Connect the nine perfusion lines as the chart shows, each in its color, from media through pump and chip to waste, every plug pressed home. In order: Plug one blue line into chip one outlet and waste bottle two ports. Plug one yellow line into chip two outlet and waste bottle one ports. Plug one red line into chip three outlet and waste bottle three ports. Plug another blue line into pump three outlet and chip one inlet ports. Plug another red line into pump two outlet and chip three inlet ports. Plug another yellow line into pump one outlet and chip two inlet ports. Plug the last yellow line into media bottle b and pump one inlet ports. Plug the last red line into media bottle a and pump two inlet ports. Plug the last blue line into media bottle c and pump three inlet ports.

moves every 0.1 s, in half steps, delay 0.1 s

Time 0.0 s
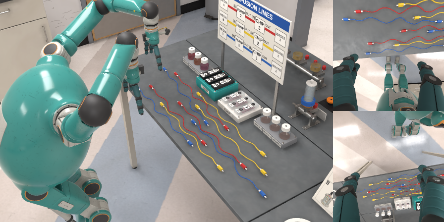C540 R459737550500600499463501593126t500425646i512574647m488574647e441691479 L474758649500600500537499407126t500575645i512426647m488426647e416712695

hold
R500494500e489488500 L500492500
R498480499501500498500e469462503 L498476499501500498500e504502501
R496460499e450434506 L498458499e504494500
R494448498501500498500e440418511 L498446499501500498500e502480494
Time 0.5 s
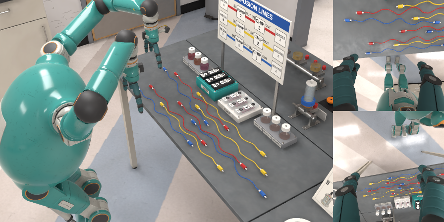C540 R459734550500600500463501593126t500425646i512574647m488574647e438688480 L473754649501600500537499407126t500575645i512426647m488426647e416712695

R496440499501500496500e436414516 L498434499501500498500e498466489
R498444499e441418518 L498442499501500498500e494462487
R498452499e450424519 L498452499e490460487
R501460498e464432516 L498460499e489462485
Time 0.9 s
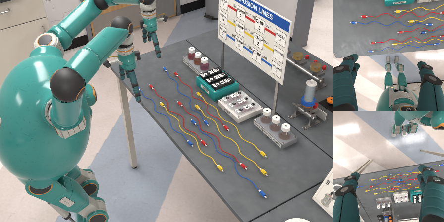C540 R458722550502600500463500593126t500425646i512574647m488574647e425670483 L473741649503600500537499407126t500575645i512426647m488426647e415705693

R501462498e479442511 L500462500e486462482
R502466501e493450506 L503468499e487466478
R506478502499500502500e500456511 L504484500499500502500e487474473
R509496504499500504500e508472514 L506504502499500504500e493492480
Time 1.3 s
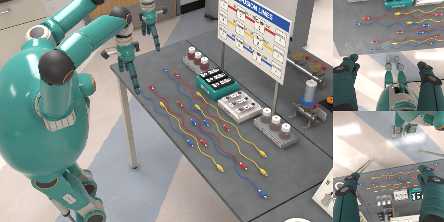C540 R458713549502600500463500593126t500425646i512574647m488574647e420657485 L473733648503600500537499407126t500575645i512426647m488426647e413697689

R509508504e512490509 L505514504499500504500e501508492
R506508502499500502500 L503514503
hold
hold
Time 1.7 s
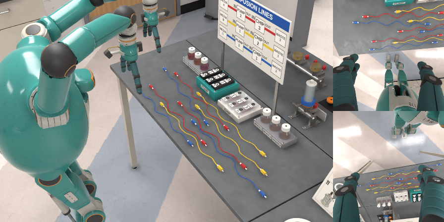C540 R460714550499600499463501593126t500425646i512574647m488574647e422653487 L474735649500600499537499407126t500575645i512426647m488426647e412697686

hold
E500511
E500531
E501550
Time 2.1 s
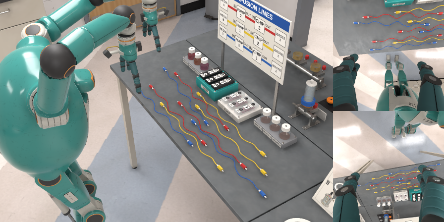C540 R459714550500600499463501593126t500425646i512574647m488574647e421653487 L473734649500600499537499407126t500575645i512426647m488426647e412697686

E501552
E501536
hold
hold
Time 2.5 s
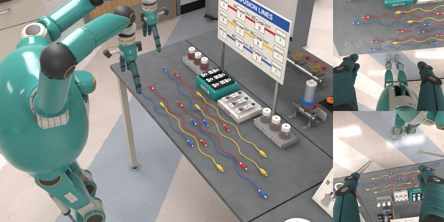C540 R459714550500600499463501593126t500425646i512574647m488574647e421653487 L474734649500600500537499407126t500575645i512426647m488426647e412697686

hold
hold
hold
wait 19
R519514486504512501500t500506500i500494500m500494500e515514484 L491514507488490504500t500494500i500506500m500506500e485498516
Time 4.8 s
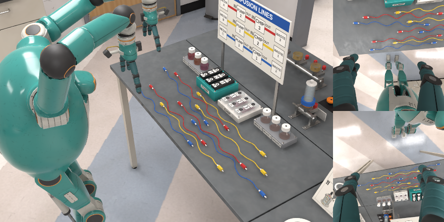C540 R459714550500600499463501593126t500425646i512574647m488574647e421653487 L474734649501600500537499407126t500575645i512426647m488426647e412697686

R535528471506522502500t500512500i500488500m500488500e522524472 L481528514476478508500t500488500i500512500m500512500e470506533
R543538461507528505500t500511500i500489500m500489500 L476534518468472511500t500488500i500511500m500511500
R544540459507530505500t500509499i500490499m500490499 L474530518466470510500t500490500i500511500m500511500
R540542458507530503500t500507500i500489500m500489500 L476528518466466510500t500493500i500511500m500511500
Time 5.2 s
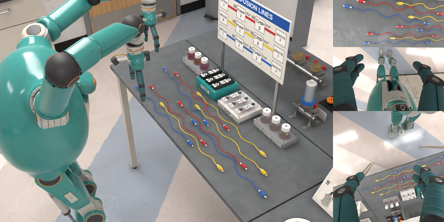C540 R465719545498600503476497597110t500436646i512563647m488563647e425657482 L470739651497599485549488414110t500564646i512437647m488437647e407699692

R537544456506528502500t500506500i500489500m500489500 L477524515467466513500t500495500i500511500m500511500
R535546456507528505500t500506500i500488500m500488500 L478522513467466513500t500495500i500511500m500511500
R532548457507528505500t500507500i500489497m500489497 L480520513470466512500t500494499i500511497m500511497
R528548457507526505500t500507499i500489492m500489492 L481518514470466512500t500493499i500511493m500511493
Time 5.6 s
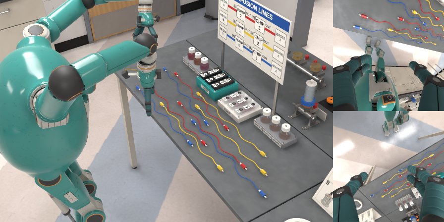C540 R473729536495600509498491600089t500444646i512550647m488550647e427663475 L465744654496592460570474434090t500556646i512450647m488450647e398706700

R523548459507524505500t500508500i500487486m500487486e511544457 L482514512470466512500t500492500i500513487m500513487
R520552461509524504500t500509497i500488487m500488487e509550454 L485512511470464512500t500491498i500512487m500512487e456532525
R517554462509524504500t500509494i500489492m500489492 L489512511470464512500t500491494i500511491m500511491
R513554467511522504500t500509491i500490497m500490497 L491512512471464512500t500491491i500510496m500510496
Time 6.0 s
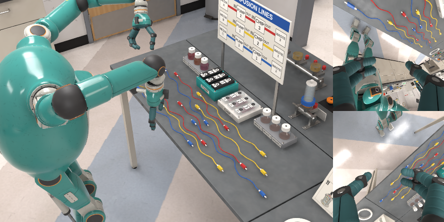C540 R479741527494598517519484597059t500455644i512531632m488531632e429672466 L461747656504578438588468465059t500545644i512468633m488468633e388712706

R509552471511520504500t500513487i500489499m500489499e499552459 L496510511471462512500t500489488i500509499m500509499
R508552475513520505500t500511489i500494499m500494499e492534471 L498510510471462512500t500489489i500508499m500508499
R506552479514520503500t500508494i500495500m500495500e485512483 L501512509473462513500t500491493
R503554486516518502500t500505498i500496500m500496500 L504514510474462511500t500494497i500505500m500505500
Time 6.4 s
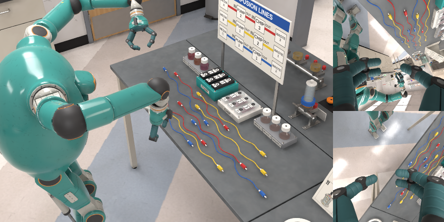C540 R481752521493596527534476591034t500470630i512521631m488521631e429682458 L461749658516565426596473497035t500531631i512479631m488479631e378717710

R503550493518516503500t500505500 L509512510474462511500t500495500
R503550497519516501500t500506500 L512514509474462511500t500495500
R504548501520516497500t500507500 L515518506476460512500t500493500
R503542508523516496500 L519520507477460510500
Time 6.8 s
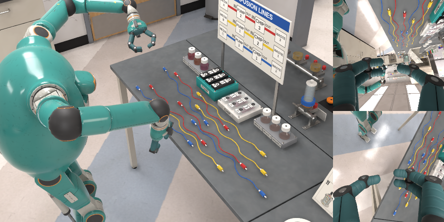C540 R481763521496591541546465582024t500476630i512518631m488518631e427683457 L463752660533552422594484529025t500525629i512482631m488482631e370720712

R505538515524516494500t500502500 L519524505477460510500t500495500
R509536521524516492500t500501499i500497499m500497499 L521526506477458510500t500499499i500502499m500502499
R514532525525516491500t500502500i500499500m500499500 L525528503477458510500t500497498i500504498m500504498
R519526529526518489500t500502499i500498499m500498499 L525532501477458510500t500499500i500501500m500501500
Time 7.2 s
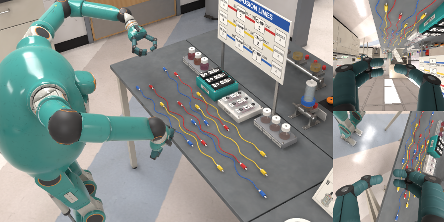C540 R483771525505582557553449568019t500480629i512516630m488516630e427684456 L468757662553542427581498558019t500520629i512483630m488483630e364723713

R522520530525520486500t500502500i500501500m500501500 L524534499479458509500t500499501i500499501m500499501
R527516530524520484500 L525534497479458509500i500498501m500498501
R532514528522522483500 L526536495479458509500
R538514524517526483500 L525538491479458511500
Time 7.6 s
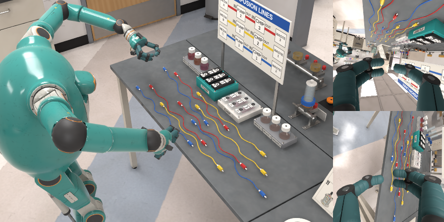C540 R489775533522569569555433549017t500482629i512517630m488517630e428690454 L474764662572536440559515579018t500518629i512484631m488484631e362726714

R539514520513528484500 L524536488479458511500
R539514515508528486500 L520534488479458511500
R539516511503528488500 L517536490480458512500
R535522505497528492500 L515536489480458513500e542492493
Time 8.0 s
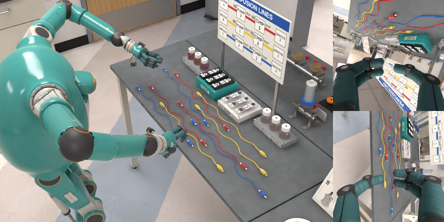C540 R497777536541560569556424533017t500482629i512517630m488517630e432697452 L479771660583533456535531589018t500518629i512483631m488483631e366725713

R532528502492528499500 L513536488478458517500
R526534500488524504500e531526508 L508538490479460520500
R518536498484520509500 L504536491481462520500
R511536500480516512500 L501538492482462523500
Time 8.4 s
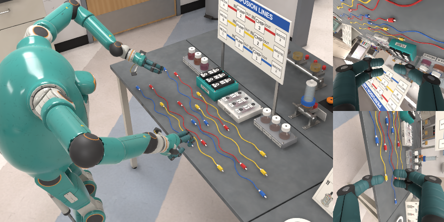C540 R504784537555563555561425526017t500482629i512517630m488517630e437704453 L482780658589540479499549587018t500518629i512483631m488483631e375724711

R502540501479514515500 L498538493483464526500
R499538504479510520500 L493538495485464528500
R495534507480506522500 L490536498484464530500
R491530507482502523500 L487534499484466530500
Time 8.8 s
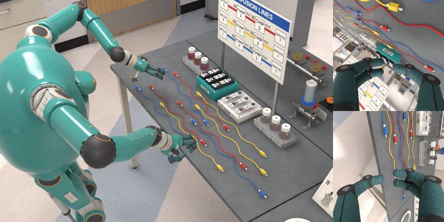C540 R505793537550577539571437531017t500482629i512517630m488517630e444709456 L481789657584555497466556576018t500518629i512483631m488483631e384725708

R489526506482502523500 L487532501486466531500
R491518507482500523500 L484528502485466533500
R492514510484500524500e532502528 L481524503485466533500e533484483
R493510508485500522500 L480518503486466531500e530482484
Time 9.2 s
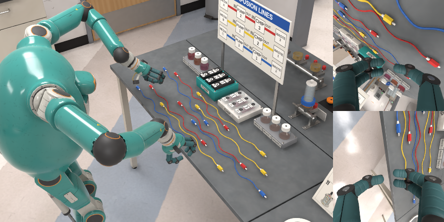C540 R503798538537589528581455538017t500482629i512517630m488517630e451712461 L477796657568573509436553556018t500518629i512483631m488483631e392724705

R494502509486498520500 L478512500486466531500
R495500507486498520500 L477506499486466531500
R498494506486500520500 L477500497484466530500
R500490506488500519500 L476496495485464528500
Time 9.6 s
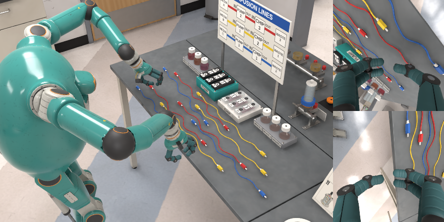C540 R501799540523596518586472543017t500482629i512517630m488517630e457712467 L472798657547587514415541532018t500518629i512483631m488483631e397721702

R502484505489500517500 L477490493485464528500
R505480504490502515500 L477484487483464528500
R505476504490502515500 L479478483483464526500
R505474504490502513500 L478472479483464526500
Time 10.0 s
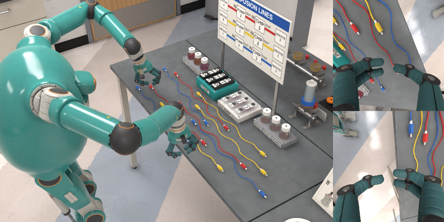C540 R502795540511599509589486544017t500482629i512517630m488517630e461712472 L466796655524596512403524503018t500518629i512483631m488483631e401719699

R507470505489504513500 L480466475483464526500
R509466504489504513500 L481462471482462525500e516482487
R510464502491504512500 L484462470482464523500
R504478500 L491474479489478513500
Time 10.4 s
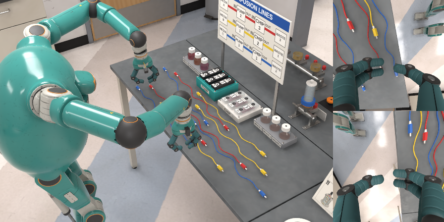C540 R503789541503600502590497543017t500482629i512517630m488517630e465711477 L462790650506600505403507477018t500518629i512483631m488483631e404716697

R500494500 L497492492
L500498500499500502500
hold
hold
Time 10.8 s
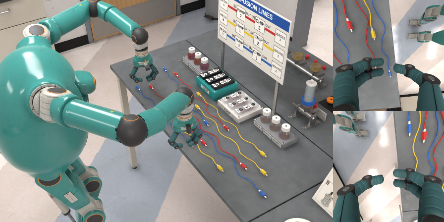C540 R503786541500600500591500542017t500482629i512517630m488517630e465710478 L460786647500600500405500468018t500518629i512483631m488483631e405715696

hold
B501498500
B502494501
B504490503
B506486504
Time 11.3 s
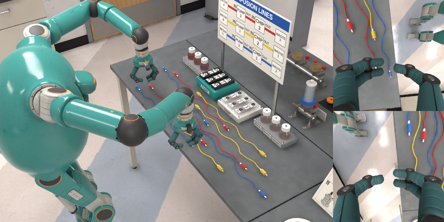C540 R504786540500600500591500542017t500482629i512517630m488517630e466710477 L461786647500600500405500468018t500518629i512483631m488483631e406715695

B508483504
B510479505
B511476506
B512473507
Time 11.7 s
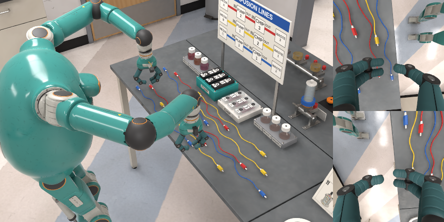C540 R510786536500600500590500543017t500482629i512517630m488517630e473710473 L466786643500600500406500467018t500518629i512483631m488483631e410715690

L501500498 B514470508
B515467508
B516465508
B516464509
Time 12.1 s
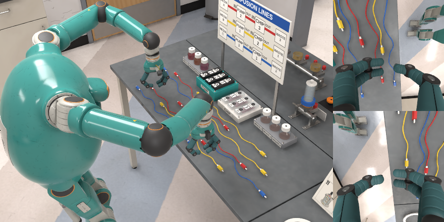C540 R521786530500600500589500545017t500482629i512517630m488517630e486710466 L474786635500600500406500465018t500518629i512483631m488483631e417715682

B517463510
B517462510
B518461510
B518461509
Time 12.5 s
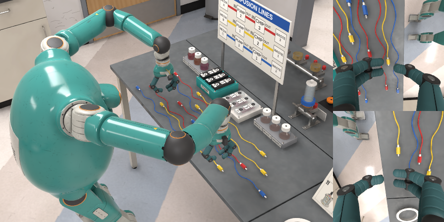C540 R535786522500600500588500548017t500482629i512517630m488517630e501710457 L485786626500600500408500462018t500518629i512483631m488483631e427715671

B517462509
B517463509
B516464509
B516466509
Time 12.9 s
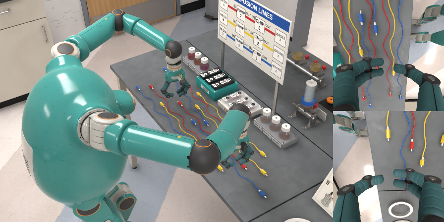C540 R548787515500600500587500550017t500482629i512517630m488517630e518710448 L496786618500600500408500460018t500518629i512483631m488483631e438715660

B515468508
B514470508
B512473507
B510476506
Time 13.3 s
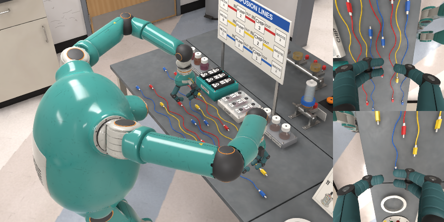C540 R563787508500600500585500552017t500482629i512517630m488517630e532710441 L508786609500600500410500457018t500518629i512483631m488483631e447715651

B509479505
B508483504
B506487503
B504491502
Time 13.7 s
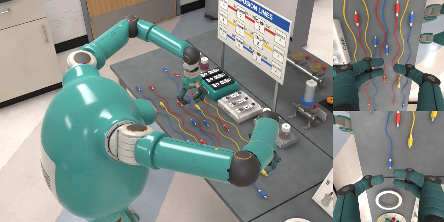C540 R571787504500600500584500554017t500482629i512517630m488517630e541710437 L514786604500600500410500456018t500518629i512483631m488483631e453715645

B502494502
hold
hold
hold
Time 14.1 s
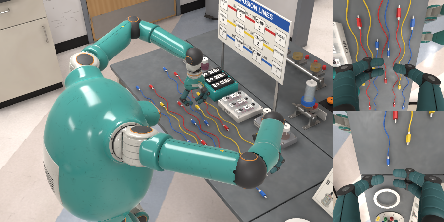C540 R573787503500600500584500554017t500482629i512517630m488517630e544710436 L516786603500600500411500455018t500518629i512483631m488483631e454715643

hold
hold
hold
E500508
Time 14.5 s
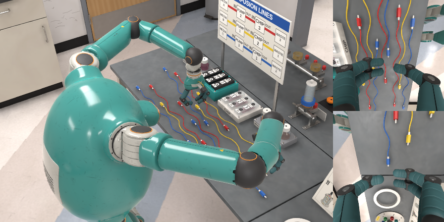C540 R573786503500600500584500554017t500482629i512517630m488517630e544710436 L516786603500600500411500455018t500518629i512483631m488483631e454715643

E500521
E500528
hold
hold
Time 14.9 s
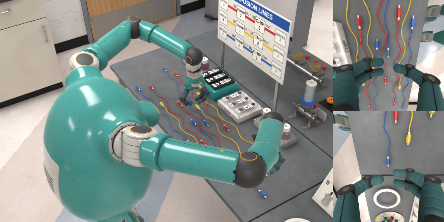C540 R573786503500600500584500554017t500482629i512517630m488517630e544710436 L516786603500600500411500455018t500518629i512483631m488483631e454715643

hold
hold
hold
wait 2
R494534506 L500536500
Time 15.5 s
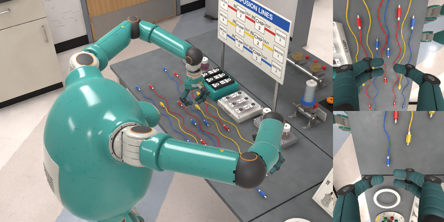C540 R573786503500600500584500554017t500482629i512517630m488517630e544710436 L516786603500600500411500455018t500518629i512483631m488483631e454715643

R491568511 L501570503
R492584509 L501586503
R496574507 L502576501
R496560502 L500562500
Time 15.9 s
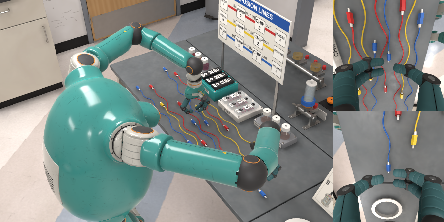C540 R572800505500600500584500554017t500482629i512517630m488517630e546716438 L516800603500600500411499455018t500518629i512483631m488483631e455722643

R498544499 L498546499
R498524499 L500524500
R500508500 L500508500
hold
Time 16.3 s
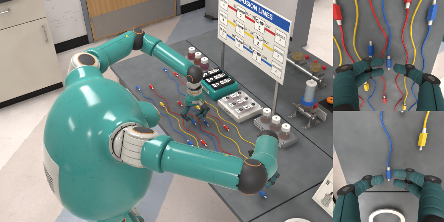C540 R571808505500600500584500554017t500482629i512517630m488517630e546721440 L516808603500600500411500455018t500518629i512483631m488483631e456728642

hold
hold
R500516500498498499500 L498516499
R499532497 L498530499
R499534497 L498532499500498500500e504512498
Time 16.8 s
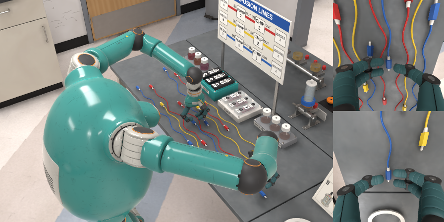C540 R571810505500600500584500555017t500482629i512517630m488517630e547721440 L516811603500600500411500455018t500518629i512483631m488483631e456729642

R502524501 L500522500e504506498
R499516502 L500516500
R500510500 L500510500
L500506500
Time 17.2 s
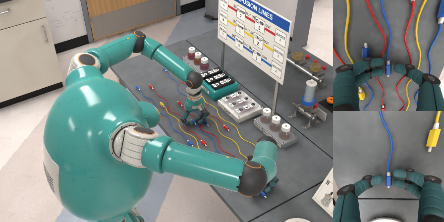C540 R571815505500600500583500555017t500482629i512517630m488517630e547725441 L516815603500600500411500454018t500518629i512483631m488483631e456731641

R500502500
hold
hold
hold
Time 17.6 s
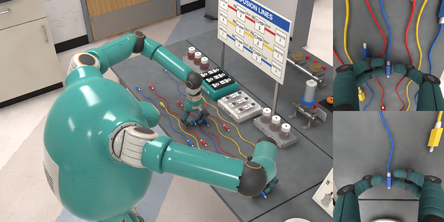C540 R571815505500600500584500555017t500482629i512517630m488517630e547725441 L516816603500600500411500454018t500518629i512484630m488483631e456731641

hold
hold
hold
Rt500505500i500495500m500495500 Lt500494500i500505500m500505500
hold
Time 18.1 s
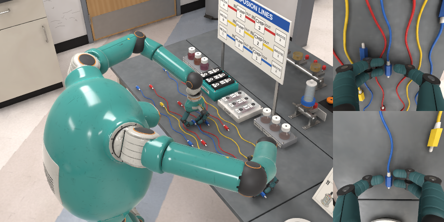C540 R571815505500600500583500555017t500482629i512517630m488517630e547725441 L516816603500600500411500454018t500518629i512483630m488483631e457731641

Li500505500m500505500
Rt500503500i500495500m500495500 Lt500497500i500505500m500505500
Rt500503500i500495500m500495500 Lt500499500i500505500m500501500
Rt500498500i500495500m500501500 Lt500502500i500505500
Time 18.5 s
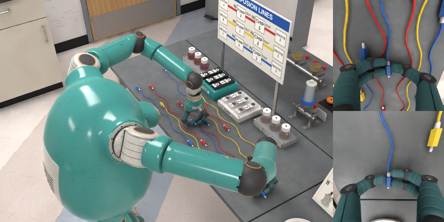C540 R571815505500600500584500555008t500487629i512512630m488512630e547725441 L516816603500600500411500454007t500513630i512489631m488488631e457731641

Rt500500499i500500501m500499500 Lt500500499i500501499m500501499
Rt500506496i500497497m500495497 Lt500496498i500502498m500504498
Rt500506497i500498498m500495498
Ri500497498 Lt500496498
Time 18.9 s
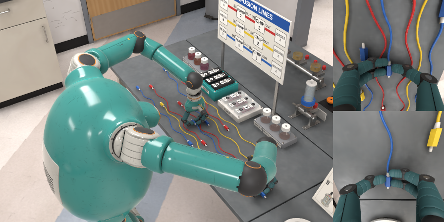C540 R571815505500600500584500555006t500487629i512509630m488511631e547725441 L516816603500600500411500454006t500513630i512491630m488489631e457731641

R500496500t500506497m500495498 L500496500t500496498i500503499m500504499
R500488500i500496498m500494497 L500490500500502500500t500495497m500505498
R502478501t500507496e500482500 L500480500i500504498
R501470503 L501470498t500494497
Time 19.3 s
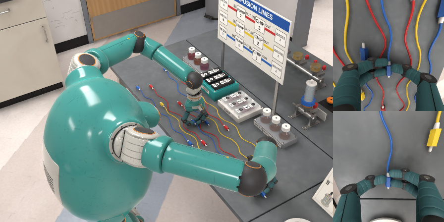C540 R571814505500600500583500555005t500487629i512509630m488511631e547724441 L516815603500600500411500455006t500513630i512491631m488489631e456731641

R495456509t500508496i500495498m500492497 L506454494t500493496i500505497m500506497
R488442516 L510440483
R490446517t500508495i500494497m500491496 L511446481
R494472510 L506474490t500492495i500506497m500508496
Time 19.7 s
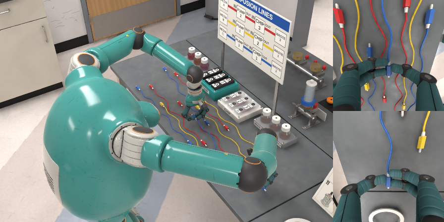C540 R571807506500600500583500555005t500488630i512509630m488511631e547719440 L516807602500600500411500455005t500513630i512491631m488489631e457726641

Rt500509494i500493496m500491495
L500500500t500491494i500507496
Rt500510493i500492495m500490494
Lt500490494m500509496
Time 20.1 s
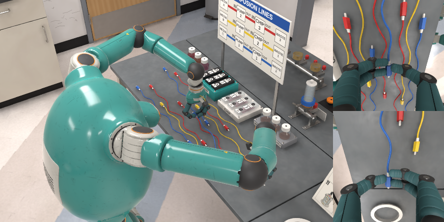C540 R570802508500600500583500555005t500488630i512509631m488511631e547718441 L517802600500600500411500455005t500513630i512492631m488489631e458725641

R502498501502502501500t500511493m500489494 L502500501498500499500
R506490510513502501500 L506494510489496487500t500489493i500508495m500510495
R507480520525504500500t500512492i500491494m500488493 L511486518478492474500
R508472527531504499500 L512480523472488468500t500488492i500509495m500511494
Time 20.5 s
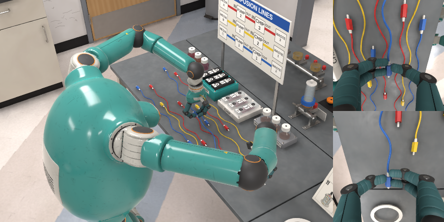C540 R570801509500600503584498554005t500488630i512509631m488511631e546718440 L518802601504600497411502454005t500513630i512492631m488489631e455725642

R508470530535506499500t500513491i500490494 L516480525470486464500e421504538
R512468532537506500500t500514490m500487492 L517478526468486463500t500487491i500510494m500512493
R511468534538508501500 L517478526468484463500
R511466534540508502500i500489493m500486492 L518476529468484463500t500486491i500511494
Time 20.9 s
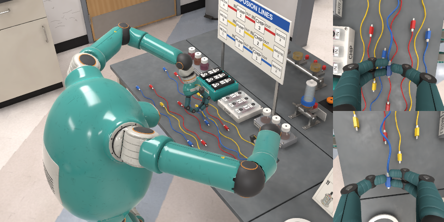C540 R572794516500596528586486549005t500488630i512508631m488511631e543717433 L522797605530593477418513444005t500513630i512492631m488489631e439726650

R510466535541510500500 L520478530468484463500
R512466539543512501500t500515489m500486491 L523478529471482463500t500485490i500512493m500513493
R512466544545512502500 L524478530473480462500t500484489m500514492
R515468547547514502500 L528480532474480460500
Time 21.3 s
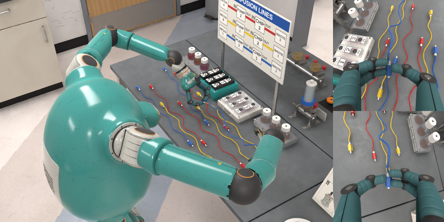C540 R574786524502583555590474536005t500488630i512508630m488511631e540717427 L527792611556574464430519431005t500513630i512492631m488489631e424730653

R513470551547516502500e493520489 L532482532477480459500t500483488i500513492m500515491
R513476554547518502500 L534486529481480461500
R515480559546520501500 L539488529485478462500
R516488562545522502500 L542494528487476463500
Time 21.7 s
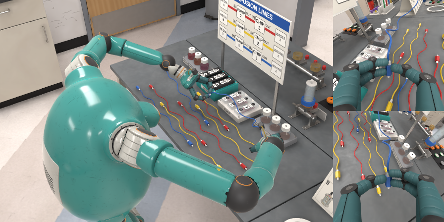C540 R577779536509560580593467515005t500488630i512508630m488511631e539722425 L534787618580548463448525418005t500513630i512492631m488489631e417739652

R516488564545524502500 L544498527487474465500
R515496566542528503500 L546504528488470468500
R515500571541530505500 L548504525487464470500
R514502572536532505500e526528563 L549504523487460474500
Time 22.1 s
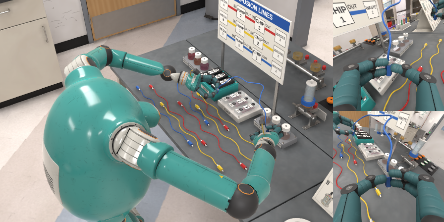C540 R581776550523533592594469487005t500488630i512508630m488511631e540733430 L544786624595523477471527408005t500513630i512492631m488489631e417752648

R513506570532534504500e525530569 L548508525489456480500
R516506564526534503500 L544508523488452484500
R515508559522534506500 L539510520488452489500
R515506555518534505500 L538508519489452491500
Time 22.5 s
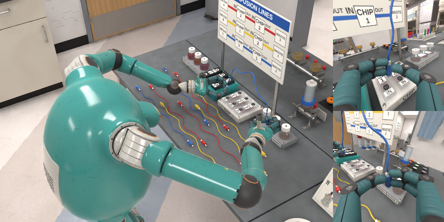C540 R584776565544512589589479459005t500488630i512508630m488511631e545740444 L554787630600506507506521402005t500513630i512492631m488489631e429756645

R515508550515532506500 L536510518490450494500
R517510547511530504500 L534510517491450495500
R519510543510530503500 L532512516491450495500e569534440
R523512541510530503500 L529512519493450496500e572528433
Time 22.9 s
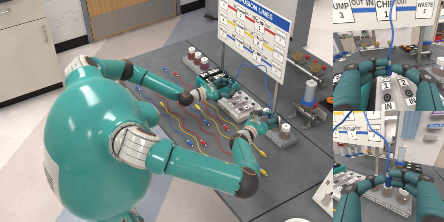C540 R588778575563505577577489437005t500488630i512508630m488511631e546749459 L561789635591502541541512409005t500513630i512492631m488490631e441764635

R527516538507528504500 L529514519495452497500e574524427
R530522533505522503500 L528516520497464498500e562514436
R533522528503514502500 L527516522498478499500e548504451
R528518523 L522512522498488499500e533496470
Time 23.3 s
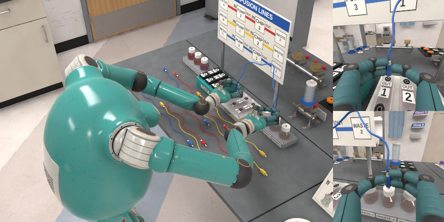C540 R593781582576503565565494424005t500488630i512508630m488511631e544756474 L566792639575503566566508425005t500513630i512492631m488490631e456769621

R522514517 L516510516
R511510509 L509506508500500500500
L503500502
hold
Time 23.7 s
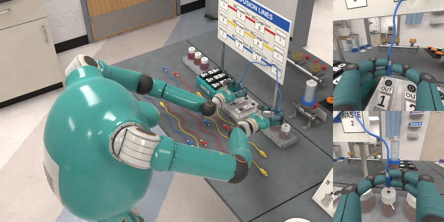C540 R599784587579503562562495421005t500488630i512508630m488511631e542757480 L570794643569503572572507431005t500513630i512492631m488490631e461769617

R500500500
hold
hold
hold
R499502497501500498500 L497506498499500497500
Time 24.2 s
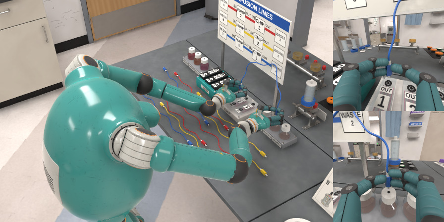C540 R599784587579503562562495421005t500488630i512508630m488511631e542757480 L570794643570503572571507430005t500513630i512492631m488490631e461769617

R499502497503502499500 L494512499
R499506497 L495514497
R498508499 L498510499
R500512500 L500512500
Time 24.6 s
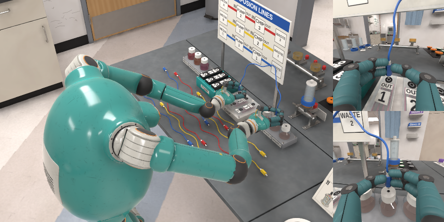C540 R599785586579502561561496421005t500488630i512508630m488511631e542758481 L569796643570502572571506430005t500513630i512492631m488490631e460770616

R500514500 L500512500
R500512500 L500512500498500499500
R500512500 L500512500
R500518500t500516488i500489493 L500518500
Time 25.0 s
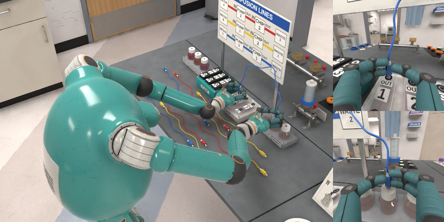C540 R599787587579501561561496421005t500488630i512508630m488511631e541760481 L570798643570502572572505430004t500513630i512492631m488490631e460770615

R500524500 L500522500
R500528500 L498526499
R501530498 L500528500
R501526498 L499524502
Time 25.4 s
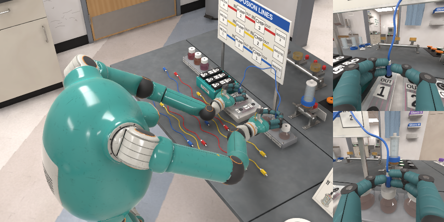C540 R599788587579500561561496421005t500488630i512508630m488511631e540761482 L570799643570501572572505430004t500512630i512492631m488489631e461771613

R500514500t500517488i500487492m500485492 L500512500
R500508500 L500508500
R500506500e506494497 L500504500
hold
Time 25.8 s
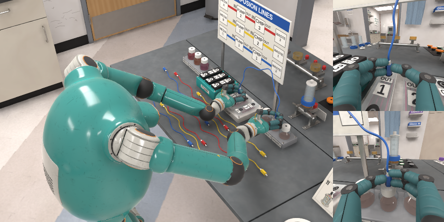C540 R599789586579501561561496421004t500488630i512508631m488511631e540761482 L569801643570502572572505430004t500512630i512492631m488490631e461771613

R502504501
hold
hold
hold
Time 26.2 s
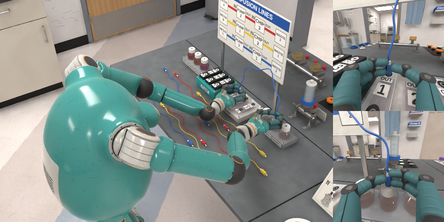C540 R599789586579502561561496421004t500488630i512508631m488511631e541760482 L569801643570502572571505430004t500512630i512492631m488489631e461771614

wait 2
R500504500 Lt500482488i500514491
Rt500513491i500490494m500488494 Lt500486490i500510493m500512493
R500502500t500504496i500499497m500497497 L500502500t500496496i500501497m500503497
Rt500495500i500507500m500504500 L501502498t500504500i500493499m500495499
R499500502t500494501i500509500m500506500 L503500499t500506500i500491500m500494499
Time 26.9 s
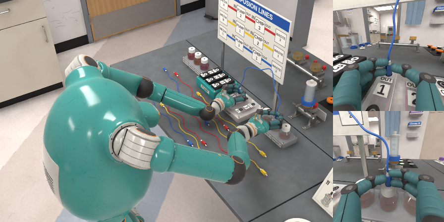C540 R599789586579502561561496421005t500488630i512508630m488511631e541760482 L570800643570502572571505430005t500512630i512492631m488489631e461771614

R497500501t500493501i500509501m500506500 L499500497t500507501i500491501m500494500
R489496491t500497500i500504501 L492498491t500504500i500495501
R476496482i500501500m500501500 L480498482500502500500t500501499i500499500m500499500
R467496472496492500500 L474496476501510503500e466502531
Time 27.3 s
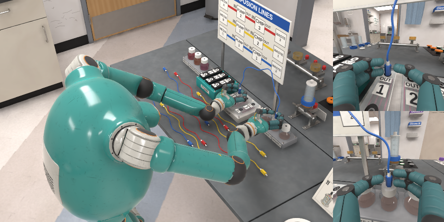C540 R598788586579502561561496421018t500481630i512517631m488517630e541760481 L569800642570502572571505430019t500519630i512483631m488483631e460772614

R467496470489482503500 L470496476500522504500e453496551
R474496469485470506500 L468496480501536510500e435486569
R478496469480462507500 L469498485502546513500e428472579
R482496467478458506500 L469496489504550514500e431458578
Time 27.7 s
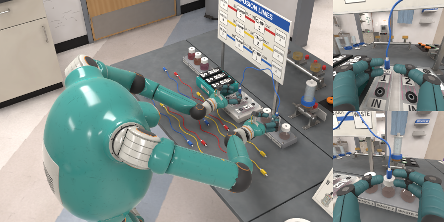C540 R591787580571508570570492429018t500482630i512517631m488517631e544756469 L563799637580505560560508420018t500519629i512483631m488483631e450771624

R485498466478458506500 L468494491504552514500e435450571
R487500463476458505500 L467494493506552515500e438444564
R488500461475458504500 L466494495507552516500
R487498458475460504500 L465492496508550518500
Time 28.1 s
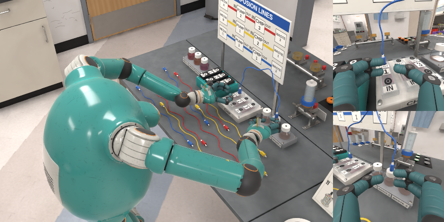C540 R587787573547523585588485455018t500482630i512517631m488517631e548742455 L557797634595513528526515405018t500518629i512483631m488483631e436761640

R487498458473464503500 L465488496511548520500
R486498455471466502500 L463488497512546523500
R485500453470468504500 L461490496512544527500
R485500453469470503500 L459488495514542533500
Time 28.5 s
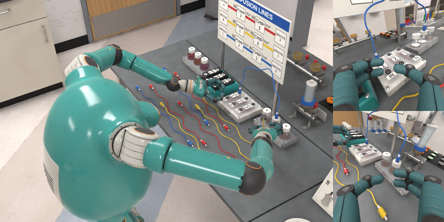C540 R584787564523541589597480484018t500482630i512517631m488517631e548731447 L549795632596526495489524404018t500518629i512483631m488483631e426748648

R485502453467474502500 L459488495514538536500
R487508454465478501500 L459490495516534537500
R487512454465480501500 L459496495518530540500
R490514453463482500500 L458500497520528541500
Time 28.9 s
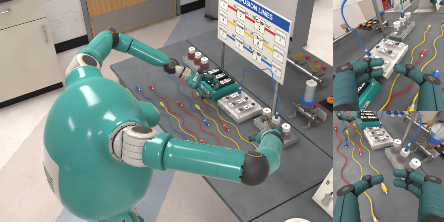C540 R580788553506561579598480508018t500482630i512517631m488517631e549718446 L540793630582551474456526414018t500518629i512483631m488483631e426729653

R492516454460484498500 L459502500522526542500
R492518457459484495500 L460508498524522543500
R492520461459484495500 L464512498525522542500
R494522462456482496500 L467516497526522543500
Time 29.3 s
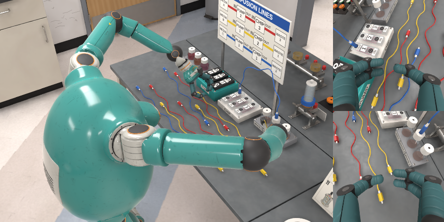C540 R578792543499581559595483526018t500482630i512517631m488517631e549708450 L530794630557577471434522428018t500518629i512483631m488483631e433711652

R495524465456482496500e504466553 L469520498527520541500
R494526469456482493500 L474524497530518540500
R494530474456482493500 L480530498530518540500
R495534484456482493500 L490532497529518537500e582490457
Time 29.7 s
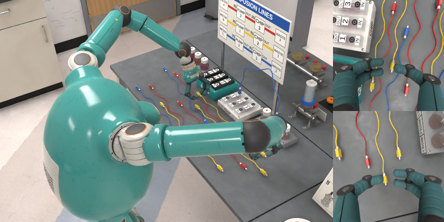C540 R577797534497595530590490542018t500482630i512517631m488517631e550701460 L523799630527594482419513443018t500518629i512483631m488483631e444703647

R498538492460484493500 L498534496527516534500
R500536500472490496500 L502532497518510524500
R499534502485494498500 L503528499510504515500
R497522501494498499500 L500518500
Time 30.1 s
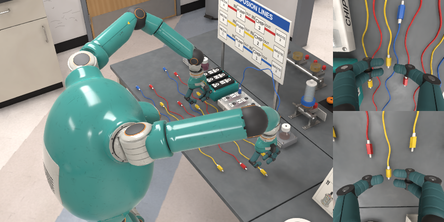C540 R577804531499600505585498553018t500482630i512517631m488517631e551702475 L521805630504600497412502453018t500518629i512483631m488483631e460703638

hold
hold
hold
hold
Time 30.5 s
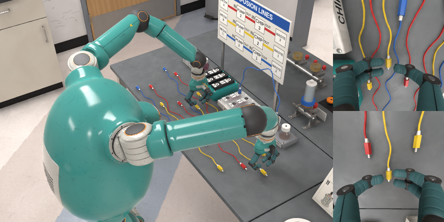C540 R577808531500600500584500554018t500482630i512517631m488517631e551704477 L521808630500600500411500454018t500518629i512483631m488483631e462705637

hold
hold
R501516498498500499500 L500518500502504501500
R503530495 L500534500
R502534497 L499536497500502500500
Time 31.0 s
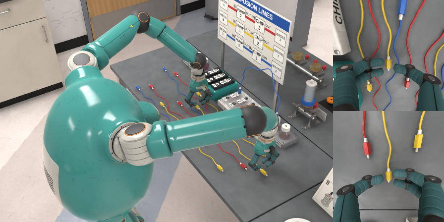C540 R577810531500600500584500554018t500482630i512517631m488517631e551704478 L521811629500600500411500455018t500518629i512483631m488483631e462705637

R503524499 L500522500
R500516500 L500516500
R498510499 L500512500
R500504500
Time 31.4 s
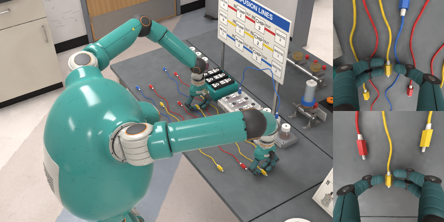C540 R577815530500600500584500554018t500482630i512517631m488517631e552709479 L521816629500600500410500455018t500518629i512483631m488483631e463710637

R500502500
hold
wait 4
Rt500506500i500495500m500495500 Lt500494500i500505500m500505500
hold
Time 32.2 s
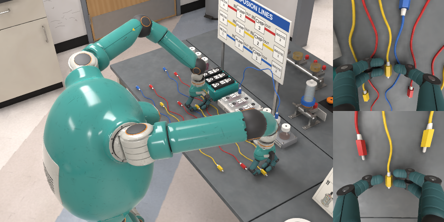C540 R577815530500600500584500554018t500482630i512517631m488517631e552709479 L521816629500600500410500455018t500518629i512483631m488483631e464710637

Ri500495500m500495500 Li500505500m500505500
Rt500503500i500495500m500495500 Lt500497500i500505500m500505500
Rt500503500i500495500m500495500 Lt500502500i500505500m500500499
Rt500498500i500495500m500500499 Li500505500m500499500
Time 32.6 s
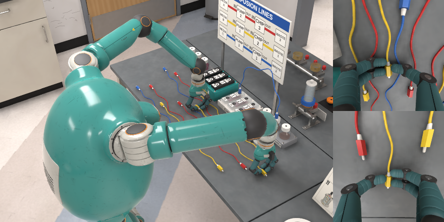C540 R577815531500600500584500554007t500487630i512511631m488512631e552709479 L521816629500600500410500455008t500513630i512489631m488488631e463710637

Rt500500499i500500499m500499499 Li500506500
R500502500t500506496i500497497m500495497 Li500506499
Rt500504498i500499499m500497499 Lt500496499i500503498m500503499
Rt500504498
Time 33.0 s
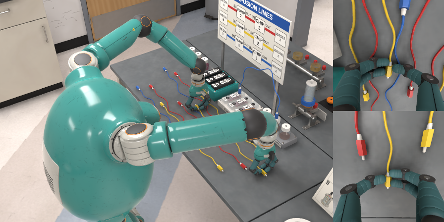C540 R577815531500600500584500554006t500487630i512509630m488511631e552709479 L521816629500600500410500455008t500516629i512494631m488487631e464710637

R500496500500498500500m500496498 L500496500t500495498
R500490500t500505497i500497499m500495498e498488503 L502490501
R502480501 L502480501m500503499
R501470503 L501470498t500496498i500504498e497476498
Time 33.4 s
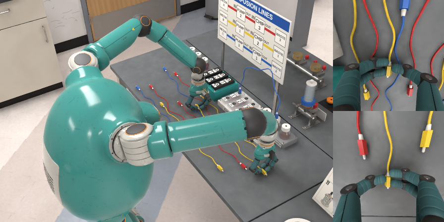C540 R577814530500600500584500555006t500487630i512509630m488511631e552708479 L521815629500600500411500455006t500514629i512493631m488488630e463710637

R495456509t500507496i500496498m500494497 L504456493t500495498m500504498e498466496
R490438517 L509440484
R488446516t500508495i500495497m500493496 L508446482
R494472510 L506472490t500494497i500506497m500505498
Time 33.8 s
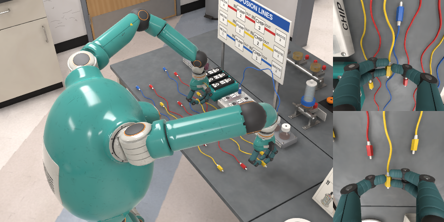C540 R576803533501600500584500555006t500487630i512509630m488511631e551702478 L522804627500600500411500455006t500513629i512493631m488488630e462703636

hold
Rt500509495i500494497m500491496 Lt500493496i500507496m500506497
hold
Rt500510493i500493496 L500498500t500491495m500507496
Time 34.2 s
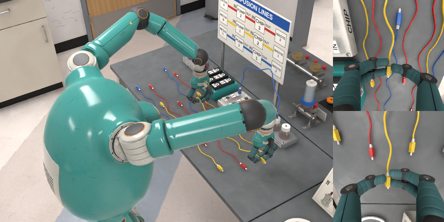C540 R575801534500600500584500555005t500487630i512509630m488511631e550700478 L523802626500600500411500455005t500513630i512493631m488489631e462701636

R500494504508502502500 L501490498495498493500
R498480512522504506500t500511493i500492496m500490495 L506474497483490481500t500490494i500508495m500508496
R494468519535504506500 L509462496475484472500
R493462524540506507500t500512492i500491495m500489494 L508456493470480467500t500489494i500509495m500509496
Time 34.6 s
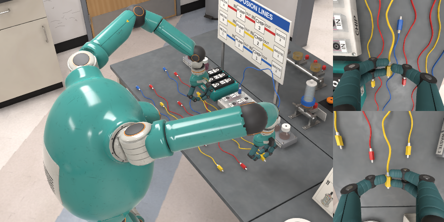C540 R575798536498599510585496553005t500488630i512509631m488511631e551699474 L524799626509599493413505451005t500513630i512493631m488489630e458700639

R492460526542508508500e496502434 L509452492468480463500e423496539
R494458527545508510500e494506434 L511450493468480463500t500488493i500510494m500510495
R493456528548510509500t500513491i500490494m500488493e493514432 L513448494469478462500
R492456530548512509500 L514446492469478462500t500487492i500512493m500511494
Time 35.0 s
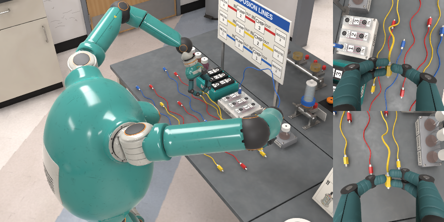C540 R573789542494591541588485546005t500488630i512509631m488511631e550700460 L527788624537589475424514437005t500513630i512493631m488489631e442699647

R491454532547514506500t500514490m500487492 L518446492472480461500
R494452535549514503500 L527444492474482460500
R495454541550516501500t500515490i500489493m500486492 L535450495477484459500t500486490i500513492m500512493
R499460546550518501500 L544458500479484460500
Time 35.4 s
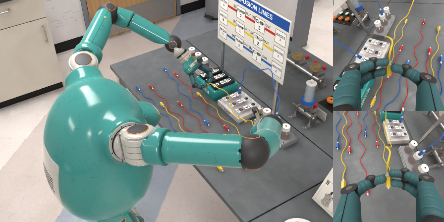C540 R571779550496570571592476529005t500488630i512509631m488511631e548705447 L532776622565568466439520423004t500513630i512493632m488489631e429702651

R507464552548520500500t500516489 L554464506483484461500t500485490m500513493
R511470557548524500500i500488492m500485491 L561474509485484462500t500484489i500514491
R514476561547526499500 L565482511486482464500
R519482564543530497500 L567490515485478466500t500483488i500515490m500514492
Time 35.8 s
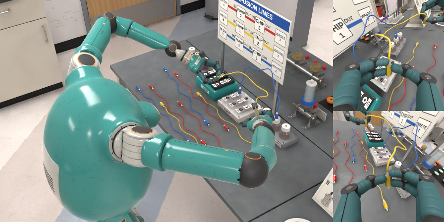C540 R573771561507545589595470508005t500488630i512509631m488511631e547717442 L543768623583546468453525415004t500513630i512493632m488489631e426714654

R524488567540534498500 L569494516486472467500
R529494567538538501500 L569502516486466472500e544558483
R528498564533540503500e503574564 L568506513484462475500e556544479
R527498561529542502500e501562574 L566514514484456479500e566536473
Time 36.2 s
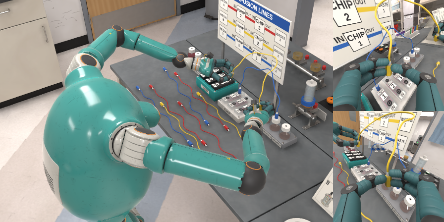C540 R578767575530517594593472476005t500488630i512509631m488511631e548733449 L558766627596522482477524406004t500513630i512493632m488489631e433729652

R526504560523544504500 L559520510485452482500e572534467
R523502557519542506500 L551526508486450485500
R521506553515542506500 L539536504486450488500
R521510549513542505500 L530542501488450489500
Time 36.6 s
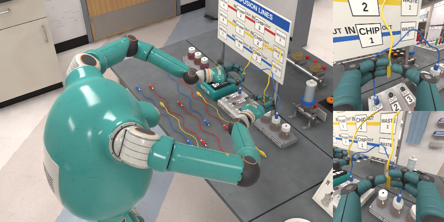C540 R585767588560502580579484441005t500488630i512509631m488511631e548745466 L572771631598507518517512402004t500513630i512493631m488490631e447738645

R520518546511540504500 L522548498490450490500
R519528543510538503500 L513554498492450491500
R515542534506530501500 L508562498493460492500e548556428
R509560521503516502500 L506568497498480495500e531544442
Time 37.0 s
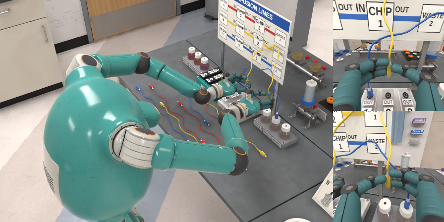C540 R590770596578499562562492422005t500488630i512509631m488511631e543754486 L575780632588503548547503412004t500513630i512493631m488490631e459752631

R506562510502506501500 L505562498501494498500e516534459
R504548505 L503548499500498500500e509524473
R501530503 L503530499
hold
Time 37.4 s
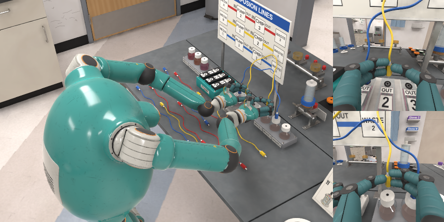C540 R592783599583498556556493417005t500488630i512509631m488511631e537761495 L576794632583502556556501417004t500513630i512493631m488489631e464759622

hold
hold
hold
L500500500
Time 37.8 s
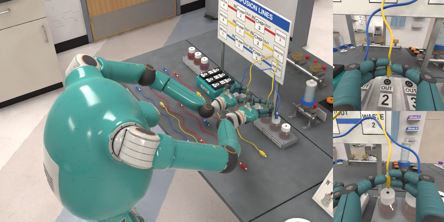C540 R591784599583498556556493417005t500488630i512509631m488511631e536761495 L576795632583502556556501417004t500513630i512493632m488489631e464760621

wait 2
R500508500502500501500 L499508502501500503500
R500514500503500502500 L498518503502500504500
R497516501503500502500 L499520502
R499512502 L500514500
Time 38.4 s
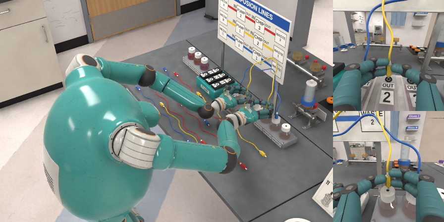C540 R592785599583498556556495417005t500488630i512509631m488511631e535762495 L576797632583503556556503417004t500513630i512493632m488489631e464761620

R500512500 L501510498
R500514500 L500512500
R500518500 L498518499
R500522500 L498522499
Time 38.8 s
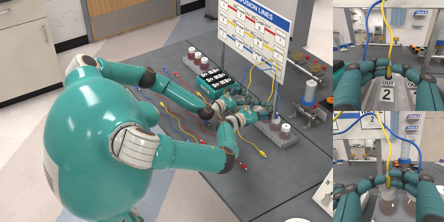C540 R591787599583498556556496417005t500488630i512509631m488511631e534763496 L576798632583502556556503417004t500513630i512493632m488490631e464762619

R501528498 L500526500
R501530498 L500528500
R500524500
R500512500e504498500 L500512500
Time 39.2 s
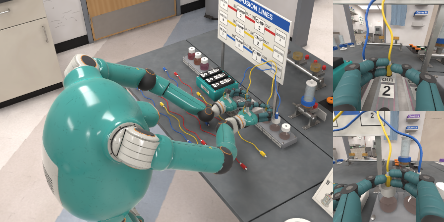C540 R591789599583497556556496417005t500488630i512509631m488511631e533764497 L576800632583502556556503417004t500513630i512493632m488490631e465763617

R500508500e508496498 L500508500
R500504500 L500504500
hold
hold
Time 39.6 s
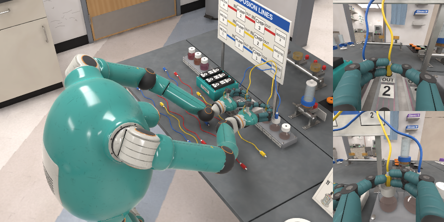C540 R591789599583498556556496417005t500488630i512509631m488511631e534764497 L576800632583503556556503417004t500513630i512493632m488490631e465763618

hold
R502504501t500509494i500493496m500492496 Lt500484489i500513491m500513492
Rt500500501i500499500m500499500 L500502500t500492494i500504495m500505496
R502502501t500498500i500501500m500501500 Lt500502498i500494498m500497499
Rt500497500i500503500m500503500 Lt500505499i500490499m500494499
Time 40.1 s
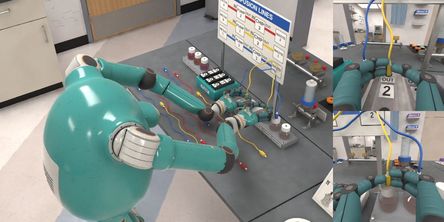C540 R591789599583498556556496417005t500487630i512509631m488511631e534764497 L576800632583503556556503417005t500513630i512492631m488489631e464763618

R502500501t500496500i500504500m500504500 L500500500t500506500i500490500m500493500
R498498499t500494500i500507500m500506500 L499498497i500494501
R488498493t500496500i500506500 L487496490m500498500
R477500484t500498499m500502499 L473496482e486496517
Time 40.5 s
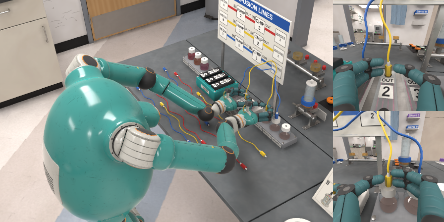C540 R591788599583498556556496417014t500483630i512513631m488515631e534764496 L576800632583503556556503417018t500518629i512483630m488483630e464763619

R467498477497492501500t500500499 L460496477501504503500t500499500m500501500
R461496471495484502500 L456494477502510505500t500499500
R469498469490470506500t500501500 L455498486502518508500
R477498471484458507500e543456416 L460496493503526511500
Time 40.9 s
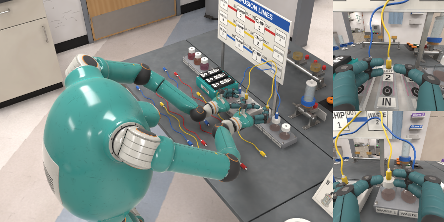C540 R584788594578501563562494422018t500481629i512517631m488517630e537764488 L567798627586505552551505414018t500518629i512483631m488483630e459762625

R483498470483452506500e543442416 L463496500506530513500
R483500470483450506500e532442424 L464496503506530513500
R486498469481452505500e523444430 L461496503506532515500
R486496467480452503500e517450438 L459492504507532516500
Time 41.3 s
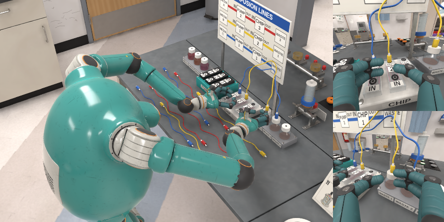C540 R580788589556511582583489445018t500482629i512517631m488517630e545753470 L561797626593510535534512407018t500518629i512483631m488483630e449755637

R484500463480452503500e510460441 L456496505506532517500
R485500462477452501500e505474447 L458494506506532517500
R484498459472454500500e501478454 L454490508508534518500
R482498455470458499500e502472464 L448490510509538521500
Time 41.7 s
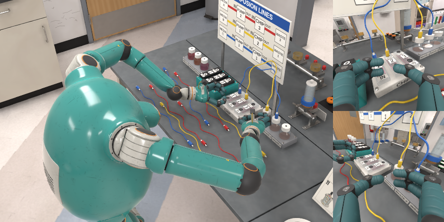C540 R576787582525525593596484479018t500482629i512517631m488517630e548744458 L552796627597521514510519402018t500518629i512483631m488483630e438744647

R479494451467462497500e508448474 L443488511508538523500
R473498450464466495500e512428486 L439492511508538527500
R474500448457474494500e514406499 L436492512510538531500
R473504446453480494500e511398509 L435494514511538534500
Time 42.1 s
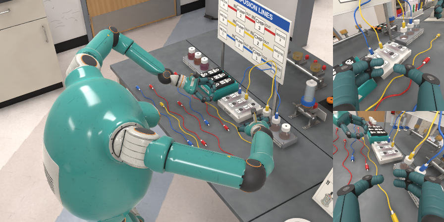C540 R571787571500547588597480510018t500482629i512517631m488517630e549734452 L539794628592537489479524405018t500518629i512483631m488483630e426730653

R476508445452486496500e508398518 L435498514513536535500
R477512448452490496500 L437502515516534537500
R479516451453492494500 L439504514518530538500
R481516452456492493500 L444506514521528540500
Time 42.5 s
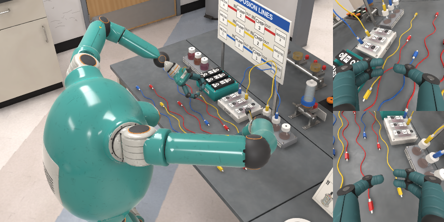C540 R565790557494577563594483529018t500482629i512517631m488517630e551713455 L523794631572564471446523419018t500518629i512483631m488483630e418719655

R482518455457490494500 L448508514523526541500
R484520459460490493500 L451510514526522540500
R487522463462488494500 L455514511528520539500
R485522466463488493500e499478546 L458516509528518539500
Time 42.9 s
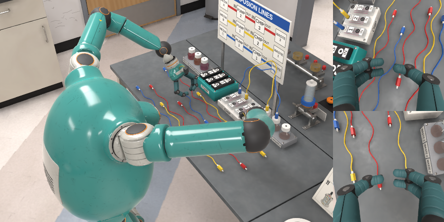C540 R562794548495591540591488539018t500482629i512517631m488517630e551703461 L512796634548583473429519432018t500518629i512483631m488483630e420708654

R486524472465486494500e499482550 L463518509528516539500
R488528477467486493500 L466522508530516540500
R493534484469486494500 L476530505528514539500
R496536491473488494500 L487534502524512534500
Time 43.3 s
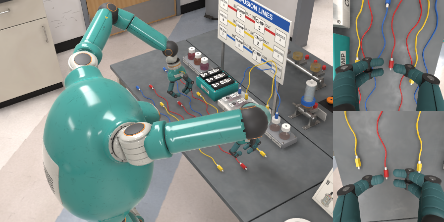C540 R559799541498599515586495550018t500482629i512517631m488517630e551700471 L503800636519597488417509445018t500518629i512483631m488483630e429702651

R498536496481490496500 L496538500516508525500
R498534499489494499500 L498534499508504514500
R499520502 L500522500
L500508500502500501500
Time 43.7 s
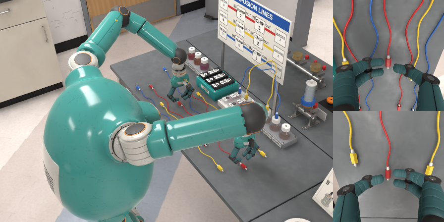C540 R559808539500600500582500557018t500482629i512517631m488517630e551704480 L501808637500600500413500451018t500518629i512483631m488483630e441705648

hold
hold
hold
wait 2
R499516497 L500516500500504500500
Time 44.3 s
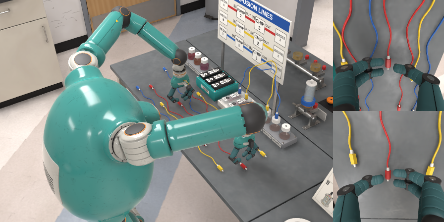C540 R559808539500600500582500557018t500482629i512517631m488517630e551704480 L501808637500600500413500451018t500518629i512483631m488483630e442705648

R498532495500502500500 L500532500498506499500
R500534496 L500534500
R500524500 L502524501501502498500
R500516500e500506509 L500516500
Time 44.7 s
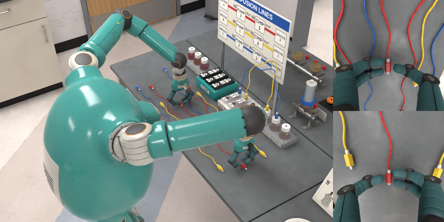C540 R558813539500600500583500556018t500482629i512517631m488517630e551707481 L501813637500600499412500453018t500518629i512483631m488483630e443709648

R500510500 L498510499
R500504500 L500506500
hold
hold
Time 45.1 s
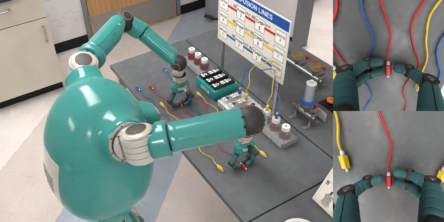C540 R558815539500600500583500556018t500482629i512517631m488517630e551708482 L501816637501600500411501453018t500518629i512483631m488483630e444710648

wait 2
Rt500505500i500495500m500495500 Lt500495500i500505500m500505500
hold
Ri500495500m500495500 Li500505500m500505500
Rt500503500i500495500m500495500 Lt500497500i500505500m500505500
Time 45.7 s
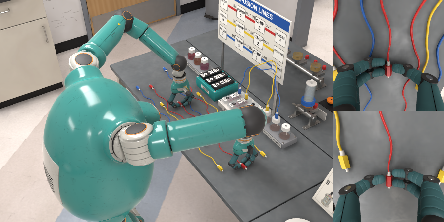C540 R558815539500600500583500556011t500486630i512514631m488514631e551708482 L501816637501600500411500453011t500514629i512486631m488486631e444710648

Rt500503500i500495500m500495500 Lt500502500i500505500m500500499
Rt500498500i500495500m500501500 Li500505500m500499500
Rt500502498i500498498m500497498 Li500506500
Rt500507495i500495496m500494496 Li500506499
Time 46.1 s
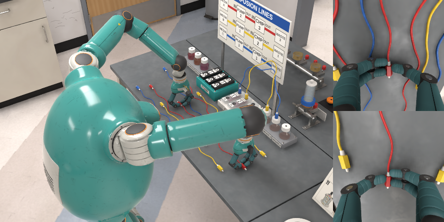C540 R558815539500600500583500556006t500487630i512509631m488511631e551708482 L501816637501600500411501453008t500515630i512491631m488488630e444710648

Rt500505497i500499498m500496498 Lt500499500i500501499m500501500
Ri500498499 Lt500495498i500502498m500503499
R500496500t500505497m500495498 L500496500
R501488503i500497499 L500488500499500502500
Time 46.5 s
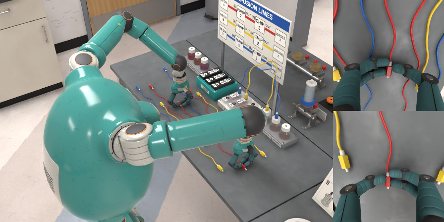C540 R558815539500600500583500556006t500487629i512509630m488511630e551708482 L501816637501600500411500453007t500515629i512494631m488488631e444710648

R501478503t500506497 L500478500m500503499
R499470502 L501468498t500496498i500503498
R494456506499500502500t500507496i500496498m500493497 L504456493t500495498i500504498m500504498
R490440517 L510440483e498462495
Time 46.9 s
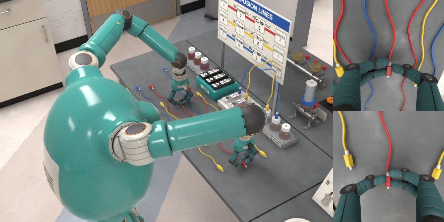C540 R558811539500600500583500556006t500487629i512509631m488511631e551706481 L501812637500600500412500453006t500514629i512493631m488488631e442708648

R489446519t500508495i500494497m500492496 L510446483
R494472510 L506474490t500494497i500506497m500505498
Rt500509495m500491496 L501496498
Lt500493496i500507496m500506497
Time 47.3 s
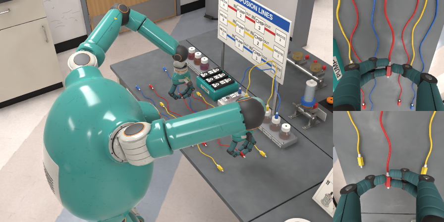C540 R556801542500600500583500556005t500487629i512508631m488511631e550700481 L502802634500600500412500453006t500514629i512493631m488488631e442702648

Rt500510494i500493496m500490495
Lt500491495m500507496
R500498500502500501500t500511493m500490494 L501498498499500497500
R507492499509502500500 L511492497492496486500t500490495i500508495
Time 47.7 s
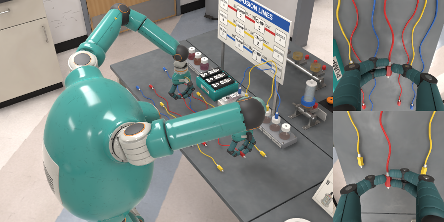C540 R557801542500600500583501556005t500487630i512508631m488511631e550700481 L502802634500600500412500453005t500514629i512493631m488489631e442702648

R513482501515506502500t500512492i500492495m500489494 L521486496481490473500
R518474501520510502500e499486461 L527482492474488465500t500489494i500509495m500508496
R520472502522512501500t500513491i500491494m500488493 L530480492472486461500
R522472501524512502500 L532478493472484461500t500489493i500511494m500510495
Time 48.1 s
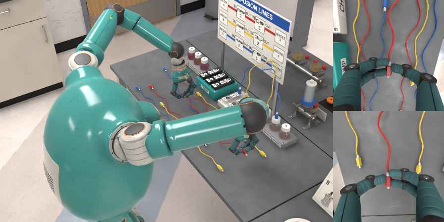C540 R559798542499600509585496552005t500487630i512508631m488511631e550699475 L507799633517598489415509448005t500513630i512493631m488489631e434703650

R521472500524510502500 L533478491469482462500
R521470500524512502500t500514490i500490494m500487492 L535476490469482462500t500487492i500512493
R522466501527512501500 L535476490472480461500
R524466502531514502500t500515490i500489494m500486492 L539476488472480461500t500486491m500511494
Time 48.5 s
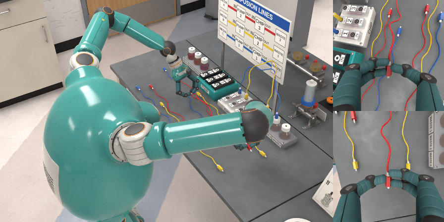C540 R563791543499596527589489543005t500487630i512508631m488511631e550698464 L515794630546585472426519435004t500513630i512493632m488489631e423708653

R526466503534514501500 L545478486472478461500i500513492m500512494
R532464504537516503500t500516489i500489493m500485491 L553480484473476462500
R535464508540518502500 L557484480475474463500t500485490i500514491m500513493
R537466512544520500500 L560488479480472466500
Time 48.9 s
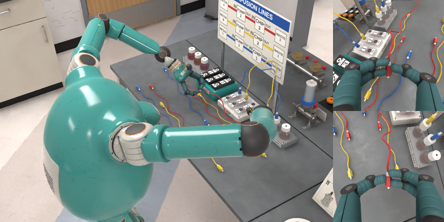C540 R569783545501587550594481530005t500487630i512508631m488511631e548700451 L525789628572562467444522420004t500513630i512493632m488489631e417717655

R539470517547520499500 L563490478484470468500t500484489i500515491m500514492
R543478522547522499500 L567492476487470470500e548536493
R545488526544526500500 L565498475490468473500t500483488i500515490e557538489
R542496531544528500500 L563504478490468476500e565538482
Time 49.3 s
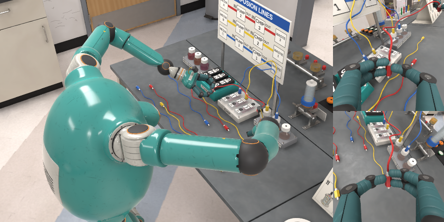C540 R576777548509569572596476511005t500487630i512508631m488511631e546706442 L537786624588541476465522409004t500513630i512493632m488489631e424727654

R538500535542530499500 L563502478492466477500e569540475
R535506536539532499500 L561504477493464480500
R535508536538536498500 L560508479494462483500
R536512534536538497500 L561508482491462483500
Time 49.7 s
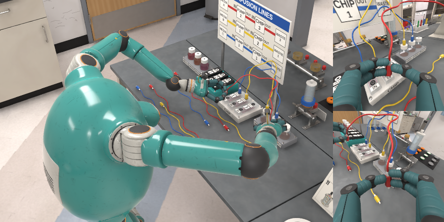C540 R587775557528541587595478479005t500488630i512508631m488511631e548711446 L553786619598522500495519402004t500513630i512493632m488489631e438735649

R536512534532540495500 L560508483491460483500
R532514532531542494500 L559508485491460483500
R531514531531544494500 L557512489491458483500
R531516531529544493500 L556514499491458483500
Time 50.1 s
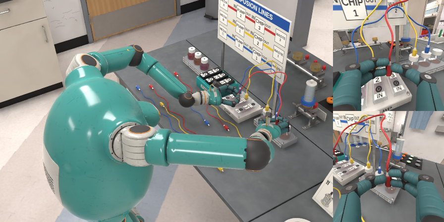C540 R594777563551522584586484452005t500488630i512508631m488511631e552719458 L564787616597512523522513403004t500513630i512494632m488489631e454748637

R530520528525542493500 L553516505492460486500
R530520528519534495500 L549520514494468487500e545548417
R529520526514522496500 L543522522496478491500e530542427
R525516521506512497500 L533520523e517530450
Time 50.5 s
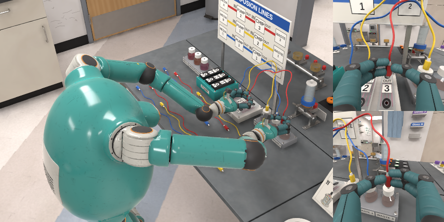C540 R602781569576503565565494424005t500488630i512508631m488511631e551733472 L577791617585503552552502414004t500513630i512494632m488489631e466760619

R519510515 L526512519e511514469
R511506509 L515510511500500500500e508506486
Le505502496
hold
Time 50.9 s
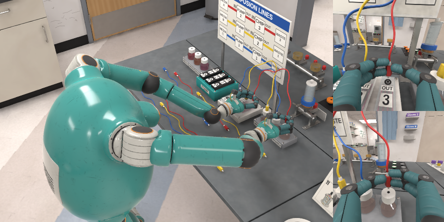C540 R606783573579500561561495421005t500488630i512508631m488511631e550738478 L582794621583503556556500417004t500513630i512494632m488489631e469764612

hold
hold
hold
hold
hold
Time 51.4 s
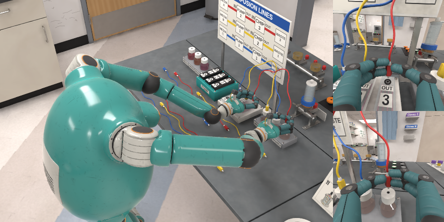C540 R606783573579500561561495421005t500488630i512508631m488511631e550738478 L582795621583503556556500417004t500513630i512494632m488489631e469764612

R500512500502498501500 L500508500503500499500
R502522501503498502500 L498516499504500500500
R502522501 L498520499
R502512501502500501500 L499514502502500501500
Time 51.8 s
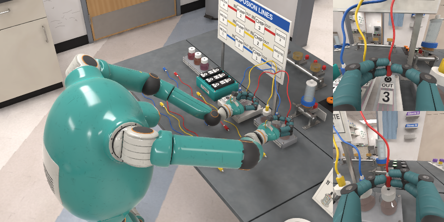C540 R606787573579500562562497421005t500488630i512508631m488511631e549740479 L582797621583502556556502417004t500513630i512494632m488489631e469765610

R499510502 L500512500
R498514499 L500512500
R498518499 L500518500
R498524499 L500522500
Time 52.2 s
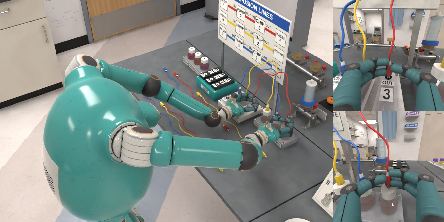C540 R607788573579499562562498421005t500488630i512508631m488511631e549742479 L582798621583501556556503417004t500513630i512494632m488490631e469766609

R498530499 L498526499
R498530499 L499528502
R498524499t500517488i500487491 L499524502
R500514500 L500512500
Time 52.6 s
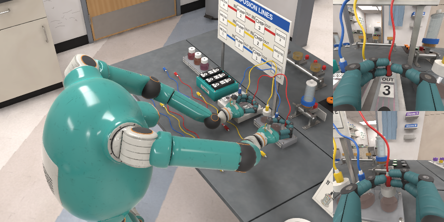C540 R606789573579498561561498421005t500488630i512508631m488511631e548744480 L582800621583501556556503417004t500513630i512494632m488490631e470766606

R500510500 L500508500
R500506500 L500504500
hold
hold
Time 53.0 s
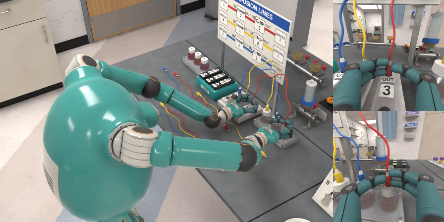C540 R606789573579499562562498421005t500488630i512508631m488511631e548744480 L582800621583502556556502417004t500513630i512494632m488490631e469767608

R500504500 L500502500i500515490m500514491
Rt500512492i500492494m500490494 Lt500487492i500510493m500510494
R500502500500500500500t500502498i500501498m500499498 L501500498t500497497i500498497m500501497
R499502502t500495500i500508499m500505499 Lt500505500i500490499m500494499
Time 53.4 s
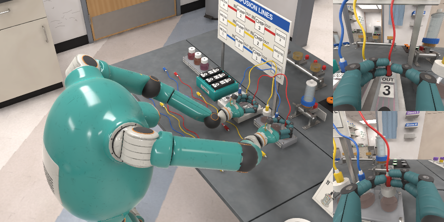C540 R606789573579500562562498421005t500488630i512508631m488511631e549743479 L582800621583502556556502417004t500513630i512494632m488490631e469767608

Rt500494501i500509500m500506500e500494504 L501500498500500500500t500506500i500490499m500493499
R498500499t500493501i500508501m500506500 L499498497t500507500i500491500m500494500
R493496496t500497500i500503501 L489496491t500503499i500496500m500497500
R485498489m500501500 L474496485500500500500i500499500e485500519
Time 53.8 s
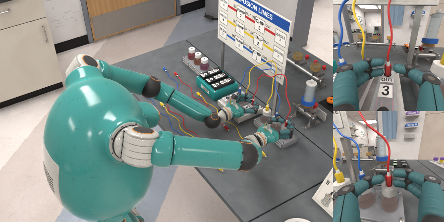C540 R606789573579499562562498421018t500482630i512517630m488517630e549743480 L582800621583502556556503417019t500519630i512483630m488483630e469767608

R475498479498496503500 L454496481501504503500t500499500m500501500e468502540
R470498476494490506500t500501500 L440492484502508505500e453500558
R471498479485478510500 L437494497503520511500e441488579
R473498482478466515500 L445494512505530516500
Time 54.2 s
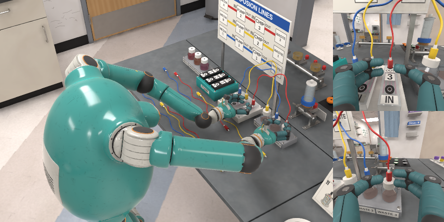C540 R601788569575504566566497425018t500482630i512517631m488517630e550739474 L572798617585504552552505414018t500518629i512483630m488483630e462767617

R477494484474460517500 L448494523508536518500
R473498487472458516500 L448496523510538519500
R472498489472458516500 L448496526509538521500
R471498490472458516500 L449494529509538521500
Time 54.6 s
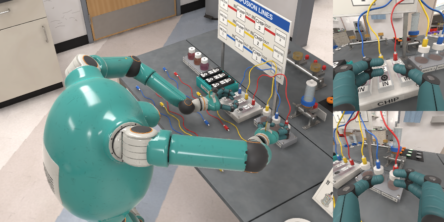C540 R595788567556522580583493444018t500482630i512517631m488517630e552726463 L562796620594512532530514406018t500518629i512483630m488483630e448758635

R472496493472460514500 L447492532509538521500
R469500494470460513500 L446492534509538521500
R466500495466460511500 L444490537509538521500
R465502492465462510500 L442492538510538522500
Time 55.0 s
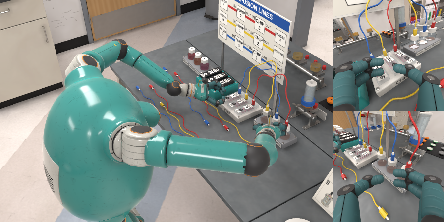C540 R588787566527544586596494473018t500482630i512517631m488517630e551721456 L551795626596526507501523403018t500518629i512483630m488483630e434744648

R458496497464462507500 L438490541513538526500
R452498500465464505500 L436490544515538527500
R451496505462468502500 L432492547515538529500
R450502504461470501500 L431496548516536532500
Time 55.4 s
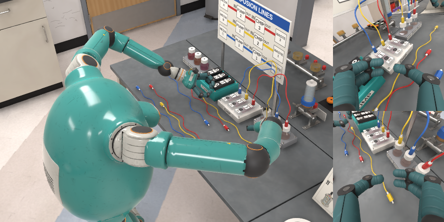C540 R578787564501569573600494504018t500482630i512517631m488517630e551722455 L535793635587546482466530411018t500518629i512483630m488483630e421731654

R450500506460474498500 L434492548520532534500
R453504506461478496500 L438494545521530535500
R458504506465480494500 L443496544523528536500
R458506506467484493500 L447500541525528537500
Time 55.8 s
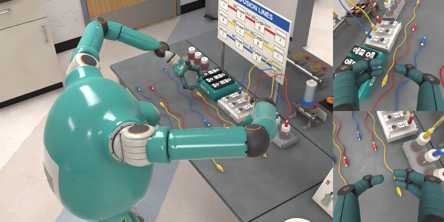C540 R567788565492587549597496524018t500482630i512517631m488517630e552713466 L521792645567569472439530426018t500518629i512483630m488483630e415720655

R459506507467486493500 L451500539527526538500
R463506509470486492500 L453500538528524539500
R466508508470486492500 L457500535528522539500
R467510506470488492500 L458502534528520539500
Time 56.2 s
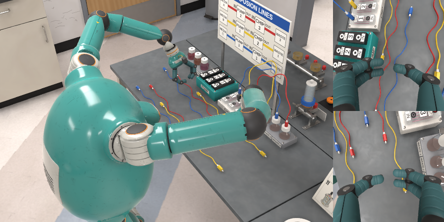C540 R559790566493596527593497536018t500482630i512517631m488517630e552708478 L509792654540589478420523445018t500518629i512483630m488483630e417712654

R468508507473490491500 L460502530528520539500
R466508508474490492500 L462502531527520538500
R461510508476490493500 L454502536523516536500
R461510508480492495500 L451502539519512531500
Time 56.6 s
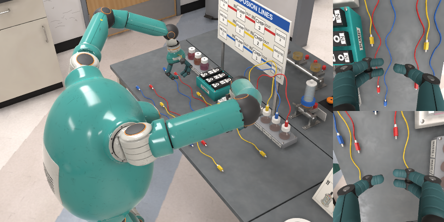C540 R552791566498600507590499543018t500482630i512517631m488517630e549705491 L500792661511599493408508460018t500518629i512483630m488483630e423708653

R475506504488496498500 L466502527511508518500e508488498
Le505492498
L500500500502500501500
hold
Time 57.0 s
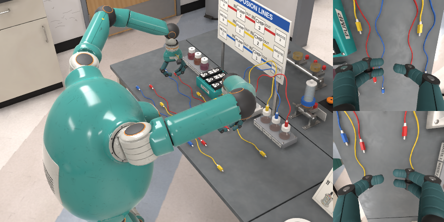C540 R548793567500600499589501546018t500482630i512517631m488517630e547705498 L493793666500600500406500465018t500518629i512483630m488483630e425706653

hold
hold
hold
B500502500
B500506500
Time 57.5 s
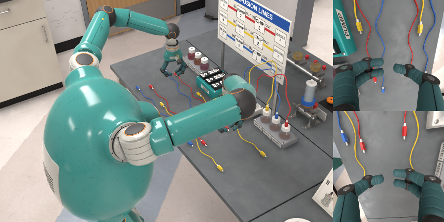C540 R548793567499600500589501546018t500482630i512517631m488517630e547705498 L494793666500600500406500465018t500518629i512483630m488483630e425706653

B500511500
B500517500
B500523500
B500528500
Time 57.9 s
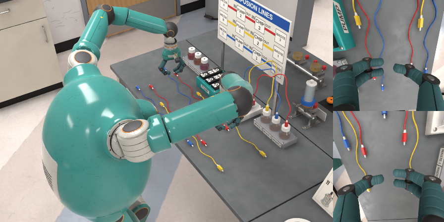C540 R545793571499600500589501546018t500482630i512517631m488517630e545705501 L491792671500600500406500465018t500518629i512483630m488483630e423706657

B500531500
B500533499
B500535499
B501536500
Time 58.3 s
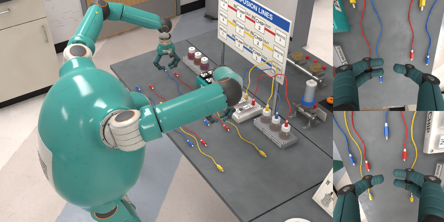C540 R538793583499600500589501546018t500482630i512517631m488517630e538705513 L484793683500600500406500465018t500518629i512483630m488483630e417706668

B501535500
B500534500
B500531500
B500527500
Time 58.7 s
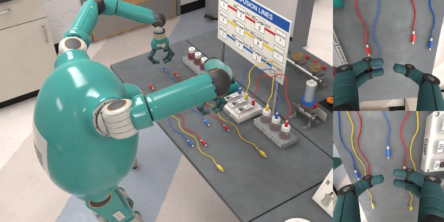C540 R532793595499600500589501546018t500482630i512517631m488517630e531705526 L478793695500600500406500465018t500518629i512483630m488483630e410706681

B500523499
B500518499
B500512500
B500506501
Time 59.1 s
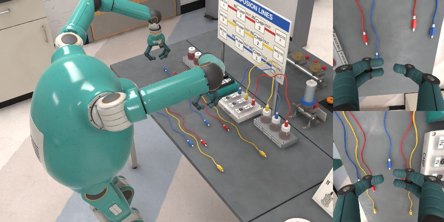C540 R526793605500600499589501545018t500482630i512517631m488517630e526705535 L473793704500600500406500465018t500518629i512483630m488483630e405706690

hold
hold
hold
hold
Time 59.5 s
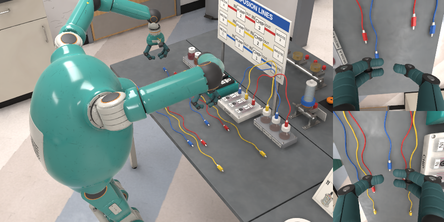C540 R526793605499600500589501546018t500482630i512517631m488517630e525705536 L472792704500600500406500465018t500518629i512483630m488483630e404706691

R499500502
hold
hold
R500504500 L503504502
R500524500 L524520514
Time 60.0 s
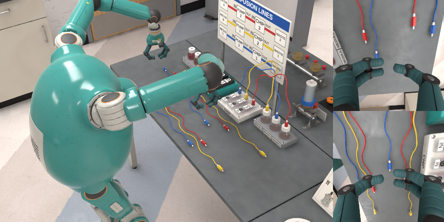C540 R526793605499600500589501546018t500482630i512517631m488517630e525705536 L472793705500600500406500465018t500518629i512483630m488483630e404706691

R500548500 L544540525
R502558501 L545554526
R502554501501500498500 L537556521
R500542500 L519550511
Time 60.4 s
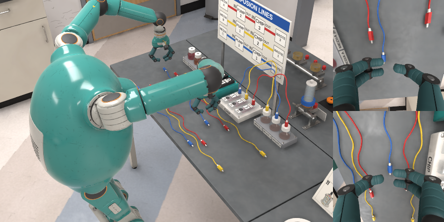C540 R526800605499600500589501546018t500482630i512517631m488517630e525710538 L478798708500600500406500465018t500518629i512483630m488483630e413713690

R498530499 L505540503
R498514499 L499522502
R500506500 L500508500
hold
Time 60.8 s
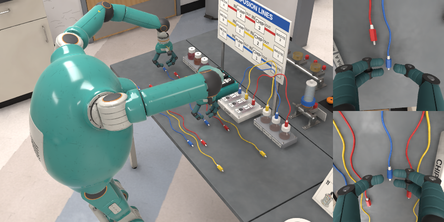C540 R526808605500600500589500546018t500482630i512517631m488517630e525715539 L482808710500600500406500465018t500518629i512483630m488483630e417719689

hold
hold
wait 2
R502514501500496500500 L498516499
R503528502500492500500 L497530501
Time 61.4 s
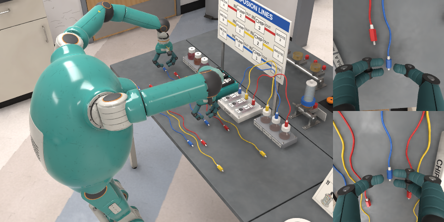C540 R526808605500600500589500546018t500482630i512517631m488517630e525715539 L482808710500600500406500465018t500518629i512483630m488483630e417719689

R502532501e496516511 L497534501
R500524500 L499522502
R500516500 L500516500
R498512499 L501512498
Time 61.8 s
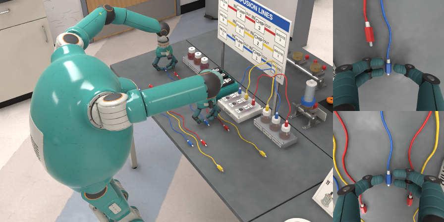C540 R527813606500600500587500549018t500482630i512517631m488517630e525718540 L481814710500600500406500465018t500518629i512483630m488483630e418722689

R500504500
L500500500
hold
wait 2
R501502498
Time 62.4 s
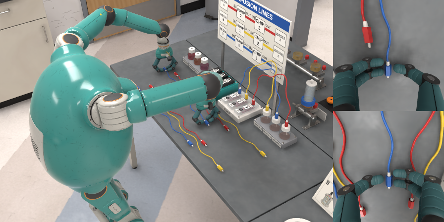C540 R526815606500600500587500549018t500482630i512517631m488517630e525719541 L481816710500600500406500465018t500518629i512483630m488483630e418723689

hold
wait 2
Rt500505500i500495500m500495500 Lt500495500i500505500m500505500
hold
Ri500495500m500495500 Li500505500m500505500
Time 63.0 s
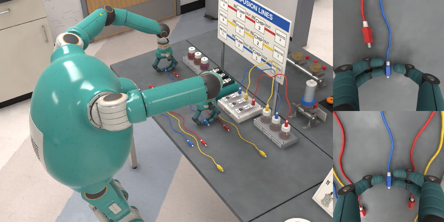C540 R527815605500600500587500549016t500483630i512516631m488516630e525719540 L481816710500600500406500465016t500517629i512484630m488484630e418723689

Rt500503500i500495500m500495500 Lt500497500i500505500m500505500
Rt500503500i500495500m500495500 Lt500497500i500505500m500505500
Rt500499500i500495500m500501500 Lt500502500i500505500m500499500
Rt500502497i500498498m500497498 Li500505500
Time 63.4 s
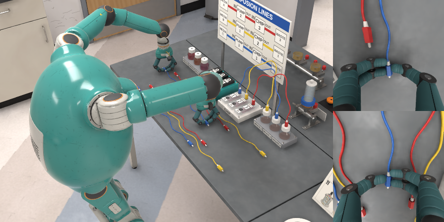C540 R527815605500600500587500549007t500487630i512511631m488512631e525719540 L481816710500600500406500465007t500513630i512489630m488489631e418723689

R500502500t500508494i500495496m500493496 Lt500496497i500502498m500504498
R500498500t500506496i500497497m500495497 L499498502
R502488501t500506497i500496498m500494498 L499490502e502488501
R501478503t500507496m500494497 L502480501i500502499
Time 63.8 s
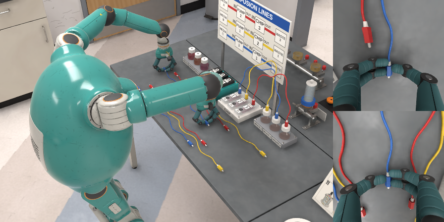C540 R527815605500600500587500549006t500487629i512509630m488511630e525719540 L481816710500600500406500465006t500514629i512492630m488489631e418723689

R499468502i500495498m500493497 L503470499t500495498m500505498
R496456507t500508495i500495497 L502456492i500503499
R492440518 L506440481t500494497m500506497
R491446520t500509495i500494497m500492496 L508446482i500504498
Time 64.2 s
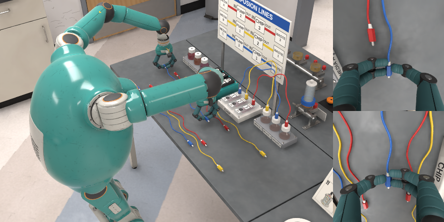C540 R526808606500600500587500549005t500487629i512509630m488511631e525715539 L482809710500600500406500465006t500513630i512492630m488489631e417718689

R494472510 L504472489t500493496m500507497
Rt500510494i500493496m500491495
Lt500492495i500505497m500508496
Rt500511493i500492495m500490494 L502500501
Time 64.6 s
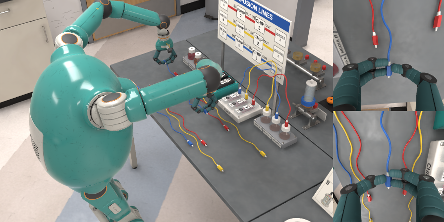C540 R525801609500600500587500549005t500487630i512509631m488511631e524712540 L482802707500600500406500465005t500513630i512492630m488489631e416714689

R503492502506500501500 L505490491495498493500t500491495i500506497m500509496
R509476505516502504500 L512474475487492479500
R512462507526506508500t500512492i500491495m500488494e516482452 L519460462479484468500t500490494i500507496m500509495
R511456509531506511500e516484440 L523454455475482463500
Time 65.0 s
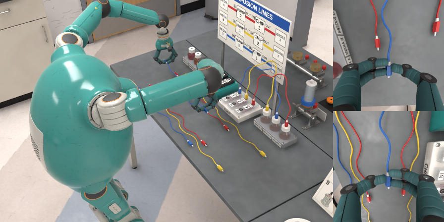C540 R526799610499600505588499548005t500487630i512508631m488511631e526711537 L484800705507600496407505462005t500513630i512492630m488489631e412713690

R513454510535506511500e516492431 L525450452473480462500t500488493i500508495m500510494
R517452510541508509500t500514491i500490494m500487493e516498426 L526448450473480462500
R516454509542508510500e514504423 L527448449473480462500t500488492i500509495m500511494
R515452511545508509500 L530446448472482461500
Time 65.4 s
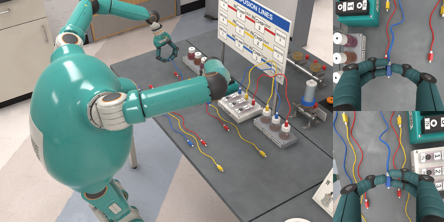C540 R528789612492595531590493543005t500487630i512508631m488511631e529708523 L490789694536592481418521447005t500513630i512492630m488489631e400711693

R516452512549510507500t500515490i500489493m500486492 L534446448473482462500t500487491i500510494m500512493
R518456513550510505500 L535454451476482466500e472498500
R520460514550510505500t500516489i500488492m500486491 L543460453477482468500t500486491m500513493e488502500
R521464516550512505500 L550464457478482469500t500485490i500511493
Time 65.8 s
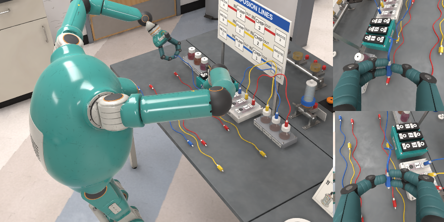C540 R531780615490581558593487534005t500488630i512508631m488511631e531711507 L497779684559576473431530434005t500513630i512492631m488490631e391710693

R524468518550514505500 L553472459479482472500
R527472522548514504500 L557474463479482472500t500484489i500512493m500514492
R532478525546518503500 L564478465481482473500
R536486530545522505500 L571484469480480475500t500483488i500513492m500515491
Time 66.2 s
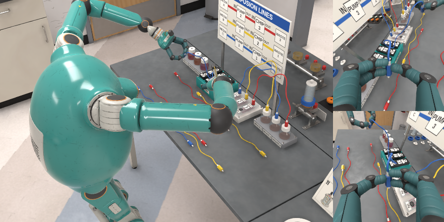C540 R536771620494554584596481520005t500488630i512508631m488511631e530721498 L508771675578557472448532421005t500513630i512492631m488489631e393713693

R534492533543526506500e502514524 L574490471482476476500
R533500535538530506500 L574496475483474477500
R539502533534534505500 L574494480483474477500
R535518531528540507500 L577500482482470479500e580520481
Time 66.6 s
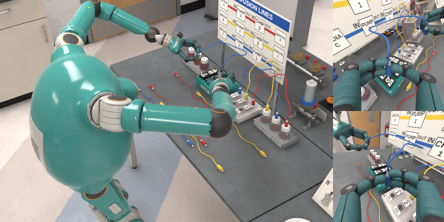C540 R544767627510521597598483493005t500488630i512508631m488511631e530725502 L526767668592535480470527408005t500513630i512492631m488490631e406714692

R530528528523546504500 L578502480485468478500e583528476
R521536523517550503500 L575506481487468479500
R512546516512550502500 L573510481487468479500
R505548512509550500500 L568514481488466480500
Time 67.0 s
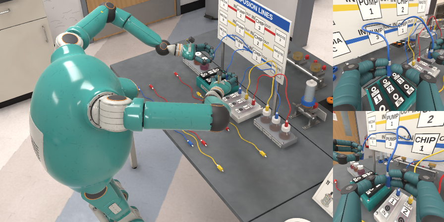C540 R552772633540506591591491460005t500488630i512508631m488511631e530732514 L542767664598518498495518402005t500513630i512492631m488490631e423720687

R500548509505550498500 L563528483489468482500
R499554506503544499500 L555548488491472483500
R500558504503532499500 L542568491493480487500e552576444
R501554503501518498500e473544535 L524574495497490494500e532562456
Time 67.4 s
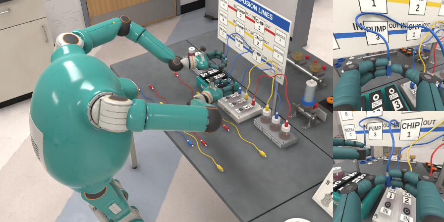C540 R553781634567502574574493434005t500488630i512508631m488511631e524745527 L555771662598507517516510402005t500513630i512492631m488490631e439733676

R501544503e481526521 L510564499
R501530503 L503548502500498500500
R499522502 L502534501
R500512500
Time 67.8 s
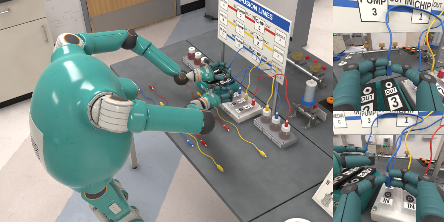C540 R554792635575501566566493425005t500488630i512508631m488511631e520753533 L559786661597503524524507403005t500513630i512492631m488490631e444744669

L500504500
hold
hold
hold
hold
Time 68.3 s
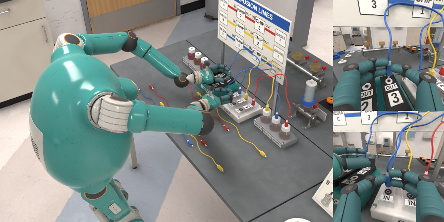C540 R554794635575501566566493426005t500488630i512508631m488511631e519754533 L559788661597503524524507403005t500513630i512492631m488490631e444746668

hold
R498504499503500499500 L502506501498500499500
R498510499504498500500 L502514501
R498514499 L500518500498500499500
R501512498502500501500 L500514500
R500512500 L500512500
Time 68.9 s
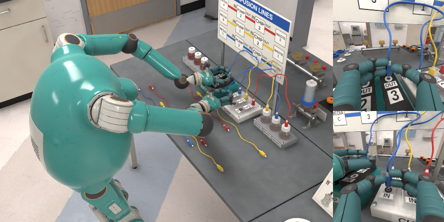C540 R553795635574500567567494426005t500488630i512508631m488511631e518755533 L560791661597503524524506403005t500513630i512492631m488490631e444748667

R500514500 L500512500
R500516500 L500516500
R498520499t500517488i500487492m500485492 L500522500
R498524499 L500528500
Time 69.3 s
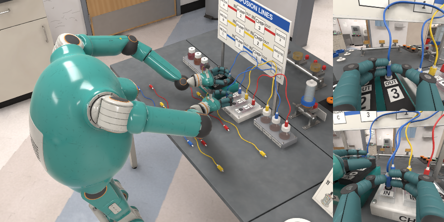C540 R554797635574499567567495426005t500488630i512508631m488511631e517757533 L560792661597502524524506403004t500513630i512492631m488490631e444749666

R501528498 L500530500
R501522498 L498524499498502503500
R501510498 L500512500
R499506497 L500508500
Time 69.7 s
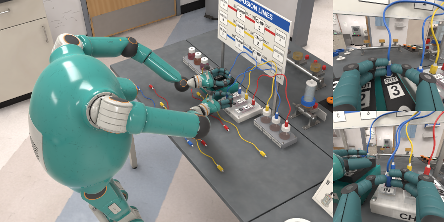C540 R554799635574499567567495426004t500488630i512508631m488511631e516758534 L560794661597502524524506403004t500513630i512492631m488490631e444751665

R501502498e506492501 L500506500
L500504500
hold
hold
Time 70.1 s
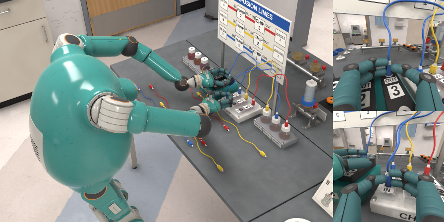C540 R554799635574500567567495426004t500488630i512508631m488511631e517757534 L560794661597503524524505403004t500513630i512492631m488490631e444750666

Rt500515489i500488492m500486492 Lt500484489i500512493m500514492
R500502500500500500500t500507495i500496496m500494496 L500502500t500492494i500504496m500506495
Rt500497499i500505499m500503498 Lt500502499i500494499m500497499
R500500500t500494500i500508499m500506499 L501500498t500506500i500491500m500493499
Rt500493500i500509500m500506499 Li500491501m500493500
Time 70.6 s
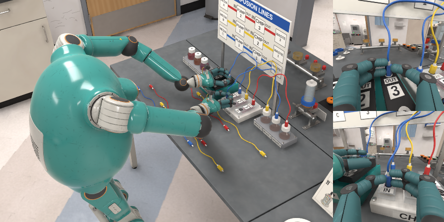C540 R554799635574500567567495426007t500487629i512510630m488512630e517757534 L560794661597503524524505403007t500513629i512490630m488488630e444750666

R500498500t500495500i500506501m500504501 L499498497t500505500i500495501
R494498494t500498500i500502501 L487498495t500502499m500498500e495490509
R486498488500498500500 L470496492t500500499
R479498481497494501500t500501500 L454496492502502504500m500501500
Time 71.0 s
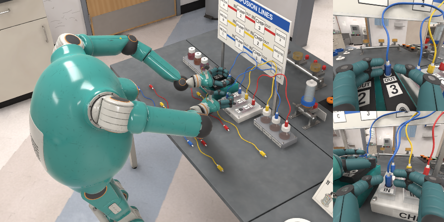C540 R553798634574500567567495426019t500481630i512517631m488517631e517757533 L558793660597503523523506403019t500519629i512483631m488482631e443749667

R474496476492488502500 L446496495504508509500
R477494476485476503500 L446496502508518518500
R483496477477464503500e538438448 L451496509513524526500
R487496474475458504500e537424447 L453496515516528529500
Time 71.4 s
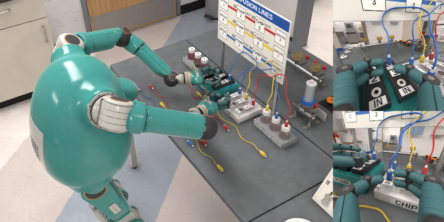C540 R548797630567505574574492433018t500482629i512517631m488517631e522753526 L548792659598509518517510402018t500518629i512483631m488483631e436743676

R488494473472458505500 L452498516516528529500
R489492471472458505500 L450498520515528531500
R493492468470458504500 L446500522515528531500
R496488466469460503500 L444498526515528531500
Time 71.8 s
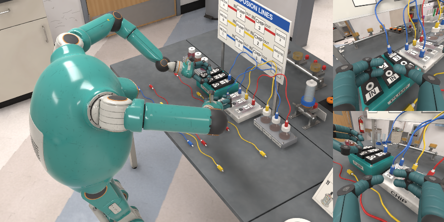C540 R545796624539525589592482465018t500482629i512517631m488517631e529737515 L536791663595532498490524403018t500518629i512483631m488483631e427728684

R497486464468462505500 L444500526515526531500
R498488460465464505500 L439500530514526533500
R500488456463466504500 L437500534515526534500
R501490454460470502500 L436500540515526534500
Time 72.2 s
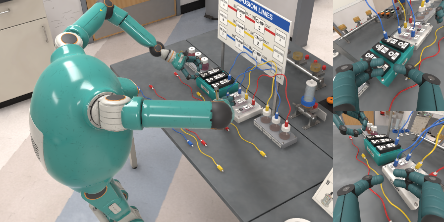C540 R544794617516544588598479492018t500482629i512517631m488517631e531722506 L525792668585551487469529409018t500518629i512483631m488483631e418715689

R503494454457474503500 L438504545516526537500
R507502456455478502500 L442510554516524537500
R510510458453480501500 L451510555518524538500
R512514463453482499500 L458514554520524539500
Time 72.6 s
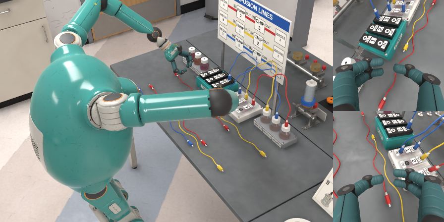C540 R544794605499572569596483520018t500482629i512517631m488517631e530709505 L510793679563575480443527422018t500518629i512483631m488483631e413705689

R511514467452484496500 L465512554521526540500
R509518475453484494500 L469516551521526540500
R506522481456484493500 L473516547522524538500
R505526487456484493500 L476520542522524538500
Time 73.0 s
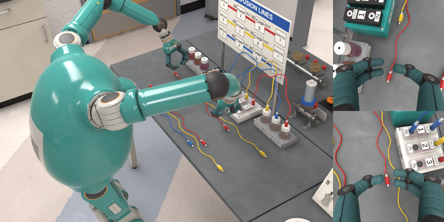C540 R547798598495592540592489536018t500482629i512517631m488517631e529701516 L501796690535592483423518439018t500518629i512483631m488483631e417703688

R504528493454486492500 L482524536523524536500
R500528500458488493500 L488532525522522535500
R498526503463490493500e484526569 L493538517521520532500
R499526502475492495500e491530545 L497540505515514522500
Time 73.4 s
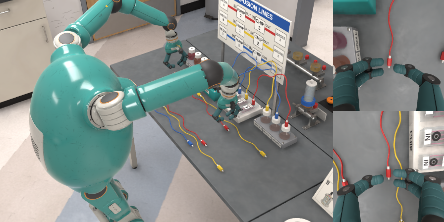C540 R548804596498600509588497548018t500482629i512517631m488517631e526701533 L497802697508600495411505455018t500518629i512483631m488483631e429705683

R499524502488496498500e494524527 L500536500507506511500
R500514500 L500522500502502504500e508520498
R497506501498500499500 Le499510502
hold
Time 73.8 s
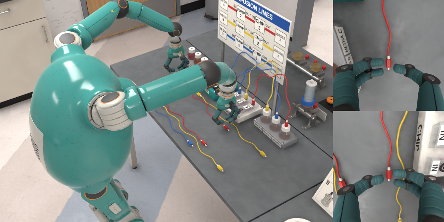C540 R548808596500600500587500550018t500482629i512517631m488517631e524706540 L496808698500600500409500459018t500518629i512483631m488483631e436710680

hold
R501500498
hold
hold
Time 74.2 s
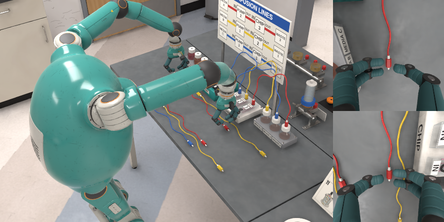C540 R547808596500600500587500550018t500482629i512517631m488517631e524706540 L496808698500600500409500459018t500518629i512483631m488483631e436710680

hold
R503516499 L498518499
R504532498 L498534499
R501536498 L498536499
R502524501 L503522499
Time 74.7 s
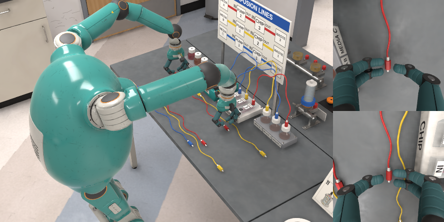C540 R548810596500600500587500550018t500482629i512517631m488517631e524709540 L496810698500600500409500459018t500518629i512483631m488483631e436713680

R499514502 L501516498
R499510502 L500512500
R500506500
hold
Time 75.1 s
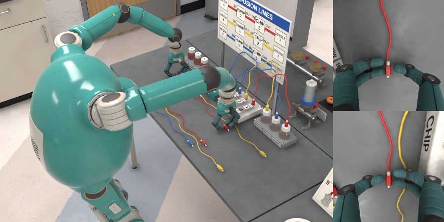C540 R548815596500600500586500550018t500482629i512517631m488517631e524712541 L496816698500600500409500459018t500518629i512483631m488483631e437716679

hold
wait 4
Rt500505500i500495500m500495500 Lt500495501i500505500m500505500
hold
Ri500494500m500495500 Lt500496500i500505500m500505500
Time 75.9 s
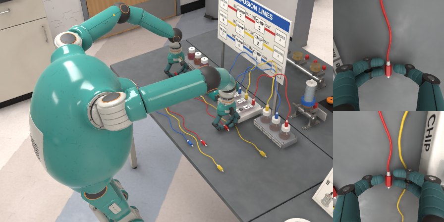C540 R548815596500600500586500550016t500483629i512516631m488516631e524712541 L496816698500600500409500459016t500517629i512484631m488484631e437716679

Rt500503500i500494500m500494500 Lt500496500i500505500m500505500
Rt500503500i500494500m500495500 Lt500501500i500505500m500501500
Rt500498500i500494500m500500499 Li500505500m500499500
Rt500502498i500498498m500497498 Li500506499
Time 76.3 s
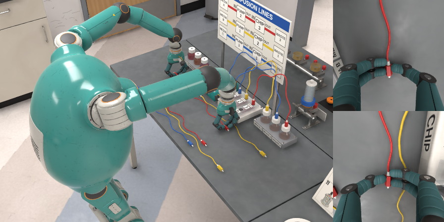C540 R548815596500600500586500550006t500487630i512509631m488511632e524712541 L496816698500600500409500459007t500513630i512490631m488488631e437716679

Rt500509494i500494495m500492495 Li500506499
Rt500508495i500496496m500493497 Lt500496498i500502498m500504498
Rt500509495i500495497m500493497 Lt500495498i500501498
R500496500i500494497m500492497 L500498500500502500500i500501498
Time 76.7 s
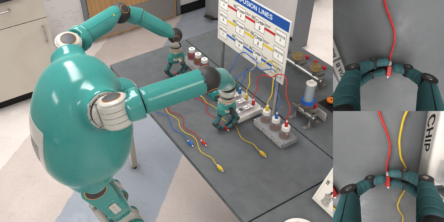C540 R548815596500600500587500550005t500487630i512508630m488511631e524712541 L496816698500600500409500459007t500515630i512494631m488488631e437716679

R500488500t500510494m500492496 L500490500
R500478500i500493496m500491496 L500480500
R499470502 L501468498t500496498
R495456509t500511493i500492495m500490495 L505456491i500504498m500504498
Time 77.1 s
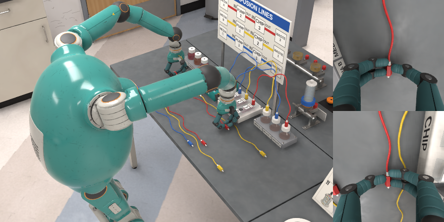C540 R548813596500600500587500550005t500487630i512508631m488511631e524710540 L496814698500600500408500460006t500514630i512492631m488489630e436714680

R492440518e492456507 L508440482e497452498
R492446518e491462508 L508446482t500494497m500505498
R494472510t500512492i500491495m500489494 L504472489
R499496502498500499500 L501496498t500493496i500505497m500506498
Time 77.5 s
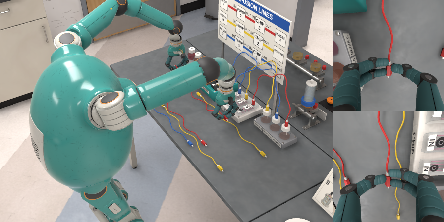C540 R546802599500600500586500550005t500487630i512508631m488511631e523702541 L498803695500600500408500460006t500513630i512492631m488489630e435706679

Rt500513491i500491494
Lt500492496i500507497m500507497
Rt500514490i500490493m500488493
R498498499503500502500 L499496497499500497500t500491495i500508496m500508496
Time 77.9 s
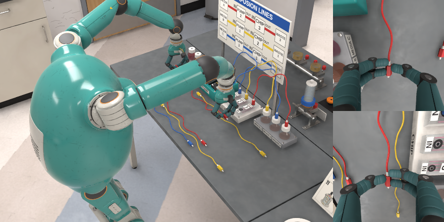C540 R546801599500600499586500550005t500487630i512508631m488511631e523702541 L498802695500600500408500460005t500513630i512492631m488489631e435705679

R500486496519506504500t500515489i500489493m500487492 L502480485493494489500
R503474490533512507500 L503462470485486478500t500490494i500509495m500509496
R505466487542516507500 L504448461480480470500
R502468485546518508500t500516488i500488492m500486492 L502446455477478468500t500488493i500510494m500510495
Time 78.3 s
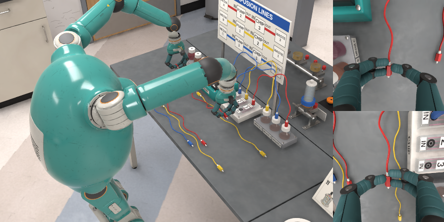C540 R547798598498599512589496546005t500487630i512508631m488511631e525699533 L499798691508599495411505456005t500513630i512493631m488489631e430702682

R503466486547520506500 L507444456476476466500
R504464489545520505500 L511448456475476463500
R503466490545520502500e501500413 L519456458476476461500t500487491i500511493m500511493e441490515
R506470494545520502500e498506423 L528466463477474459500e455498511
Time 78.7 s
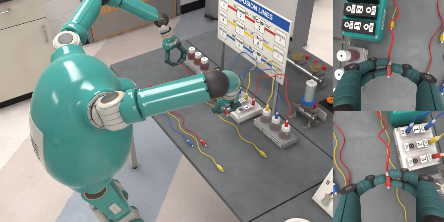C540 R547791596497589545594487531005t500487630i512508631m488511631e528697511 L501786682535592482423518439005t500513630i512493631m488489631e415697687

R511476501542520499500e498516439 L539474467477474459500e472510509
R516486509540520498500e501526454 L545486473479474460500t500485491i500512493m500512493
R516494516540522498500 L551492478479472460500
R520506518539524497500 L552498481479472460500t500485490i500513492m500513493
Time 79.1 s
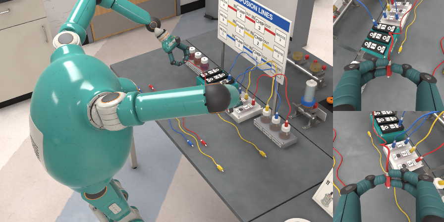C540 R549785597506571570598481511005t500487630i512508631m488511631e528700498 L509780674564574479443527422005t500513630i512493631m488489631e408697689

R518510521537526496500 L553502484480472461500t500484489i500514491m500514492
R517512523537528496500 L554506485480470461500
R518512521538530494500 L556506486481466464500t500483488i500515490m500515491
R517514519538534494500 L555508488483464465500
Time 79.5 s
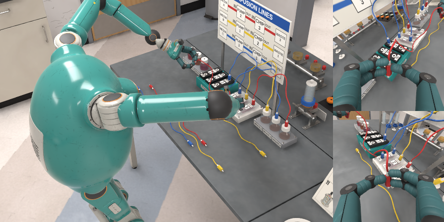C540 R553785601520552583597479490005t500487630i512508631m488511631e529706499 L520779671583553484465527410004t500513630i512493632m488489632e413705689

R519514520535538495500 L554508489485464466500
R519514520534540496500 L555510492484464468500
R519514520532542495500 L554510494486464472500
R517516519531542494500t500517489i500487492m500485492 L554514494488462473500
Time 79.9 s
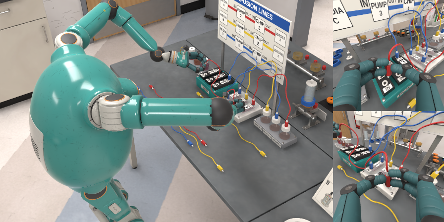C540 R558788606547525585588484456005t500487630i512508631m488511631e531719505 L534781669596526505500518402004t500513630i512493632m488489632e425716686

R518516517529544493500 L554516498490462474500
R518514517526542494500 L550520505490464476500
R516512516521534496500 L547520510495472481500
R516512516515524494500e484544544 L543522513496480486500
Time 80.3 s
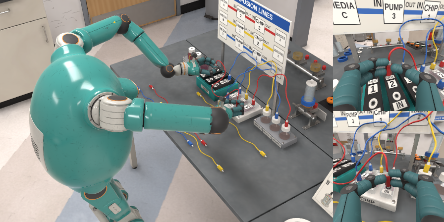C540 R562791610572507570570493429004t500488630i512508631m488511631e529736515 L545784669595509529529507404004t500513630i512493632m488489632e438731678

R514512512508512498500 L534520512
R511508509503504499500 L526516510
R509504505 L515508506
hold
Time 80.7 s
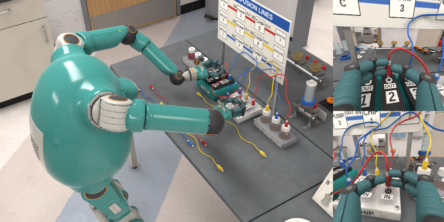C540 R566793612579501561561498421004t500488630i512508631m488511631e527742521 L553788672593504537537504407004t500513630i512493632m488489632e444739671

hold
hold
hold
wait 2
R501508503501500503500 L502508501501500498500e507504492
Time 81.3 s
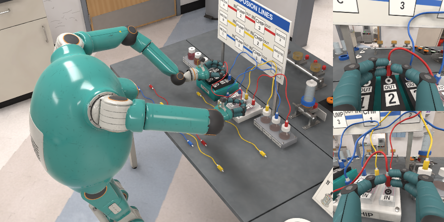C540 R566793613579501561561497421004t500488630i512508631m488511631e526743521 L553788672593504537537504407004t500513630i512493632m488489632e444739671

R501516503 L503516499
R501518503 L503518499501500498500
R499516502 L501514498
R500512500 L500510500
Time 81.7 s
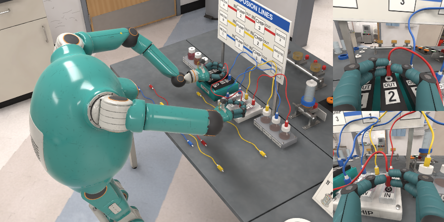C540 R566796613579501561561498421004t500488630i512508631m488511631e526744522 L554791672593503537537504407004t500513630i512493632m488489632e445741669

R500512500 L500512500
R498516499t500517488i500486491m500484491 L500518500
R498520499 L500522500
R498526499 L500528500
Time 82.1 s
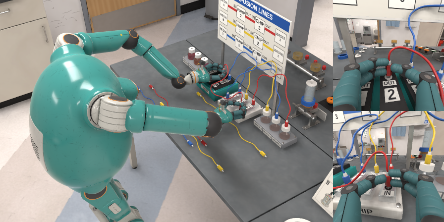C540 R566797613579500561561498421004t500488630i512508631m488510632e525746522 L554792672593502538537504407004t500513630i512493632m488490631e445743668

R498528499 L500530500499500502500
R498522499 L500524500
R498510499 L500514500
R498506499e504492500 L500510500
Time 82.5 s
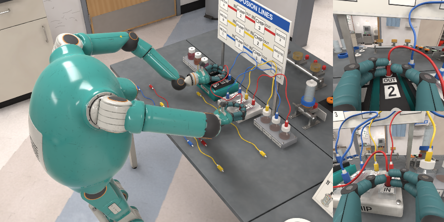C540 R566799613579500561561498421004t500488631i512508632m488510632e524748523 L554794672593502538538504407004t500512630i512493632m488490631e445745667

R498502499 L500506500
hold
hold
R500502500m500484490 L502504501500500500500
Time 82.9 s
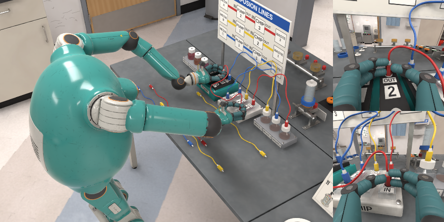C540 R566799613579501561561498421004t500488631i512508632m488510632e525747523 L554794672593503538538504407004t500513630i512493632m488490631e445744668

R500502500500500500500t500512491i500491493m500489493 Lt500488491i500509493m500510493
Rt500502497i500501497m500499497 L503502499t500498497i500499497m500501497
R499500502t500495500i500508499m500506499 Lt500505500i500491499m500494499
Rt500494500i500510499m500507499 L501500498t500506501i500490500m500493500
R498498499t500494500m500506500 L499498497t500506501
R489496491t500497500i500504501m500503500 L488496493t500503500i500496500m500497500e498490503
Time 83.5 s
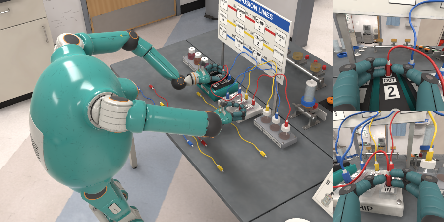C540 R566799613579501561561499421013t500484630i512514630m488515631e525747523 L554794672593503538538504407013t500516630i512486630m488485630e445744668

R476496482 L473496487t500501499i500499500e490488513
R465496469496494502500 L455496482501504503500e478482527
R458494460490488506500t500501500i500499500 L446498481499510506500e468474537
R465488460482476508500 L450494483499520513500m500501500
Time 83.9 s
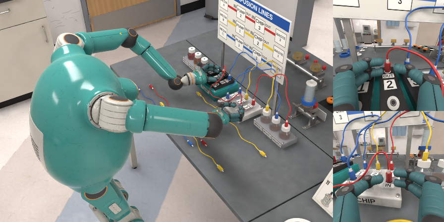C540 R562798609578502563563498422019t500481630i512518631m488517631e526745519 L548793669593503537536504407019t500519629i512483631m488482630e443741671

R476492461474466513500 L456498484499528518500
R482494458471462516500e518410436 L459498484500534521500t500499500
R482494458471460516500m500499500e509410439 L459500484501536523500
R483492456470460513500e500416438 L458498485502536524500
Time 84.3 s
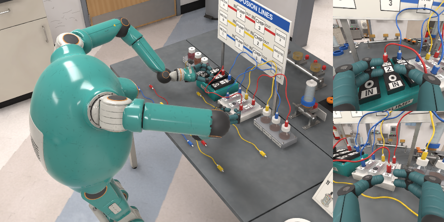C540 R555796601562520576578492438018t500482630i512517631m488518631e530730506 L539792665597515519518507402018t500518629i512482631m488483630e434731680

R485492453468460512500e493422439 L457498483502538524500
R485492450468460512500e489432439 L454500481504540525500
R483492449468460512500e484446438 L452498480505540528500
R482490446470464508500e481462436 L451498477507540532500
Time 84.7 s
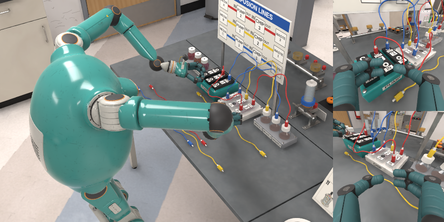C540 R552795593539540583592488462017t500482630i512517631m488517631e529714493 L530791661595530496493510401017t500518629i512483631m488483630e425720686

R483490445471466507500e477482432 L452496475509540533500
R483494445472470505500 L450500474511540534500
R485496441472474500500 L451500477514538533500
R481496441473478499500 L448502478515536534500
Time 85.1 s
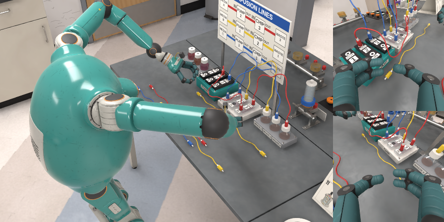C540 R547793580513561578599488493017t500482630i512517631m488517631e524709478 L518791655579554470459510409017t500518629i512483631m488483630e415714690

R480496443471478498500 L447502472517534535500
R481498444471480498500 L446504470519534536500
R481504441470482497500 L446508470522532535500
R483506437469482494500 L444510469524530534500
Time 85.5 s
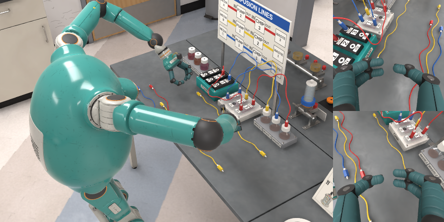C540 R543793568504574567599486509017t500482630i512517631m488517631e519708469 L508792651557573462438508422017t500518629i512483631m488483630e412713691

R483508437464480494500e491470495 L442510469527530534500
R484510436460478494500 L439514466528528532500
R484514436457478494500 L439518466532524529500e546462475
R484518438455478495500 L443520468534520526500e553464470
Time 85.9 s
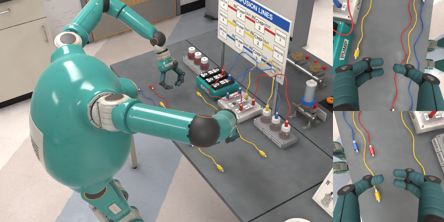C540 R539795553500590544595486529017t500482630i512517631m488517631e517702467 L493795643525592469419503441017t500518629i512483631m488483630e418705688

R486520444455476495500 L448524470533518523500e557472468
R488532456456476496500 L457536478532516520500
R492538473461480496500 L474540485530512517500
R495542488473486499500 L487542490519508511500
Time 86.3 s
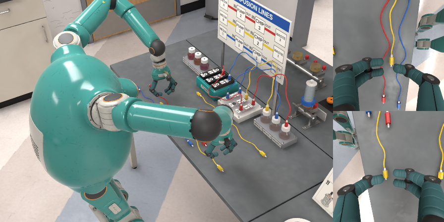C540 R536799540499599517588493546017t500482630i512517631m488517631e519701471 L482800638508599488412501452017t500518629i512483631m488483630e430700681

R498540496487494499500 L495540497508504507500
R498524499494498499500 L498524499
R500508500 L500508500502500501500
hold
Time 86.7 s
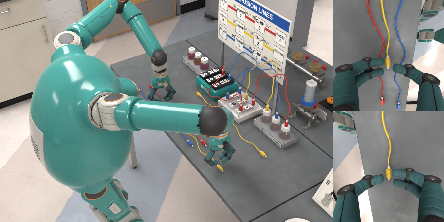C540 R536807538500600500584500554017t500482630i512517631m488517631e524704479 L480808636500600500410500456017t500518629i512483631m488483630e437703678

hold
hold
R497518501 L502516501
R497534501 L502532501498498499500
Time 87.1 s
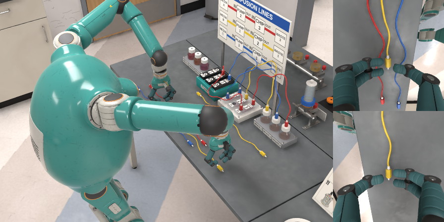C540 R536808538500600500584500554017t500482630i512517631m488517631e524704479 L480808636500600500410500456017t500518629i512483631m488483630e438703677

R499534502502500501500 L500534500
R502524501 L501524498500498500500
R500516500e502502508 L500516500
R498510499 L500510500
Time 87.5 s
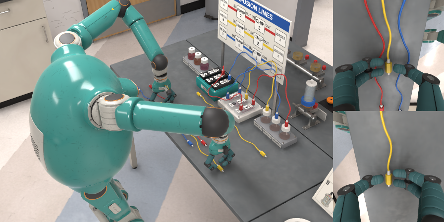C540 R536814538500600500584500554017t500482630i512517631m488517631e525708481 L480814637500600500411500455017t500518629i512483631m488483630e439708677

R500504500 L500506500
hold
L500500500
hold
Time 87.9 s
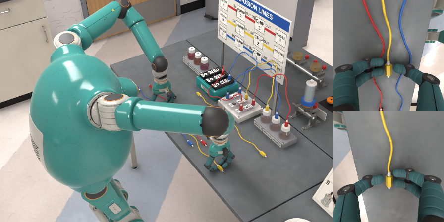C540 R535815538500600500584500554017t500482630i512517631m488517631e525708482 L480816637500600500411500455017t500518629i512483631m488483630e440709677

hold
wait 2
Rt500505500i500495500m500495500 Lt500496500i500505500m500505500
hold
Ri500495500m500495500 Lt500496500i500505500m500505500
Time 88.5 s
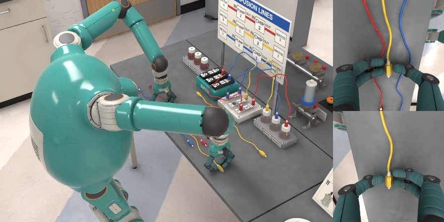C540 R535815538500600501584500554013t500485630i512515631m488514631e525708482 L480816637500600500411500455013t500516629i512485631m488486630e440709677

Rt500504500i500495500m500495500 Lt500497500i500505500m500505500
Rt500499500i500495500m500499500 Lt500497500i500505500m500505500
Ri500495500 Lt500502500i500505500m500499500
Rt500503497i500498498m500497498 Li500505500
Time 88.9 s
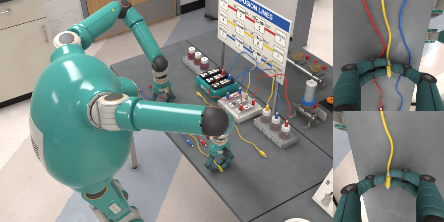C540 R535815538500600501584500554007t500486630i512509631m488512631e525708482 L480816637500600500411500455006t500513630i512490631m488489631e440708677

Lt500497498i500502498m500503498
Rt500505498m500496499 Lt500495498i500502498m500504498
hold
R500496500i500498499m500496498 L500496500m500504499
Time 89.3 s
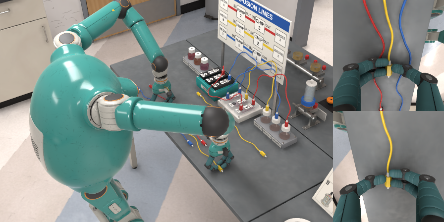C540 R535815538500600501584500554006t500487629i512509630m488511631e525708482 L480816637500600500411500455006t500514629i512492630m488489630e440709677

R502488501498498499500t500505498i500497499m500495498 L500490500t500495497m500505498
R502478501t500505497 L500480500i500503498
R499470502 L500470500t500494497m500506498
R496456507t500507496i500496498m500494497 L504456493e497466498
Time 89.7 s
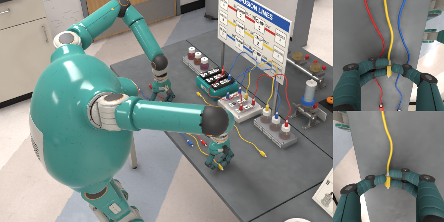C540 R535813538500600500583500555006t500487630i512509630m488511631e525706481 L480814637500600500411500455006t500514629i512492630m488489631e439707677

R490440517 L512440484t500493496i500504497m500507497
R489446519t500508495i500495497m500493496 L511446481
R494472510 L506470490t500492495i500506497m500508496
Rt500509495i500494497m500492496
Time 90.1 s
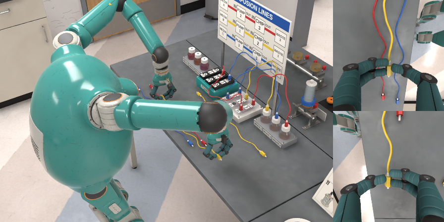C540 R534802540500600500583500555005t500487630i512509630m488511631e523701479 L482802634501600500411500455005t500513630i512492630m488489631e438700676

R502500501 Lt500491495
Rt500510494i500493497m500491495
R503496506510502499500 L504496505496498495500t500489494i500507496m500509495
R504490518526506499500 L510488515491492488500
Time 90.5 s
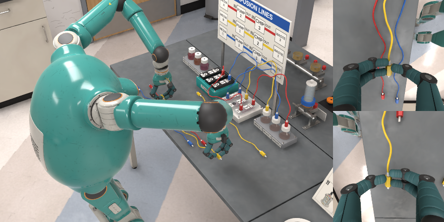C540 R534801541500600500584500555005t500488630i512509631m488511631e523701479 L482802634501600500411500455005t500513630i512492631m488489631e438699676

R504484525540510498500t500511493i500492496m500490495 L517480523485488482500t500488493i500508495m500510495
R506482531548512497500 L519476527481486478500
R506480533551512499500t500512492i500491495m500489494 L521474528479484477500t500487492i500509494m500512494
R508480534552514502500 L520474530480484475500
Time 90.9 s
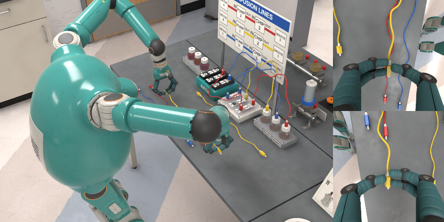C540 R535798548503595530587483546005t500488630i512509631m488511631e519702470 L486797638515598489416507447005t500513630i512492631m488489631e429699682

R509480537552514502500e479506468 L522472531480484475500
R509480542551514503500t500513491i500490494m500488493 L522472533478484474500t500486491i500511494m500513493
R508476546551514503500 L529468535477482471500e442504518
R509476553550516505500t500514490m500487492 L529468537477482471500t500485490i500511493m500514492
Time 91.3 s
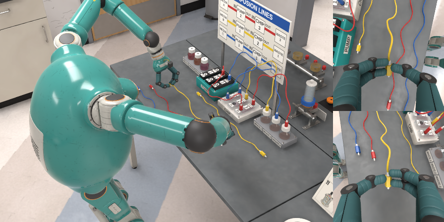C540 R537792557505578563592472528005t500488630i512509631m488511631e514703462 L491791645535591477425513435005t500513630i512492631m488490631e415700688

R512476560548520504500 L536466541477482468500
R513480570545522505500t500515489i500489493m500486492 L542468547476480466500t500484489i500512492m500515492
R513482583543524506500 L553468553476478461500
R512486592540528506500e538538554 L560474557477478459500t500483488i500513491m500515491
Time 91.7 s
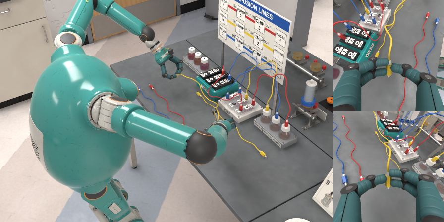C540 R539787569512556582595470507005t500488630i512509631m488511631e515713461 L498784653556577470437516424005t500513630i512493631m488490631e403703691

R512488596534532505500t500516488i500488492m500485491e546532574 L566482558479474460500
R514496593527536501500 L568492554480470461500
R514502588523540499500 L568500546479466463500
R514504586522542498500 L565506539481464464500e551518492
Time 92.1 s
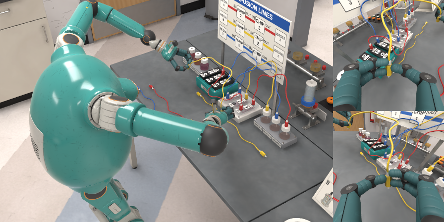C540 R543785591534533588593476474005t500488630i512508631m488511631e524721476 L515780666583549474461519410004t500513630i512493631m488490631e401714693

R513508579520542497500 L563508535486460467500e561516489
R513508571521542496500 L557510532489458471500e563526485
R514512565522544494500e496590592 L555516529488456473500
R517508563523544492500 L553512523490456474500
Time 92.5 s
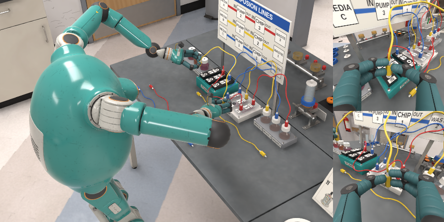C540 R546786605557522579582480447005t500488630i512508631m488511631e529734497 L526781673596529493488515402004t500513630i512493631m488490631e412719691

R520514557523542492500 L549518519491456474500
R526514551524542490500 L550518517491454474500
R531520543521536491500 L549522514492460477500
R539524533516526493500e468544569 L549524511495472484500e559554457
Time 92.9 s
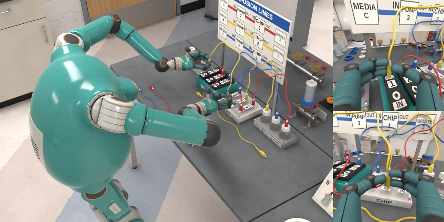C540 R552789618582505557558489419005t500488630i512508631m488511631e524752517 L538784680596508527527505404004t500513630i512493631m488490631e425731685

R541522525509516496500e477522549 L542522510499484490500e547538462
R533516519e485516526 L535518508e532524472
R521510512e491514508 L522512506
R509506505 L511506501
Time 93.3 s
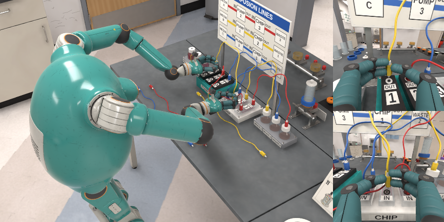C540 R560793623587499549549492413005t500488630i512508631m488511631e518759527 L547788683593503537537502407004t500513630i512493631m488490631e435740678

hold
hold
hold
hold
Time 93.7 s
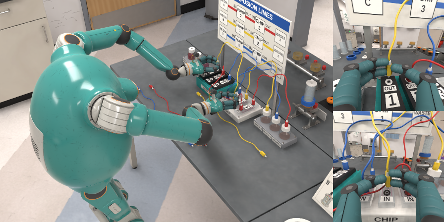C540 R560793624587500549549492413005t500488630i512508631m488511631e518760528 L547788683593503537537503407004t500513630i512493631m488490631e436741677

hold
hold
hold
hold
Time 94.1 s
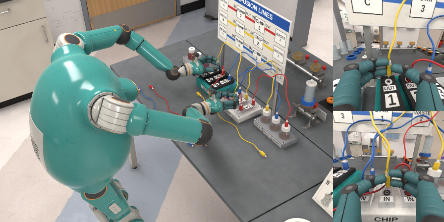C540 R560793624587500549549492413005t500488630i512508631m488511631e518760528 L547788683593503537537503407004t500513630i512493631m488490631e436741677

hold
R499508502503500499500 L498510499498500499500
R498516503504498500500 L498518499
R496520502504498500500 L498520499
R499514502 L500512500501498498500
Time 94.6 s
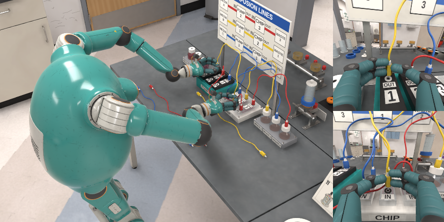C540 R560795624587499550550494414005t500488630i512508631m488511631e517761528 L547790683593503537537502407004t500513630i512493631m488490631e436743676

R500512500 L500512500
R500512500 L500512500
R500516500 L500518500
R500522500499500502500 L500522500
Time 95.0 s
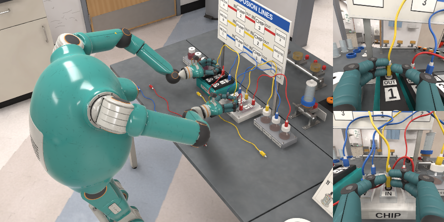C540 R560797624587497550550494414005t500488630i512508630m488511631e515763529 L547792683593502538538502407004t500513630i512493631m488490631e436745675

R498526499 L500528500
R499528497 L500530500
R501522498 L500526500
R500510500t500517488i500487492 L500514500
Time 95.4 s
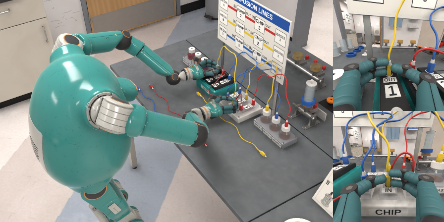C540 R560799624587497550550495413005t500488630i512508631m488511631e514764529 L547794683593502538538502407004t500513630i512493631m488490631e436747674

R500506500 L500510500
R500504500 L500506500
R500502500
hold
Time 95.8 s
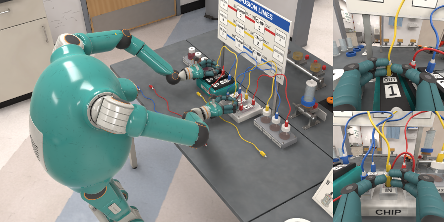C540 R560799624587498550550495413005t500488630i512508631m488511631e515764529 L547794683593503538538502407004t500513630i512493631m488490631e436746675

hold
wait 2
Rt500515489i500488493m500486492 L500504500t500484489i500511492m500514492
R500504500t500507494i500496496m500494495 L500504500500500500500t500492494i500503496m500506496
R499502502t500497499i500505499m500503499 L501502498t500502498i500494499m500497499
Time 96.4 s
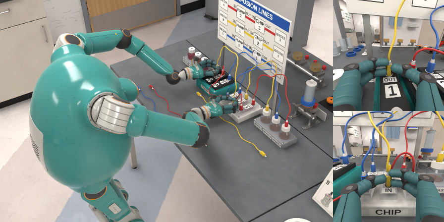C540 R560799624587498550550495414005t500488630i512508631m488511631e515764529 L547794683593503538538502407004t500513630i512493631m488490631e436746675

Rt500494501i500509500m500506500 Lt500505499i500491500m500493499
Rt500493501i500509501m500506500 L501500498t500506500i500490501m500493500
R497498501t500496500i500505501 L499498497i500494501
R487496495e502494497 L490498494t500502500i500498500m500498500e499494502
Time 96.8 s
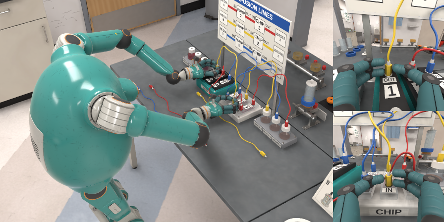C540 R560799624587498550550494414015t500483630i512515631m488516631e515764529 L547794683593503538538502407015t500517629i512485630m488485630e436746675

R475496484500498500500e506494485 L478498490500500500500
R463496468497494501500e514492462 L465496485502506504500
R462496453490486501500 L457498483506514510500t500499500
R480490443482474504500 L459494479511526518500
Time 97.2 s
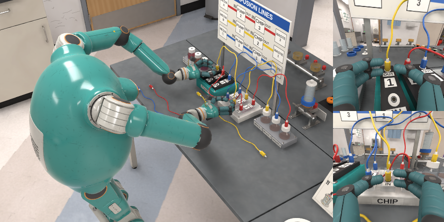C540 R554798620585500553553493415018t500482629i512517631m488517631e516763525 L542793680594504535535504406019t500519629i512483631m488483630e433743677

R501486436475464504500m500499500 L465494473517536523500
R515488433470458504500e542406397 L468498468517540526500
R520490433469458506500e534396404 L471500465518540529500
R522488437467460506500 L474498465518540529500
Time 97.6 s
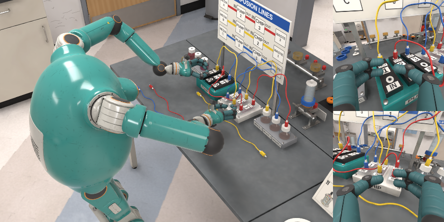C540 R554795606568513572573480435018t500482629i512517631m488517631e525749505 L534792674598518512508519402018t500518629i512483631m488483630e425733685

R524490438467462506500 L477500464517540530500
R527490440465462505500 L481498464519540531500e495440504
R526492441464464507500 L484496463519538531500
R527492444462466506500 L485498462519538531500
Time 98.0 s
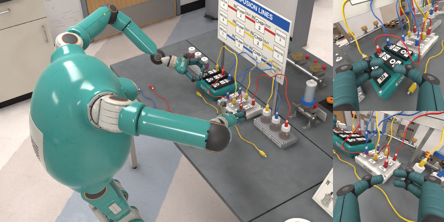C540 R558793594546535582588470464018t500482629i512517631m488517631e527729488 L530792665591539488475531408018t500518629i512483631m488483630e422720687

R526496446462466506500 L485498462518538533500
R527498449462468506500 L488496464519538531500
R529500449459470507500 L491494463519538531500
R529502452459472507500 L492496461521538532500
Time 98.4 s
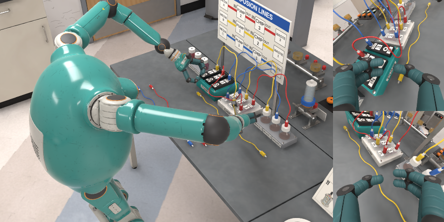C540 R564793582525559577594467495018t500482629i512517631m488517631e526715481 L526791657574562472444533424018t500518629i512483631m488483630e423712687

R528504454460474505500 L495494460522538531500
R527508456460476505500 L499492461523538529500
R526506457460478502500 L502492460524538527500
R527506460460480502500 L506490462526538526500
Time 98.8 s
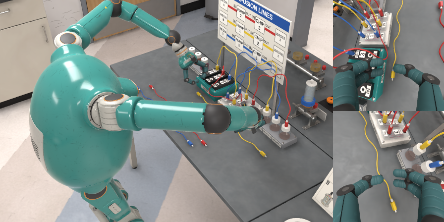C540 R569794573511577562594472518018t500482629i512517631m488517631e527708485 L525790649552579467421529445018t500518629i512483631m488483630e430710683

R527508460460482502500 L506492462527536525500
R527512460460482502500 L507494463530536524500e566474443
R525512464461484501500 L507498463530536524500e568478437
R524516465462486502500 L509504464531536522500e568488433
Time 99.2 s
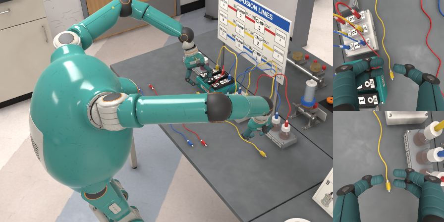C540 R576797563502594535590483541018t500482629i512517631m488517631e528705495 L526788640525594475404520479018t500518629i512483631m488483630e443705674

R520522468462486502500 L506516469531536522500e564500431
R516528477463488500500 L506522481532532520500
R512534486466490499500 L505530491529528518500
R504540493477494501500 L502532497520520514500
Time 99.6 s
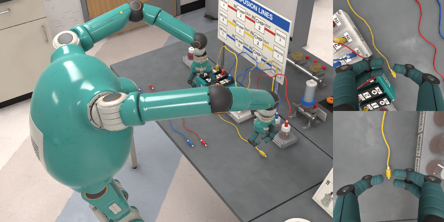C540 R580801557500599512586494551018t500482629i512517631m488517631e530707507 L527791635507599491400507504018t500518629i512483631m488483630e456704659

R501538498488496500500 L500530500510510506500
R500522500496498500500 L500516500
hold
L498500499500500500500
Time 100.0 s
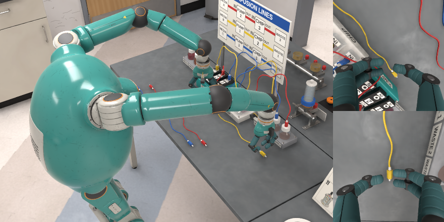C540 R580808555499600500584500555018t500482629i512517631m488517631e531712514 L527797635500600500401500513018t500518629i512483631m488483630e461708653

hold
hold
R502516501e500508512
R503530502
R503532502
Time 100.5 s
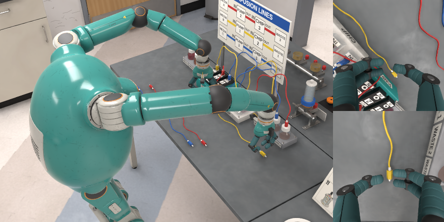C540 R580808555500600500584500555018t500482629i512517631m488517631e530713515 L527797635500600500401500514018t500518629i512483631m488483630e461708653

R502524501
R500516500
R501510498
R500506500
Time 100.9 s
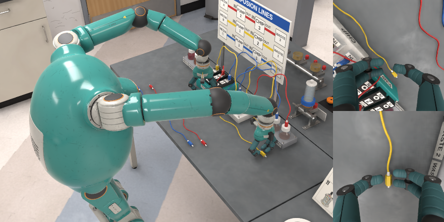C540 R581814556500600500584500555018t500482629i512517631m488517631e530717516 L527797635500600500401500514018t500518629i512483631m488483630e461708653

hold
hold
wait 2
Rt500505500i500495500m500495500
hold
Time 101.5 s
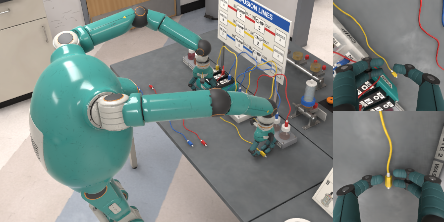C540 R581815556500600500584500555018t500482629i512517631m488516631e530718517 L527797635500600500401500513018t500518629i512483631m488483630e461708654

Ri500495500m500495500
Rt500503500i500495500m500495500
Rt500503500i500495500m500495500
Rt500498500i500495500m500500499
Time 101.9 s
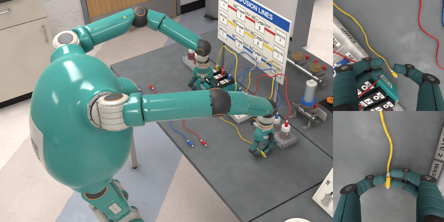C540 R581815556500600500584500555008t500486630i512511631m488511631e530718517 L527797635500600500401500513018t500518629i512483631m488483630e461708654

Ri500495499m500501499
Rt500504497i500498498m500496498
hold
Rt500505498i500500499
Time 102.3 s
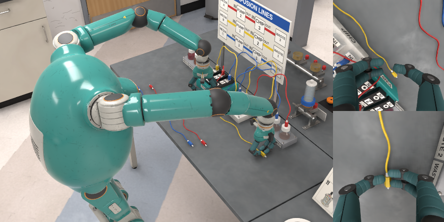C540 R581815556500600500584500555006t500486629i512507630m488510630e530718517 L527797635500600500401500513018t500518629i512483631m488483630e461708654

R498496499498500499500t500505498i500499499
R496488495i500498499m500495498
R489478491t500506497i500497498m500494497
R481468489i500496498
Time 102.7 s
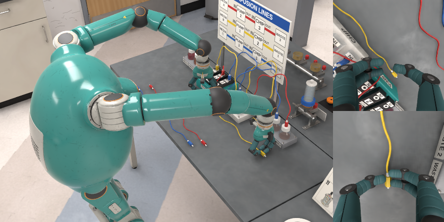C540 R580813555500600499584500555006t500487630i512508630m488511631e530716516 L527797635500600500401500513018t500518629i512483631m488483630e461708653

R463466484e499454453 L500500500
R435474473t500507496m500492496
R412484460500500500500e489448422
R401486456t500508495i500495497m500491495e483458417
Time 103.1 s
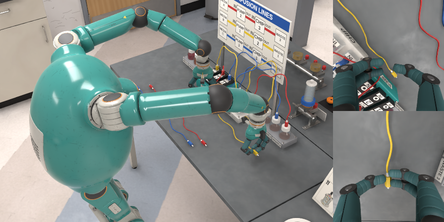C540 R569808550500600500584500555005t500487630i512508630m488511631e530706507 L527797635500600500401500514018t500518629i512483631m488483630e461708654

R396494453500500500500e480472417
R394498452e479486419
R394500452t500510495i500494497m500490495e478490425
R393500453e475494431
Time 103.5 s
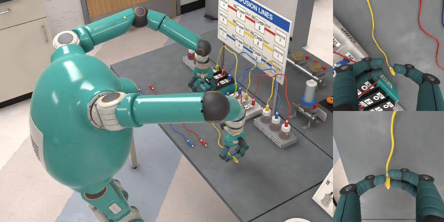C540 R550806541501600500584499555005t500487630i512508630m488510631e526699489 L527797635500600500401500513018t500518629i512483631m488483630e461708654

R393498453t500511494i500493497m500489494e472502431
R394500452
R393504449497500501500t500511493i500492496m500488493
R394500452
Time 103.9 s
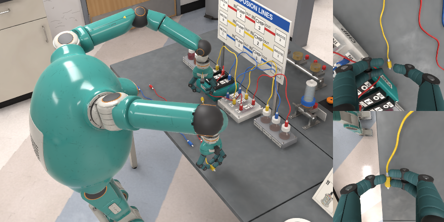C540 R524806529501600500584500555005t500487630i512508631m488510631e520699474 L527797635500600500401500513018t500518629i512483631m488483630e461708654

R417500464500500500500t500512492i500492495m500488492
R460500482
Rt500513491i500491494m500487491
hold
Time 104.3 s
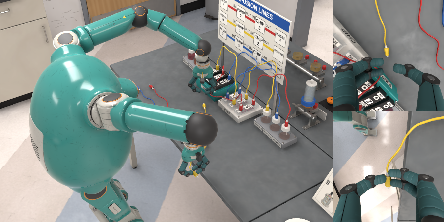C540 R510806523501600500584499555005t500487630i512508631m488510631e515700465 L527797635500600500401500513018t500518629i512483631m488483630e461708654

Rt500514490m500486491
L502514492500496500500
L506538478500488500500
Rt500516489i500489494m500485490 L505552475499484502500
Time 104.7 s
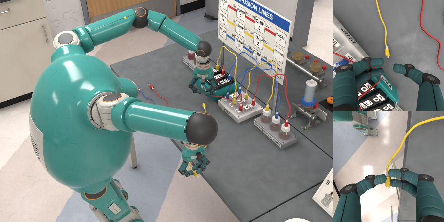C540 R510806523501600500584500555005t500487630i512508631m488510631e515700466 L527799634500600500401500511018t500518629i512483631m488483630e461709653

L503550486499486502500e513530477
L502534497500490500500e508518486
hold
hold
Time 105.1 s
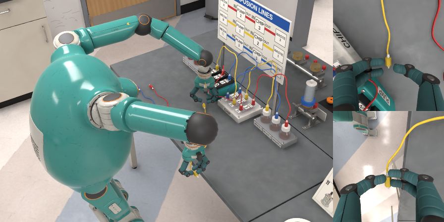C540 R510806523501600500584500555005t500487630i512508631m488510631e515700466 L528808631500600500400500502018t500518629i512483631m488483630e464715649

hold
L500500500
Rt500516488m500484489
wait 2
L499518497500498500500
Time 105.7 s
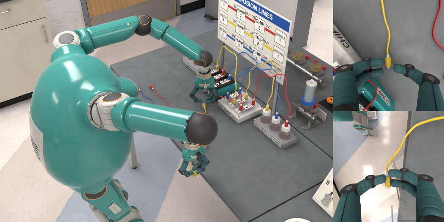C540 R510806523501600500584500555005t500487630i512507631m488510631e516700466 L528808631500600500400500502018t500518629i512483631m488483630e464715649

L500534496501496498500
L500534496
L501522498
L500516500
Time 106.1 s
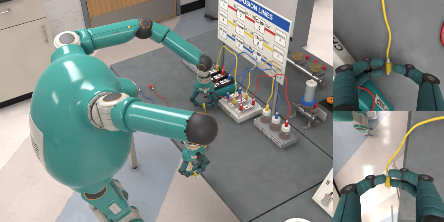C540 R510806523501600500584500555005t500487630i512507631m488510631e516700466 L528814631500600500400500500018t500518629i512483631m488483630e464719648

L499512502
L500506500
hold
hold
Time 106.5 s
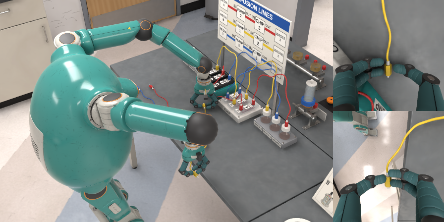C540 R510806523501600500584500555005t500487630i512507631m488510631e516700466 L528816631500600500400500500018t500518629i512483631m488483630e464721648

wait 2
Lt500496500i500505500m500505500
hold
Lt500496500i500505500m500505500
Lt500497500i500505500m500505500
Lt500497500i500505500m500505500
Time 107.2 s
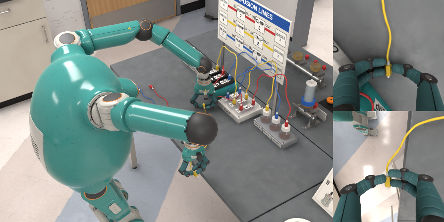C540 R510806523501600500584500555005t500487630i512507631m488510631e516700466 L528816631500600500400500500011t500514629i512487631m488486630e464721648

Lt500502500i500505500m500500501
Li500505500m500499500
Lt500496498i500503498m500504498
hold
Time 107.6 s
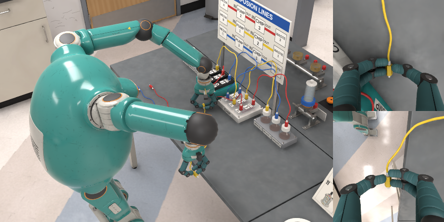C540 R510806523501600500584500555005t500487630i512507631m488510631e516700466 L528816631501600500400501500007t500514630i512491631m488489631e464721648

hold
L500496500t500495498i500502498
L500490500i500503498m500505498
L500480500501500503500t500494497
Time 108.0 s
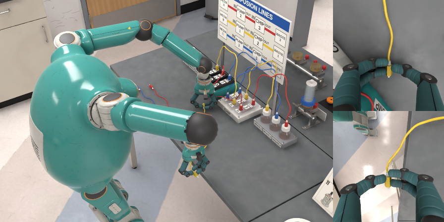C540 R510806523501600500584500555005t500487630i512507631m488510631e516700466 L528815631500600500400500500006t500513630i512492630m488489631e464720648

Ri500490495m500483488 L500470500i500504498
L500456491t500493496m500506497
L500440479e498452499
L500446479t500492496i500506497m500507497e500456496
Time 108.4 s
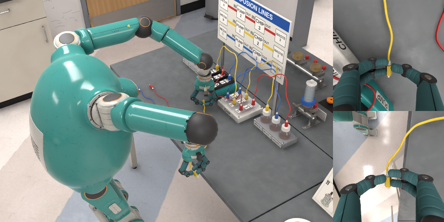C540 R510806523501600500584500555005t500487630i512507631m488510631e516700466 L528809630499600500400499500005t500513630i512492631m488489631e464716648

L500472488
Lt500491495m500508496
Li500507496m500509496
Lt500490494
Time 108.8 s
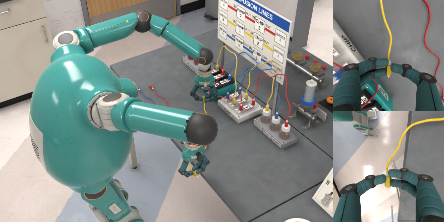C540 R510806523500600500584500555005t500487630i512507631m488510631e516700466 L528802627499600500400499500005t500513630i512492631m488489631e464711648

R501494507503500502500 L498496503492496493500
R500484521509502505500 L493490508481488485500t500489493i500508495m500510495
R501476535512502507500 L490484513472482477500
R500472541514504508500 L488482514466478471500t500488492i500509494m500511494
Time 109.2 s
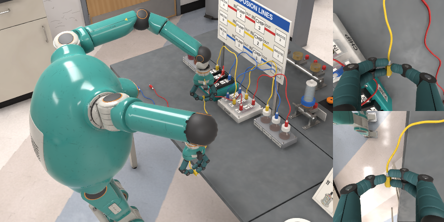C540 R510805525499600503584500554005t500487630i512507631m488510631e515699465 L527801628505600494400504496005t500513630i512492631m488489631e461709653

R501470542518504508500 L486480513464476470500
R501470542518502508500e493486496 L486478513463474472500e431498574
R500470544521502507500e494486499 L487478511463474472500t500486491i500510494m500512493e430504566
R501468547523502508500 L486478513463474472500e429510561
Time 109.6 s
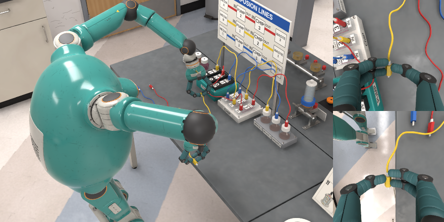C540 R510798534493599515585498552005t500487630i512507631m488510631e514697464 L525797630528592473406522475005t500513630i512492631m488489631e447707670

R502466549524502507500 L483480513462474474500t500486490i500511493m500513493
R501464551528502507500 L485474514465472473500
R499464555533500507500 L483474513466470474500t500485489i500512492m500514492
R501462560538500506500 L483472513467470472500
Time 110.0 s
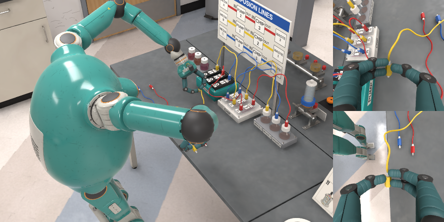C540 R510792544489595529586494551005t500487630i512507631m488510631e512695463 L523792632550577459416529454005t500513630i512492631m488489631e432710682

R502462565543500506500 L483472513467470472500t500484488i500513492
R504464571549502507500 L482470515469468473500
R504466574552506506500 L483468518475468475500t500483488m500515491
R504470574552510506500 L485470519479468477500
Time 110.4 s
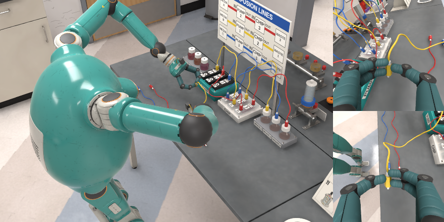C540 R510782560484579559587483546004t500487630i512507631m488510631e512697461 L519784636575551458439530427005t500513630i512492631m488489631e424707686

R504476574550516505500 L484474521482468479500
R504482574547524506500 L485476522486468480500
R504484571544530507500 L488478521488468481500
R503488568540534507500 L489480519487468483500
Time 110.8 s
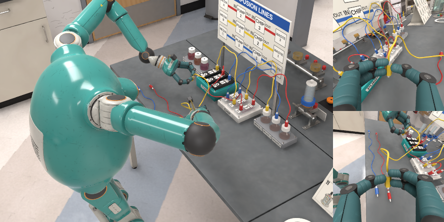C540 R512776576490552585592473527004t500487630i512507631m488510631e515707462 L516778640590533472463527411004t500513630i512492631m488489631e420706687

R500490564537538507500e535552547 L489484519488468484500
R500492562533542507500e537560557 L491486520490468485500
R503494557528544507500 L492490518490470485500
R502494554527546506500 L494490519493470484500
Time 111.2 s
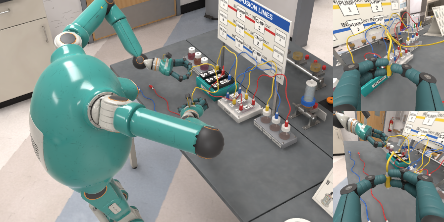C540 R513773589510530595597475498004t500487630i512507631m488510631e522719472 L514774644597522490485523404004t500513630i512492631m488489631e420709688

R501496551526548503500 L494492519492470486500
R501494551522548501500 L493492517492470486500
R502494549521548500500 L496492516492472486500
R503494548521550500500 L496492516492472486500
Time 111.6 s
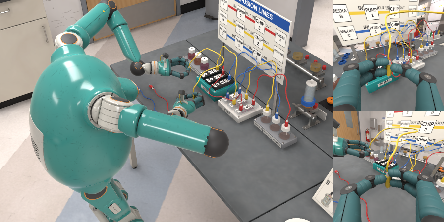C540 R514772600540514590591482462004t500487630i512507631m488510631e527737490 L513772649599512511509516402004t500513630i512492631m488489631e422716687

R501494547521550500500e474594619 L496492516494472485500
R500492548519550499500e460588620 L495494513494472485500
R500494537514540499500e457572588 L496496511495478488500
R500498516507520499500 L499498506
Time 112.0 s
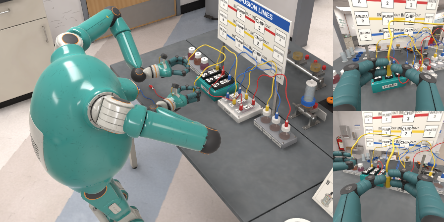C540 R516770609570503572572491431004t500487630i512507631m488510631e522757514 L512770653595503531530510405004t500513630i512492631m488489631e426724685

R501498503503506499500t500516489m500483487
L501500498500498500500
R500500500 L500500500
L499500502500500500500
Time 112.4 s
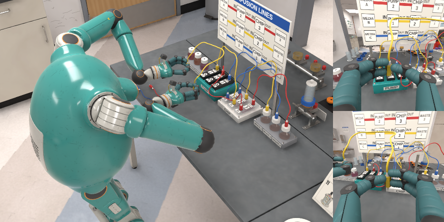C540 R516769612579499561561494421004t500487630i512507631m488510631e518761520 L511769654593499538538507408004t500513630i512492631m488489631e427726685

hold
hold
hold
hold
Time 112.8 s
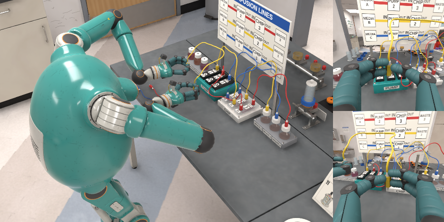C540 R516770612579499561561494421004t500487630i512507631m488510631e518761519 L511769654593499538538506408004t500513630i512492631m488489631e427726685

B500501500
B500506500
L500500500 B500512500
B500518500
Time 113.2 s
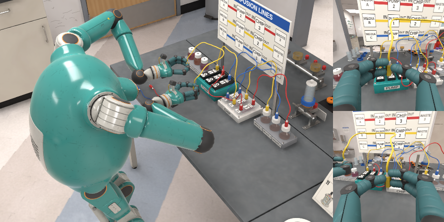C540 R515770613579499561561494421004t500487630i512507631m488510631e518761520 L511769655593499538538507408004t500513630i512492631m488489631e427726686

B500523500
B500527500
B500530500
B500533500
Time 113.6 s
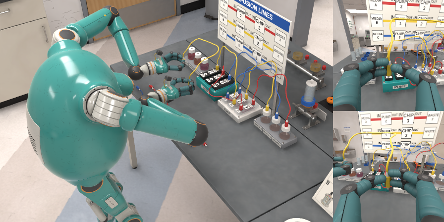C540 R510770622579499561561494421004t500487630i512507631m488510631e513761528 L505769664593499538538507408004t500513630i512492631m488489631e422726694

B500535500
B500537500
B500537500
B500535499
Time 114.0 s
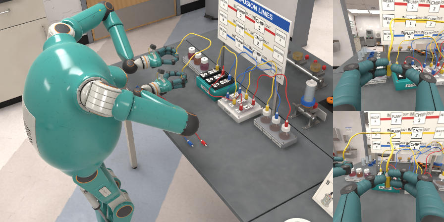C540 R504770634579499561561494421004t500487630i512507631m488510631e506761541 L499769676593499538538507408004t500513630i512492631m488489631e415726707

B501532499
B501529500
B500526500
B500522500
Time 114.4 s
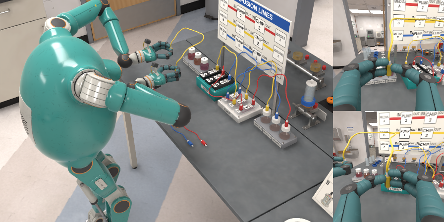C540 R496770648579499561561494421004t500487630i512507631m488510631e499761554 L491770690593499538538506408004t500513630i512492631m488489631e408726719

B500517500
B500511500
hold
hold
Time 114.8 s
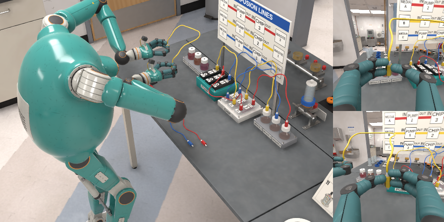C540 R493770654579499561561494421004t500487630i512507631m488510631e495761560 L488770696593499538538506408004t500513630i512492631m488489631e404726726

hold
hold
hold
R530496517 L529498518
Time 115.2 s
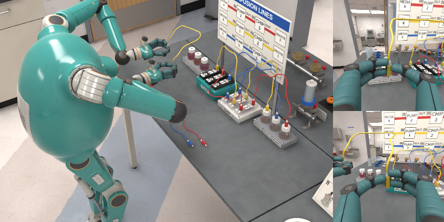C540 R493770653579499561561494421004t500487630i512507631m488510631e495761560 L488769695593499538538507408004t500513630i512492631m488489631e404726726

R562494533 L559494533
R579492542e516468504 L575492542e516482493
R578494544e516468509 L574494544e519482490
R578492544e514470512 L576492545e519488490
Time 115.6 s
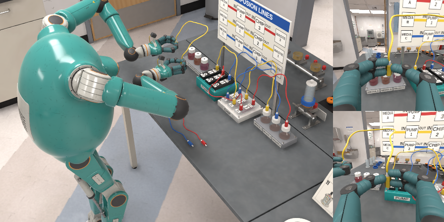C540 R506768660579499561561494421004t500487630i512507631m488510631e497758561 L501768702593499538538507408004t500513630i512492631m488489631e406724725

R578498544e508476514 L576496545e523496488
R579506542e505482516 L576502545e525502484
R575518542e500492521 L573514541e530512480
R558546532e493510521 L559540533e531530478
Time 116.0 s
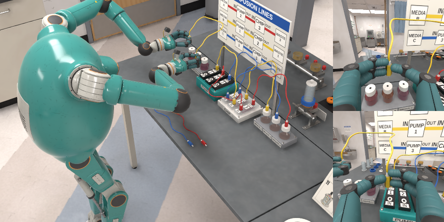C540 R522768670579499561561494421004t500487630i512507631m488510630e499752564 L517768712593499538538507408004t500513630i512492631m488489631e411723722

R538566522e485524519 L542558524e527546476
R519570511e480530514 L523564513e519548479
R506558506e482526511 L509554505e512540484
R501544503 L502544501e507530488
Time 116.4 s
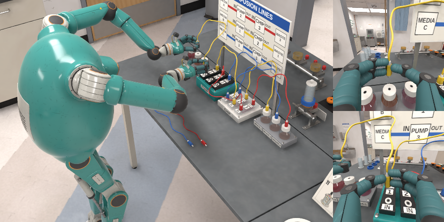C540 R530781675579499561561494421004t500487630i512507631m488510630e496756568 L525779717593499538538507408004t500513630i512492631m488489631e417731717

R500532500 L503530499
R501516498 L503516499
R500506500
hold
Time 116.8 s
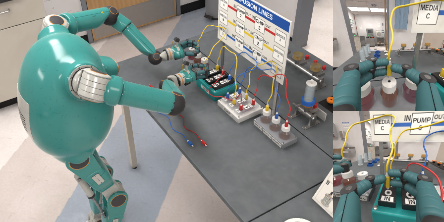C540 R530786675579499561561494421004t500487630i512507631m488510630e494760569 L525785717593499538538507408004t500513630i512492631m488489631e418736715

hold
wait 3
R502504501501500498500 L500502500497502501500
R504510500 L500506500496502500500
R504514500501500498500 L500510500
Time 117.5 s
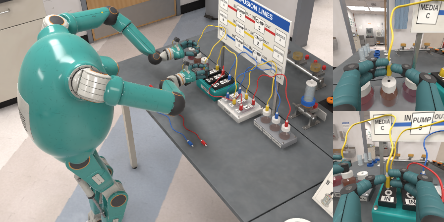C540 R530787675579498561561494421004t500487630i512507631m488510630e494760570 L525785717593500537537505407004t500513630i512492631m488489631e418736715

R503512499 L500512500
R501512498 L500510500
R500512500 L500512500
R500512500 L500512500
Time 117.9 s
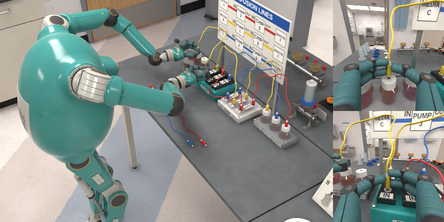C540 R531790675579497561561494421004t500487630i512507631m488510630e493762570 L525788717593500537537505407004t500513630i512492631m488489631e418738715

R498514499 L500512500
R498518499 L500516500
R498522499 L500522500
R498528499 L500526500
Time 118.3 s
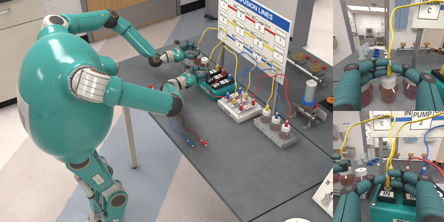C540 R531790675579496561561494421004t500487630i512507631m488510630e492763571 L525789717593499537537505407004t500513630i512492631m488490631e418740714

R500530500 L500530500
R500522500 L500524500
R500512500t500517488i500487491m500484492 L500512500e503496502
R500508500 L500508500e503492504
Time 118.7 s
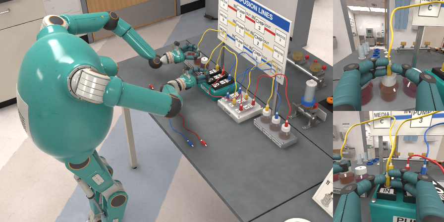C540 R531792675579496561561494421004t500487630i512507631m488510630e491764571 L525791717593499537537505407004t500513630i512492631m488490631e419742713

R500506500 L500504500e501494503
R500504500
hold
hold
Rt500516489i500488492m500486492 L500502500t500484489i500512492m500514492
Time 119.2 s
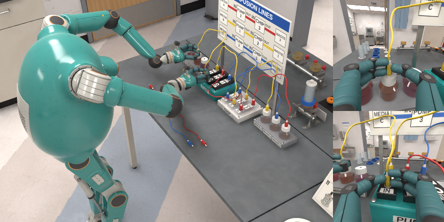C540 R531792675579497561561494421004t500487630i512507631m488510631e492764571 L525791717593500537537505407004t500513630i512492631m488490631e419740713

Rt500508494i500497495m500494496 L499502502500502500500t500492494i500504496m500506496
R499502502t500498498i500506499m500503499 Lt500502498i500494499m500497499
Rt500495499i500510499m500507499 L500500500t500505499i500491499m500493499
R499500502t500494500i500510500m500507500 Lt500506499i500490500m500493500
R497498501i500506501 L498496499i500494501
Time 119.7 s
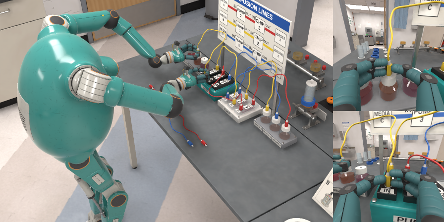C540 R531792675579497561561494421009t500486629i512512630m488513630e492764571 L525791716593500536536504407009t500514629i512488630m488487630e419740714

R488498493t500498500e502496497 L490496494t500502500m500498500
R476500482m500500501e504498484 L480498491
R463496463499498502500e509500464 L465498485499502502500
R458498449495494502500t500501500i500499500m500499500e515496444 L453498481500506504500t500499500
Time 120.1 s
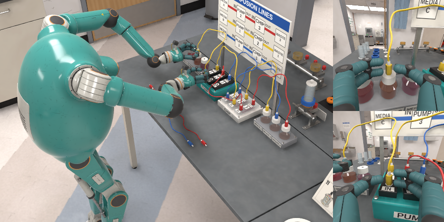C540 R528791674579497561561494421019t500481629i512518631m488518631e492763569 L523789716593500536536504407019t500519629i512483631m488483630e417739715

R471496442487480502500e531470424 L453496481498516512500
R484496443479466504500 L460498482494528522500
R493496443474458506500 L464496482494536527500
R494498441472458505500 L464498482496538528500
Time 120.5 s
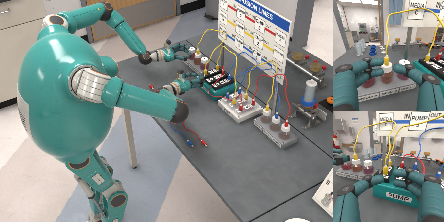C540 R522790662570505572572488431017t500482629i512517631m488517631e498757554 L514789711596509525525505403018t500518629i512483631m488483630e410731722

R496498438472458505500 L463498479498538529500
R497498436472458505500 L463498477498538529500
R499496433470458504500 L462498474498538529500
R499496428470458504500 L460500473498538531500
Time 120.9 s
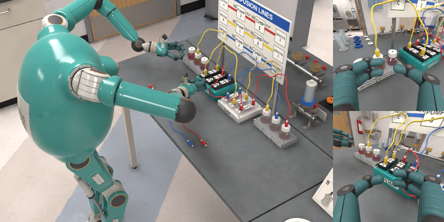C540 R520790651548521585587480455017t500482629i512517631m488517631e504739534 L507788707596527501500506400018t500518629i512483631m488483630e400719728

R499496424470458504500 L458498469500540532500
R499498419469460503500 L456498464502540533500
R501500413469464503500 L452502464506538533500
R503502410467468502500 L450502463508536534500e464520512
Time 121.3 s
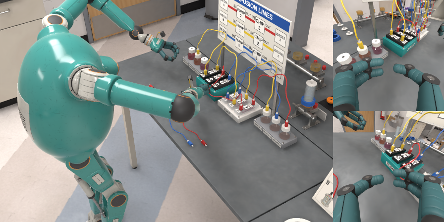C540 R519790633518543588597476492017t500482629i512517631m488517631e501724519 L497788699582550473468501405018t500518629i512483631m488483630e391714731

R503504405467472502500 L447504456512534536500e486500504
R505504406466474499500 L446508453515534534500e509478496
R505506406463478497500e479458472 L450508454521532532500e526466490
R505510409458482497500 L450518454523532533500e539466488
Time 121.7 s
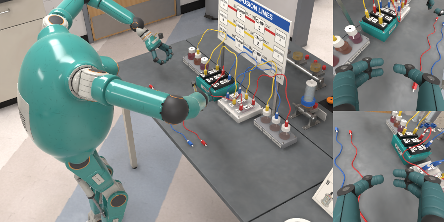C540 R519791616502561579596477516017t500482629i512517631m488517631e496716508 L487789691561569461448498415018t500518629i512483631m488483630e387714732

R505512413456484496500 L454520456526530531500e547466483
R506512421456484493500 L456522459530530528500
R507510426454486492500 L462518462534528526500
R505516430451486493500 L462526465534528526500
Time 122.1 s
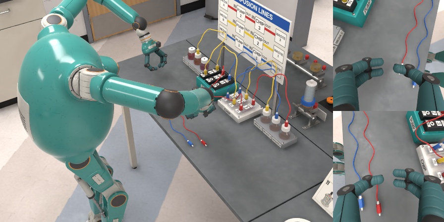C540 R520794594495584554591482537017t500482629i512517631m488517631e493707505 L475793681532588466428499430018t500518629i512483631m488483630e396707729

R506518437450488490500 L468526468533526523500
R505522443450488490500 L472530473533524523500
R504528456454490492500 L481534480533522523500
R503536470460490494500 L491538488529520518500e571502451
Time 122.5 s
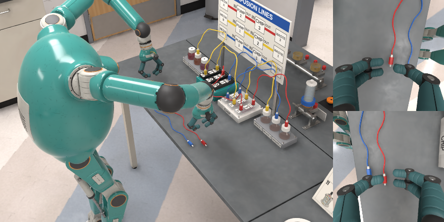C540 R521798579497598521586492550017t500482629i512517631m488517631e494704508 L467800674510598485416501445018t500518629i512483631m488483630e410703721

R502542485472494496500 L497538494518514513500
R498540495487498499500e519512531 L499534497509506505500
R498526499496500500500 L500520500
hold
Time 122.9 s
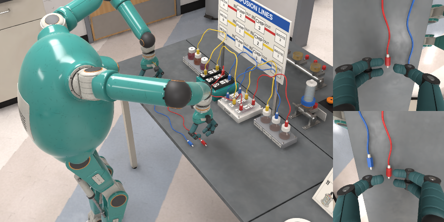C540 R522807574500600500584500555017t500482629i512517631m488517631e499706516 L466807673500600500411500454018t500518629i512483631m488483630e421705714

hold
hold
hold
hold
hold
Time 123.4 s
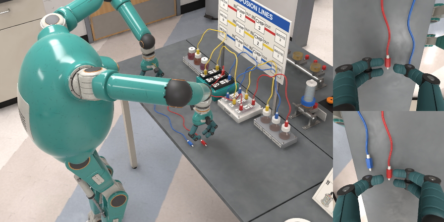C540 R522808574500600500584500555017t500482629i512517631m488517631e499707516 L465808673500600500411500454018t500518629i512483631m488483630e421705714

R499516502 L501516498
R501532503500502500500 L501532498502502501500
R502534501 L501536498
R502524501 L503524499
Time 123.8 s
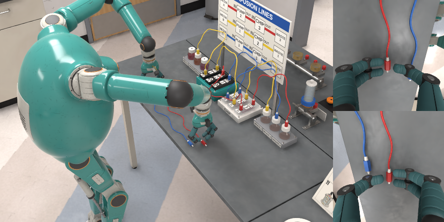C540 R521812574500600499584500554017t500482629i512517631m488517631e500708518 L465813673500600500411500455018t500518629i512483631m488483630e422708713

R500516500 L500516500
R498512499 L500510500
L500506500
hold
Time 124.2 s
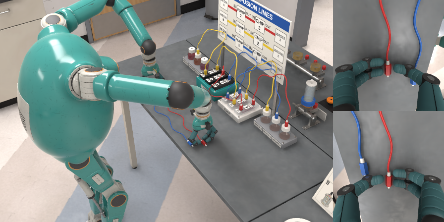C540 R522815574500600500584500554017t500482629i512517631m488517631e501711519 L466816673500600501411500455018t500518629i512483631m488483630e423711713

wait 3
Rt500504500i500495500m500495500 Lt500496500i500505500m500505500
hold
Rt500504500i500495500m500495500 Lt500496501i500505500
Rt500503501i500495500m500495500 Lt500497501i500505500m500505501
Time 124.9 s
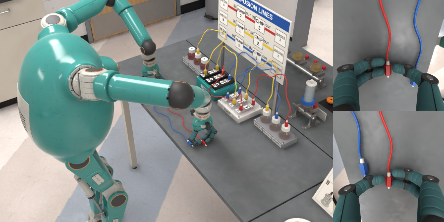C540 R522815574500600500584500554013t500484629i512514631m488515631e501711519 L466816673500600500411500455014t500516629i512485631m488485630e423711713

Rt500503501i500495500m500495500 Lt500497500i500505500m500505500
Rt500498500i500495500m500500499 Lt500501500i500505500m500499500
Rt500500499i500499499m500499499 Li500505499m500499499
Rt500507496i500496497m500494497 Lt500497498i500503498m500504498
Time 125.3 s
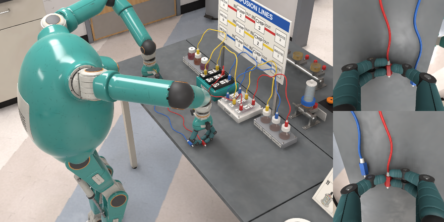C540 R522815574500600500584500554006t500486630i512509631m488511631e501711519 L466816673500600500411500455007t500513630i512490631m488489631e423711713

Rt500506497i500498498m500496498
Rt500504498 Lt500496498
R500496500t500504498m500495498 L500496500t500496498
R500490500502500501500t500505497 L500488500497500501500i500502499
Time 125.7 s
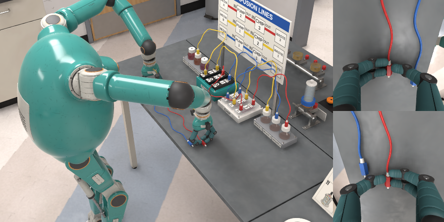C540 R522815574500600500584500554005t500487630i512508631m488511631e501711519 L466816673500600500411500455006t500513630i512492630m488489630e423711713

R502480501i500497498 L503478499t500495497i500503498m500505498
R501470503 L503470499t500494497
R495456509t500506496i500496498m500494497 L504456493e496466495
R488440516t500508496i500495498m500493497 L510440483t500493496i500504497m500506497
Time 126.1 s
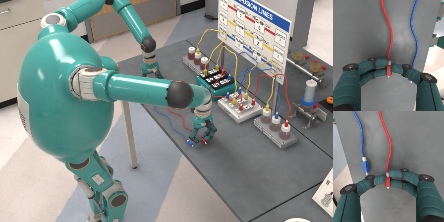C540 R522811575500600501584500554005t500487630i512508631m488511631e500709517 L466812672499600499411499455006t500513630i512492630m488489631e422709714

R490446517 L511446481
R494476510t500508495i500495497m500492496 L503476490t500492496i500505497m500507497
L501496498
Rt500509494i500494496m500491495 Lt500492495i500506497m500508496
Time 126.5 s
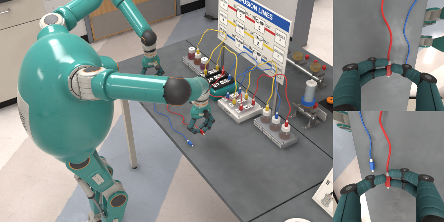C540 R520802577500600500584500554005t500487630i512508631m488511631e499704516 L467802669499600499411499455005t500513630i512492630m488489631e422702712

hold
Rt500510493i500493496m500490494 Lt500490494i500507496m500509495
R501496503503502499500 L501498503499498497500
R501484519516504500500 L506484517489492487500t500489493i500508495m500510495
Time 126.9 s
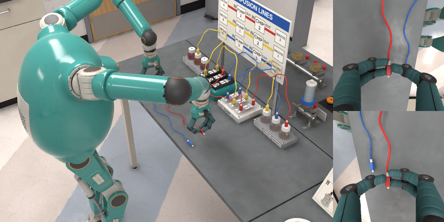C540 R520802577500600500584500554005t500487630i512508631m488511631e499704516 L467802669499600499411499455005t500513630i512492631m488489631e422702712

R502472538533506503500t500512492i500492495m500489493 L514468533479484477500
R501462551542508503500 L517460544474478469500
R501460556545510505500 L519458547471476465500t500488492i500510494m500511494
R502458558547510506500t500513492i500491495m500487493 L523456549469476464500
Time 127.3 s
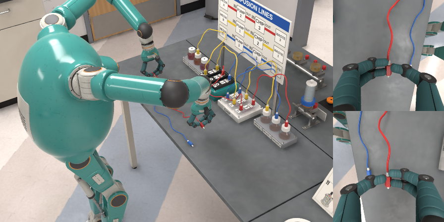C540 R520796585499598520586491549005t500487630i512508631m488511631e496704511 L470796675515598488416506446005t500513630i512492631m488489631e410701721

R502458561550512505500 L523454549470476463500t500487491m500512493e407502539
R502458565551514503500t500514491i500490494m500487492 L523454552473476462500e414504530
R503462568549514502500 L525456553473478462500e420510524
R504466571549516502500t500515489m500486491 L529460555473478462500t500486490i500511493m500513492
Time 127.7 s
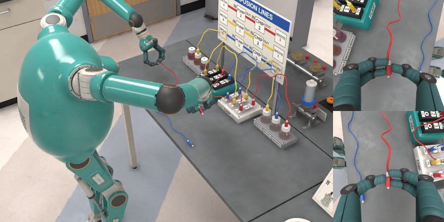C540 R520787599498584554591479536005t500487630i512508631m488510631e493705506 L476786686544586473430514430005t500513630i512492631m488489631e390702730

R503472575550520501500 L534466558476478461500
R505482576548522500500i500489493m500485491 L536474559478478462500
R506486579546524500500 L539480561480476461500t500484489i500512492m500514492
R505494581545528502500t500516488m500485490 L542490560482472462500e496518503
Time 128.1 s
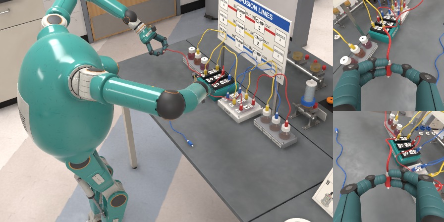C540 R521780616507560579595471514005t500487630i512508631m488510631e494711506 L483778698570564469447518417005t500512630i512492631m488489631e378707733

R504498583543532501500 L542498556481470464500e522502498
R505502581541536500500e538530572 L544502552482468467500i500513492m500515492
R507506577536538502500 L544506552485464469500
R507508573533542503500 L543506550489460471500
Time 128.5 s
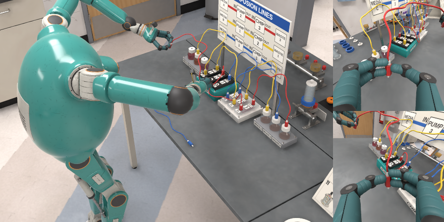C540 R523778631523537590595473487005t500487630i512508631m488510631e501716519 L491776709588542477468517407005t500512630i512492631m488489631e380710733

R509508569531544502500 L542510547490458474500
R511512566527546501500 L543514542489456475500
R514512565525546500500 L545512534490456476500
R520514562525548500500 L544516527493456475500
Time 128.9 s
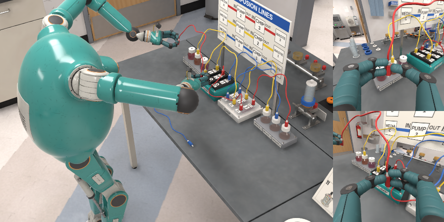C540 R525780648553515583585483449004t500487630i512508631m488510631e506730537 L502778721598519505503511401005t500512630i512492631m488489631e390718732

R527518554523546499500 L546522524495456476500e570560469
R532522545517536498500 L547524519496466482500
R538524538510524499500e480540564 L547522515497478489500
R535522527e487520543 L540520511498488495500
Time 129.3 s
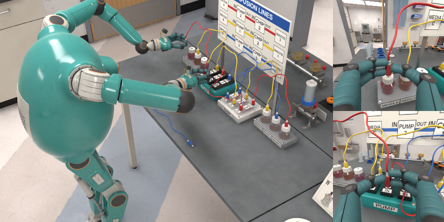C540 R531783659576503565565493424004t500487630i512508631m488510631e503747556 L512782727594505533533504406005t500512630i512492631m488489631e403730726

R526516519e493508524 L530514508
R515508511 L514508503
L504502500
hold
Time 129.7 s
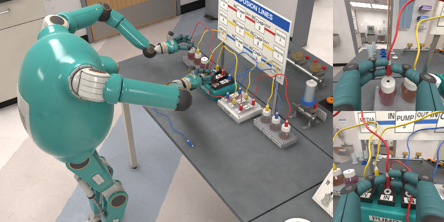C540 R537787664579502561561494421004t500487630i512508631m488510631e501750563 L518785730592503538538502408005t500512630i512492631m488489631e409735722

hold
L500502500
hold
hold
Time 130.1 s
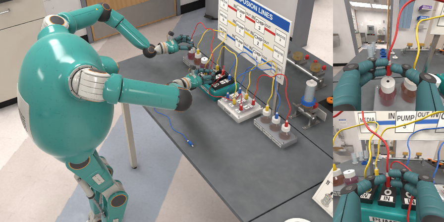C540 R537787664579502561561494421004t500487630i512508631m488510631e501749563 L518785730592503538538502408005t500512630i512492631m488489631e409735722

hold
hold
R502510501502500501500 L500508500499502497500
R502520501 L500518500
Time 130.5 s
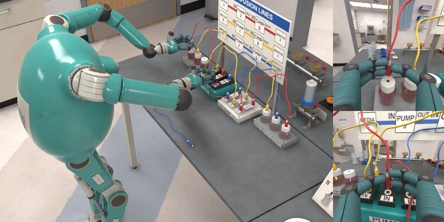C540 R537787664579502561561494421004t500487630i512508631m488510631e501749563 L518785730593503538538502407005t500512630i512492631m488489631e409735722

R501520503502500501500 L500520500499502497500
R502514501 L499512502
R500512500 L499510502
R498514499t500517488i500487491m500485491 L500512500
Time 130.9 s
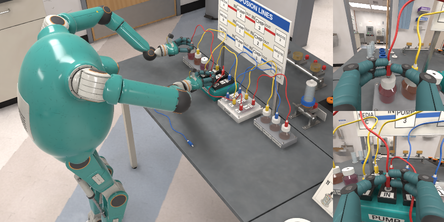C540 R537790664579502561561496421004t500487630i512508631m488510631e500752564 L518788730593501537537501407005t500512630i512492631m488489631e409738721

R498518499 L500518500
R500522500 L500522500
R501528498 L500528500
R499530497 L500530500
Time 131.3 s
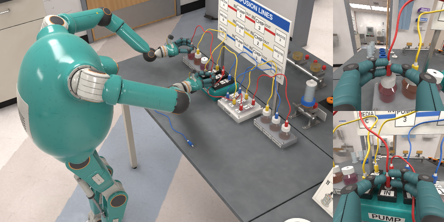C540 R537791665579500561561496421004t500487630i512508631m488510631e499753564 L518790730593500537537501407004t500512630i512492631m488489631e409740720

R499526497 L500524500
R500514500 L500512500
R500508500e503496502 L500508500
R500506500e503494502 L500504500
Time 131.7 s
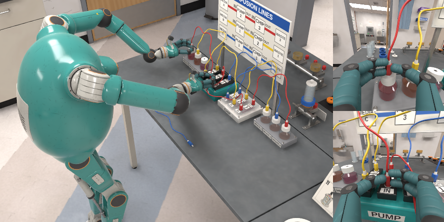C540 R537792664579501561561496421004t500487630i512508631m488510631e498754564 L518791730593500537537501407005t500512630i512492631m488489631e409741720

hold
hold
R500504500500500500500i500487492 Lt500483488m500515491
Rt500512491i500492494m500490494 L500502500t500488491i500508494m500510493
R500502500t500502497i500502498m500499498 Lt500498497i500499498m500501497
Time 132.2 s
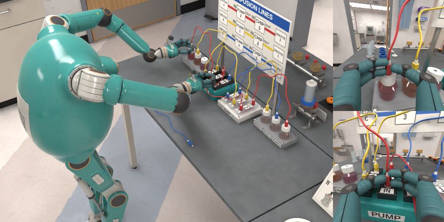C540 R537792664579501561561496421004t500487630i512508631m488510631e499753564 L518791730593501537537501407005t500512630i512492631m488489631e409740720

Rt500495499i500508500m500506500 L500500500t500505499i500492499m500495499
R500500500t500494500i500509500m500507500 Lt500506500i500491500m500494500e503494499
R498498499t500494501i500508501m500507500 L498498499t500507501i500492501m500494500
R489496491t500498500i500504500m500505500 L488496493t500503501i500496501m500497501
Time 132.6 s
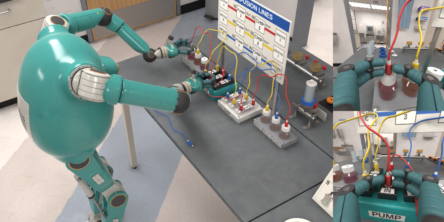C540 R537792664579502561561496421015t500483629i512515630m488515631e499753564 L518791730593501537537501407015t500517629i512485630m488485631e409740720

R474496481i500501500 L473496487500502500500i500499500m500499500
R461496464498496499500m500501500 L453496481498504503500t500499500
R455494454495488502500m500499500e515480449 L443494475498508508500e462468527
R465496448486474501500m500498500e524454433 L447496472496518519500e457448531
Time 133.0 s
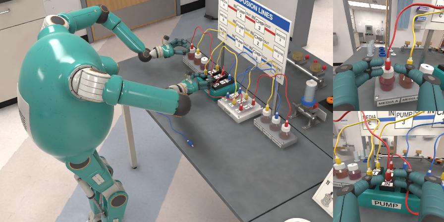C540 R531791659578502563563495422019t500482629i512517630m488519631e500753560 L511789726594503535535501406018t500518630i512483630m488483631e405738723

R477496451478462502500 L457496474493528528500e456434530
R483500449473456503500 L459498475493534533500
R484498447471456502500 L460498473495536534500
R483500445469456501500 L458500469495538534500
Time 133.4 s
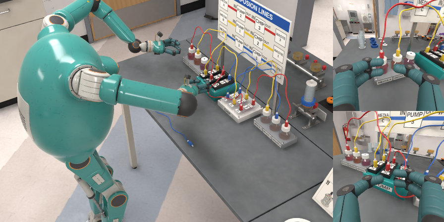C540 R525790648558515580581485444018t500482629i512517630m488517630e505740544 L501788720596523515515502401018t500518630i512483630m488483631e396725730

R484500443469456501500 L459498468495540534500
R484498438469458501500 L458498465497542533500
R485498437471462502500 L457498462500544532500
R483500436471464502500 L456498459504544530500
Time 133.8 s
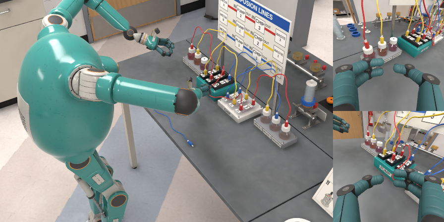C540 R522790638535531588593476471018t500482629i512517630m488517630e504725528 L493788713590543490489500401018t500518630i512483630m488483631e386714732

R484500434471468502500 L453500462508542530500
R482500430470474504500 L449500460514542528500
R482502426470478504500 L449500453516544525500
R483502424470480504500 L449506448519542524500
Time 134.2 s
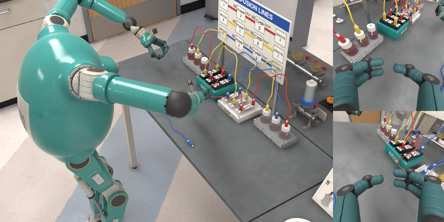C540 R517790621513552584597475501018t500482629i512517630m488517630e499716514 L481789703569565466455501411018t500518630i512483630m488483631e376716734

R481506423469484506500e468484450 L447510443523540524500
R482506421466486504500 L447510443527538525500
R483510419461486503500 L445514444531534527500
R482510421458484502500 L445516444534530526500
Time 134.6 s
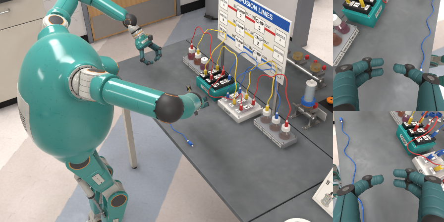C540 R513792604502571570596479518018t500482629i512517630m488517630e492711503 L469791691545581463431506428018t500518630i512483630m488483631e378711734

R484512422455482498500 L445520444534526526500
R486514428452482496500 L450520447533522528500e563476482
R487516433450482495500 L454522451531518527500e570480477
R488516440451480493500 L458524456527514525500e574490475
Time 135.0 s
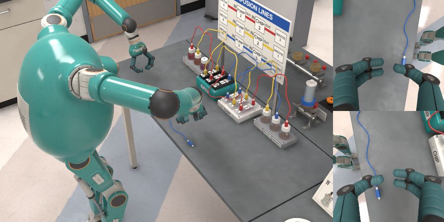C540 R510795587497590543592486536018t500482629i512517630m488517630e489705501 L457795680523595479418507443018t500518630i512483630m488483631e388706731

R489522446453480494500 L463526461526510524500
R491532458456480493500 L472534468523508524500
R495536472460482494500 L482538479519508520500
R494542485471488495500 L491542488511504513500
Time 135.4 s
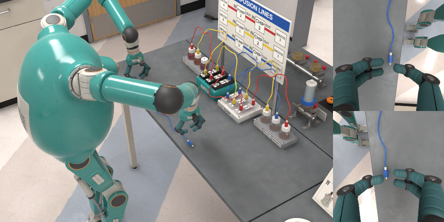C540 R508801575499599511585496553018t500482629i512517630m488517630e493704505 L450802672505600496413502450018t500518630i512483630m488483631e404705725

R497540496486496497500 L496540495505502507500
R498524499 L498524499
R498508499
L501500498
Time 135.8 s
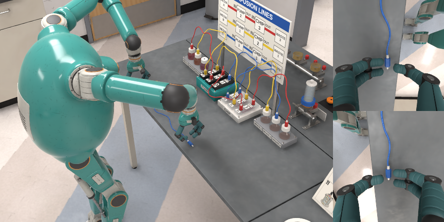C540 R508808574500600501583499555018t500482629i512517630m488517630e497708511 L449808671500600500412500452018t500518630i512483630m488483631e411710722

hold
hold
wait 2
R499518502497498501500e509504517 L502518501500502500500
R498534503497496501500 L504532500
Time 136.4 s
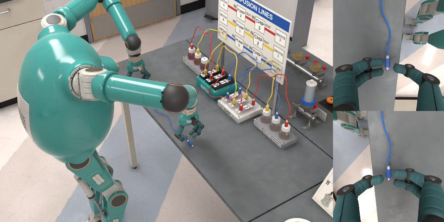C540 R508808574500600501583499555018t500482629i512517630m488517630e497708511 L449808671500600500412500452018t500518630i512483630m488483631e411710722

R500534504 L502534501502502501500
R500524500 L502524501
R500516500 L500516500
R500510500 L498512499
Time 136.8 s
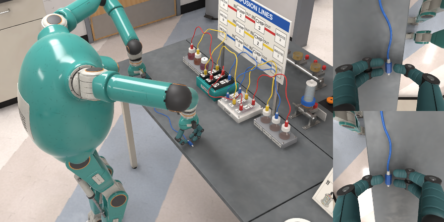C540 R507814574500600500582500557018t500482629i512517630m488517630e499710515 L450814671499600500412500453018t500518630i512483630m488483631e413714721

R500506500
hold
hold
hold
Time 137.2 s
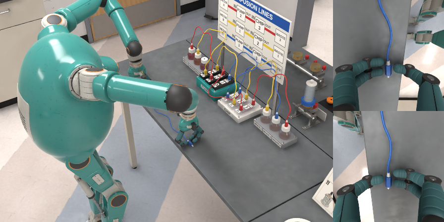C540 R507815574500600500582500557018t500482629i512517630m488517630e500711515 L449816671500600500412500453018t500518630i512483630m488483631e413715721

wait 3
Rt500504500i500495500m500495500 Lt500495500i500505500m500505500
hold
Rt500504500i500495500m500495500 Li500505500m500505500
Rt500503500i500495500m500495500 Lt500497500i500505500m500505500
Rt500503500i500495500m500495500 Lt500497500i500505500m500505500
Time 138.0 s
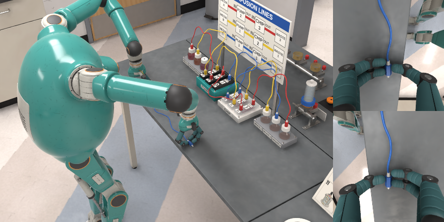C540 R507815574500600500582500557010t500486629i512513630m488513631e499711515 L449816671500600500412500453009t500514630i512487630m488487631e413715721

Rt500498500i500495500m500500499 Lt500502500i500505500m500500499
Ri500495500m500501500 Li500505500m500499499
Rt500503498i500498498m500497498 Lt500496497i500503498m500504498
Rt500505498i500500499m500496499
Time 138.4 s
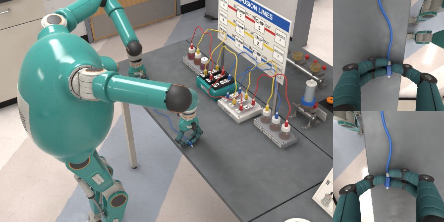C540 R507815574500600500582500557007t500485630i512508631m488511631e499711515 L449816671500600500412500453007t500514630i512491631m488489631e413715721

hold
R500496500i500499499 L500496500m500505498
R500488500t500505498i500498499m500495498 L500490500498500499500t500495497i500503498
R500478500i500497499 L503480499t500494497
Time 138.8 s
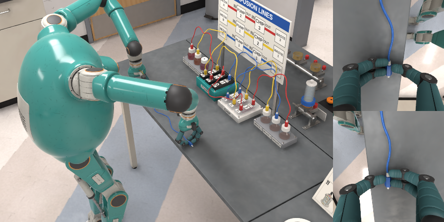C540 R507815574500600500582500557006t500486629i512508630m488511631e499711515 L449816671499600500412500453006t500513629i512492630m488489631e413715721

R499468502t500506497i500497498m500494497 L503470499
R495456509 L504456493t500493496i500504497m500506497e499466497
R490440517t500507497i500496498m500493497 L510440483e505456491
R490446517 L510446483t500492495i500505497m500507496
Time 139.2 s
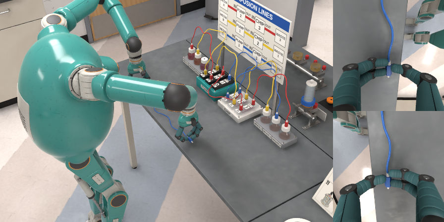C540 R507808575500600500582500557005t500487630i512508630m488511631e498708513 L450809671500600500412500453006t500513630i512492630m488489631e412710721

R494474510t500508495i500495497m500492496 L505474491
hold
R500500500t500509494i500494496m500491495 Lt500491495i500506497m500509496
hold
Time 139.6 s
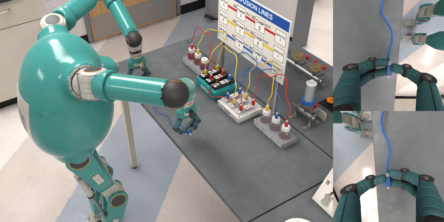C540 R505802577500600500582500557005t500487630i512508631m488511631e498705513 L451802668500600500412500453005t500513630i512492630m488489631e413706720

Lt500490494i500507496m500509495
Rt500510493i500493496m500489494 Lt500489493i500508495m500510494
R501498503 L502498501498498499500
R508488514509504500500t500511493i500492496 L513486510488494489500t500488492m500511494
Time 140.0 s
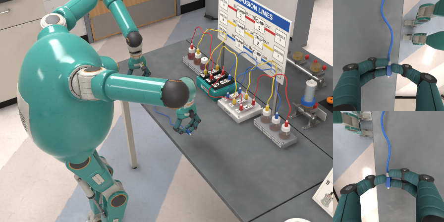C540 R505801577500600500582500557005t500487630i512508630m488511631e497705513 L451802668500600500412500453005t500513630i512492630m488489631e413706720

R518474526520506502500 L526474519476490477500
R521464532529508502500t500512492i500491495m500488493 L534466526467488472500t500487492i500509495m500512494
R522462535533508503500 L538462526464486470500
R525460537533510503500t500513491m500487493 L540460527465482469500t500486491i500510494m500513493
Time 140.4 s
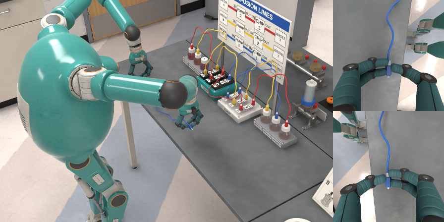C540 R508797582499599512584494553005t500487630i512508631m488510631e495703510 L456797671514598485415504447005t500513630i512492630m488489631e401706727

R527460538535512503500 L542460528466482467500
R525460542537512503500t500514490i500490494m500486492 L542460531466482467500t500485490i500511493m500514492
R526462544539512504500 L545460530467482465500
R527464550544514504500t500515489m500486491 L551462531469482464500t500484489i500512493e453516510
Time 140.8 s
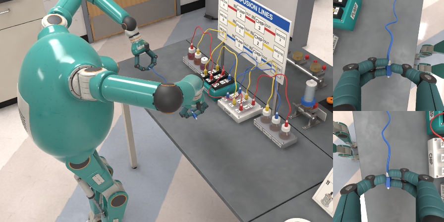C540 R513788591499593537589484543005t500487630i512508631m488510631e492702505 L466788677539585465424508435005t500513630i512492631m488489631e384708732

R530470553545518505500 L554464530470482463500e467524506
R530476556545520502500t500516489i500489493m500485491 L559470531473482462500t500483488i500513492m500515491
R528482560545522502500 L559476529478482462500
R526488560545524502500 L560482527481480464500
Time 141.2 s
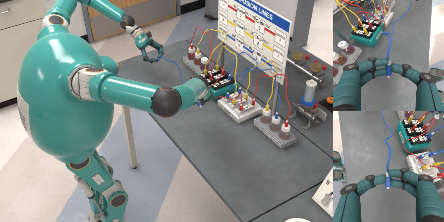C540 R520780603502576565594476525005t500487630i512508631m488510631e491705503 L478780684564562456436512424005t500512630i512492631m488489631e376713734

R526496560544526504500 L561488523482478467500
R525502558542530503500 L562494521484474471500
R522504558540532502500 L561500518485472473500
R519504561538534501500e532512553 L561500518487470474500e552510490
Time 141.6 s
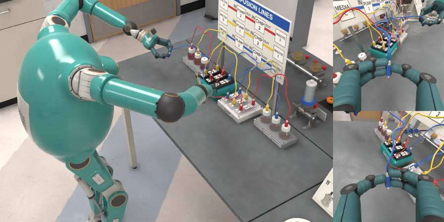C540 R526778617515553583597475498005t500487630i512508631m488510631e494712505 L491777689584539461453515413005t500512630i512492631m488489631e378723734

R520508559534536501500e535524561 L557506516488468477500
R523508557532540500500e532536562 L557504516490464481500
R523508552531540499500t500517488m500484490e530548565 L556508515491462483500
R523510549529542498500 L555506513493458484500
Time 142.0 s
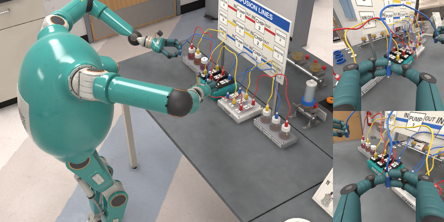C540 R530779628534533588594480471004t500487630i512507631m488510631e501717517 L503777692595522476473513405005t500512630i512492631m488489631e390727731

R524512550527544497500 L553510512493456487500
R526512547526544494500 L554506514493454487500
R529516542525542496500 L552512513495454488500
R532520536521538496500 L550516512498452487500
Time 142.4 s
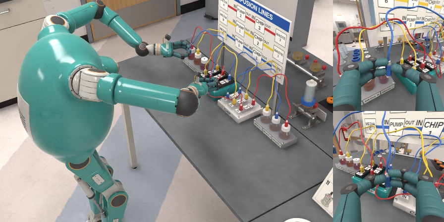C540 R537781639564513576577489437004t500487630i512508631m488510631e505731533 L516778697599510510509508401005t500512630i512492631m488489631e404734725

R533520535516530495500 L550516512498454487500e570552434
R528522536508516498500 L548520516499464490500e558542438
R520518541503506499500 L548520518498478495500e543532448
R505514535 L537522516499490497500e529522466
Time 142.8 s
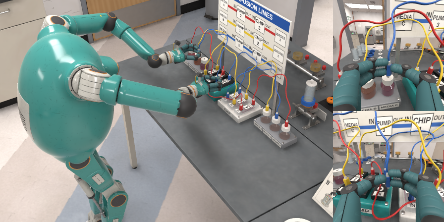C540 R543785646578503562562496422004t500487630i512508631m488510631e504743547 L526781700593503537537505407005t500512630i512492631m488489631e417745713

R493504528 L527512513
R491502516 L515508506
hold
hold
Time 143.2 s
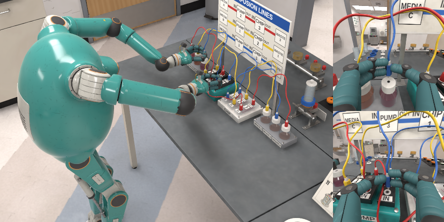C540 R544787653579503561561496421004t500487630i512508631m488510631e503746553 L533785704590501544544504410005t500512630i512492631m488489631e422748707

hold
hold
hold
hold
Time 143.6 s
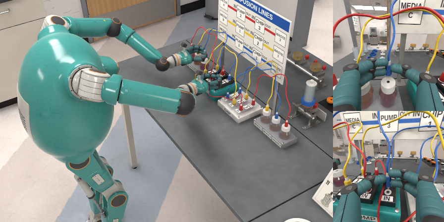C540 R543787653579503561561496421004t500487630i512508631m488510631e503746553 L533785704590501544544504410005t500512630i512492631m488489631e422748707

hold
hold
R500510500503500499500 L500508500
R501518503507500499500 L498518499501500498500
R499518502e495512509 L498520499
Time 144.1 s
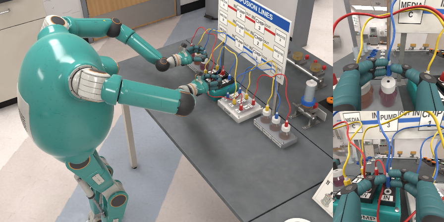C540 R543788653579502561561497421004t500487630i512508631m488510631e503747553 L533786704590501544544504410005t500512630i512492631m488489631e422748707

R502512501 L499514502
R500510500i500487492m500484491 L499510502
R500514500 L500514500
R500518500 L500518500
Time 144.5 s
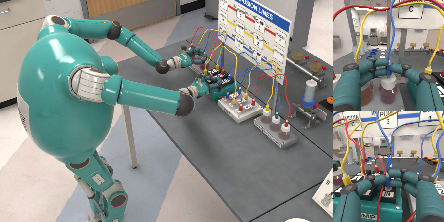C540 R544790653579501561561498421004t500487630i512507631m488510631e502749554 L533789704590500544544504410005t500512630i512492631m488489631e422751706

R500522500 L500522500
R500528500 L500528500
R498530499 L500528500
R498524499 L500524500
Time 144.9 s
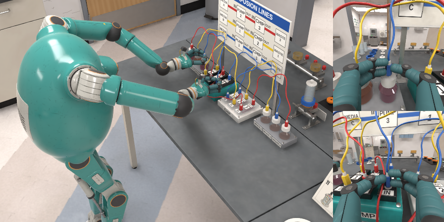C540 R544792653579500561561498421004t500487630i512507631m488510631e501750555 L533791703590499544544504410005t500512630i512492631m488489631e422752704

R500512500 L500512500
R500508500 L500508500
R500504500 L500504500
hold
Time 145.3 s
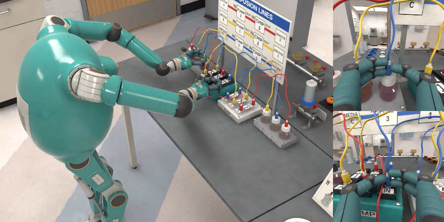C540 R544792653579500561561499421004t500487630i512507631m488510631e501751555 L533791703590500544544504410005t500512630i512492631m488489631e422753704

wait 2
R500504500500500500500t500512492i500492494m500489494 L500502500t500488491i500508494m500511493
Rt500502497i500502498m500499498 Lt500498497i500499498m500501497
R500502500t500495500i500509499m500506499 L501500498t500505500i500492499m500495499
R499500502t500494500i500510500m500507499 Lt500506500i500491500m500494499
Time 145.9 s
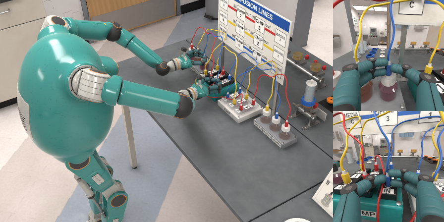C540 R544792653579500561561499421005t500487630i512508631m488511631e501751555 L533791703590500544544504410005t500512630i512491630m488489631e422753705

R498498499t500494500m500507500 L499498497t500507501m500494500
R491496492i500503501m500503501 L490496494t500503500m500497500e497492505
R481498485t500499499 L475496488i500499500e490492513
R466496474t500501500e502494480 L456492480e480494523
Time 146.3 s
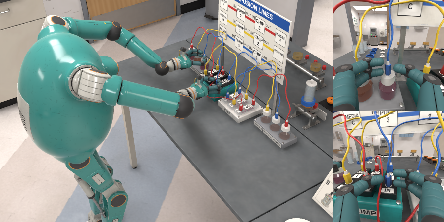C540 R542792652579501561561499421019t500481629i512517631m488518631e501751554 L531790702590500544544504410019t500519630i512483630m488483630e421752705

R456486468m500499500e505490471 L440484476e471492532
R451464461e508480461 L426464472e463482541
R451444456e510468453 L417448472e461474545
R457430455e510460453 L416434474e459466544
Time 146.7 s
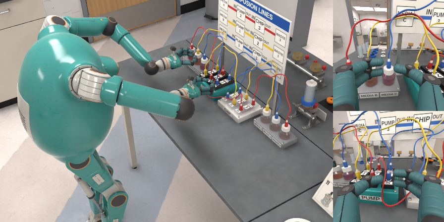C540 R533786645579501561561499421018t500482629i512517631m488517631e503748548 L518784697590500544544504410019t500519629i512483630m488483630e416749712

R460424457501500498500e508456454 L418430475e462464538
R463420461e506454457 L420426475e464464535
R464420462e505454459 L420426478e466466531
R464420462e504454461 L421424476e471466527
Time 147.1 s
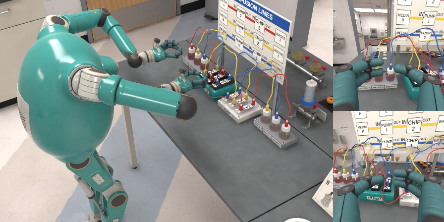C540 R524769635579501561561498421018t500482629i512517631m488517631e504738538 L500768691590500543543504410019t500519629i512483630m488483630e407741721

R464422462e500454463 L421424476e474466522
R469430466e499458469 L431432480e480470516
R475442472e498464476 L445446483
R486468485 L469470490
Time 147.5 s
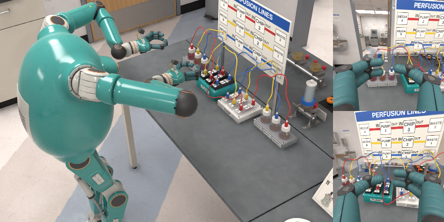C540 R517753627579501561561498421018t500482629i512517631m488517631e505728530 L484753686590500543543504410019t500519629i512483630m488483630e401734726

hold
L500500500
hold
hold
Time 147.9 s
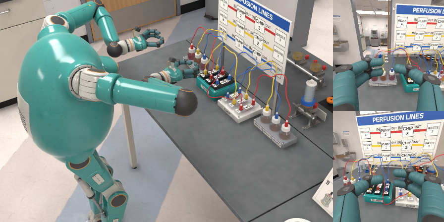C540 R516751626579501561561498421018t500482629i512517631m488517631e504726528 L482751686590500544544504410019t500519629i512483630m488483630e400732727

hold
hold
L501502498
hold
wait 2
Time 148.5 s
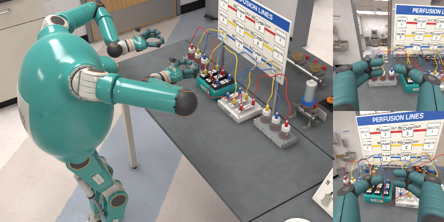C540 R516751626579500561561498421018t500482629i512517631m488517631e504726528 L482751685590500544544504410019t500519629i512483630m488483630e401733727

hold
hold
hold
hold
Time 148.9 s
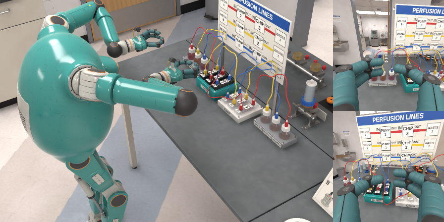C540 R516751626579500561561498421018t500482629i512517631m488517631e504726528 L482751685590500544544504410019t500519629i512483630m488483630e401733727

hold
hold
hold
hold
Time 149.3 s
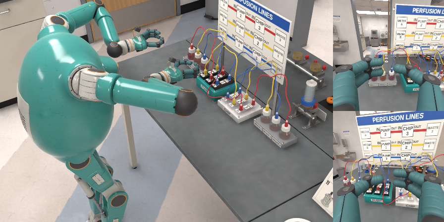C540 R516751626579500561561498421018t500482629i512517631m488517631e504726528 L482751685590500544544504410019t500519629i512483630m488483630e401733727

done
